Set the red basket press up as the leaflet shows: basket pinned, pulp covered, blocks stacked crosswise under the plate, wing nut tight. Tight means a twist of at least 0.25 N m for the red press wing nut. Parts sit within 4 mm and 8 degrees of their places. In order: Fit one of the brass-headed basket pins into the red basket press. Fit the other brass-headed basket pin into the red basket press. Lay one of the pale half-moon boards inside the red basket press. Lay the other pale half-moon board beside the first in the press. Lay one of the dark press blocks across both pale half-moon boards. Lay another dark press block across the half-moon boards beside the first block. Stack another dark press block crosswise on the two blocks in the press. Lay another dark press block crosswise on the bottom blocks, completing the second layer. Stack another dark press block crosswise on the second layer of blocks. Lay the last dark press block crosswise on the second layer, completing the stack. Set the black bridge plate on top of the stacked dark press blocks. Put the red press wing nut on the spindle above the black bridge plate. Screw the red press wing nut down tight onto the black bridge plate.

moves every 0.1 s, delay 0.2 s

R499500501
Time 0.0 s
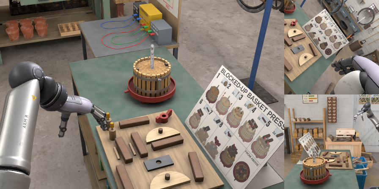C535 R463635404500600500591500541081t513490603i518589604m503590605r489590602e438624326

hold
Ri501500500r500491501
Rm501500500r500464495
Ri502500500m502500500r502446473
Rr502455456
Rr502478459
R500499501r501496477
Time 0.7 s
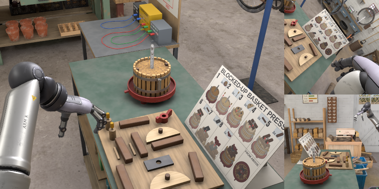C535 R462635404500600500591500541081t513490603i519589604m504590605r489556598e438624326

hold
Rt500501500i500499500m500499500r500500497
R499499501t500509501i500488501m500491500
Rt500511501i500485501m500488500
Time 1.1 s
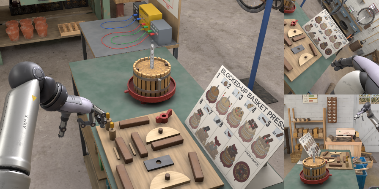C535 R463635404500600500591500541081t513489603i520589604m505590605r492534557e438624326

R499498501t500515501i500486501m500488500
Rt500513500i500489500m500488500
Rt500512500i500489500m500488500
Rt500513500i500490500m500488500
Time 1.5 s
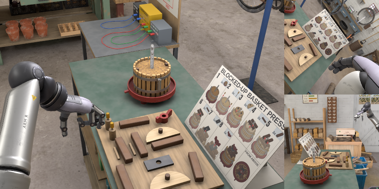C535 R463635404500600500591500541064t513500604i520575605m505579605r491534556e438624326

Rt500512500i500490500m500488500
Ri500494500m500495500
Rt500503500i500496500m500495500
Rm500499500
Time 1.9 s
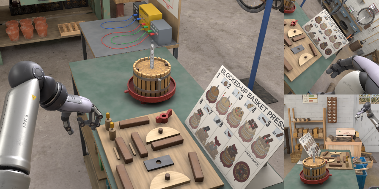C535 R463635404500600500591500541036t513515605i520563606m505565605r491534556e438624326

R499499502t501510498i500493499m500493499r500500499
Rt500501500i500499500m500499500r501500500
Rt501512497i499494498m500494498r500500499
Rt499497501i500503500m500501500r500500501
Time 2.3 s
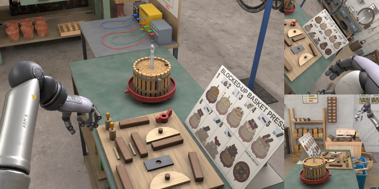C535 R463634404500600500591500541027t513520604i520558606m505560605r491534555e438624326

hold
hold
hold
B502504500
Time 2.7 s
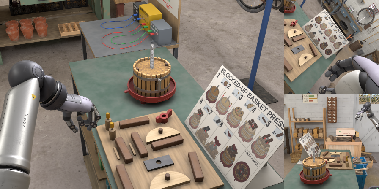C535 R462634404500600500591500541023t513522604i520558605m505558605r492534556e438624326

Rt500499500 B505511499
B509518498
B513525497
B516532497
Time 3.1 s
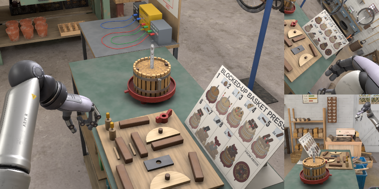C535 R462634405500600501591500540025t512521605i520558605m505559605r492534556e438624329

B519538496
B522543496
B524549495
B526553494
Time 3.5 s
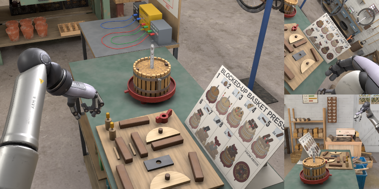C535 R463634420500600500592500540026t512520605i520558605m505559605r492534556e438624343

B528557494
B530560494
B531563494
R500500502 B532564494
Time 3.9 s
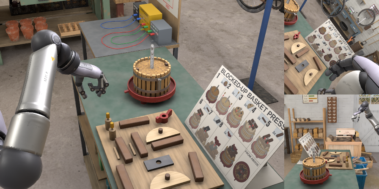C535 R465634443500600500592500538026t512520605i520558605m505559605r492534556e439624366

B532564494
B532564493
B532564493
B531562494
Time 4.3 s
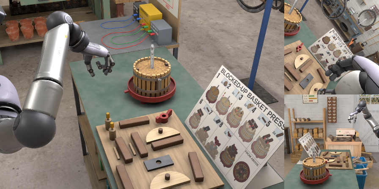C535 R467634472500600500593500536026t512520605i520558605m505559605r492534556e440624395

B530559494
B528556494
B526552495
B524547495
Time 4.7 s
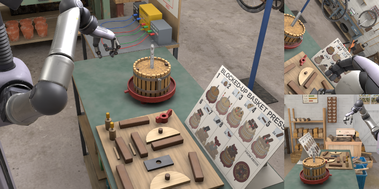C535 R470634500500600500594500535026t512520605i520558605m505559605r492534556e441624424

B521542496
B518536496
B515530497
B511523498
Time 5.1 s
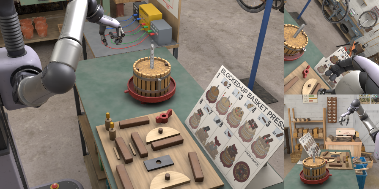C535 R473634522500600500594500533026t512520605i520558605m505559605r492534556e443624446

B508516499
B504509499
hold
hold
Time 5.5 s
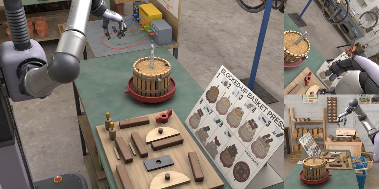C535 R474634533500600500595500533026t512520605i520558605m505559605r492534556e444624457

hold
hold
hold
hold
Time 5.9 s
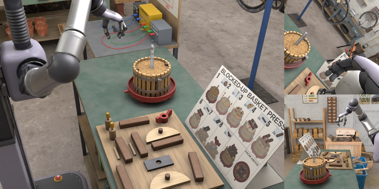C535 R474634533500600500595500532026t512520605i520558605m505559605r492534556e443624458

hold
hold
R500500500
R502503497499498501500
R505510491498495502500
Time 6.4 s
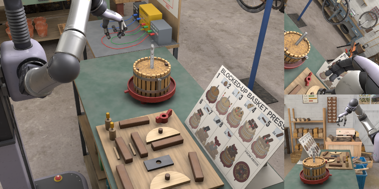C535 R474634533500600500595500532026t512520605i520558605m505559605r492534556e443624458

R509519483496491503500
R512530474495486504500
R513539467494481505500
R512549463495477506500
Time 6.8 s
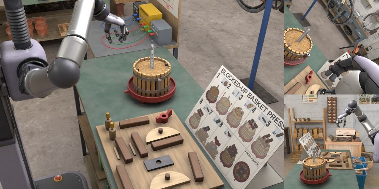C535 R477640527497600496591504541026t512520605i520558605m505559605r492534556e444629453

R508557461496474506500
R503563462497471506500
R497566465499468504500
R491566471502468503500
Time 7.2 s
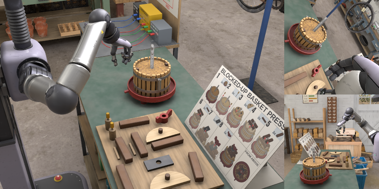C535 R480659514492599490574513566026t512520605i520558605m505559605r492534556e440647442

R486564478505468501500
R482558485507471499500e466554486
R481550491508474497500
R481541496509478496500
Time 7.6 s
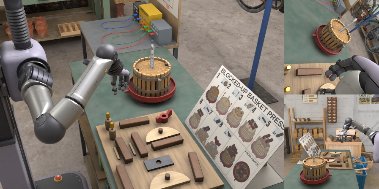C535 R477680505493599491547512587026t512520605i520558605m505559605r492534556e432662435

R484532500508482496500
R488522501506487497500
R492513502
R496505501501497499500
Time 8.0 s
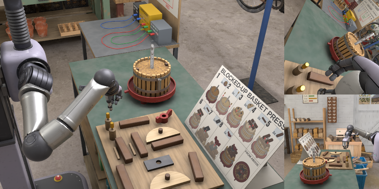C535 R471694504499600500523500597026t512520605i520558605m505559605r492534556e421678433

hold
R500500501
hold
hold
hold
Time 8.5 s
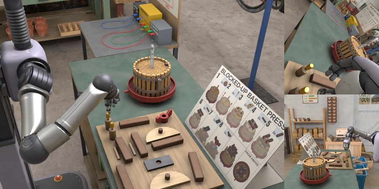C535 R470696504500600502519498598026t512520605i520558605m505559605r492534556e418681433

R500508501
R500518500
R500530500
R499536500
R499537500499500500500
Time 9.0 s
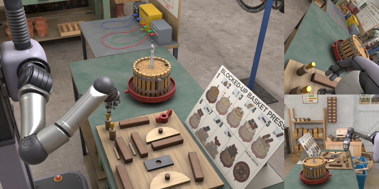C535 R470700504500600501519499598026t512520605i520558605m505559605r492534556e417681433

R499532500
R500524501e493506501
R500517501
R500510501
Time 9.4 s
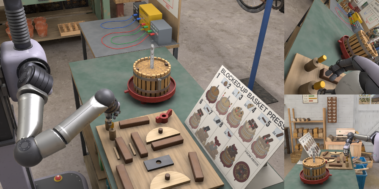C535 R470712503500600501519499598026t512520605i520558605m505559605r492534556e413684433

hold
hold
Rt500505500i500496500m500497500
Rt500506500m500496500
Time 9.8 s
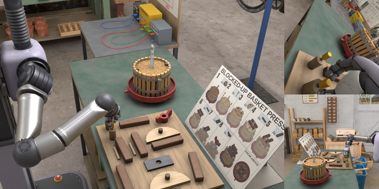C535 R470716503500600501519499598026t512520605i520558605m505559605r492534556e412685433

Ri500496500m500496500
Rt500505500i500495500m500496500
Rt500505500m500496500
Rt500505500i500495500m500496500
Rt500505500i500495500m500496500
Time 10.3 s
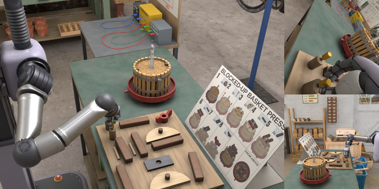C535 R470716503500600501519499598016t512526605i520554605m505555605r492534556e412685433

Rt500500499i500495500m500501500
Rt500505498i500499499m500499499r500500499
Rt501511496i499497498m500496498r500500498
Rt501512496m500495498
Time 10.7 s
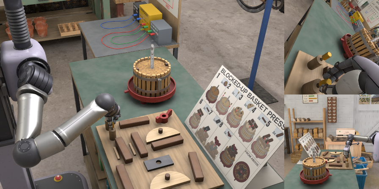C535 R470716503500600501519499598010t512528605i520549606m505552605r492534556e412685433

Rr500500497
Rt501509497i499496499m500494498
Rr500500498
Rr500500498
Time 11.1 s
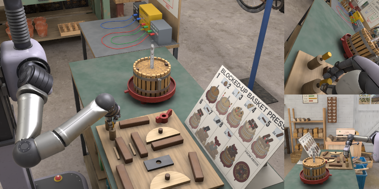C535 R470716503500600501519499598007t513531604i520550605m505552605r492534554e412685433

hold
Rt501510497i499495498r500500498
R500498501r500500498
R500492501r500500498
R500483501t501511496r500501498
R500472501
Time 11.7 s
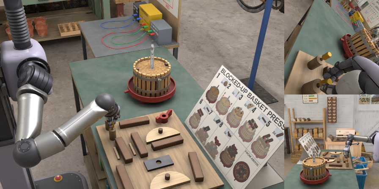C535 R470716503500600501519499598007t513531604i520549605m505552605r492534550e412685433

R500463503
R502457508500501500500r500501499
R505456515500502500500
R509458526500504500500
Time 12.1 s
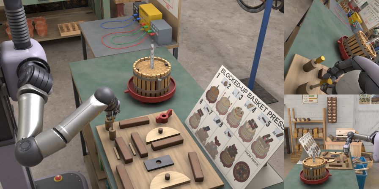C535 R470708503500600501519499598007t513531604i520549605m505552605r492535548e414683433

R512463536500505500500
R515467546500506500500t501510497m500493497r500501499
R517470552500507500500t501511497
R518471555500508500500t501512496i499494498m499492496
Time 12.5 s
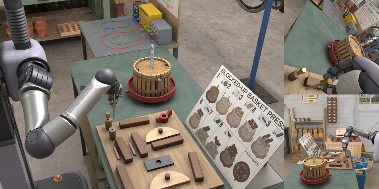C535 R473693511501600500523499597007t513531604i520549605m505552605r492536548e425673433

R518472557501508500500
R518472557501508500500
R519472557501508500500m500493497
R519473557500508500500
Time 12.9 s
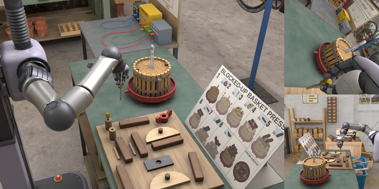C535 R479683529500600500532500595007t513531604i520549605m505551605r492537547e441651441

R518474557500507499500
R518478558501508499500
R518484559501508499500
R518492560501509500500e517478558
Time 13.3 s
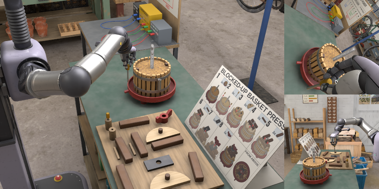C535 R486673549500600499540501592007t513531604i520549605m505551605r492537547e451633458

R517498561500509499500e516484560
R517504562500509499500
R517507562500509499500
R516508563501509499500
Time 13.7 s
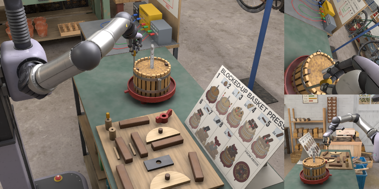C535 R492669569499600500549500587007t513531604i520549605m505551605r492537547e458623478

R516509562501509499500
R516510560501509499500
R516511557500509500500
R514513548500507499500e500520554
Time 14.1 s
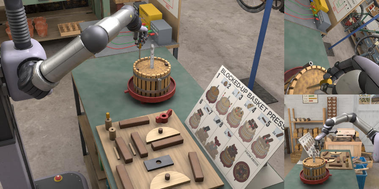C535 R498672591500600500558500581007t513531604i520549605m505551605r492537547e461622501

R510514538500506499500
R507515524501504499500
R504513512
R502508504
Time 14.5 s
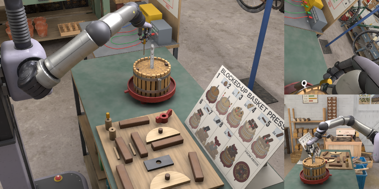C535 R503676609499600499565501576007t513531604i520549605m505551605r492537547e461628521

hold
R500500500
hold
hold
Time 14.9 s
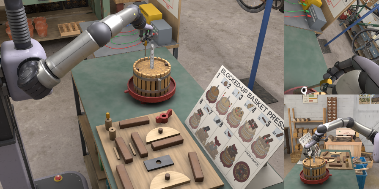C535 R504680612500600500567500574007t513531604i520549605m505551605r492537547e461630525

hold
hold
R499499499
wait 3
R498501500
R497503500499500499500
R496506499
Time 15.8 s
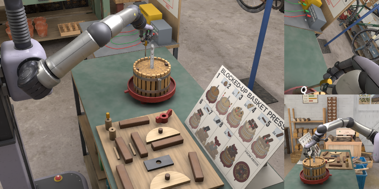C535 R504680612500600500567500574007t513531604i520549605m505551605r492537547e461630525

R496508500
R497511500500500499500
R498515500
R499521500
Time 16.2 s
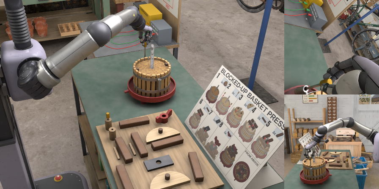C535 R503682612501600499567500574007t513531604i520549605m505551605r492537547e461630525

R499526500
R499528500
R499528500e505510502
R499522500
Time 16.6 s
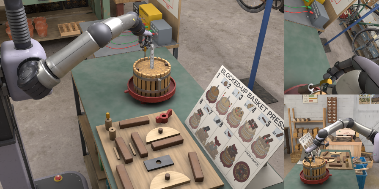C535 R503690612501600499567499574007t513531604i520549605m505551605r492537547e461632526

R499516500
R499508500
hold
hold
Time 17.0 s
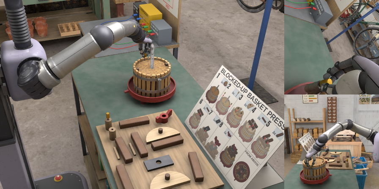C535 R503698612501600500567499574007t513531604i520549605m505551605r492537547e463634526

hold
Rt500510497i499496499m500495498
Rt500503499i500499499m500498499
Rt500499500i500501500m500501500
Rt500498500i500502500m500502500
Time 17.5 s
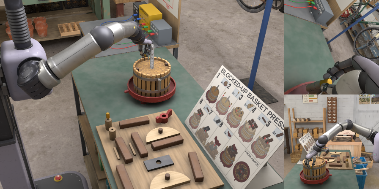C535 R503699612501600499567499574007t513531604i520549605m505552605r492537547e463634526

Rt500497500i500503500m500503500
Rt500496500i500504500m500504500
Rt500494500i500505500m500505500r500499504
Rm500502500
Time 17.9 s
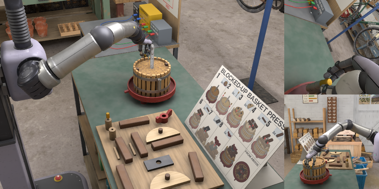C535 R503698612501600499567499574012t512528605i520552605m505554605r492537547e463634526

Rm500499500r500497506
Rm500498500r500498505
R499499500r500499504
R499493499r500500503
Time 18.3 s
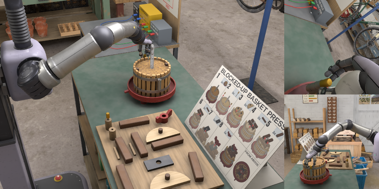C535 R503698612501600499567499574021t512523605i520556605m505557605r492535552e463634526

R498487498
R495481492500498500500
R492480484500495500500t500497500i500503500m500503500
R487481471500492500500
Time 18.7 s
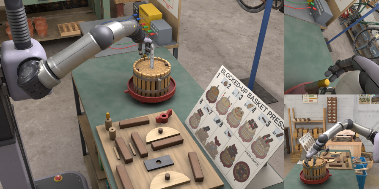C535 R503696612501600500567499574021t512523604i520556605m505556605r492534555e462633526

R483486459500489500500
R478492448500486500500e504486439
R475497441500484501500e503492432
R473501437500483501500e501499428
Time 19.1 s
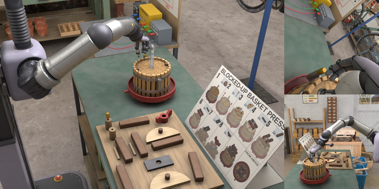C535 R499690601502600500559499581026t512520605i520559605m505558605r492534555e463627515

R473504437500483501500e498506428
R473508437500483500500e495513429
R473510438500483500500e492520430
R473511438500483501500e487526431
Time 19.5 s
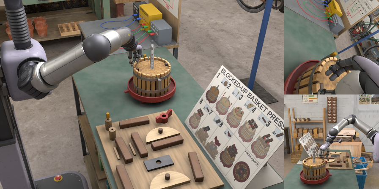C535 R490691579502600501542499591026t512520605i520559605m505559605r492534555e463626491

R473512438499483501500e483532433
R474513438499483501500e477537435
R474512438499483501500e471542437
R474512438499483501500
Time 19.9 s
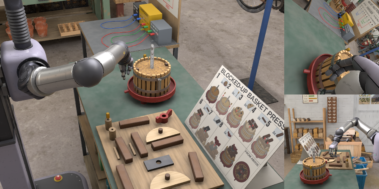C535 R481695557501600502523498597026t512520605i520559605m505559605r492534555e458634467

R473513438499483501500
R474514441500484501500
R476515446500485501500
R480518455499487501500
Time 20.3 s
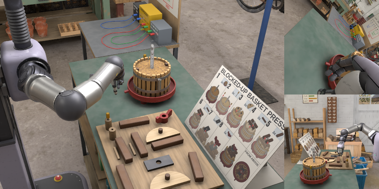C535 R472699536501600502503498600026t512520605i520559605m505559605r492534555e447649446

R485520466499490501500
R491519479
R495517489499497500500
R498511496
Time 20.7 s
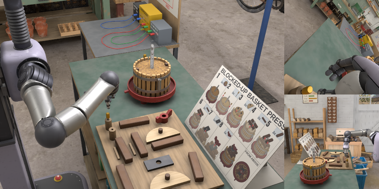C535 R465705521500600502488498599026t512520605i520559605m505559605r492534555e432666435

R499505499499499500500
hold
hold
hold
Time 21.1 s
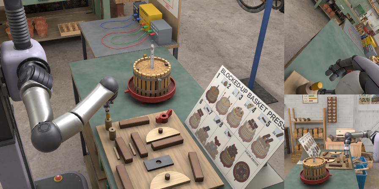C535 R464709518500600502486498599026t512520605i520559605m505559605r492534555e429670434

hold
R501500502
hold
hold
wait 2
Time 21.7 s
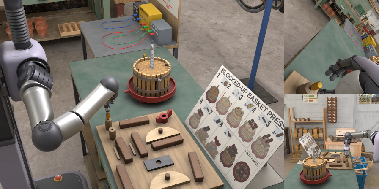C535 R465709519500600501486499599026t512520605i520559605m505559605r492534555e429669434

R500503501
R500507501
R500512501
R500515501499499500500
R500515501
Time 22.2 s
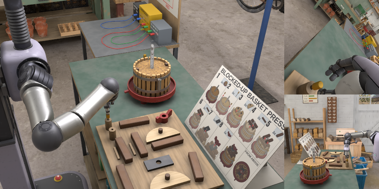C535 R465710519500600502486498599026t512520605i520559605m505559605r492534555e429669434

R500513501
R500508501
hold
hold
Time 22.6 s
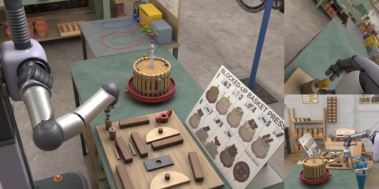C535 R465716519500600501485499599026t512520605i520559605m505559605r492534555e430669435

Rt500505500i500497500m500497500
Rt500506500i500496500m500496500
Rt500506500
Rt500505500i500496500m500496500
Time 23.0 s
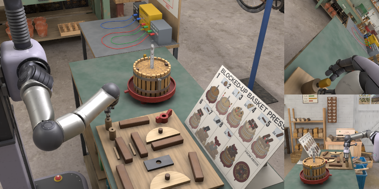C535 R465716519500600501486499599023t512522605i520558605m505557605r492534555e430669435

Rt500504500i500496500m500496500
Rt500504500m500496500
Rt500505500i500496500m500496500
Rt500505500i500496500m500496500
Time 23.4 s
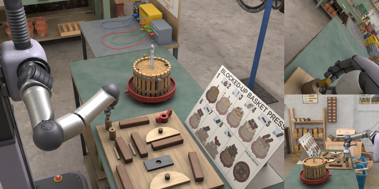C535 R465716519500600501486499599013t512528605i520553605m505553605r492534555e430669435

Rt500500499i500498500m501500500
Rt501506498m500499499
Rt501511496i499497499m500496498r500500497
Rt502516495i499495498m499494497
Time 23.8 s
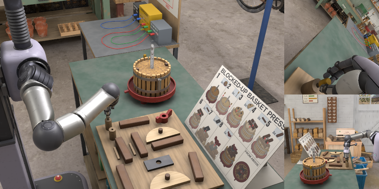C535 R465716519500600501486499599010t512528605i520551605m505551605r492534555e430669435

Rt501514495
Ri499493497m500493497r500500498
Rr500500498
Rr500500498
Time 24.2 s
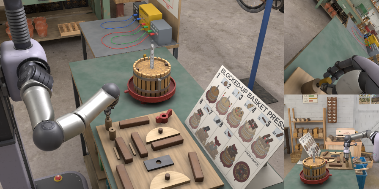C535 R465716519500600501486499599007t513531604i520552605m505550605r492534553e430669435

Ri498493498r500500498
Rt501510496i498494498m500495498r500500498
R499498501t501508498i498495499m500496499r500500498
R499491501r500501498
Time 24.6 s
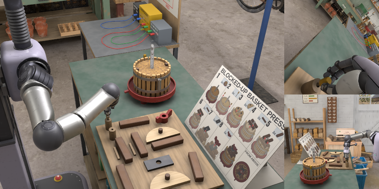C535 R465716519500600501486499599007t513531604i521551605m505550605r492534550e430669435

R500482501
R500471501
R501462502
R505458505500503500500r500501499
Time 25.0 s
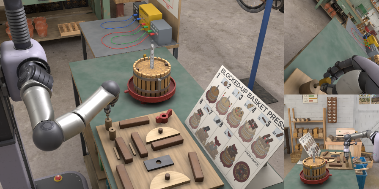C535 R465712519500600501486499599007t512531605i520552605m505550605r492535548e430669435

R510459509500507500500
R517466515500512500500
R523474520500516500500
R529481525500519500500
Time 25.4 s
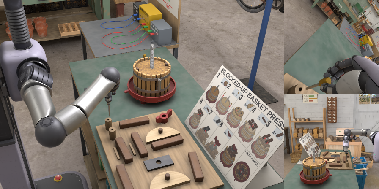C535 R467698520500600501490499600007t512531605i520552605m505550605r492536547e432666435

R532485527500522500500
R534487528500523500500t502510497i499494498m500495498
R535487529500524500500t502512496i499493498
R535487529500524499500t502513495i499492497m500494497
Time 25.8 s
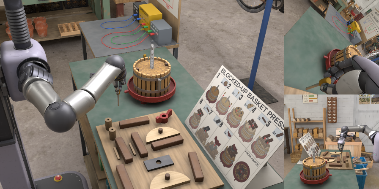C535 R477692529500600500514500599007t512531605i520552605m505550605r492536547e440655440

R535487529500524499500
R534487528500524499500e519472529
R533488528501524499500
R531488527501524499500
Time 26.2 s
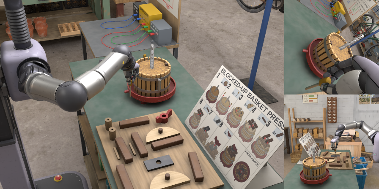C535 R490687538500600500542500591007t513531604i521551605m505550605r492536547e448643449

R530488527500524500500
R529487526500524500500
R528487526500524499500
R528487525500523499500
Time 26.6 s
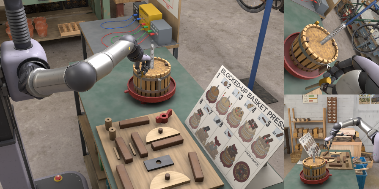C535 R501683547500600500566500575007t513531604i521551605m505550605r492536547e454633460

R527487525500523499500e509483541
R527488525500523500500e509487542
R526490524500522499500e508490542
R522496521500519499500
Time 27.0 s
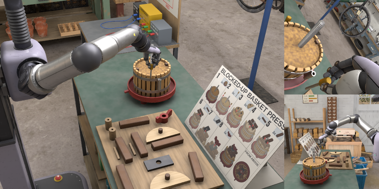C535 R511679556500600500584500554007t513531604i521551605m505550605r492536547e457625475

R516501516500515499500
R510506511500510500500
R505508506
R502506502
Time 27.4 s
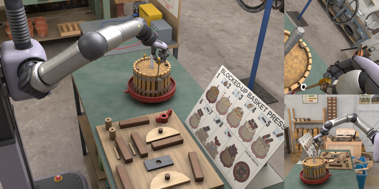C535 R519678563500600500594500534007t513531604i521551605m505550605r492536547e460623488

hold
R499500500500500499500
hold
hold
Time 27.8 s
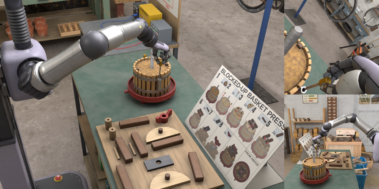C535 R520680564500600500595500531007t513531604i521551605m505550605r492536547e461623491

R498501501500500499500
R497504500500500497500
R496506500500500496500
R496508500500500496500
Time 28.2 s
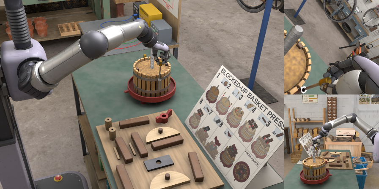C535 R520681564501600500595499531007t513531604i521551605m505550605r492536547e461623491

R497511500500500497500
R498515500
R499520501
R499526500e507509502
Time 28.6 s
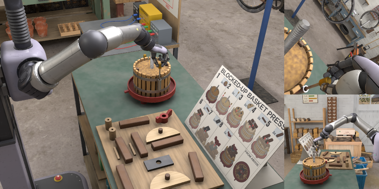C535 R519684563505600500595495531007t513531604i521551605m505550605r492536547e460622491

R499528501
R499528500
R499522501
R498516500
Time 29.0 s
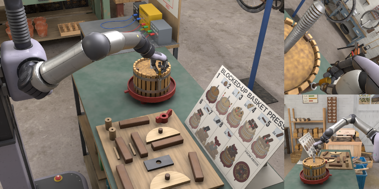C535 R519694563505600500595495531007t513531604i521551605m505550605r492536547e463625492

R498508501
hold
hold
hold
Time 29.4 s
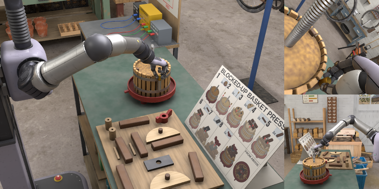C535 R519698563505600500595495531007t513531604i521551605m505550605r492536547e464626493

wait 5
Rt501506498i499496499m500497499
Rt500499500i500499500m500499500
Rt500499500i500502500m500502500
Rt500498500i500503500m500503500
Rt500497500i500504500m500504500
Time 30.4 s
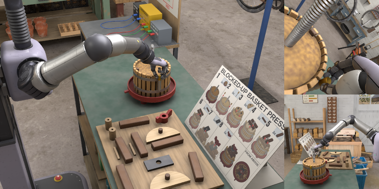C535 R519699563505600500595495531008t513530604i521551605m505550605r492536547e464626493

Rt500493500i500505500m500506500r500499502
Rt500494500i499503500r500499504
Ri499501500m500502500r500499504
Rr500499505
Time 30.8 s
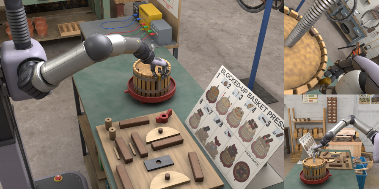C535 R519699563505600500595495531015t513527604i521555605m505554605r492536547e464626493

Rr500499504
R499496500r500499504
R498491500
R498484496
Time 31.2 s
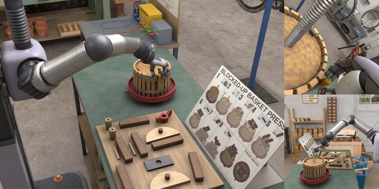C535 R519699563505600500595495531021t513523604i520556605m505556605r492534553e464626493

R499480490500501500500
R499480479499503499500t500495500i500504500m500504500
R499486466498504499500e491495473
R499496455497505499500t500496500e490499467
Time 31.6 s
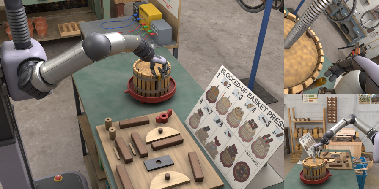C535 R519694562505600500595495531021t513523604i520556605m505556605r492534555e462625491

R499507448496506500500e491503464
R499517445496506500500e491507465
R499525445496506500500e493510466
R499531446496506500500e494514468
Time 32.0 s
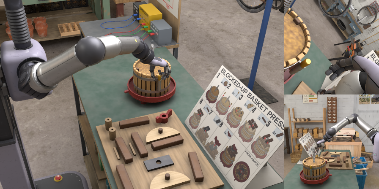C535 R519692548506600497597495525029t512518604i520560605m505560605r492534555e459624481

R499534446496506500500
R499536448496506500500
R499535451496506500500
R499535458497505500500
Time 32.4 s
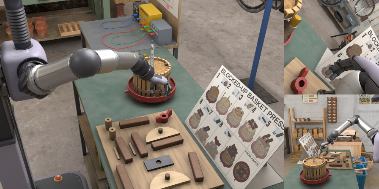C535 R519702528506600492598496518029t512518604i520560605m505560605r492534555e456628469

R499533467497504500500
R499529478
R499522488
R499515495
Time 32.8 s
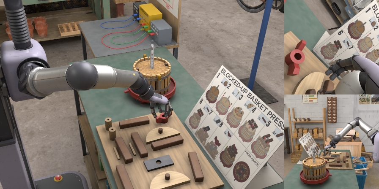C535 R519715512505599488599496512029t512518604i520560605m505560605r492534555e455634461

hold
hold
hold
hold
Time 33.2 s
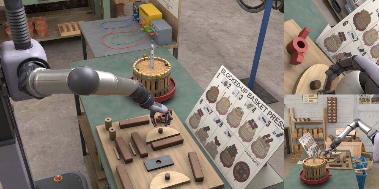C535 R519721509505599487599497512029t512518604i520560605m505560605r492534555e456637460

R499503501
R500508501
R500513501
R500516500
R499516500
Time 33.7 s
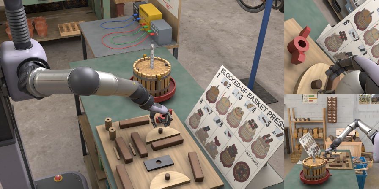C535 R519722509505599487599497511029t512518604i520560605m505560605r492534555e456638460

R499513500
R499508501
hold
hold
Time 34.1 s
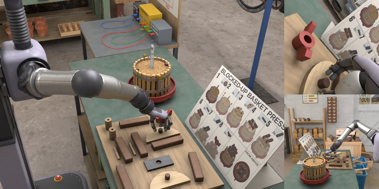C535 R519728508505599487599497511029t512518604i520560605m505560605r492534555e458640461

Rt500505500i500496500m500496500
Ri500495500
Rt500505500i500495500m500495500
Rt500504500i500495500m500495500
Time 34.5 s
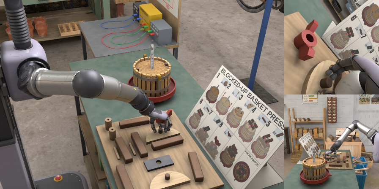C535 R519729509505599487599497512028t512519604i520560605m505560605r492534555e459641462

Rt500504500i500495500m500495500
Rt500504500i500495500m500495500
Rt500504500i500495500m500495500
Rt500501500i500498500m500499500
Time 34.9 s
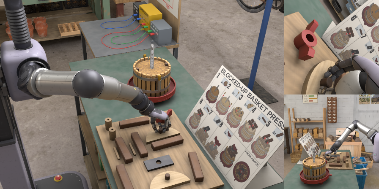C535 R519729509505599487599497512016t513525604i520553605m505554605r492534555e459641462

Rt500504499i499498499m500498499
Rt501509497i499496498m500497498r500500498
Rt501510497m500496498
Rt501511497i499494499m500495498r500500497
hold
Rr500500498
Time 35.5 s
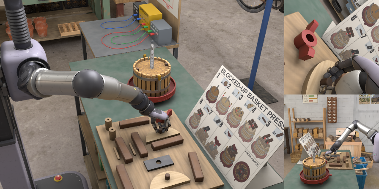C535 R519729509505599487599497512011t513527604i520551606m506551605r492534553e459641462

Ri499495498r500500498
Rt500507498i499496498m499496498r500500498
Rr500500498
R499498501m500496499r500501498
R500493501m500497499
R499485502
R499475505
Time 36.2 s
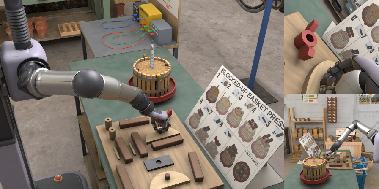C535 R519729509505599487599497512012t513527604i520551605m505551605r492534549e459641462

R498466511500501500500e493486500
R497459519t501508498m500496498r500501499
R496453527t501509497m500495498
R495450534t501510497i499495499
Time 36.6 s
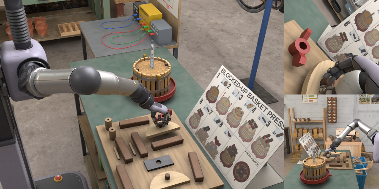C535 R519720511505599487599497511012t512527604i520551605m505551605r492535549e457637461

R494448539r500501499
R494448541499501500500
R494448542e497477526
R494449542500501500500
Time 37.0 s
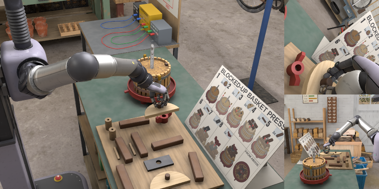C535 R517703522505599487599497511011t512527604i520551606m505551605r492536548e455628466

R494449542
R494448542500501500500
R493448543
R493448543e496484532
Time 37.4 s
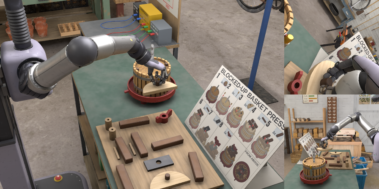C535 R516685537505599487600497509011t512527604i520550606m505551605r492536547e454620476

R493449543e497487532
R494451543500501500500e497489534
R494454544e496491539
R493461548e497494544
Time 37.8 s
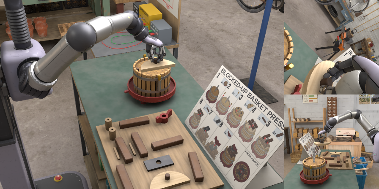C535 R514667552504599487600497509011t512527604i520550606m505551605r492536547e452614487

R492470553500501499500e497498548
R491481558e498503554
R491490561e497509559
R491497562500501500500e496516561
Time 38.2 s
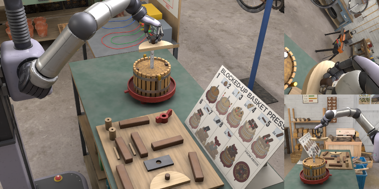C535 R512655568504599487600497507011t512527604i520551606m505551605r492536547e452612502

R491502561e495521561
R492510553e495523553
R494519542501501499500e497522541
R496530527
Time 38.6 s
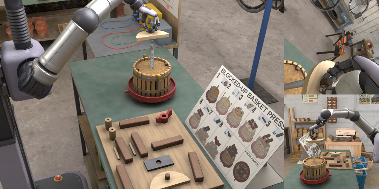C535 R509654590504599486600497506011t512527604i520551606m505551605r492536547e450617524

R498539515
R499547506
R499550502
R499550500e510511499
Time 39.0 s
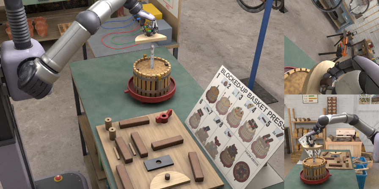C535 R508665599504599487600496505011t512527604i520551606m505551605r492536547e450623535

R498546500e510512500
R499537499
R499528500
R499516500
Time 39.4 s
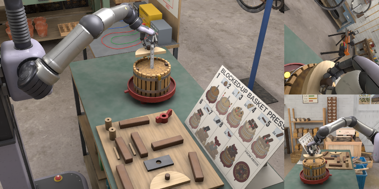C535 R508682600504599487600496505011t512527604i520551606m505551605r492536547e453627535

hold
hold
hold
hold
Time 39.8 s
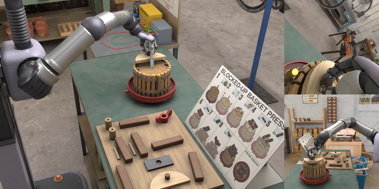C535 R508688600504599487600496505011t512527604i520551606m505551605r492536547e454629535

hold
R499498499
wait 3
R499501499
R499503498
R499506497501501499500
R499507497
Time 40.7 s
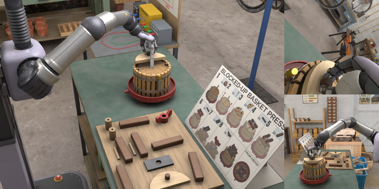C535 R508688599504599487600496505011t512527604i520551606m505551605r492536547e454629535

R499508498501501499500
R499508499
R499508499
R499507500
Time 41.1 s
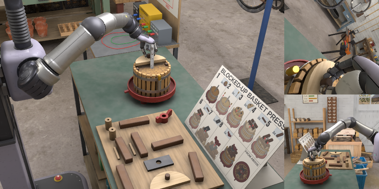C535 R508691599505599488600495504011t512527604i520551606m505551605r492536547e455629534

hold
hold
hold
hold
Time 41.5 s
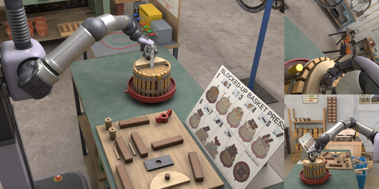C535 R508694599505599488600495504011t512527604i520551606m505551605r492536547e455629535

R499502500
R499504500t500507498i500496498m500496498
R499504500t500502500i500499500m500499500
Rt500499500i500501500m500501500
Rt500498500i499503500m500502500
Rt500497500i499504500m500504500
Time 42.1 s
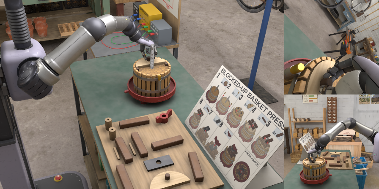C535 R508695599505599488600495504012t512527604i520550605m505551605r492536547e455630535

Rt500496500i500505500m500505500
Rt500496500i500506500r500498503
Ri500504500r500499504
Ri500502500r500499504
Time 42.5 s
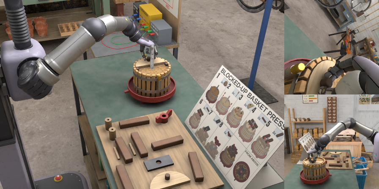C535 R508695599505599488600495504019t512524605i519555606m505555605r492536547e455630535

Rr500499505
R500498500
R499492500r500499503
R499483500r500500502
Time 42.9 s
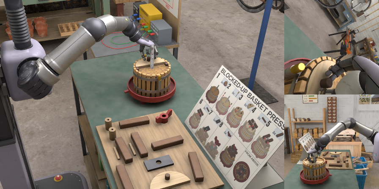C535 R508695599505599488600495504024t512521604i520558606m505558605r492535552e455630535

R499470501r500500501
R499460501e495489495
R499452501e494488495
R499449498500501500500e493487495
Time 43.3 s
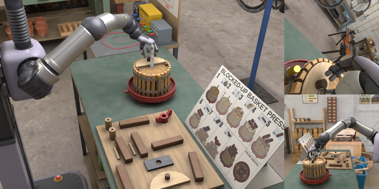C535 R508690599505599488600495504024t512521604i520558606m505558606r492534555e454628534

R499451491500504500500e493486493
R500457482501508500500t501497500i500502500m500503500
R502466469501513500500
R504473457501517500500
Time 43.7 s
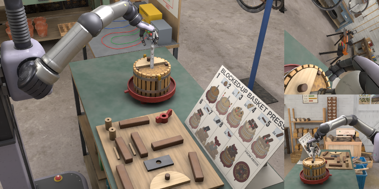C535 R508673598505599488600495503024t512521604i520558606m505558605r492534555e452624533

R505480448501520500500t500499500
R505483443501522500500e499483467
R505485441501523500500e500486466
R505485439501524501500
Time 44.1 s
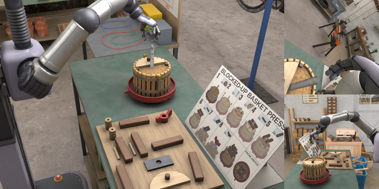C535 R510663585503599489599495484030t513518604i520560606m505560606r492534555e450617525

R505486439501524501500
R505485440501523500500
R505485441501523500500e497492470
R505485440501524500500e497494471
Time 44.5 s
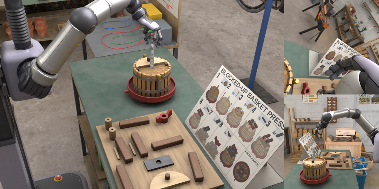C535 R511658564500600491590496457030t513518605i520560606m505561606r492534555e450612513

R505486440501524500500e498496472
R505487440501524500500e497496473
R505493442500523499500e498498474
R505501443500522499500e499501474
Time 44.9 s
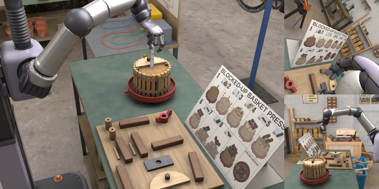C535 R513653543497600493574497433030t513518605i520560606m505561606r492534555e448609502

R505512445500522499500e501504474
R505523446501521499500
R504533448501521499500
R504539449501520499500
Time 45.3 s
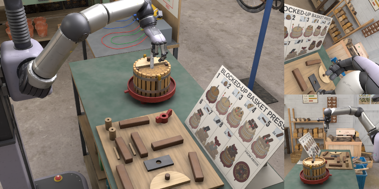C535 R515653522497600495553497415030t513518605i520560606m505561606r492534555e448609493

R504542450500520499500e508514476
R504543450500520500500e509516476
R504544450500520499500e510518477
R503544450501520499500
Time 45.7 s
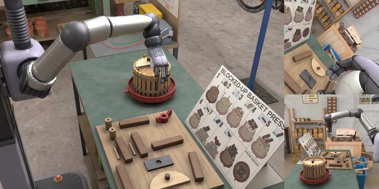C535 R517666504497600497530498405030t513518605i520560606m505561606r492534555e449613484

R503543450500520499500
R503543450500519499500
R504543450500519499500e511523483
R504543450500520498500e511526483
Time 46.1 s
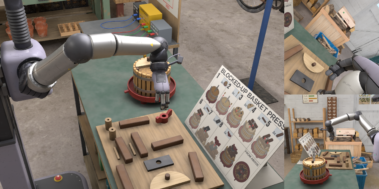C535 R518682486497600499506499400030t513518605i520560606m505561606r492534555e453619476

R504543450500520498500e512528485
R504543450500520498500e513529488
R503543452500519499500e513530491
R503543456500517499500e514531493
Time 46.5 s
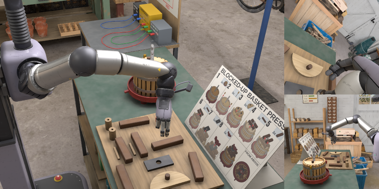C535 R520697468498600500482499402030t513518605i520560606m505561606r492534555e457628470

R502539464500514499500e513530496
R502535473499511499500e510527498
R501528483499507499500
R500520492
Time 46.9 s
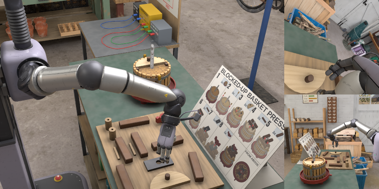C535 R522712452499600501462500408030t513518605i520560606m505561606r492534555e461638468

R499511497
hold
hold
R499499501
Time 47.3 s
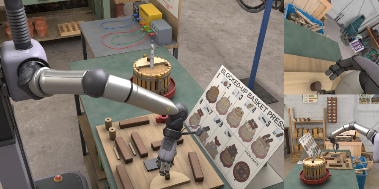C535 R522721447499600500456500410030t513518605i520560606m505561606r492534555e464644468

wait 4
R500499502
hold
hold
hold
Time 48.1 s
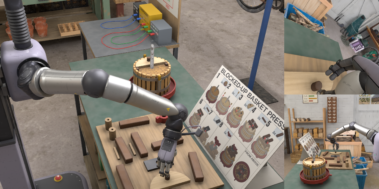C535 R522721448500600500456500410030t513518605i520560606m505561606r492534555e464644468

hold
R498503500
R498507500
R498513500
R499516500
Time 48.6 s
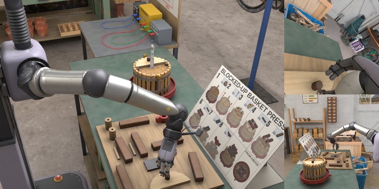C535 R522721448500600500456500410030t513518605i520560606m505561606r492534555e464644468

R499516501
R499513501
R499508501
hold
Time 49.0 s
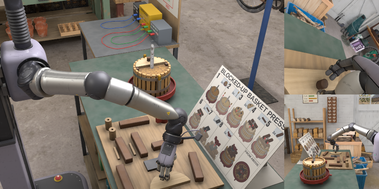C535 R522727448500600500456500410030t513518605i520560606m505561606r492534555e465647469

hold
Rt500505500i500495500m500495500
Ri500494500m500494500
Rt500505500i500494500
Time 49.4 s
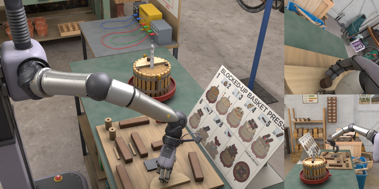C535 R522729448500600500456500410030t513518605i520560606m505561606r492534555e466648469

Rt500505500i500493500m500494500
Ri500494500m500494500
Rt500504500i500493500m500494500
Rt500504500i500498499m500494499
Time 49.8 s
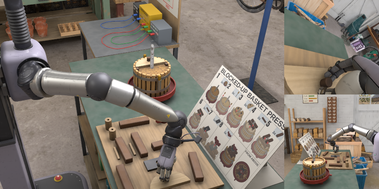C535 R522729448500600500456500410018t513523605i520554606m505554606r492534555e466648469

Rt500504499i500497499m500498499
R499499501t500508497i499496498m500497498r500500498
Rt501509497i499495498
Rt500507498r500500497
Ri499496499
Rt501507498r500500498
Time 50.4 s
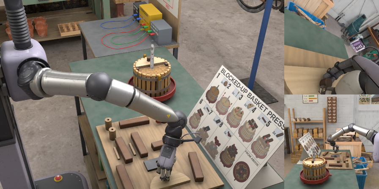C535 R522729448500600500456500410012t513526604i520550605m506550605r492534553e466648469

Rr500500498
Rr500500498
Rr500500498
R499498501t501508498r500500498
R499492501i499495498r500501498
R499486502
R499479505500497500500m499496498r500501498
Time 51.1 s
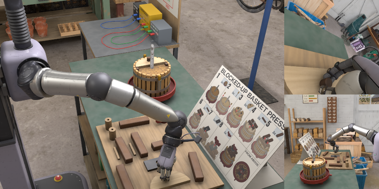C535 R522729448500600500456500410012t513526604i520550606m506550605r492534549e466648469

R498475509500494500500t501509498
R498473516500489500500t501510497r500501499
R497474522500485500500e489478495
R497477528500481500500e488478496
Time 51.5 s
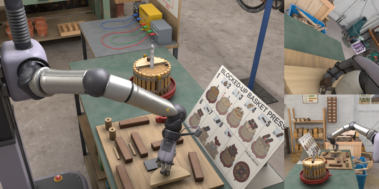C535 R522722450500600500460500408011t513526604i520550605m505550605r492535547e464644469

R497480532500478500500i499494498e489480497
R497482534500477500500
R497483535500477500500
R497483535500477500500
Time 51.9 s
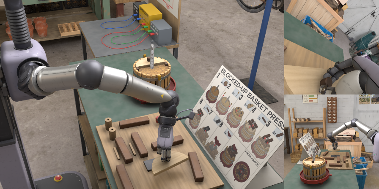C535 R521714461500600500486500401011t513526604i520550605m505550605r492536547e459634468

R497483534500477500500
R498482534500476500500e491486500
R497482534500476500500
R497483534501476500500
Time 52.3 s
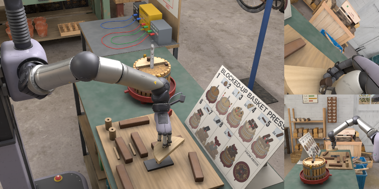C535 R521709471500600500511500401011t513526604i520550605m505550605r492536547e457629469

R497483535501477500500
R498482535500477500500
R498482535500477500500e493491501
R497482534500476500500e493493499
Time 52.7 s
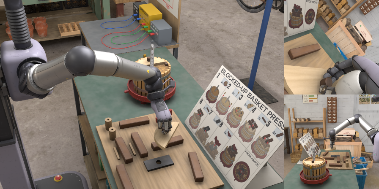C535 R520703484500600500542500409011t513526604i520550605m505550605r492536547e453624469

R497483534500476500500
R497483534500476500500
R497483535500477500500
R497482535500477500500
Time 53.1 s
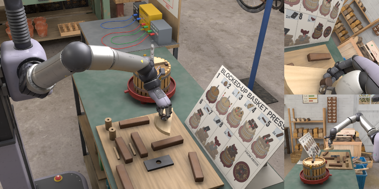C535 R520697495500600500564500423011t513526604i520550605m505550605r492536547e451621469

R497483534501477500500
R498482534501476500500e497498498
R497483534500476500500e498499498
R497483535500476500500
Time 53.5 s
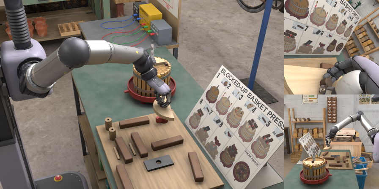C535 R519692507500600500583500444011t513526604i520550605m505550605r492536547e449619470

R497483535500477500500
R497484535500477500500
R497487534500477500500
R498491534500476500500
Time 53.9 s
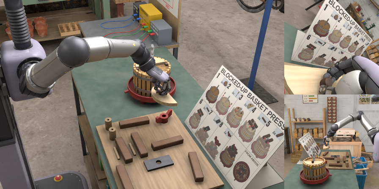C535 R518686519500600500595500470011t513526604i520550605m505550605r492536547e449618471

R498494534501476500500
R498496534501476500500t500509498e508507503
R497497534501477500500e509508504
R497498534501477500500e510508505
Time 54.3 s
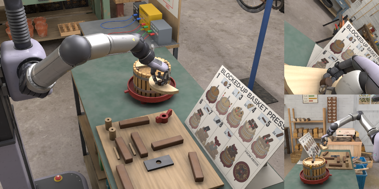C535 R518683530500600500600500498011t513526604i520550605m505550605r492536547e450618473

R497499534500476500500e510507507
R497499535500476499500e511507509
R497499535500476499500
R497499535501477500500
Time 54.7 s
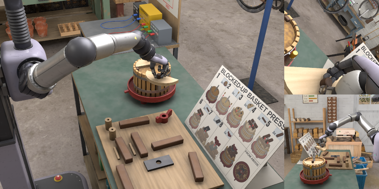C535 R517683542499600500596501527011t512526604i520550605m505550605r492536547e453620475

R497499534501477500500
R497499534501477500500
R497499534500476500500
R497499535500476500500
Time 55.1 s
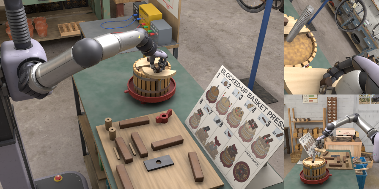C535 R517683554500600500585500553011t512526604i520550605m505550605r492536547e457623478

R497499534500476500500
R497500534501477499500
R497502532501478499500
R498505527501482500500
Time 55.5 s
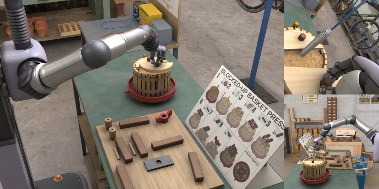C535 R516683566499600500566501575011t512526604i520550605m505550605r492536547e463628484

R498509521500485500500
R498511514500490500500e509515509
R498511508
R499507504
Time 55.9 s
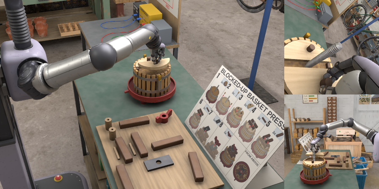C535 R516685575500600500548500588011t512526604i520550605m505550605r492536547e467633490

hold
hold
hold
hold
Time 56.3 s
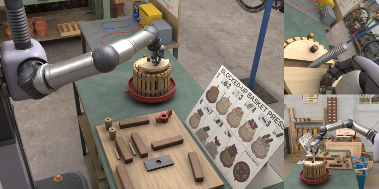C535 R516688576500600500546500589011t512526604i520550605m505550605r492536547e469636492

hold
R498499500
hold
hold
R499499500
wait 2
R498501501t501510497m501497499
R498503502
R498506503501500501500
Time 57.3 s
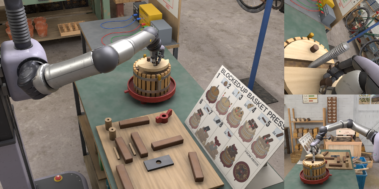C535 R516688576500600500546500589011t512526604i520550605m505550605r492536547e469636491

R498508503502500502500
R498509503
R499508502
R499507501
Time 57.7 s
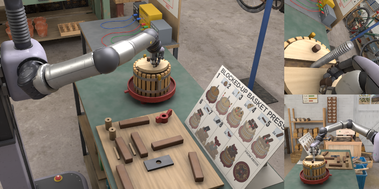C535 R515691577498600502546499589011t512526604i520550605m506551605r492536547e469637492

R499506501
hold
hold
R498500500
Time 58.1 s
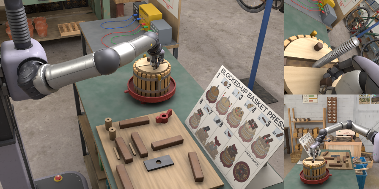C535 R515693577498600502546499589011t512527604i520550605m506551606r492536547e470638492

hold
hold
R499492501
R499486501
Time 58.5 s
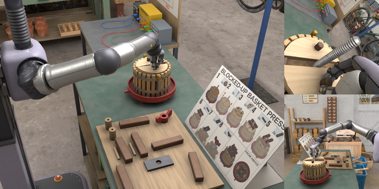C535 R515694577498600502546499589011t512527604i520550605m506551606r492536547e470638492

R499485501
hold
hold
hold
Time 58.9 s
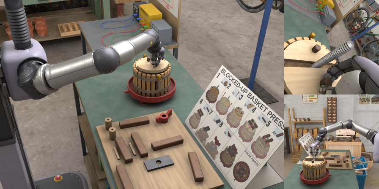C535 R515690577498600502546499589011t512527604i520550605m506551606r492536547e469637492

Rt502509497
R498499501500501500500
R498501501500501498500
R498503501500502497500
R498505500500502497500
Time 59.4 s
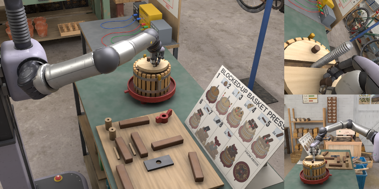C535 R515690577498600502546499589011t513526604i520550605m506551606r492536547e469637492

R498506500
R498507500500501499500
R499506501
hold
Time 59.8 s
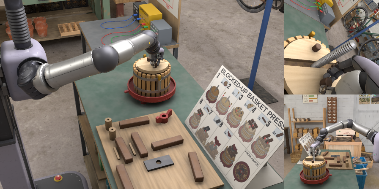C535 R515692577501600502548498588011t513526604i520550605m506551605r492536547e469636492

hold
hold
hold
R498502500
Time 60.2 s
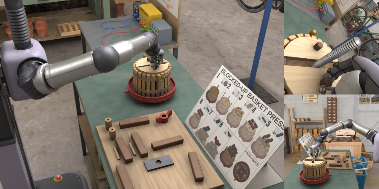C535 R515694577501600502549497587011t513526604i520550605m506551605r492536547e469636492

R498505500t501507498i499495499m500497499
R499505500t500502500i500498500m500499500
Rt500499500i500501500m500501500
R499500501t500498500i500502500m500502500
Rt500497500i500504500m500504500
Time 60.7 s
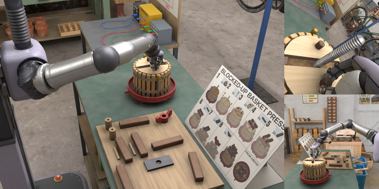C535 R515695577501600502549497587012t513526604i520550606m506551606r492536547e469637492

Rt500496500i500505500m500505500
Rt500496500i500506500m500506500r500499504
Rt500498500m500504500
Rr500499504
Rr500499504
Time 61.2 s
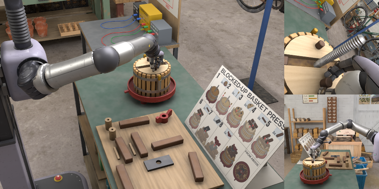C535 R515695577501600502549497587022t513522604i520556606m506556606r492536548e469637492

R499498500r500499504
R499493500e500501497
R499487498r500500502
R502482492500502500500i500499499
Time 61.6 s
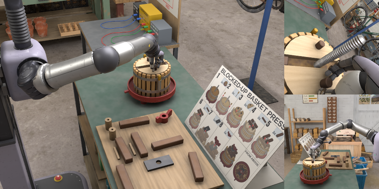C535 R515695577501600502549498587025t513521604i520558606m506558606r492534553e469637492

R504479483501504500500t500496500i500503499m499503499
R508481471501506501500t500491500i500509499m499508499
R511485460501509502500i500509500m500508500
R514491450501511503500
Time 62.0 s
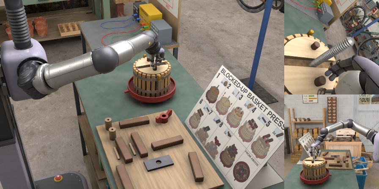C535 R516690575501600502550497586025t513520604i520558605m506559605r492534555e468636489

R516496443502513503500e489505460
R517500439502514503500m500501500e488509459
R517503438502515504500e487511461
R517506439502515503500e486512464
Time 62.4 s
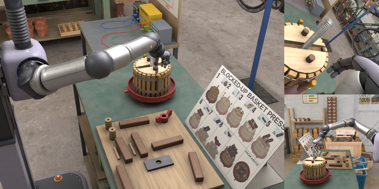C535 R521686559499600505560497580041t513512604i520567605m506566605r492534555e465635478

R516510441502514503500
R516515441502514503500
R516518441502514503500
R516520441502514503500
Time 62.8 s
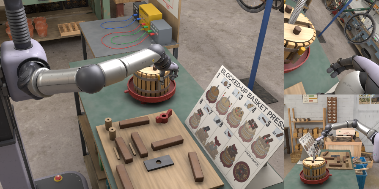C535 R527689537496600508574497567042t513512604i520567605m505567605r492534555e460639464

R516521442502514502500
R516521442502514502500
R516521442503514502500e491520482
R516521441503514502500
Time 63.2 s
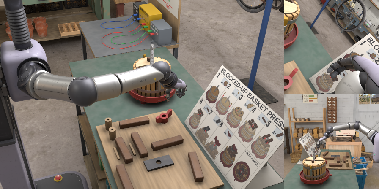C535 R533695516494599512584499554042t513512604i520567605m505567605r492534555e455644455

R516522441503514502500
R516522441503514502500
R516521442503514502500
R516521442503514501500
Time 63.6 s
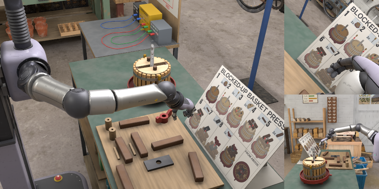C535 R538703495494598517592499539042t513512604i520567605m505567605r492534555e452651450

R516521442502514501500
R515522444502513501500
R514522449502512500500
R512523459502510500500
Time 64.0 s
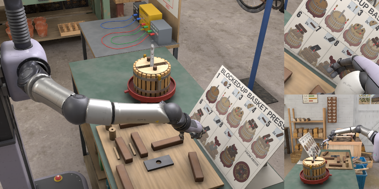C535 R544711475495597522597500523042t513512604i520567605m505567605r492534555e452655448

R509522469502508500500
R505520481
R502516491
R500510497
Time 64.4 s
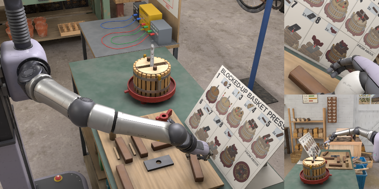C535 R549720458497597526600500509042t513512604i520567605m505567605r492534555e456661452

R499504500
hold
hold
hold
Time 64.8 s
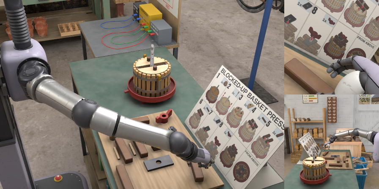C535 R550724456497596526600500508042t513512604i520567605m505567605r492534555e457663453

hold
hold
hold
R499498502
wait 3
R499503500
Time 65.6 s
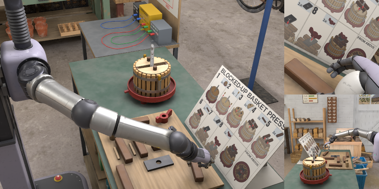C535 R549724457498597526600500509042t513512604i520567605m505567605r492534555e457662453

R499507500
R500513501
R500516501
R499515501
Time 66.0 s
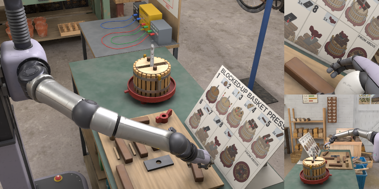C535 R549725456498597526600500509042t513512604i520567605m505567605r492534555e457663453

R499512501
R499507501
hold
hold
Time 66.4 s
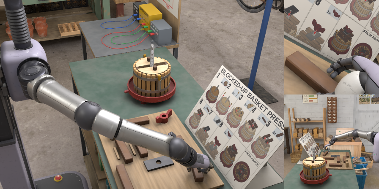C535 R550731457497597526600500509042t513512604i520567605m505567605r492534555e458666454

Rt500505500i500496500m500496500
Rt500512500i500488500m500488500
Rt500512500m500488500
Rt500503500i500499500m500499500
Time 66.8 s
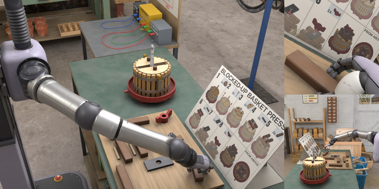C535 R550731456498597526600500509039t513514604i520565605m505565605r492534555e458666455

Rt501509498i499498499m500497498r500500499
Rt502519494i499493498m499493496r500500497
Rt502524492i498489497m499489495
Rt502522493i499489497
Rt502523493i499487497m500487496r500500498
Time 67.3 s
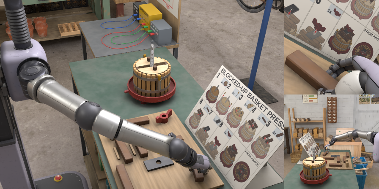C535 R550731456498597526600500509026t513521604i520559605m505559605r492534554e458666455

Rt502523492r500500498
Rr500500498
Rr500500498
R499498501
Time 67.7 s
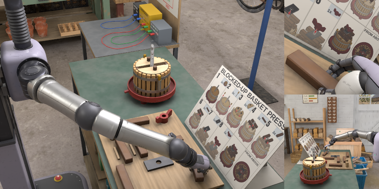C535 R550731456498597526600500509024t513522604i520559605m506559605r492534551e458666455

R499491501r500500498
R499482501
R498470501
R498461504r500501499
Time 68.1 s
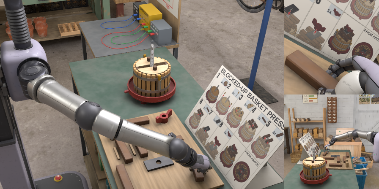C535 R550730457498597526600500508024t513522604i521558605m506559605r492534549e458665454

R496455511e489481489
R494455521500499500500e487483488
R491458534500498500500e487482489
R489463544500498500500r500501499e490482492
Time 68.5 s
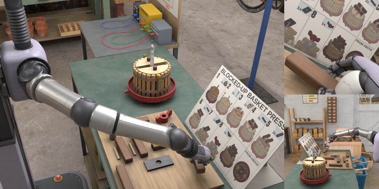C535 R550719458498597526600500508024t513522604i521558605m506559605r492535548e456660452

R487467553500497500500e491482495
R486470558500497500500e494484498
R486471561500497500500e498485502
R486471561500497500500
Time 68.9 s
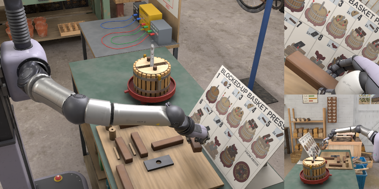C535 R546706471497597526599500511024t513522604i521558605m506559605r492536547e451654448

R486471561500497500500
R485471561500496500500
R485471561
R485472561501497500500
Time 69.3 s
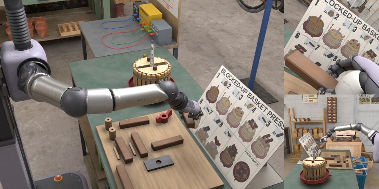C535 R542696492496597525599500514024t513522604i521558605m506559605r492536547e451648450

R485472561501497500500e510479521
R485472561500496500500e510479524
R486472561500496500500e511479528
R486472562e510478531
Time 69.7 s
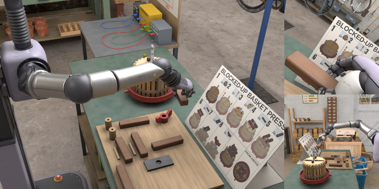C535 R537686514495597525598500518024t513522604i521558605m506559605r492536547e454639456

R485471562501497500500
R485471561501497500500
R485471561500496500500
R485471561500497500500
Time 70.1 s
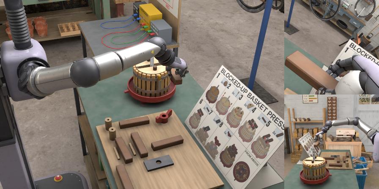C535 R533677535494597525598500522024t513522604i521558605m506559605r492536547e457632467

R485472561500497500500e506485543
R486472561501497500500e505489544
R486473560501497500500e504491545
R486475558500497499500e501492546
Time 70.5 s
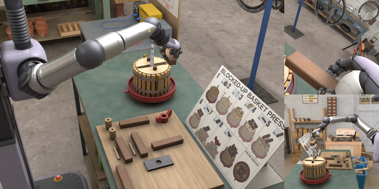C535 R528667556493597525597500526024t513522604i521558605m506559605r492536547e460625481

R487485551500497499500
R489498542
R493516528
R495531517501499500500
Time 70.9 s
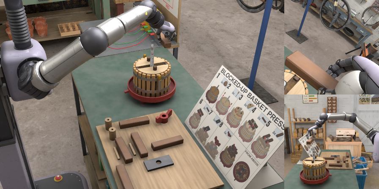C535 R524659576492597524596500529024t513522604i521558605m506559605r492536547e461622497

R497544507
R498550503e509512499
R499550501e509513499
R499548500e508512501
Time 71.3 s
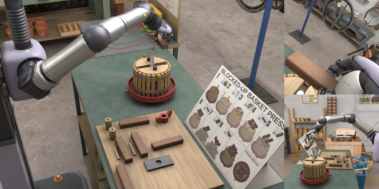C535 R522668584492597525595500531024t513522604i521558605m506559605r492536547e462623502

R499539500e506509503
R498529500e504507503
R498516500e503505502
hold
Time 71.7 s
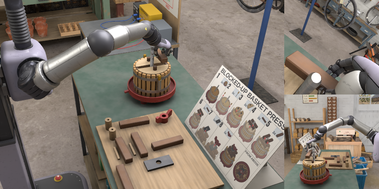C535 R522685584492596525595500531024t513522604i521558605m506559605r492536547e465628503

hold
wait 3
R498500501
R498502501501501500500
R497504502
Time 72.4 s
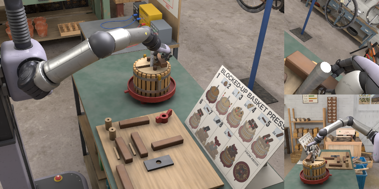C535 R522689584492596525595500531024t513522604i521558605m506559605r492536547e465629503

R497506502502502501500
R497507502
R498507502t503523492
R499506501
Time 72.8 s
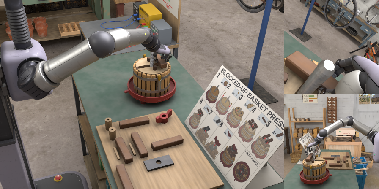C535 R522691585492596526596500530024t513522604i521558605m506559605r492536547e465629503

R499505500
R499503500
hold
hold
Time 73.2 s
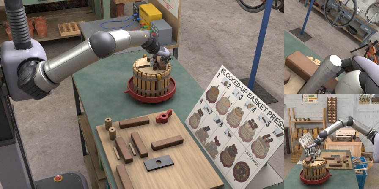C535 R521693585491596527596500529024t513522604i521558605m506559605r492536547e466629504

hold
Rt501512497i499494498m499494498
Rt501500500i500499500m500499500
Rt500498500i500502500m500501500
Rt500498500i500503500m500503500
Rt500497500i500504500m500504500
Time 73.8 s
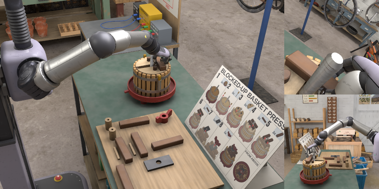C535 R521694585491596527596500529026t513520604i520559605m506559605r492536547e466629504

Rt500497500i500504500m500504500
Rt500496500i500502500m500502500
Rt500498500r500499504
R499496500
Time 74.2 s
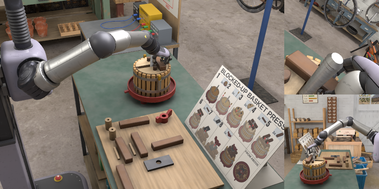C535 R521694585491596527596500529033t513517605i521563605m506563605r492536547e466629504

R499488500r500499504
R499477499r500499505
R499466498
R499459498i499500500r500499504
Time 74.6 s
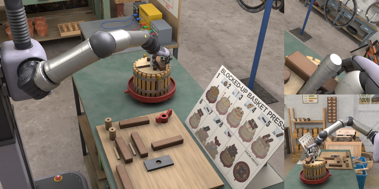C535 R521693585491596527596500529036t513515605i521563605m506563605r492535551e465629504

R499455498e495492493
R500454498
R500455498
R500459498
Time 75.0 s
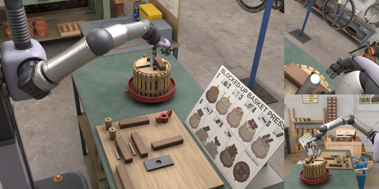C535 R521680584492596527596500529036t513515605i520564605m506563605r492534555e463626502

R499467499
R499477499
R499487500
hold
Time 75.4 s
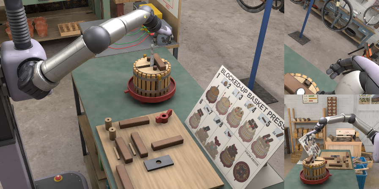C535 R522666583491596527596500529036t513515605i520564605m506563605r492534555e461623501

hold
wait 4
R498500500
hold
R499500500
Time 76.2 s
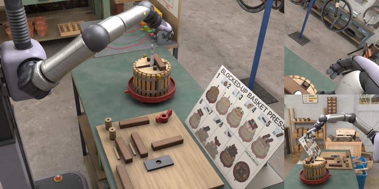C535 R522663583491596527596500529036t513515605i520564605m506563605r492534555e461622501

hold
hold
B498504500
B492514500
B484528501
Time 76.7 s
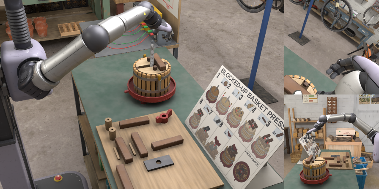C535 R522663583491596527596500529036t513515605i520564605m506563605r492534555e461622501

B478539502
B475545502
B476543501
B480536501
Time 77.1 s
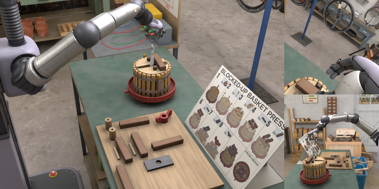C535 R508663596491596527596500529036t513515605i520564605m506563605r492534555e448622513

B488523501
hold
hold
hold
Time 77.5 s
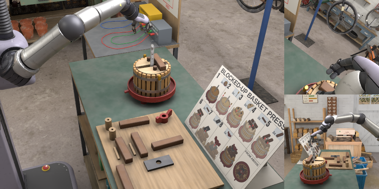C535 R498662605492596527596500529036t513515605i520564605m506563605r492534556e439622521

hold
hold
hold
hold
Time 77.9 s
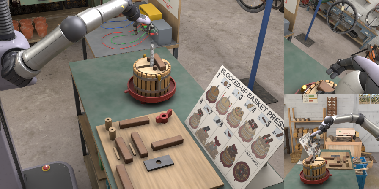C535 R500663603491596527596500529036t513515605i520564605m506563605r492534556e439622521

hold
R498499491t500497500i500503500m500503500
R497499480
R496499464
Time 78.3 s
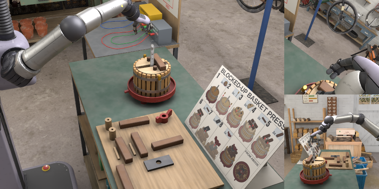C535 R500663603491596527596500530036t513515605i520564605m506563605r492534556e439622521

R495499452
R494499442e490502446
R494499437499499500500e488506442
R494499433e486511441
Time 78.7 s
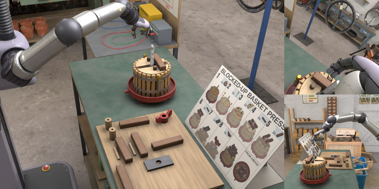C535 R499663590492596527596500529041t513512604i520566605m506566605r492534556e438621511

R493500433e483514443
R493504434e481519445
R493508436e481524449
R494514437e480529452
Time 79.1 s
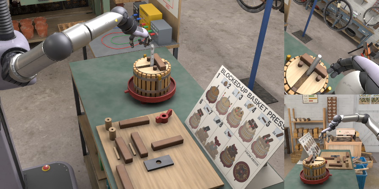C535 R497663567492596527595500530041t513512604i520566605m506566605r492534556e433624491

R494519438499499500500e480535455
R494524439e479540458
R494527440e478545461
R495528441e479551466
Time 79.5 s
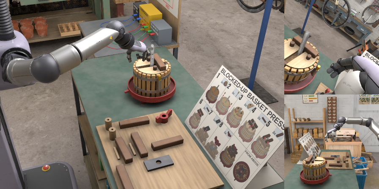C535 R495668544492596527595500531041t513512604i520566605m506566605r492534556e425634473

R495529441e479556471
R495529440
R495529440499499500500
R494529440
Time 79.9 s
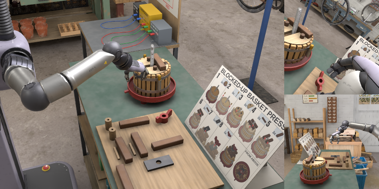C535 R493678523492596527595500531041t513512604i520566605m506566605r492534556e418651460

R494529440
R495529440e477537494
R495529440
R495529439
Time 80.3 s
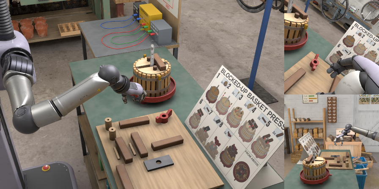C535 R491689501492596526595499532041t513512604i520566605m506566605r492534556e409670455

R495529439499500500500
R495529440
R495529440
R495529440499499500500
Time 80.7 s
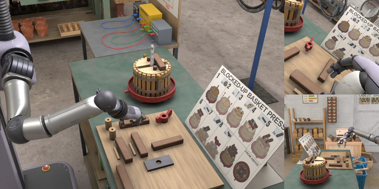C535 R489700477492596526595499532041t513512604i520566605m506566605r492534556e401681454

R495529441e500506502
R495529443
R496529448
R496529457498500500500e506492500
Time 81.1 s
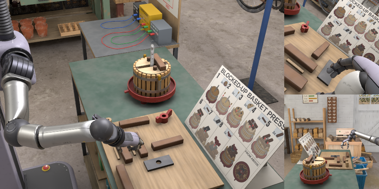C535 R487710458492596526594499533041t513512604i520566605m506566605r492534556e399683454

R497528467e508489499
R498523480
R499518489
R499511497
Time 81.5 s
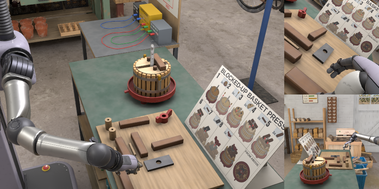C535 R486720443491596525594500533041t513512604i520566605m506566605r492534556e402681454

hold
hold
hold
hold
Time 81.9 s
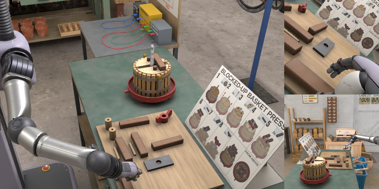C535 R486724442492597524594500533041t513512604i520566605m506566605r492534556e402681454

hold
R500499501
R501498502
hold
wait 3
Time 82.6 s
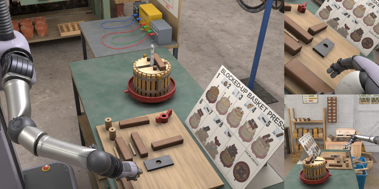C535 R486724442492597524594500533041t513512604i520566605m506566605r492534556e403680454

R499503501
R499508501
R499513501
R499516501
R499515501e502499500
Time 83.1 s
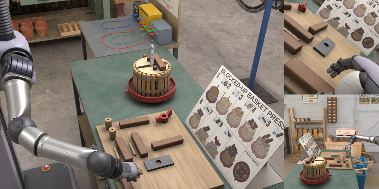C535 R486726442492597524594500533041t513512604i520566605m506566605r492534556e403681454

R499512501e501497500
R500507501
hold
hold
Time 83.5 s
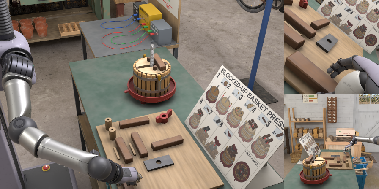C535 R486731442491597524594500533041t513512604i520566605m506566605r492534556e403680454

Rt500505500i500496500m500496500
Rt500513500i500488500m500488500
Rm500488500
Rt500504500i500499500m500498500
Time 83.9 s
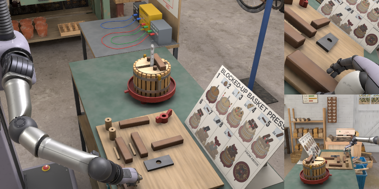C535 R486731442492597524594500533038t513514605i520565605m506565605r492534556e403680454

Rt501511497i500497499m499497498r500500498
Rt502521493i499492497m499492496
Rt502524491i499488497m499488495r500500497
Rt502522492
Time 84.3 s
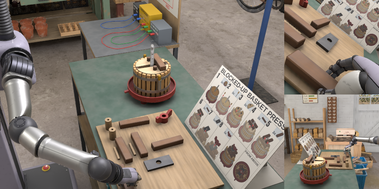C535 R486731442492597524594500533026t513521605i520560605m505560605r492534555e403680454

Rt502523492i498486496m499486495r500500498
Rr500500498
Rr500500498
R499499501
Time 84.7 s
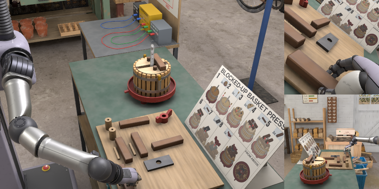C535 R486731442492597524594500533024t513522604i519559605m505559605r492534552e403680454

R499498501m500488496r500500498
R499493502
R500486503
R500478508t501524492r500501498
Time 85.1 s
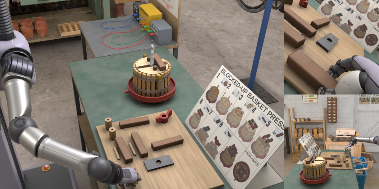C535 R486731442492597524594500533024t513522604i519559605m504559605r492534550e403680454

R501472516
R503469528
R505468539
R506469549r500501499
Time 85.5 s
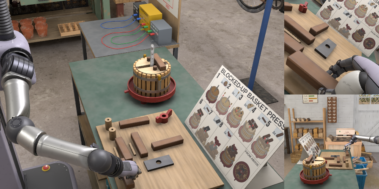C535 R487724445492597524594500533024t512522604i519559605m505559605r492535548e401680454

R507470556
R508470559e501498500
R508471561
R508471561501501500500
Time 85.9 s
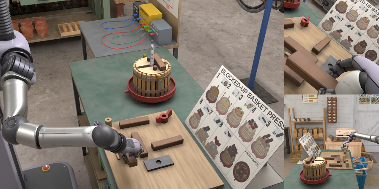C535 R489713462491597524594500533024t512522604i519559605m505559605r492536547e399679453

R508472561
R508472560
R508472560
R507472561
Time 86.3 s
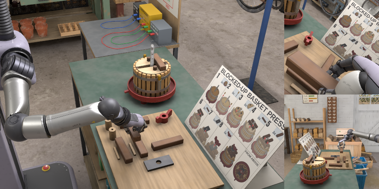C535 R492703483492597524595500532024t512522604i519559605m505559605r492536547e401676453

R507471561
R507472561
R508472561
R508476561
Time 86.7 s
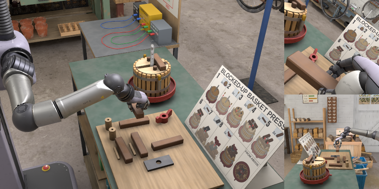C535 R495694504491597525595500532024t512522604i519559605m505559605r492536547e409667455

R508480562
R508486563
R508491565
R508495566500501499500
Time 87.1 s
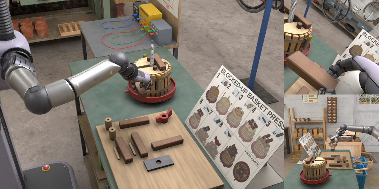C535 R499685528491597524595500532024t512522604i519559605m505559605r492536547e422651463

R508497566
R509498566
R508499566e528480547
R508500565e526485549
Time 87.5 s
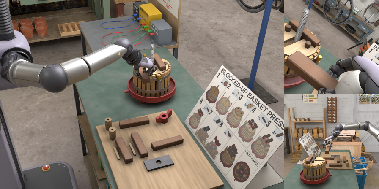C535 R502684548492597524595500531024t512522604i519558605m505559605r492536547e430642473

R507502561e523490548
R506505552
R504509541
R503510526
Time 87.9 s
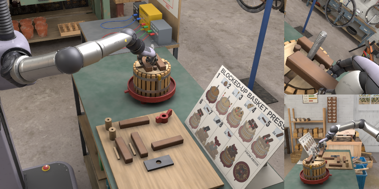C535 R505685570492597524595500531024t512522604i519558605m505559605r492536547e440636490

R501510515
R500507506
hold
hold
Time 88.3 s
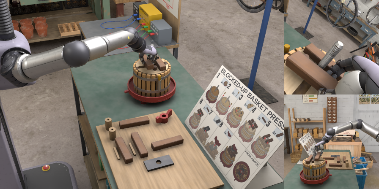C535 R507689579492597524595500531024t512522604i519558605m505559605r492536547e444636500

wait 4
R498498500
hold
R498499500
hold
hold
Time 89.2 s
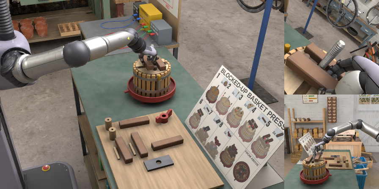C535 R506689579492597525595500531024t512522604i519558605m505559605r492536547e444636500

hold
R498500502501501500500
R498501503
R498504504502500501500
R498505505502500501500
R498506504
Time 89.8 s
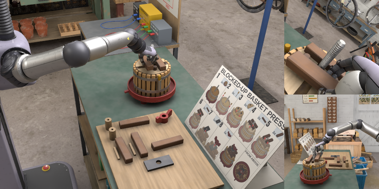C535 R506690579492596525595500530024t512522604i519558605m505559605r492536547e444636500

R498507502501500500500
R498507501
R499506501
R499503501
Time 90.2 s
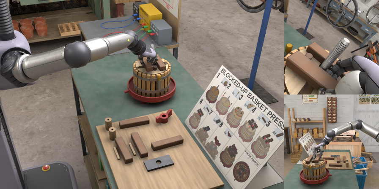C535 R506692580491596527595500530024t512522604i519558605m505559605r492536547e445637500

hold
hold
hold
Rt501513497i500494499m500494498
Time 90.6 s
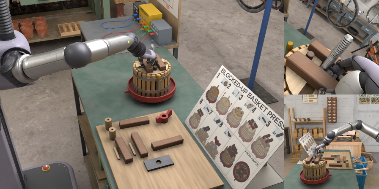C535 R506694580492596527595500531025t512521604i519559605m505559605r492536547e445637500

Rt500499500i500499500m500499500
Rt500499500i500502500m500501500
Rt500498500i500503500m500503500
Rt500497500i500504500m500504500
Ri500504500m500504500
Rt500497500i500501500m500504500
Ri500499500m500502500
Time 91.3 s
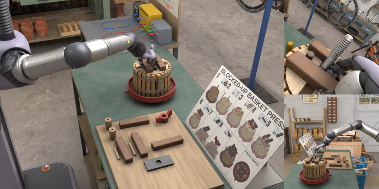C535 R506694580492596527595500531030t512518605i519561605m505561605r492536547e445637500

R499495500
R499488500
R499477499m500499500
R499467499t500499500i500501500r500499504e496494497
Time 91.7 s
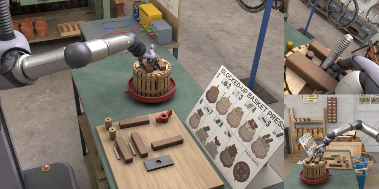C535 R506693580491596527595500531035t512516605i519562605m505565605r492536547e445637500

R500459499e495492497
R500455498r500499504e495490499
R500454498t501500500i501501500r500499505e494488501
R499454499e494488502
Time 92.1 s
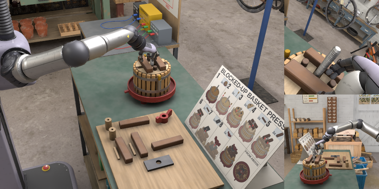C535 R506684580492596528595500531035t512515605i519562605m505564605r492535549e443635499

R499459499r500500504e495490503
R499466499
R499477499
hold
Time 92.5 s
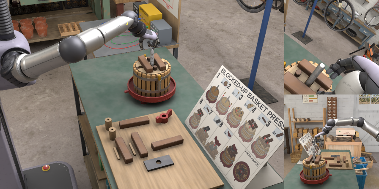C535 R506668579492596528595500531036t513515605i520563605m505564605r492534554e441631500

R499495501
hold
hold
hold
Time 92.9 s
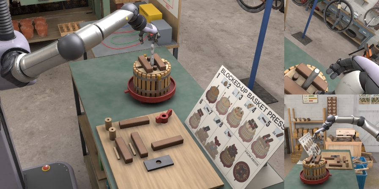C535 R506663578492596527595500531036t513515605i520563605m505564605r492534555e441629500

hold
R499500501
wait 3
B500501500
B503508500
B509521500
B515535499
B519545499
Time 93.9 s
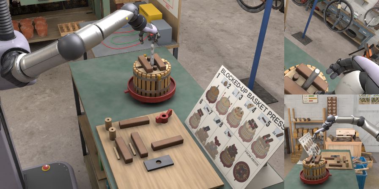C535 R506663579491596528595500531036t513515605i520563605m505564605r492534555e441629502

B521551499
B522552499
B520547499
B516538499
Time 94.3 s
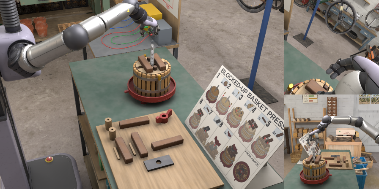C535 R508663599492596527595500531036t513515605i520563605m505564605r492534555e442629521

B510525500
B504511500
hold
hold
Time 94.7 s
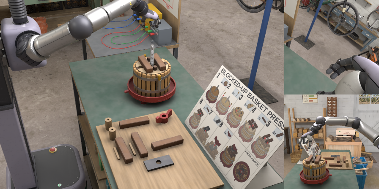C535 R509663618492596527595500530036t513515605i520563605m505564605r492534555e443629539

hold
hold
hold
hold
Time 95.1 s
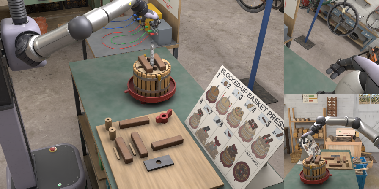C535 R509663616492596528595500530036t513515605i520563605m505564605r492534555e443629539

hold
R499493501t500497500i500503500m500503500
R498486501
R497479497500502500500
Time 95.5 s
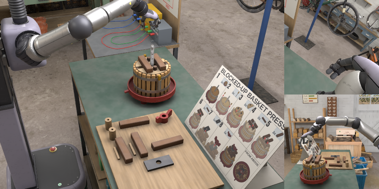C535 R509663617492596528595500530036t513515605i520563605m505564605r492534555e443629539

R496477491500505500500
R494478482500509500500
R492483474499513500500
R490489465499518500500
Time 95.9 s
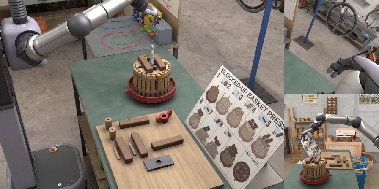C535 R509657615492596528596500528041t513512605i520566605m505567605r492534555e441627539

R488494459499521500500e481495470
R487499455500523500500
R487503454500523500500
R487511454499523500500
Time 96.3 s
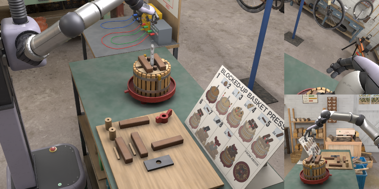C535 R505653602499596528600500505041t513512605i520566605m505567605r492534555e434624529

R487519455499523500500
R487529455499523500500
R487536454499523500500e488518471
R487542454499523501500e490523471
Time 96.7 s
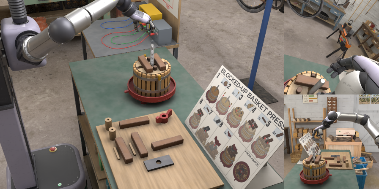C535 R502656588506596528598500481041t513512605i520566605m505567605r492534555e429625521

R487545454499524501500e491526473
R487546455499524501500e493532474
R488546456499523500500e494538475
R488546455499523500500e493539477
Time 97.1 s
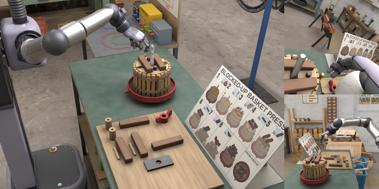C535 R498670571513596525589500454041t513512605i520566605m505567605r492534555e425632510

R488546455499523500500e490537479
R487546455499524501500e489538481
R487546455499524501500
R488546455499524501500
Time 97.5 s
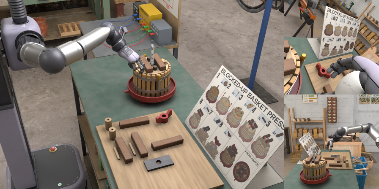C535 R494686555519596520572500431041t513512605i520566605m505567605r492534555e422645502

R488546455499523501500
R489545457499522500500
R489544460500520500500
R491542468500517500500
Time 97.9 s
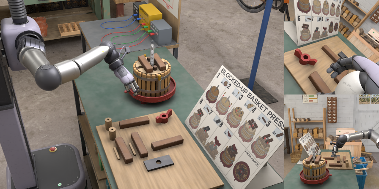C535 R490703538523596513550500413042t513512605i520566605m505567605r492534555e417659496

R493537475499513500500
R495529486499508500500
R497521493
R499512498500502500500
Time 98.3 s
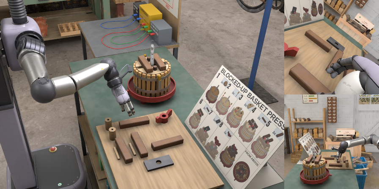C535 R486718526525596508530500405041t513512605i520566605m505567605r492534555e412669494

hold
hold
hold
hold
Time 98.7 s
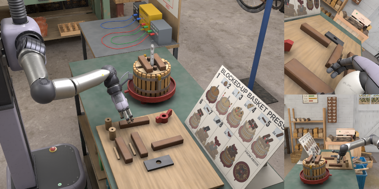C535 R486724523525596507526500403041t513512605i520566605m505567605r492534555e412669494

hold
hold
R501499501
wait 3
R499503501
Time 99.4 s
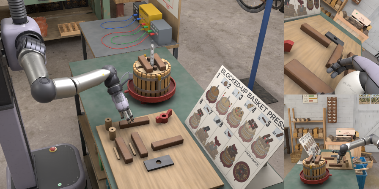C535 R486724524525596507526500403041t513512605i520566605m505567605r492534555e413669494

R499508501
R499513501
R500516501
R500516501
R499513501
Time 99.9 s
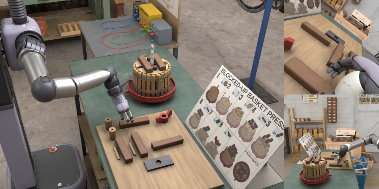C535 R486727524525596507526500403041t513512605i520566605m505567605r492534555e414667495

R499508501
hold
hold
Rt500505500i500496500m500496500
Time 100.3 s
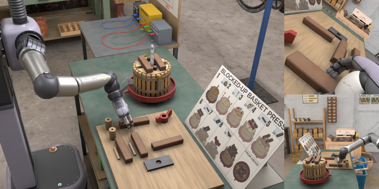C535 R486731524525596507526500403041t513512605i520566605m505567605r492534555e416665495

Rt500513500i500488500m500488500
Rm500488500
Rt500504499i499498499m500498499
Rt501511497i499496499m500497498r500500498
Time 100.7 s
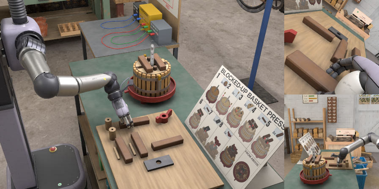C535 R486731524525596507526500403034t513516605i520562605m505563605r492534555e416665496

Rt502521493i498492497m500492496
Rt503524492i499488497m500489496r500500497
hold
Rt502523493i499487497m500487496r500500498
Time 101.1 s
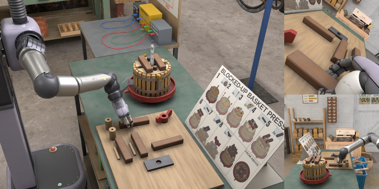C535 R486731524525596507526500403026t513521604i520559605m505560605r492534554e416665496

Rt502523492r500500498
Rm499488496r500500498
hold
R500498501r500500498
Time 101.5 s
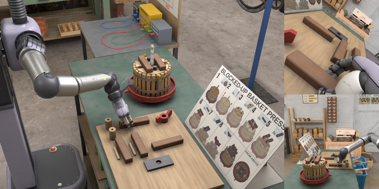C535 R486731524525596507526500403024t513522604i520559605m505559605r492534551e416665496

R500493501
R500485502
R501474506r500501498
R502464511
R504455518500499500500
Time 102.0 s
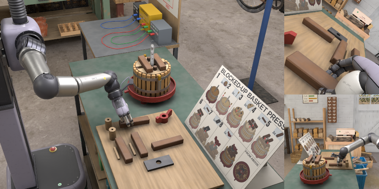C535 R486729524525596507526500403024t512522604i520559605m505559605r492534549e415666495

R505450525
R507445531r499501499
R507443535
R508442537500499500500
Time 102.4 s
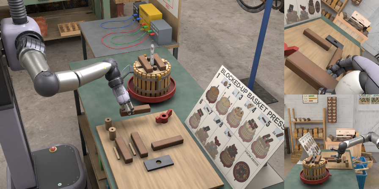C535 R487715529525596507526500404024t512522604i520559605m505559605r492535548e417661496

R508443538
R508443538
R508443538
R508443539500499500500
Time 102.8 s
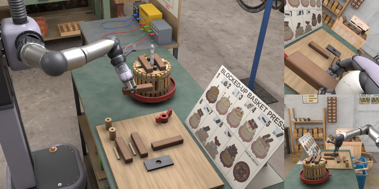C535 R490696541525596507527500404024t512522604i520559605m505559605r491536547e424644504

R508443539e510466534
R508445540e510470536
R509449541500499500500
R510459546
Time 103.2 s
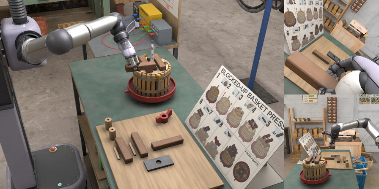C535 R494676554525597507528500404024t512522604i520559605m505559605r491536547e428630515

R511469552500498500500
R512481557e511479556
R513492559
R512504555500499499500
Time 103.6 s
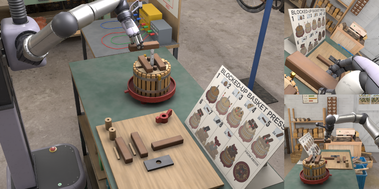C535 R497661570525597507529500404024t512522604i520559605m505559605r491536547e432621531

R510516546
R507528532
R504538520e513513514
R501544509e512515504
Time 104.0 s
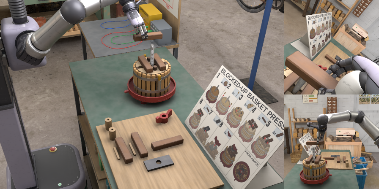C535 R502661589524597507530500405024t512522604i520559605m505559605r491536547e437617549

R500544504e511515500
R499538501
R499528500
R498516500
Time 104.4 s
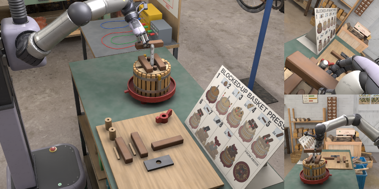C535 R503677594525597508530500405024t512522604i520559605m505559605r491536547e442623553

R498507500
hold
hold
hold
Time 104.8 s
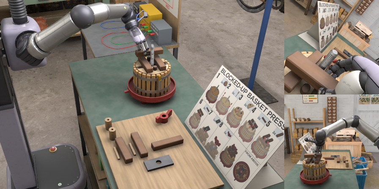C535 R503683594525597508530500405024t512522604i520559605m505559605r491536547e443624553

hold
hold
hold
R498498500
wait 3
R499500501500500499500
R500502502500500498500
R500504502500501497500
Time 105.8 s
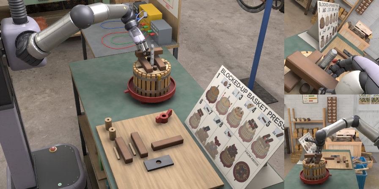C535 R503683593525597508530500405024t512522604i520559605m505559605r491536547e442624553

R501506502500501497500
R500507502
R500507502
R499507501
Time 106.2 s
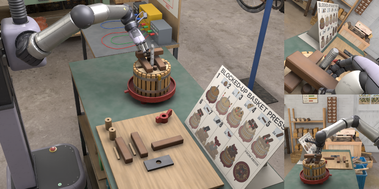C535 R504685594528596508529499404024t512522604i520559605m505559605r491536547e443625553

R499505501
R499503500
hold
hold
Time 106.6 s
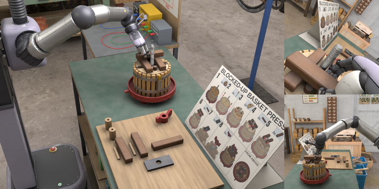C535 R504687594528596508529499404024t512522604i520559605m505559605r491536547e443625554

hold
Rt502518495i499490498m500491497
Rt501506499i500497499m500497499
Rt500499500i500501500m500501500
Rt500498500i500502500m500502500
Rt500497500i500503500m500503500
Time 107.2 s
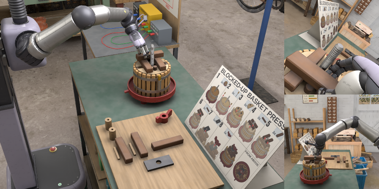C535 R504688594528596508529499404026t512521604i520559605m505559605r491536547e443626554

Rt500497500i500504500m500504500
Rt500497500
Rt500497500i500501500m500501500r500499503
R498498501r501498505
R498492501r501498506
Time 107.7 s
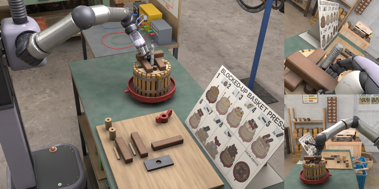C535 R504688594528596508529499404034t512517604i520563605m505564605r491536547e443626554

R497483500r500499505
R496471499r500500504e494492494
R495464497r500500503
R496466490
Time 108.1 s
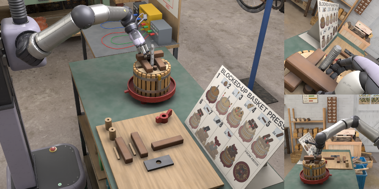C535 R504686594528596508529499404035t512515604i520563605m505563605r492534553e443625554

R499474481t500497500i499503500m500503500
R502490467
R506504456500499500500e495505464
R508516448e496511458
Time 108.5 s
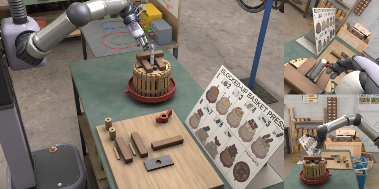C535 R503674591528596508529499404036t512515604i520563605m505564605r492534555e440621550

R509523443500499501500e495515456
R509527441e494517457
R510528441500499501500e492519458
R510527441e491521460
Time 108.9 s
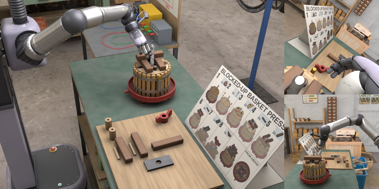C535 R506678574528596508530499405041t512513604i519566605m505566605r492534555e438624536

R510528441499499500500e490522463
R509528441499499500500e489523465
R509528441e488524468
R510527441500499501500e488526470
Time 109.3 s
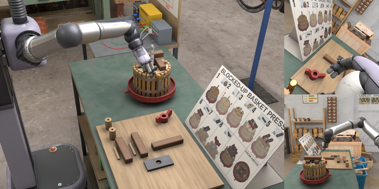C535 R509688552527596509531500405041t512513604i519566605m505566605r492534555e435631522

R510527441e488525474
R510527440
R510527440499499500500
R510527441
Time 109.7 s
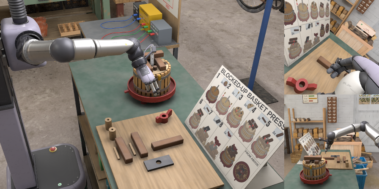C535 R513698531526596509532500405041t512513604i519566605m505566605r492534555e430639511

R510528441499499500500
R509528444500499500500
R508528447
R507527457500499500500
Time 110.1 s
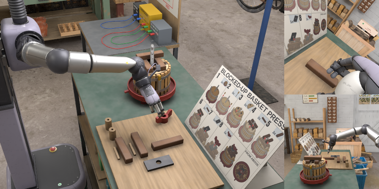C535 R517708510525596509534500406041t512513604i519566605m505566605r492534555e427646506

R506526467
R503522481
R501517491
R500510497
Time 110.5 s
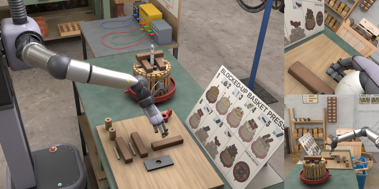C535 R519719494524597510535501406041t512513604i519566605m505566605r492534555e428651505

hold
hold
hold
R499503501
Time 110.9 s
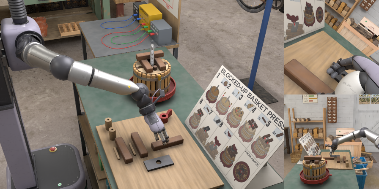C535 R520723491525596509535500406041t512513604i519566605m505566605r492534555e430652506

R499508502
R499513502
R499516502
R499516501
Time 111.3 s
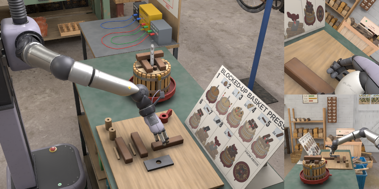C535 R520725491525596509535500406041t512513604i519566605m505566605r492534555e430653506

R499513501e504507502
R499507501
R499503501
hold
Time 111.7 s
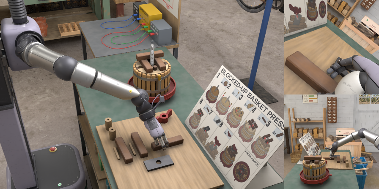C535 R520731491525596509535500406041t512513604i519566605m505566605r492534555e432654508

Rt501505500i500496500m500496500
Rt501512500i500488500m500488500
Rm500488500
Rt500507499i500497499m500497499r500500499
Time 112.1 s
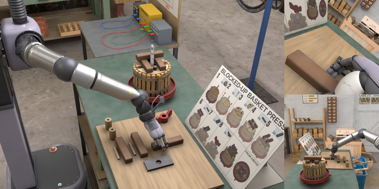C535 R520731491525596509535500406037t512514604i519564605m505565605r492534555e433655508

Rt501514496i499496498m500496497r500500498
Rt502524492i499491497m500492496
Rt502523492i499489497m500490496r500500498
Rt502523492i499487497m499487496r500500498
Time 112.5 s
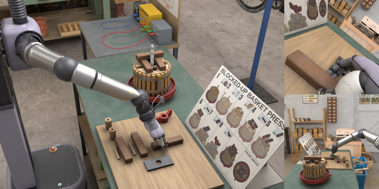C535 R520731491525596509535500406026t513521604i519559605m505560605r492534554e433655508

Ri499486497r500500498
Rr500500498
Rr500500498
hold
R499498500r500500498
R499492501
R499485502
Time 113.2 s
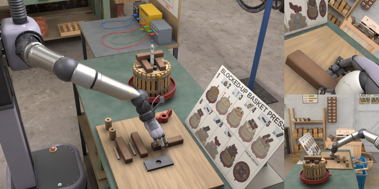C535 R520731491525596509535500406024t513522604i520559605m505559605r492534551e433655508

R498475507r500501498
R497467514
R496461524
R495457534
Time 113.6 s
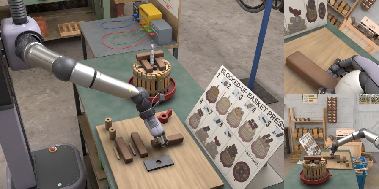C535 R520727492525596509535500406024t513522604i520559605m505559605r492534549e431654507

R494456543r500501499
R492455548500501500500e498483503
R492455551e501482507
R492455552e503478511
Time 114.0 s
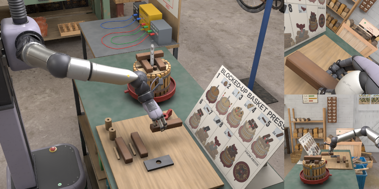C535 R518713502525596509535500406024t513522604i520559605m505559605r492535548e428649505

R492455553500501501500e505476515
R492455553
R491456553
R492458553500501500500
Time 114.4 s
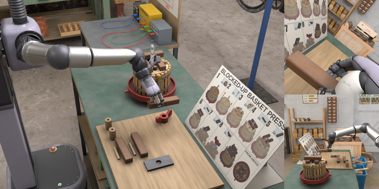C535 R516698520525596509534500406024t513522604i520559605m505559605r492536547e428641508

R491463555
R491470558e511478530
R491480561e513482533
R490488564500501500500e515485537
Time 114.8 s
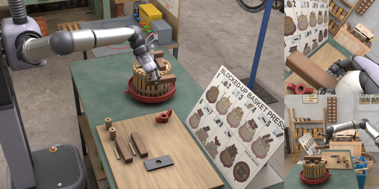C535 R513683538525596509532500405024t513522604i520558605m505559605r492536547e431632517

R490495564e515487540
R490500563500501500500e514490541
R492505554e513495536
R493509543
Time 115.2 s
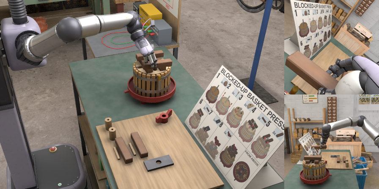C535 R510678560525597508531500405024t513522604i520558605m505559605r492536547e436626529

R495511527
R496511515
R498507507
hold
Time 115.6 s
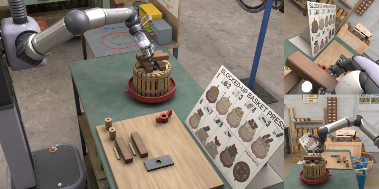C535 R508682577525597508531500405024t513522604i520558605m505559605r492536547e440625541

hold
hold
R499500501500500499500
R500502502500500498500
R500504502500500497500
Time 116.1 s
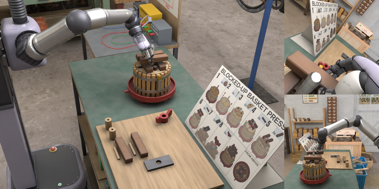C535 R508683578525597508531500405024t513522604i520558605m505559605r492536547e441625542

R500506503500500496500
R500507503
R500507502
R499506501
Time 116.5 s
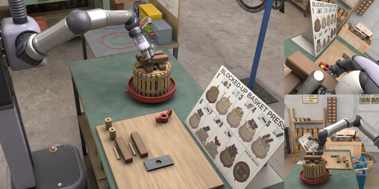C535 R509685578527596508531499405024t513522604i520558605m505559605r492536547e441625542

R499505501
R499503501
hold
hold
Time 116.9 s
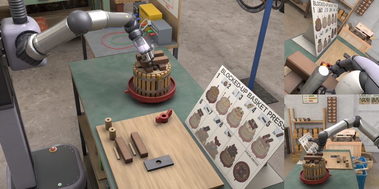C535 R509687579529595508531499405024t513522604i520558605m505559605r492536547e441626542

hold
Rt501512497i499493498m500494498
Rt499500500i500499500m500499500
Rt500499500i500502500m500502500
Rt500498500i500503500m500503500
Rt500497500i500504500m500504500
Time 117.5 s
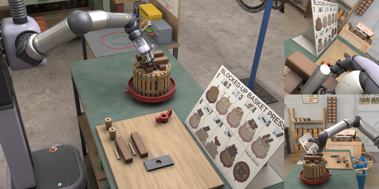C535 R509688579529595508531499405027t513520604i520559605m505559605r492536547e442626543

Rt500496500i500504500m500504500
Rt500496500i500502500m500502500
Rr500499504
R498496500t500499500
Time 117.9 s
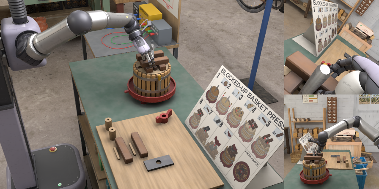C535 R509688579529595508531499405034t512517604i520563606m505563605r492536547e442626543

R497491500r500500505
R495484497500499500500r500499505
R494480492500497500500
R493480484500493500500r500499503e488497474
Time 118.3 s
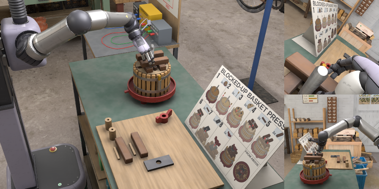C535 R509686578529595508531499405036t512515604i520564606m505564605r492535551e441625542

R493483475500488500500
R494488466500484500500t500497500i500503500m501503500
R495493459500480500500
R495498456500478501500
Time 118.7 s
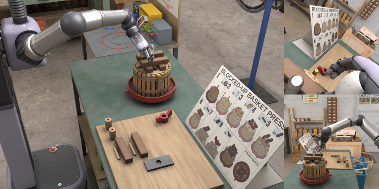C535 R507680572528595511540499408036t512515604i520564606m505564605r492534555e437624535

R495501455500477501500m500501500
R495505455499477501500e472540445
R496509456499477500500e474554448
R496515456499477500500e475569453
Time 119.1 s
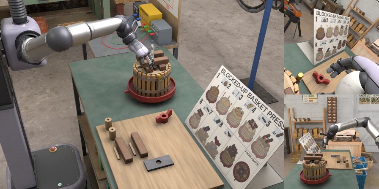C535 R505679557523596518563500422042t512512604i520566605m506567605r492534555e428629515

R496520455499477500500e474577461
R496524455499477501500
R496526454499478501500e473569481
R496527454499478500500e472557488
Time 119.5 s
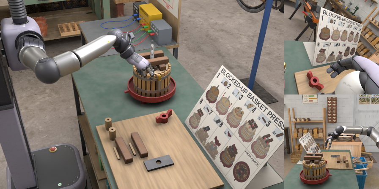C535 R503685541517596523582499443042t512512604i520566605m505567605r492534555e419651498

R496528453499478500500e474545493
R496527453499477500500
R497526454499477500500
R497526455499477500500
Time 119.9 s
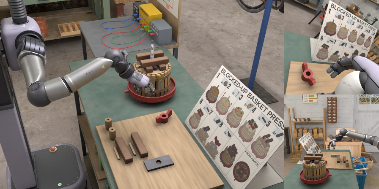C535 R502694524510596526594500467042t512512604i520566605m505567605r492534555e409672493

R496527455499477500500
R496527455499477500500e498500499
R496526455499477500500e504494500
R497527456498477500500
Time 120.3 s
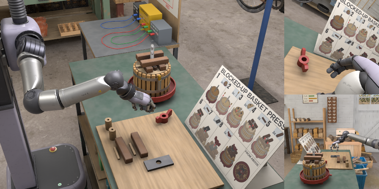C535 R500704508502596528600500494042t512512604i520566605m505567605r492534555e404680493

R497527459498478500500
R497528465499481500500e521474503
R497526472499485499500e522467503
R498523479499491499500
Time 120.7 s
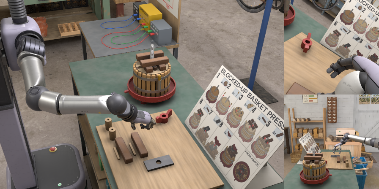C535 R499714493494596526598501522042t512512604i520566605m505567605r492534555e407677493

R499518488499495499500
R500512495
hold
hold
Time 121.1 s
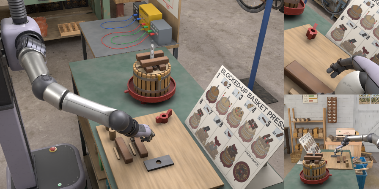C535 R498722486491596525594500533042t512512604i520566605m505567605r492534555e414666495

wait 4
R499499502
hold
hold
hold
R499503502
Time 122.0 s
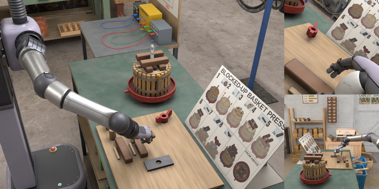C535 R499723486491597525594500533042t512512604i520566605m505567605r492534555e416665495

R499508501
R499513501
R499516501
R500516502
R500513502
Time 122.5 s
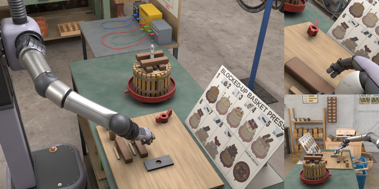C535 R499727486491596525594500533042t512512604i520566605m505567605r492534555e418664497

R500507502
R499503501
hold
Rt500505500i500496500m500496500
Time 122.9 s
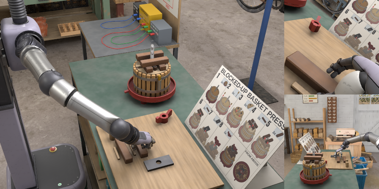C535 R499731486491596525594500533042t512512604i520566605m505567605r492534555e420664498

Rt500512500i500488500m500488500
Rt500512500i500488500m500488500
Rt500504499i500498499m500498499
Rt501511497i499496498m500496498r500500499
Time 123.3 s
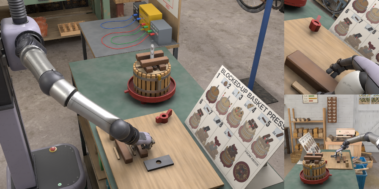C535 R499731486491597525594500533035t513515605i520563606m505563605r492534555e420664498

Rt502521493i498491497m499492496r500500497
Rt503525492i498488497m499489496
Rt502523493
Ri499487497m500488496r500500498
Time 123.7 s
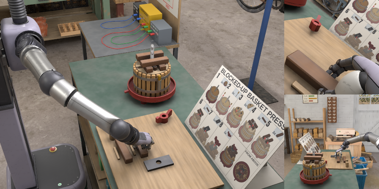C535 R499731486491597525594500533026t512521604i520559605m505559605r492534554e420664498

Rr500500498
Rr500500498
hold
R499497502t502523492r500500498
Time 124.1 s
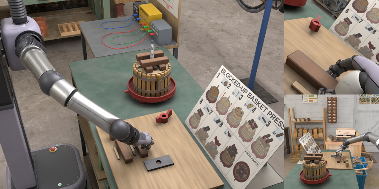C535 R499731486491596525594500533024t512521604i520558605m505559605r492534551e420664498

R499491502
R499482502
R498469502r500501498
R498460505
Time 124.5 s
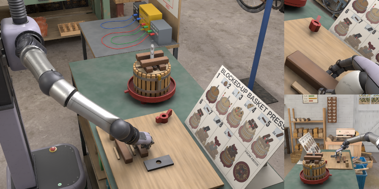C535 R499731486491596525594500533024t512521604i520558605m506558605r492534549e420664498

R500454512
R501452519
R501452530
R501454539
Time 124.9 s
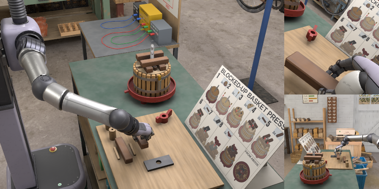C535 R499719488492596525594500533024t512521604i520558605m506558605r492535547e413668494

R502456548
R503458553
R503459555500501500500
R503460556
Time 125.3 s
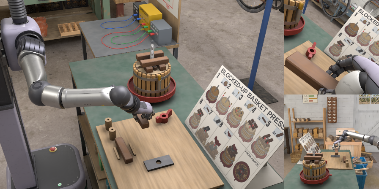C535 R500703500492597525594500533024t512521604i520558605m506558605r492535547e410671494

R503460556
R503460557
R503461557
R503463557
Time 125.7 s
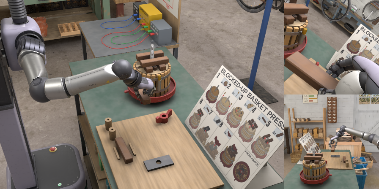C535 R501689519492597524595500532024t512521604i520558605m506559605r492535547e412667494

R504469559
R504476561
R504485564500501500500
R504492566t504523492r499501500
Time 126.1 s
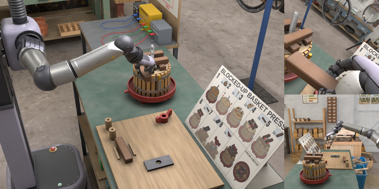C535 R503676539492597524595500532024t512521604i520558605m506559605r492535547e417656497

R504498566e520473523
R504501563
R503505555
R502508543
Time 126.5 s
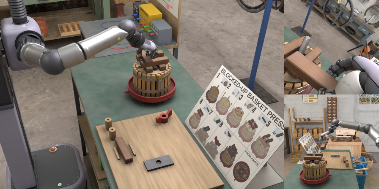C535 R505672561492597524595501531024t513521604i520558605m506558605r491536547e424644504

R501511528
R500511515
R499508507
hold
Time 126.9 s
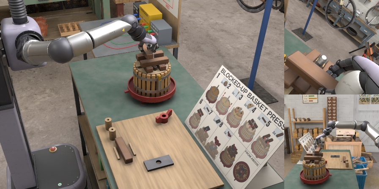C535 R506675578492597524595501531024t513521604i520558605m506558605r491536547e430638512

hold
hold
hold
hold
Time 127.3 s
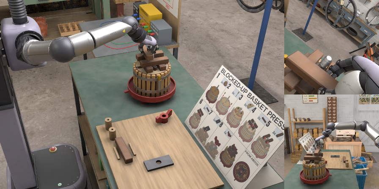C535 R506677579492597524595500531024t513521604i520558605m506558605r491536547e430638512

hold
R499499500
Rt501523492
R500499500
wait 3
R498500502501501500500
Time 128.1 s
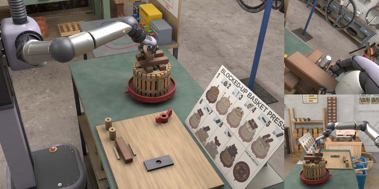C535 R506677579492597524595500531024t512521604i520558605m506558605r491536547e430638512

R498502502502501500500
R498504503503502501500
R499506503504502501500
R499507503
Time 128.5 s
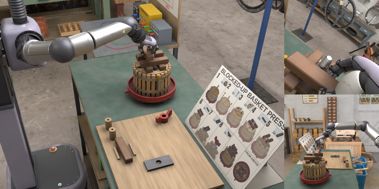C535 R506678579492596526595500530024t512521604i520558605m506558605r491536547e430638512

R499507502
R499506501
R499506501
hold
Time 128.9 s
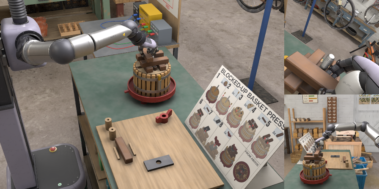C535 R506680580492595529596500529024t512521604i520558605m506558605r491536547e430639511

hold
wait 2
Rt502512497i499494498m499494498
Rt499500500i500499500m500499500
Rt500499500i500502500m500502500
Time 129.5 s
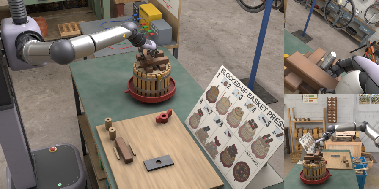C535 R506682580491595529596500529024t512521604i520558605m506558605r491536547e430640511

Rt500498500i500503500m500503500
Rt500497500i500504500m500504500
Rt500496500i500504500m500504500
Rt500496500i500502500m500502500r500500501
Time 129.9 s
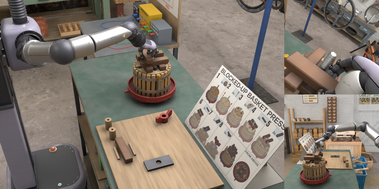C535 R506682580491595529596500529029t512519604i520560605m505561605r491536547e430640511

Rr500499504
R499495500t501499500
R499488499r500499504
R500477498r501499504
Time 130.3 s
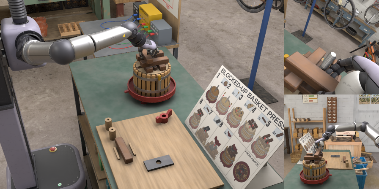C535 R506682580491595529596500529036t512515604i520563605m505564605r491536548e430640511

R500467496r501499504
R499465491
R497470484500499500500
R495483473t500497500i500503500m500503500r500500501
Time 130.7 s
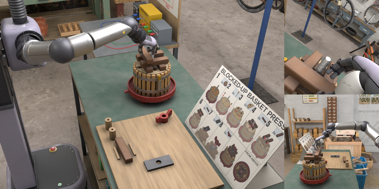C535 R506675579492595529596500529036t512515604i520563605m505564605r492534554e430638511

R492499462
R489514452499499500500
R487524447
R486529444499498500500
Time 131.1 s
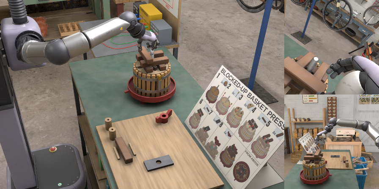C535 R505668571491595529596500529040t512513604i520565605m505566605r492534555e426639508

R486531444499498500500
R486531443
R486531443498499500500
R486531443498499500500e477546490
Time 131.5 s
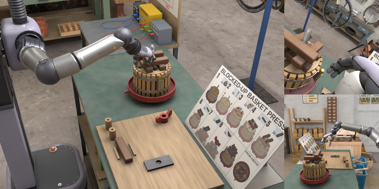C535 R500678551491596528595499531042t512512604i520566605m505567605r492534555e418654497

R486532443498498500500e476538493
R486532442e479533496
R487531442
R487531442499499500500
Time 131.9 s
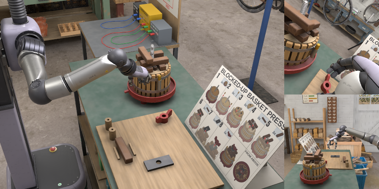C535 R495690528491596527594499533042t512512604i520566605m505567605r492534555e408674493

R487531443499498500500
R486531443
R486531443498498500500
R487531444
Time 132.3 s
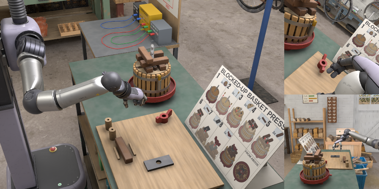C535 R491700510491596526594499534042t512512604i520566605m505567605r492534555e403681493

R488532447
R489532454499499500500
R491530463
R494526475
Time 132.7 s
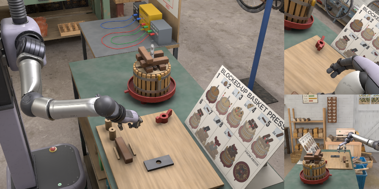C535 R486711490491596525593499536042t512512604i520566605m505567605r492534555e401683493

R497521486
R498515495
R499507499499500500500
hold
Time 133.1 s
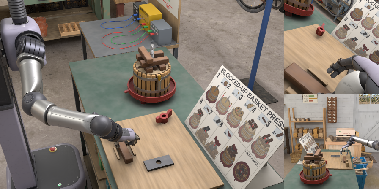C535 R484721479491596525593499537042t512512604i520566605m505567605r492534555e402683493

hold
R500499501
hold
R500501501
R500505502
R500510502
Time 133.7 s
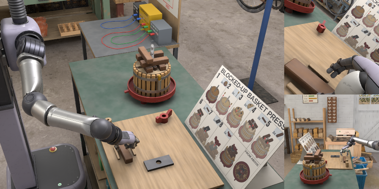C535 R484723478491597524593500537042t512512604i520566605m505567605r492534555e402683493

R500515502
R500517501
R500515501e502498500
R500510501
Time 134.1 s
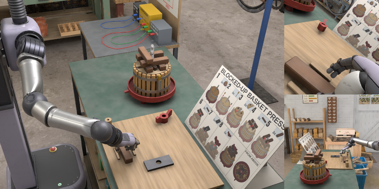C535 R484727479491597524593500537042t512512604i520566605m505567605r492534555e403684494

R500505501
hold
hold
Rt500509500i500492500m500492500
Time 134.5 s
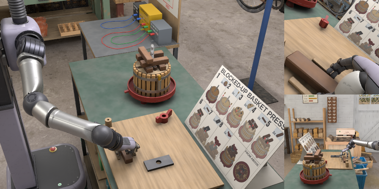C535 R484731479491597524593500537042t512512604i520566605m505567605r492534555e403683494

Rt500513500i500488500m500488500
Rm500488500
Rt501506499i500498499m500498499
Rt502514496i499495498m499496497r500500498
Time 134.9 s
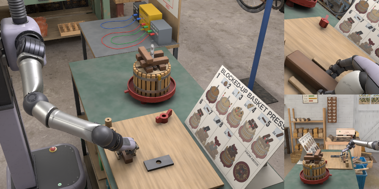C535 R484731479491597524593500537027t512519605i520559606m506559605r492534555e403683494

Rt503524492i498491497m499492496
Rt502524492i498489497m499490496r500500497
Rt502523492i499486496m500488496
Rm500487496r500500498
Rt502523492r500500498
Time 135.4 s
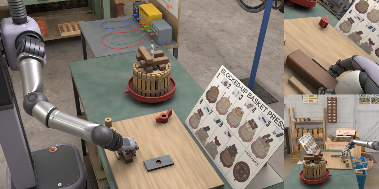C535 R484731479491597524593500537025t513522604i519559605m505559605r492534553e403684494

Rr500500498
hold
R499495502m499488496r500500498
R499487502
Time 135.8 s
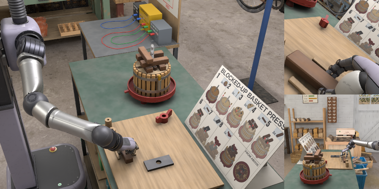C535 R484731479491597524593500537024t512521604i520558605m505558605r492534551e403684494

R499477502
R500466502r500501498
R501457505
R503452510
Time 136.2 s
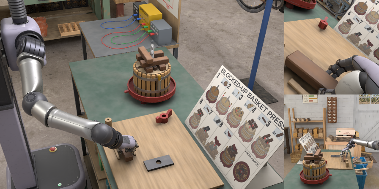C535 R484728479491597524593500536024t512521604i520558605m505558605r492534549e402683493

R506450518
R509450527r499501499
R511450535
R513451540500501500500
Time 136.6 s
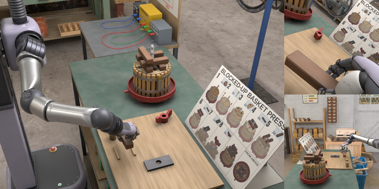C535 R485712481491597524593500537024t512521604i520558605m505558605r492535548e402679492

R514452543
R514452544
R515452544500501500500
R515452544
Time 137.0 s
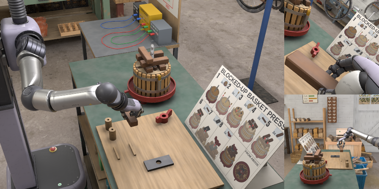C535 R489695494491597524593500536024t512521604i520558605m505558605r491536547e404675492

R515452544
R514452544
R514453544501501500500
R514453544
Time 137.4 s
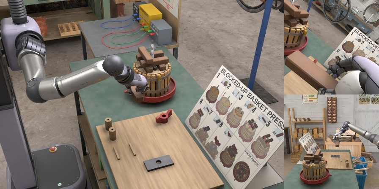C535 R495679509491597524594500535024t512521604i520558605m505558605r491536547e410667493

R515457545
R516464547
R517475551500501500500
R518486555
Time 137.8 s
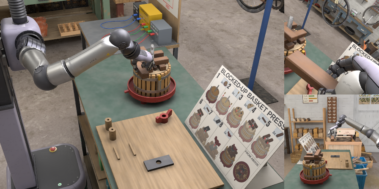C535 R501661526491597525594500534024t512521604i520558605m505558605r491536547e420652499

R519496558
R520503560500501499500
R520507561
R521508561500502499500
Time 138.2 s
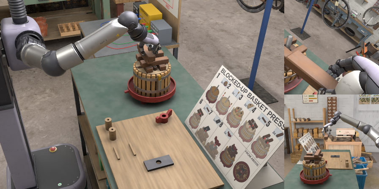C535 R507656543491597524594500533024t512521604i520558605m505558605r491536547e425646504

R520508561
R520509560
R518513555
R516518547501501500500
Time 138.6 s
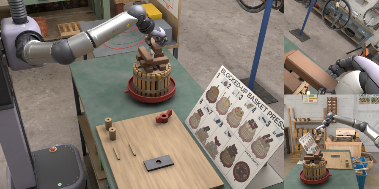C535 R515659564492597524595500532024t512521604i520558605m505558605r491536547e433639513

R511525535
R507531522
R502533512500500499500
R500529505
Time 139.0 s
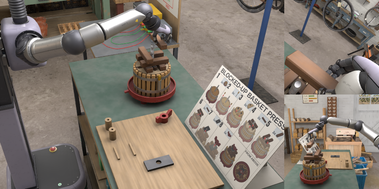C535 R521665581491597525595501531024t512521604i520558605m505558605r491536547e440637524

R499520502
hold
hold
hold
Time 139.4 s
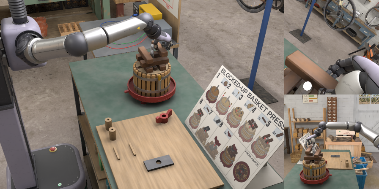C535 R522676584492597524595500531024t512521604i520558605m505558605r491536547e441639524

hold
R498500501
R498502502501501500500
R497504503
R497506503
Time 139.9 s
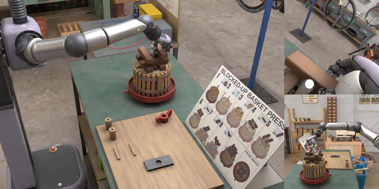C535 R522677584492597525595500531024t512521604i520558605m505558605r491536547e441639524

R498507502
R498507502e501506498
R499506501501500501500
R499505501
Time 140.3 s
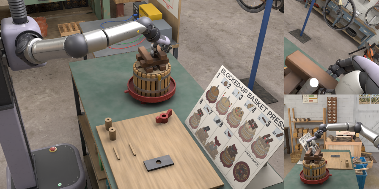C535 R521680585492596525595500530024t512521604i520558605m505558605r491536547e441640523

R499503500
hold
hold
hold
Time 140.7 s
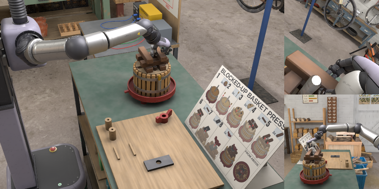C535 R521682585491596526595500530024t512521604i520558605m505558605r491536547e441642523

R499499501t501513497i499493499m500494498
Rt499500500i500499500m500499500
Rt500498500i500502500m500501500
Rt500498500i500503500m500503500
Rt500497500i500504500m500504500
Rt500497500i500504500m500504500
Ri500501500m500502500
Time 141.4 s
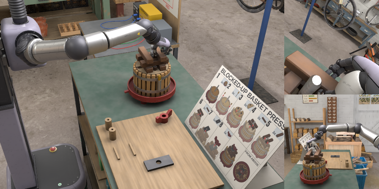C535 R521682585491596526595500530030t512518605i520561605m505561605r491536547e441642523

Rt501498500r500499504
R499495500i499500500
R499487499r500499504
R499476498i500501500r501499505
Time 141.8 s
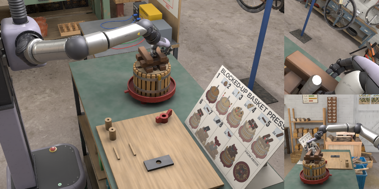C535 R521682585491596526595500530035t512516605i520563605m505563605r491535548e441642523

R499466496499501499500
R500465491499503499500r500499504
R499469482499506499500
R498483471498510500500t500492500i500508500m500508500r500500501
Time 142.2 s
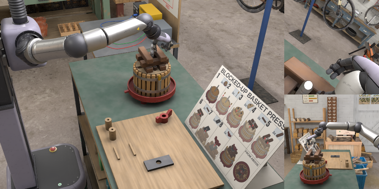C535 R522673583492596526596500529035t513515605i520563605m505563605r492534554e441640523

R497499459497515500500t500488500i500512500m500512500
R496513450496519499500e483508472
R495522444496522499500e481514469
R495527442496523499500e481517470
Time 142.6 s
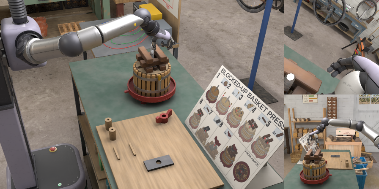C535 R521669572496597525599500516051t513508605i520572605m505572605r492534555e437637520

R495529441496523500500e483518474
R495529441495523500500t500499500
R495530441495524500500
R496530441495524500500
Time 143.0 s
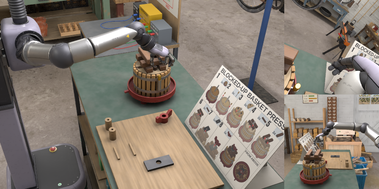C535 R520678552503598520599499489059t513503605i520575605m505575605r492534555e430642510

R496529441496524501500
R496529441496524502500
R496529441496524502500
R496530441495523502500
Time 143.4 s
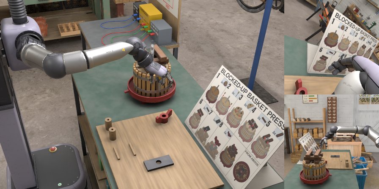C535 R519689530507599514592499461060t513503605i520575605m505575605r492534555e425649503

R496530441495523502500
R496530440496524502500
R496529440496524502500
R496529440496524503500
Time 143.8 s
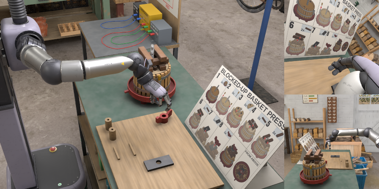C535 R518700509507599507577499436060t513503605i520575605m505575605r492534555e423653500

R497529441496523503500
R497529443497523503500e519502513
R497529445497522503500e523505517
R497529452497520503500e526510520
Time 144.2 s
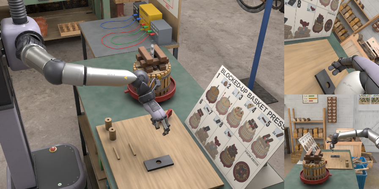C535 R516711487505600501556498417060t513503605i520575605m505575605r492534555e425654502

R498528461498515502500
R499525474499510501500
R499521486499506500500
R499514494
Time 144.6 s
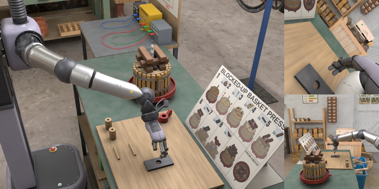C535 R515721471501600498536498407060t513503605i520575605m505575605r492534555e433657508

R499507499
R498502500
hold
hold
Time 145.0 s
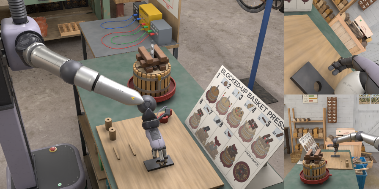C535 R515726468501600498532497405060t513503605i520575605m505575605r492534555e437660511

hold
R499502501
R499506501
R499511501
R499514502
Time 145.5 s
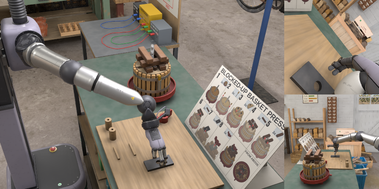C535 R515727468501600498532497405060t513503605i520575605m505575605r492534555e437660511

R499514502
R499511502
R499506501
hold
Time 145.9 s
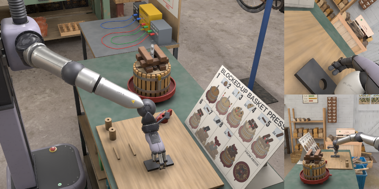C535 R515731468501600498532497405060t513503605i520575605m505575605r492534555e438663512

hold
Rt500504500i500496500m500496500
Rt500512500i500488500m500488500
Ri500488500m500488500
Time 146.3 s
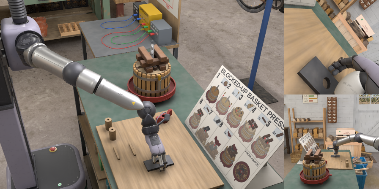C535 R515733468501600498532497405060t513503605i520575605m505575605r492534555e438664513

Rt500511500i500495500m500495500
Rt500502500
Rt501512498i499495499m500495498r500500498
Rt501522496i499489498m500489497
Rt502524495i499487498m500488497r500500497
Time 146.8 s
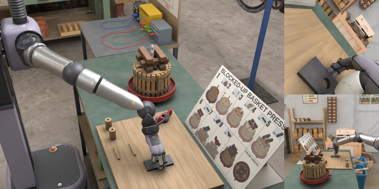C535 R515733468501600498532497405044t513510605i520567605m505567605r492534554e438664513

Rt502526494i499485497m500485496
Rr500500498
Rr500500498
Ri498486498r500500498
hold
Rr500500498
hold
R499493501
R499486502t502526494r500501498
R499475506
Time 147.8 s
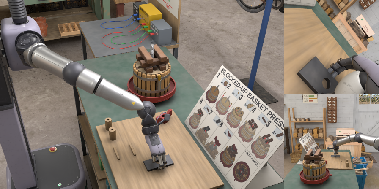C535 R515733468501600498532497405042t513511604i520566605m506566605r492534549e438664513

R498467513
R498459523
R498456532r500501499
R498454540e489480492
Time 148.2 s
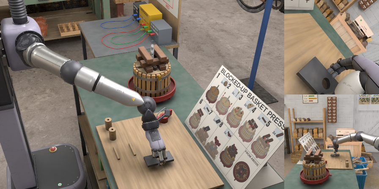C535 R515727470501600498532497405042t513511604i520566605m506566605r492535547e436659511

R497454545e490483494
R497454549e493483498
R497454550e497483502
R497454551
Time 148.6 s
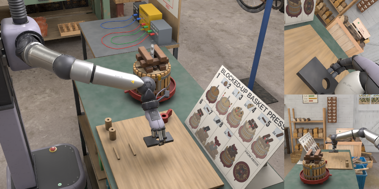C535 R515712482501600497532497405042t513511604i520566605m506566605r492536547e432652508

R497454550
R497455550500501501500
R498455550
R497455551
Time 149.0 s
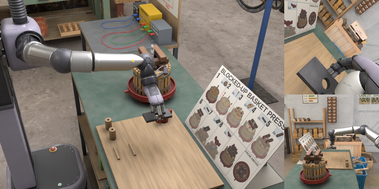C535 R514697499502600497532497405042t513511604i520566605m506566605r492536546e431646509

R497454550e508480520
R497454550e508480522
R497455549
R497458550
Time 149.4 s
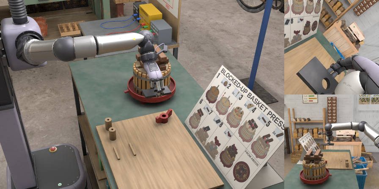C535 R514680518501600497531497405042t513511604i520566605m506566605r492536546e434636517

R497460552
R497467555
R497475557
R496484560
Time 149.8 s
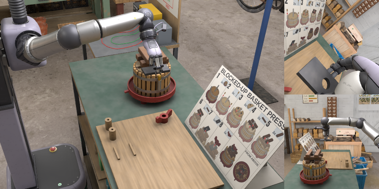C535 R513667534501600497532497405042t513511604i520566605m506566605r492536546e436630525

R496491563e507486545
R496496565e506488549
R497497565500501499500
R496499564
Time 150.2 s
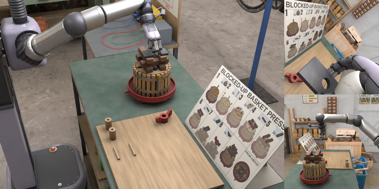C535 R513661554500600497531497405042t513511604i520566605m506566605r492536546e440625539

R496501560e504501550
R496504551e503503543
R497507540
R498509526
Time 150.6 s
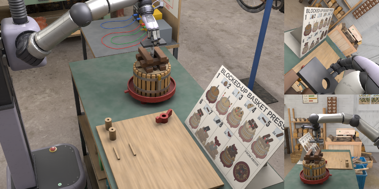C535 R512661576501600497531497405042t513511604i520566605m506566605r492536546e442623557

R498510514
hold
R498502502
hold
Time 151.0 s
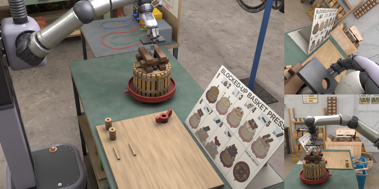C535 R512665587501600497531497405042t513511604i520566605m506566605r492536546e443625566

hold
hold
hold
R498497500
R497497500
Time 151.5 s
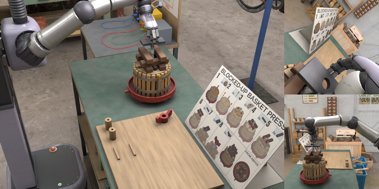C535 R512666588501600497531497405042t513511604i520566605m506566605r492536546e443625566

R497496499
hold
R498497500
Rt501527494i500487498m499487497
R498498501
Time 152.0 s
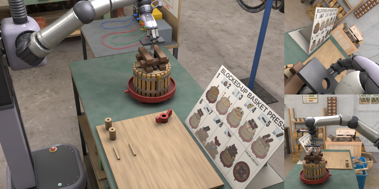C535 R512666587501600497531497405042t513511604i520566605m506566605r492536546e443625566

hold
R498499501
R498501500501500499500
R498503500
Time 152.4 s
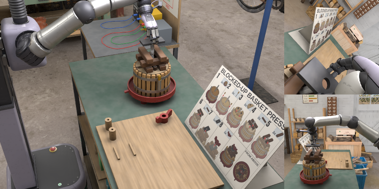C535 R512666588501600497531497405042t512511604i521566605m505566605r492536546e443625566

R498505500502500499500
R498508501
R498510501
R498514501
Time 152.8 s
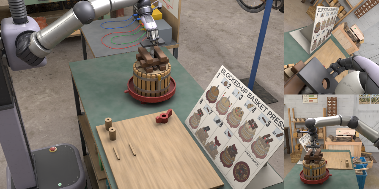C535 R512668587502600499531498405042t512511604i521566605m505566605r492536546e443625565

R498518500
R498519500
R498515501
R498509501
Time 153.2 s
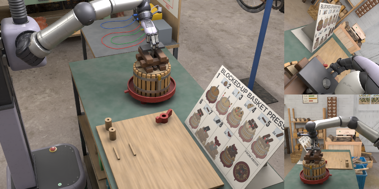C535 R512674588502600499531499405042t512511604i521566605m505566605r492536546e444626564

hold
Rt503526494m499486496
hold
hold
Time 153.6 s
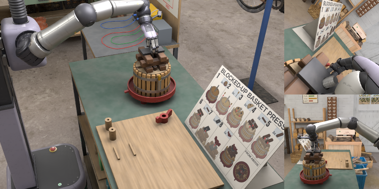C535 R512678588502600499531499405042t512511604i521566605m505566605r492536546e444627563

hold
hold
R498499501
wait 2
R499500501t501514498i499493499m500493498
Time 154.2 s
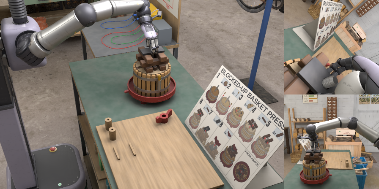C535 R512678588502600499531499405042t513511604i521566605m505566605r492536546e444627563

Rt499500500i500499500m500499500
Rt500498500i500502500m500502500
Rt500498500i500503500m500503500
Rt500497500i500504500m500504500
R498499501t500494500i500507500m500507500r500499502
Rt500495500i499505500m500505500r500499504
Rt500498500r500499504
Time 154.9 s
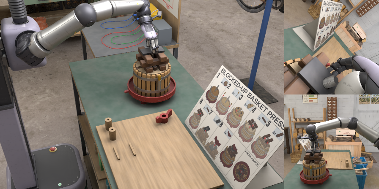C535 R512678588502600499531499405048t512508604i521569605m505569605r492536546e444627563

Rr500499505
R499499501r500499505
R499496501t500501500
R499490501r500500503
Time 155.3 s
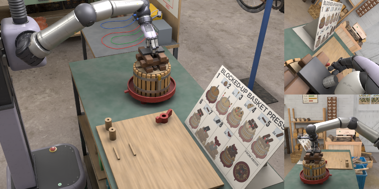C535 R512678588502600499531499405057t512504605i520574605m505574605r492535551e444627563

R499481499500499499500e498496498
R499473496500498499500e496493496
R501469488500496500500e495491490
R503468478500492500500e493489482
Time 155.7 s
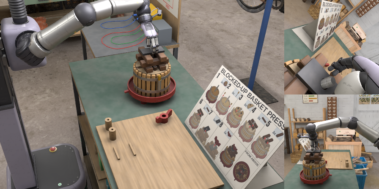C535 R512675588502600499531499405057t512505605i520574605m505574605r492534555e444626563

R506471465500488501500t500503500i500499500m500499500e491489470
R509476453500484500500t501511500i500495500m500495500r500500499e489490458
R510484446500481500500t500504500i500498500m500498500r500499500e489492452
R511495445500481500500t501513499i499493500m500493499r500500498e489499450
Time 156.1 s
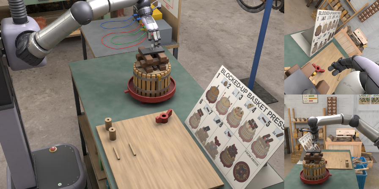C535 R513665581502600500539499408056t512505605i520574605m505574605r492534555e441623557

R510509450500482501500t500497500i499500500m501500500r500500501e491505453
R509525457500484501500i500501500e494512457
R507539463499487500500i501502500r500500501e496516461
R506550468499488500500m500501500e498520465
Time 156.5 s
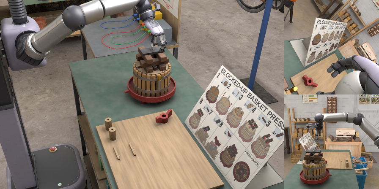C535 R517662562501600500558500419041t513515604i519568605m505568605r492534554e438622541

R505556470500489500500e499523468
R505559471500490500500e500525472
R505560472500490500500
R505560472500490500500
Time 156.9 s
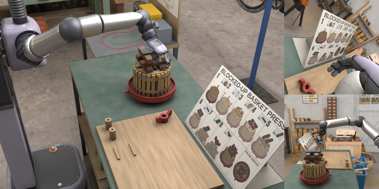C535 R520678550501600500570499429049t513509605i520570605m506571605r492534555e437628528

R505559473500490500500
R504558473500491500500
R504553477500492500500e503525488
R503548481500493500500
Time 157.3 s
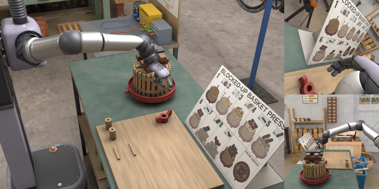C535 R522700539500600500579500438049t513508605i520570605m506571605r492534555e437637521

R502539488
R500529493
R500517498500499500500
R499508500
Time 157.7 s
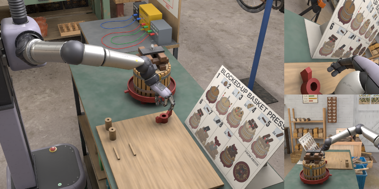C535 R523717532500600500584500445049t513508605i520570605m506571605r492534555e439644518

hold
hold
hold
R499503501
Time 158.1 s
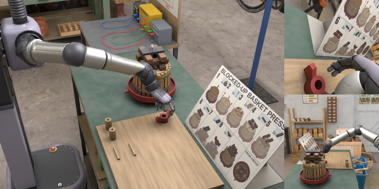C535 R523722531500600500584500446049t513508605i520570605m506571605r492534555e440646518

R499507501
R500513501
R500517501
R500517501
R499514501
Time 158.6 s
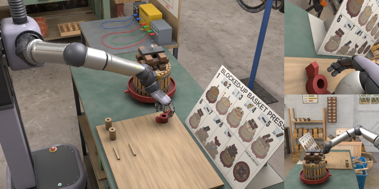C535 R523725531500600500584500446049t513508605i520570605m506571605r492534555e440647519

R499508501
hold
hold
Rt500504500i500496500m500496500
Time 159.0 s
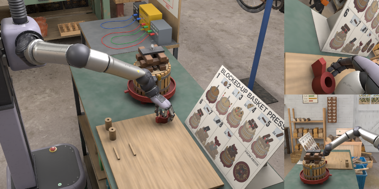C535 R524730532500600500584500446049t513508605i520570605m506571605r492534555e442649520

Rt500512500i500488500m500488500
Rm500488500
Rt500511500m500489500
Rt500504499i499498499m500498499
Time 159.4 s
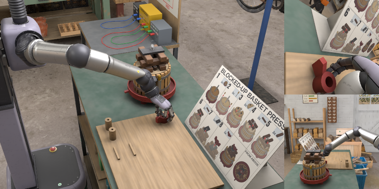C535 R524730532500600500584500446033t513516605i521562606m506562605r492534555e442649520

Rt501513497i499494499m500495498r500500498
Rt501520494i498490497m499492496
Rm499491497r500500497
Rt501521494i499487497m499488496
Rr500500498
Rm500489497r500500498
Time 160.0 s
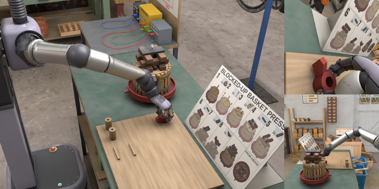C535 R524730532500600500584500446030t513518604i520561605m505561605r492534553e442649521

Ri498489498r500500498
hold
Rr500500498
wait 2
R499491500r500501498
R499482500
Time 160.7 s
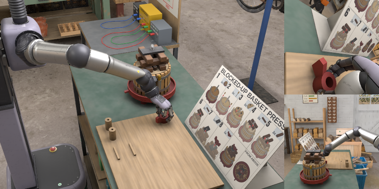C535 R524730532500600500584500446030t513518604i520560606m505561605r492534549e442649521

R499468501
R498458503500499499500e488488489
R497449507500497499500r499501499e486486488
R496444512500495500500e486485490
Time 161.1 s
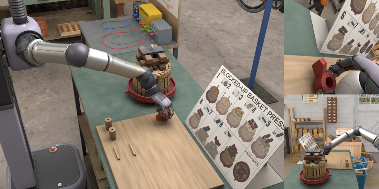C535 R524726531500600500584500446030t513518604i520560606m505561605r492535548e441647519

R495441520500491500500
R493441527500488500500
R492441532500486500500
R491442534499485500500
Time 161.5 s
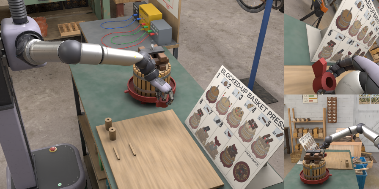C535 R523705536500600500588500452030t513518604i520560606m505561605r491536547e435640516

R491442536499484500500
R491442536500484500500e495484506
R491441537500484500500e496485507
R491442536500484500500
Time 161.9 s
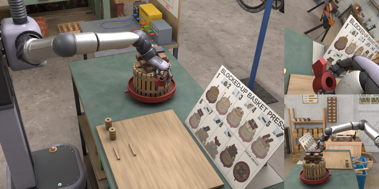C535 R520688546500600500594499467030t513518604i520560606m505561605r491536547e432634516

R491446538500483500500
R490452540500482500500
R489463543500481500500
R489474545500480500500
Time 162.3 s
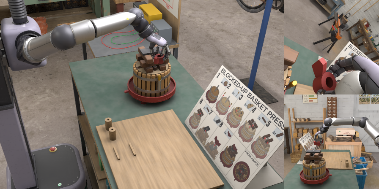C535 R518668559500600500599500486030t513518604i520560606m505561605r491536547e431629520

R489486547500479500500
R489495546500479500500e508500512
R490503541500482500500
R491508533500486500500
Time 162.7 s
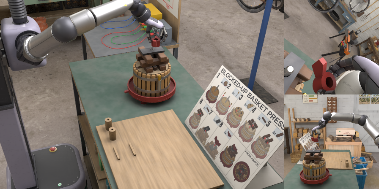C535 R515658574500600500599500510030t513518604i520560606m505561605r491536547e432624525

R494510522501491500500
R496510512501495500500
R497507505
R498503502500499500500t500521494
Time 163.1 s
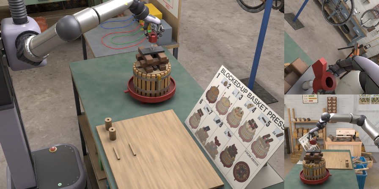C535 R512661587500600500596500529030t513518604i520560606m505561605r491536547e435625528

R498499501
hold
hold
R499500501
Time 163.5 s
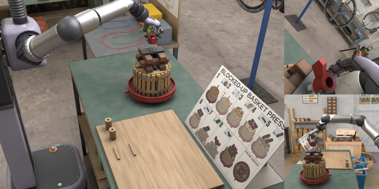C535 R512663588500600500595500531030t511518604i520560606m505561605r491536547e435626528

R499502501501500500500
R499505501
R499506501502500500500
R499507501t503521494i499489497
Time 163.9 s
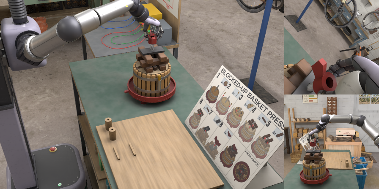C535 R512663588500600500595500531030t511518604i520560606m505561605r491536547e435626528

R498507501
R498507501
R498506501
hold
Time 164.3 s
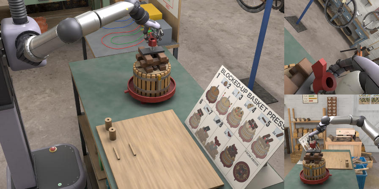C535 R512666588500600502595500531030t511518604i520560605m505561605r491536547e435627527

hold
hold
R499499500500515500500e500494507
R499499500500529500500
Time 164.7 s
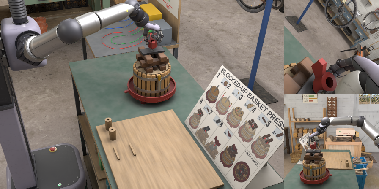C535 R512668588500600502595499531030t511518604i520560605m505561605r491536547e436627527

R499499501499540500500
R498498501499543501500
R498498500500543501500e502484535
R498498500500543500500t504521494m500488496
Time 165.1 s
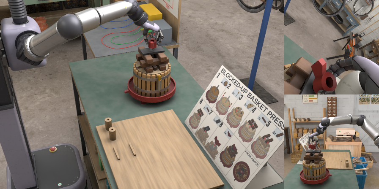C535 R512668588500600502600500504030t511518604i521560605m505561605r491536547e435623532

R498499500500543500500
R498499500500541500500t503516496i498491498m500491497e508498538
R498499501500529500500t500506499i499497499m500497499
Rt499499500i500501500m500501500
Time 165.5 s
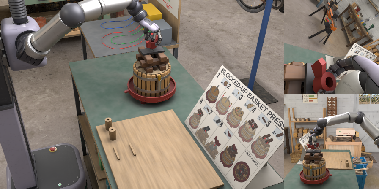C535 R512668588500600502589501454030t512518604i521560605m505561605r491536547e436618545

Rt499498500i500502500m500503500
Rt499497500i500503500m499503500
Rt500496500i500504500m499504500
Rt500493500i500508500m500506500r500499504
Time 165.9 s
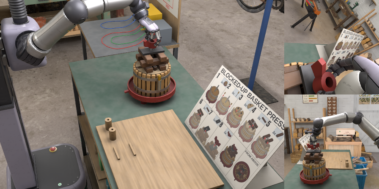C535 R512669588500600502574501433034t512516605i521562605m506563605r491536547e438619551

Rt501495500i500506500r501498505
Rr501498507
Ri499500500m500501500
R499498501r500500504
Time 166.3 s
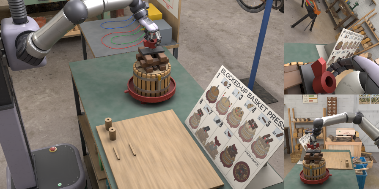C535 R512669588500600502574501433046t512510605i521569605m505568605r491535550e438619551

R499493500
R499487500
R498480498
R497476494499499500500
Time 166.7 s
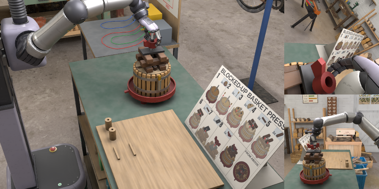C535 R512668588500600502574501433047t512509605i520569605m505569605r492534555e438618551

R496477486499498500500
R496482479499496500500
R496488478499496500500
R497492481499497500500
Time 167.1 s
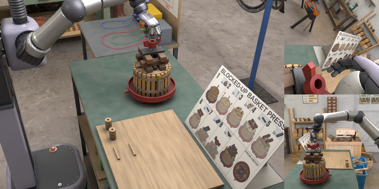C535 R511661586500600501575501434047t512509605i520569605m505569605r492534555e436616550

R497496489
R498498496499499500500
hold
hold
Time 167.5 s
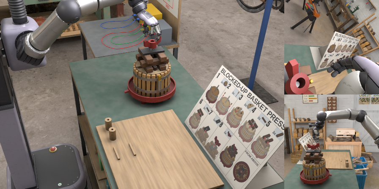C535 R510658579500600501577500437047t512509605i520569605m505569605r492534555e433615544

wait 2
R499499501t504502500i500503500
Rt525515499i501516498m500510501r500499506
Rt543535488i502532491m500529499r499507528
Rt543553474i502540483m499546490r496541545
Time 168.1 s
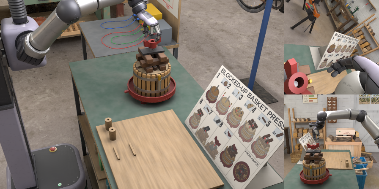C535 R510658578500600500578500437047t513510605i520569605m505569605r492534555e433615544

Rt519561462i501534482m498548481r494579528
Rt492552465i501519487m498533481r495582500
Rt484530479i500508493m499515488
Rt492509494i499499501m500503497
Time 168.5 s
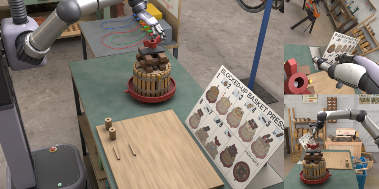C535 R510658578500600500578500437042t563557583i522609592m505613599r489567601e433615544

Rt496495505i495482514m500483512r500498501
Rt496483510i492454522m499443517r502460517
Rt487472510i494434517m501416491r504423502
Rt477463503i497442506m502429466r506423471
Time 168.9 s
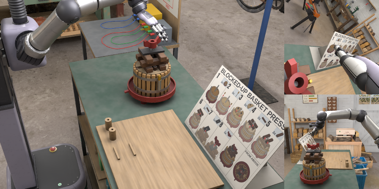C535 R510658578500600500578500437022t550584564i521613589m504625590r486619584e433615544

Rt475466496i500464498m503462458r505452456
Rt481477494i500484497r503485466
Rt490489497r500498487
Rt496496498
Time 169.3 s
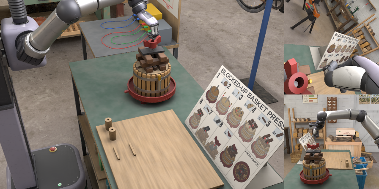C535 R510658578500600500578500437000t529550572i514546606m505539571r491536569e433615544

R499501501t498499499r500500499
R500506501t499499499
R501511501t499499499
R502516501e506506497
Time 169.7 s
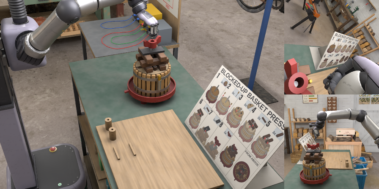C535 R510658578500600500578500437000t519538568i514541605m505537562r492534556e433615544

R501517501
R500515501
R495511502
R489505503
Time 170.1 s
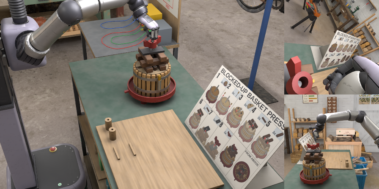C535 R511663578500600500578500437000t518537567i514541605m505537562r492534556e434617544

R483502509
R478500516
R480500524
R486499530i500499500
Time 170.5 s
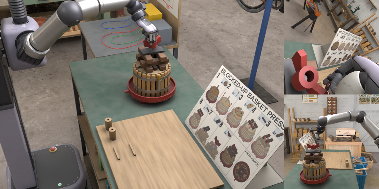C535 R508666580500600500578500437000t518537567i514541605m505537562r492534556e433616543

R496500533e506501523
R507500532i501497499e511506527
R517500527e514510528
R525500520i501497499e515513528
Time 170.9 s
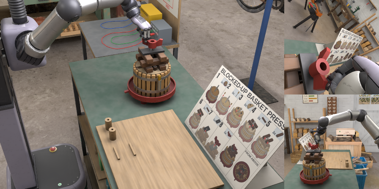C535 R504666588500600500578500437000t518537567i514542605m505537562r492534556e433614548

R529500511i500497499
R531500500
R529500489i500499500
R524500479i500501500
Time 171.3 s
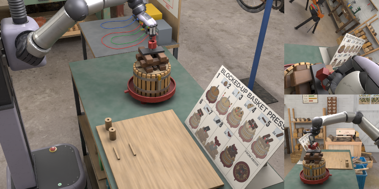C535 R511666596500600500578500437000t518537567i515539604m505537562r492534556e438619557

R515500472
R504500467i500501500
R492500468i499504501
R482499472i499505502e489492466
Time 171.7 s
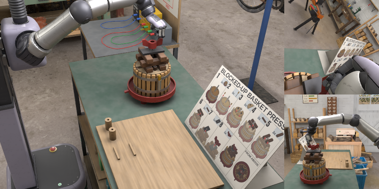C535 R520667590500600500578500437000t518537567i515537603m505537562r492534556e441622558

R474500480
R468500489i499503501
R467500500
R468499511
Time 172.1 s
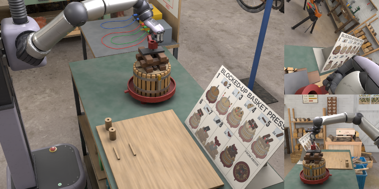C535 R516667580500600500578500437000t518537567i514540605m505537562r492534556e438619547

R474499521
R481499529e500495513
R492500533i500498499
R503500534i500497499
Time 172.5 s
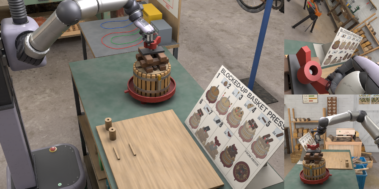C535 R506667582501600500578500437000t518537567i514543605m505537562r492534556e433616543

R513500530
R522500523
R528500514i500497499
R531500504i500497499
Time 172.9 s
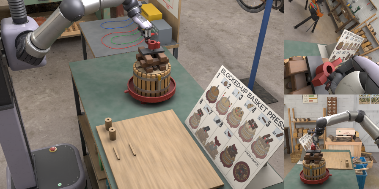C535 R506667593500600500578500437000t518537567i514542605m505537562r492534556e435616552

R530500493
R526501482
R518501474i500501500e506509488
R508500469
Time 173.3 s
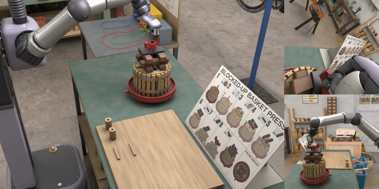C535 R516667595500600500578500437000t518537567i515538604m505537562r492534556e440620559

R497500468i499503501
R487499470i499504502
R477499477
R470499485i499503501
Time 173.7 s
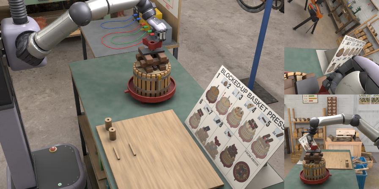C535 R520668585500600500578500437000t518537567i515537603m505537562r492534556e441622553

R467499496
R467499506e488491487
R471500517e493493498
R478500526i500499500e498495508
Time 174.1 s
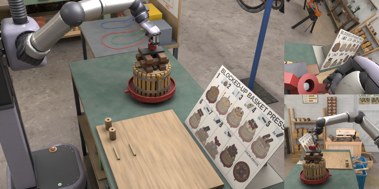C535 R512668579501600500578500437000t518537567i514541605m505537562r492534556e435618544

R488499531i500498499
R499500534
R509500532
R519500527i500499500
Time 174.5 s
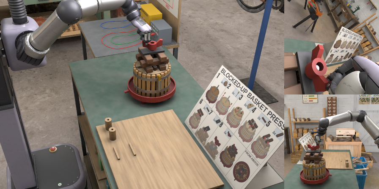C535 R504668586500600500578500437000t518537567i514543605m505537562r492534556e434615545

R526500518i500501500
R531500508i500499500
R531500497i501496499
R528501486i500498499
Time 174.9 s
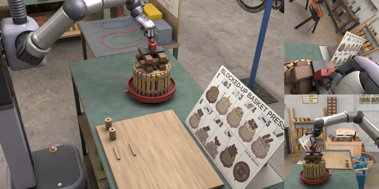C535 R509668595500600500578500437000t518537567i514542605m505537562r492534556e437618556

R521501477e508510492
R512500470e503505481
R501500468i500501500
R491499469i500501501
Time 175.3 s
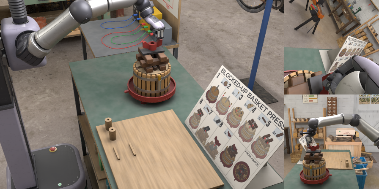C535 R520669591500600500578500437000t518537567i515536603m505537562r492534556e442623557

R480499474
R472499482
R467500492i499502501
R466499502i499503501e487490484
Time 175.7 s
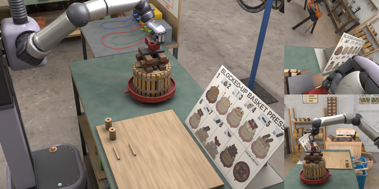C535 R518669581500600500578500437000t518537567i515537603m505537562r492534556e439621549

R469499513i499503501e491492494
R475499523e496494505
R484500530
R494500534i500498499
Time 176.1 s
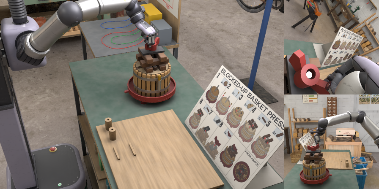C535 R507669580501600500578500437000t518537567i514542605m505537562r492534556e434617542

R506500533
R516500529
R524500521i501495498
R529500512i500496499
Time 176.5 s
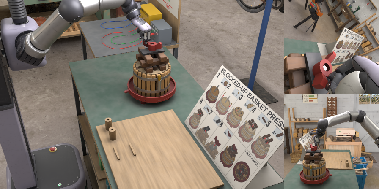C535 R504669591500600500578500437000t518537567i514542605m505537562r492534556e435616549

R531500501
R530500490i500499500
R524501481i500501500e509512496
R516501473e505507485
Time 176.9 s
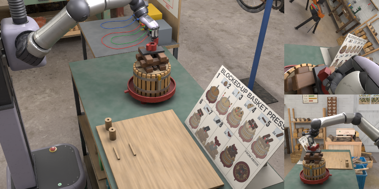C535 R514669596500600500578500437000t518537567i515538604m505537562r492534556e439620558

R508500471
R500499474i499504501
R497499483i499505501
R496499491i499505501
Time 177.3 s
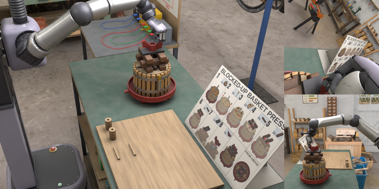C535 R521670588500600500578500437000t518537567i515537603m505537562r492534556e442623555

Ri499503501
Ri499503501
Ri499503501
Ri499504501
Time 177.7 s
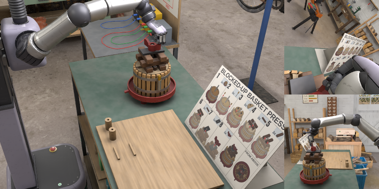C535 R520670583500600500578500437000t518537567i515538604m505537562r492534556e441622551

R497499498
R494499494
R490499491i499504501
R487499490
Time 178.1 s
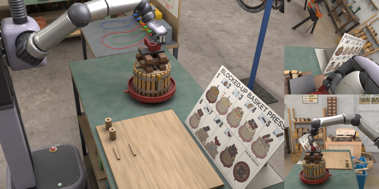C535 R520670583500600500578500437000t518537567i515540604m505537562r492534556e441622551

R485499491
R484499494i499505501
R484499496
R487499498
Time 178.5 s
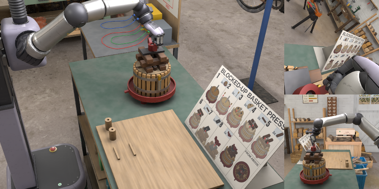C535 R516670580500600500578500437000t518537567i514540605m505537562r492534556e438620547

R488499500i499503501
R487499501e497499493
R486499502
R486499503
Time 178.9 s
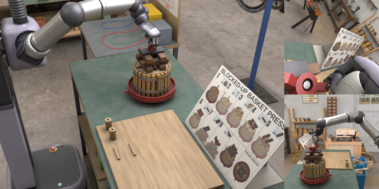C535 R512670579500600500578500437000t518537567i514543605m505537562r492534556e436618544

R488499504i500499500
R489499505i500497499
R491499504i500494499
Ri501492498
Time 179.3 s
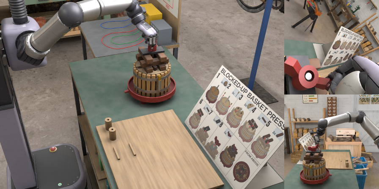C535 R509670579501600500578500437000t518537567i513549607m505537562r492534556e435618542

Ri501491498
Ri502488497
Ri502487497
Ri502485496
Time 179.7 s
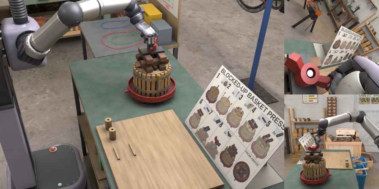C535 R508670580501600500578500437000t518537567i513551607m505537562r492534556e434617542

Ri502485496
R496499502i502484495
R500499501i502484495
R505498500i503483494
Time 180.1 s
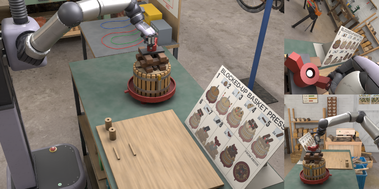C535 R508670579500600500578500437000t518537567i513549607m505537562r492534556e434617542

R510496499i503483494
R511488499i503484494
R508477500i502486494
R497468499i502490495
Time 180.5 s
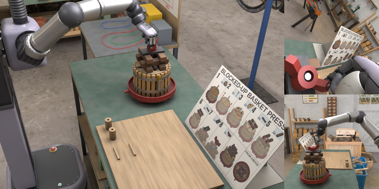C535 R510670579500600500578500437000t518537567i515541605m505537562r492534556e435618542

R482462496i500498499e486489491
R467461492i499505502e478486481
R455464489e472485474
R453469490i499505502e471487474
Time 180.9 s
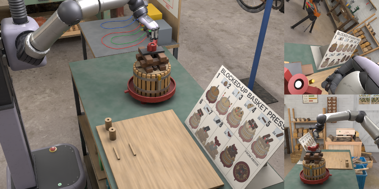C535 R510661578500600500578500437000t518536568i516532601m505537562r492534556e433616543

R458476492i499503501e476490478
R471484495
R485491498
R494497500
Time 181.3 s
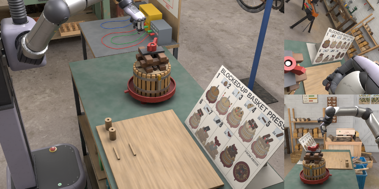C535 R495649574501600500578500437000t518537567i515539604m505537562r492534556e424611534

hold
hold
hold
Rt500500502i500503501m500500501
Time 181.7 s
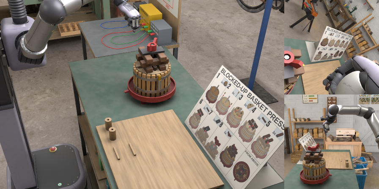C535 R491647574500600500578500437000t518537567i514540604m505537562r492534556e421610532

Rt499498515i499515504m500500510r500499504
Rt497484532i500530503m499511528r499501521
Rt496464535i502540501m498537540r498523542
Rt496455523i503536497m499549533r498546542
Rt498466507i504523496m500538516r499554526
Rt499482499m500524502r500535507
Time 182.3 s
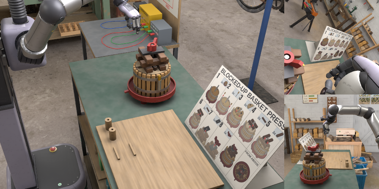C535 R491647574500600500578500437017t515526596i514566608m504545589r491534576e422610532

Rt499492498m500511499r500516499
Rr500507499
Ri500502499
hold
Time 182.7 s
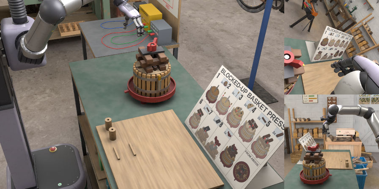C535 R491647574500600500578500437081t513491604i518587605m503587605r490585603e422610532

hold
hold
hold
hold
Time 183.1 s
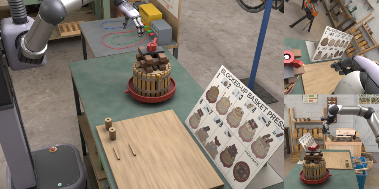C535 R491647574500600500578500437081t512489603i518586605m503590605r490589602e422610532

hold
hold
hold
hold
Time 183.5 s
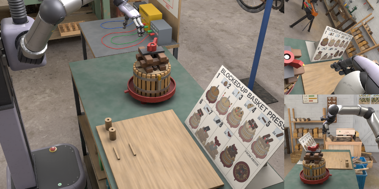C535 R491647574500600500578500437081t512489603i518586605m503590605r490589602e422610532

hold
hold
hold
hold
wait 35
done
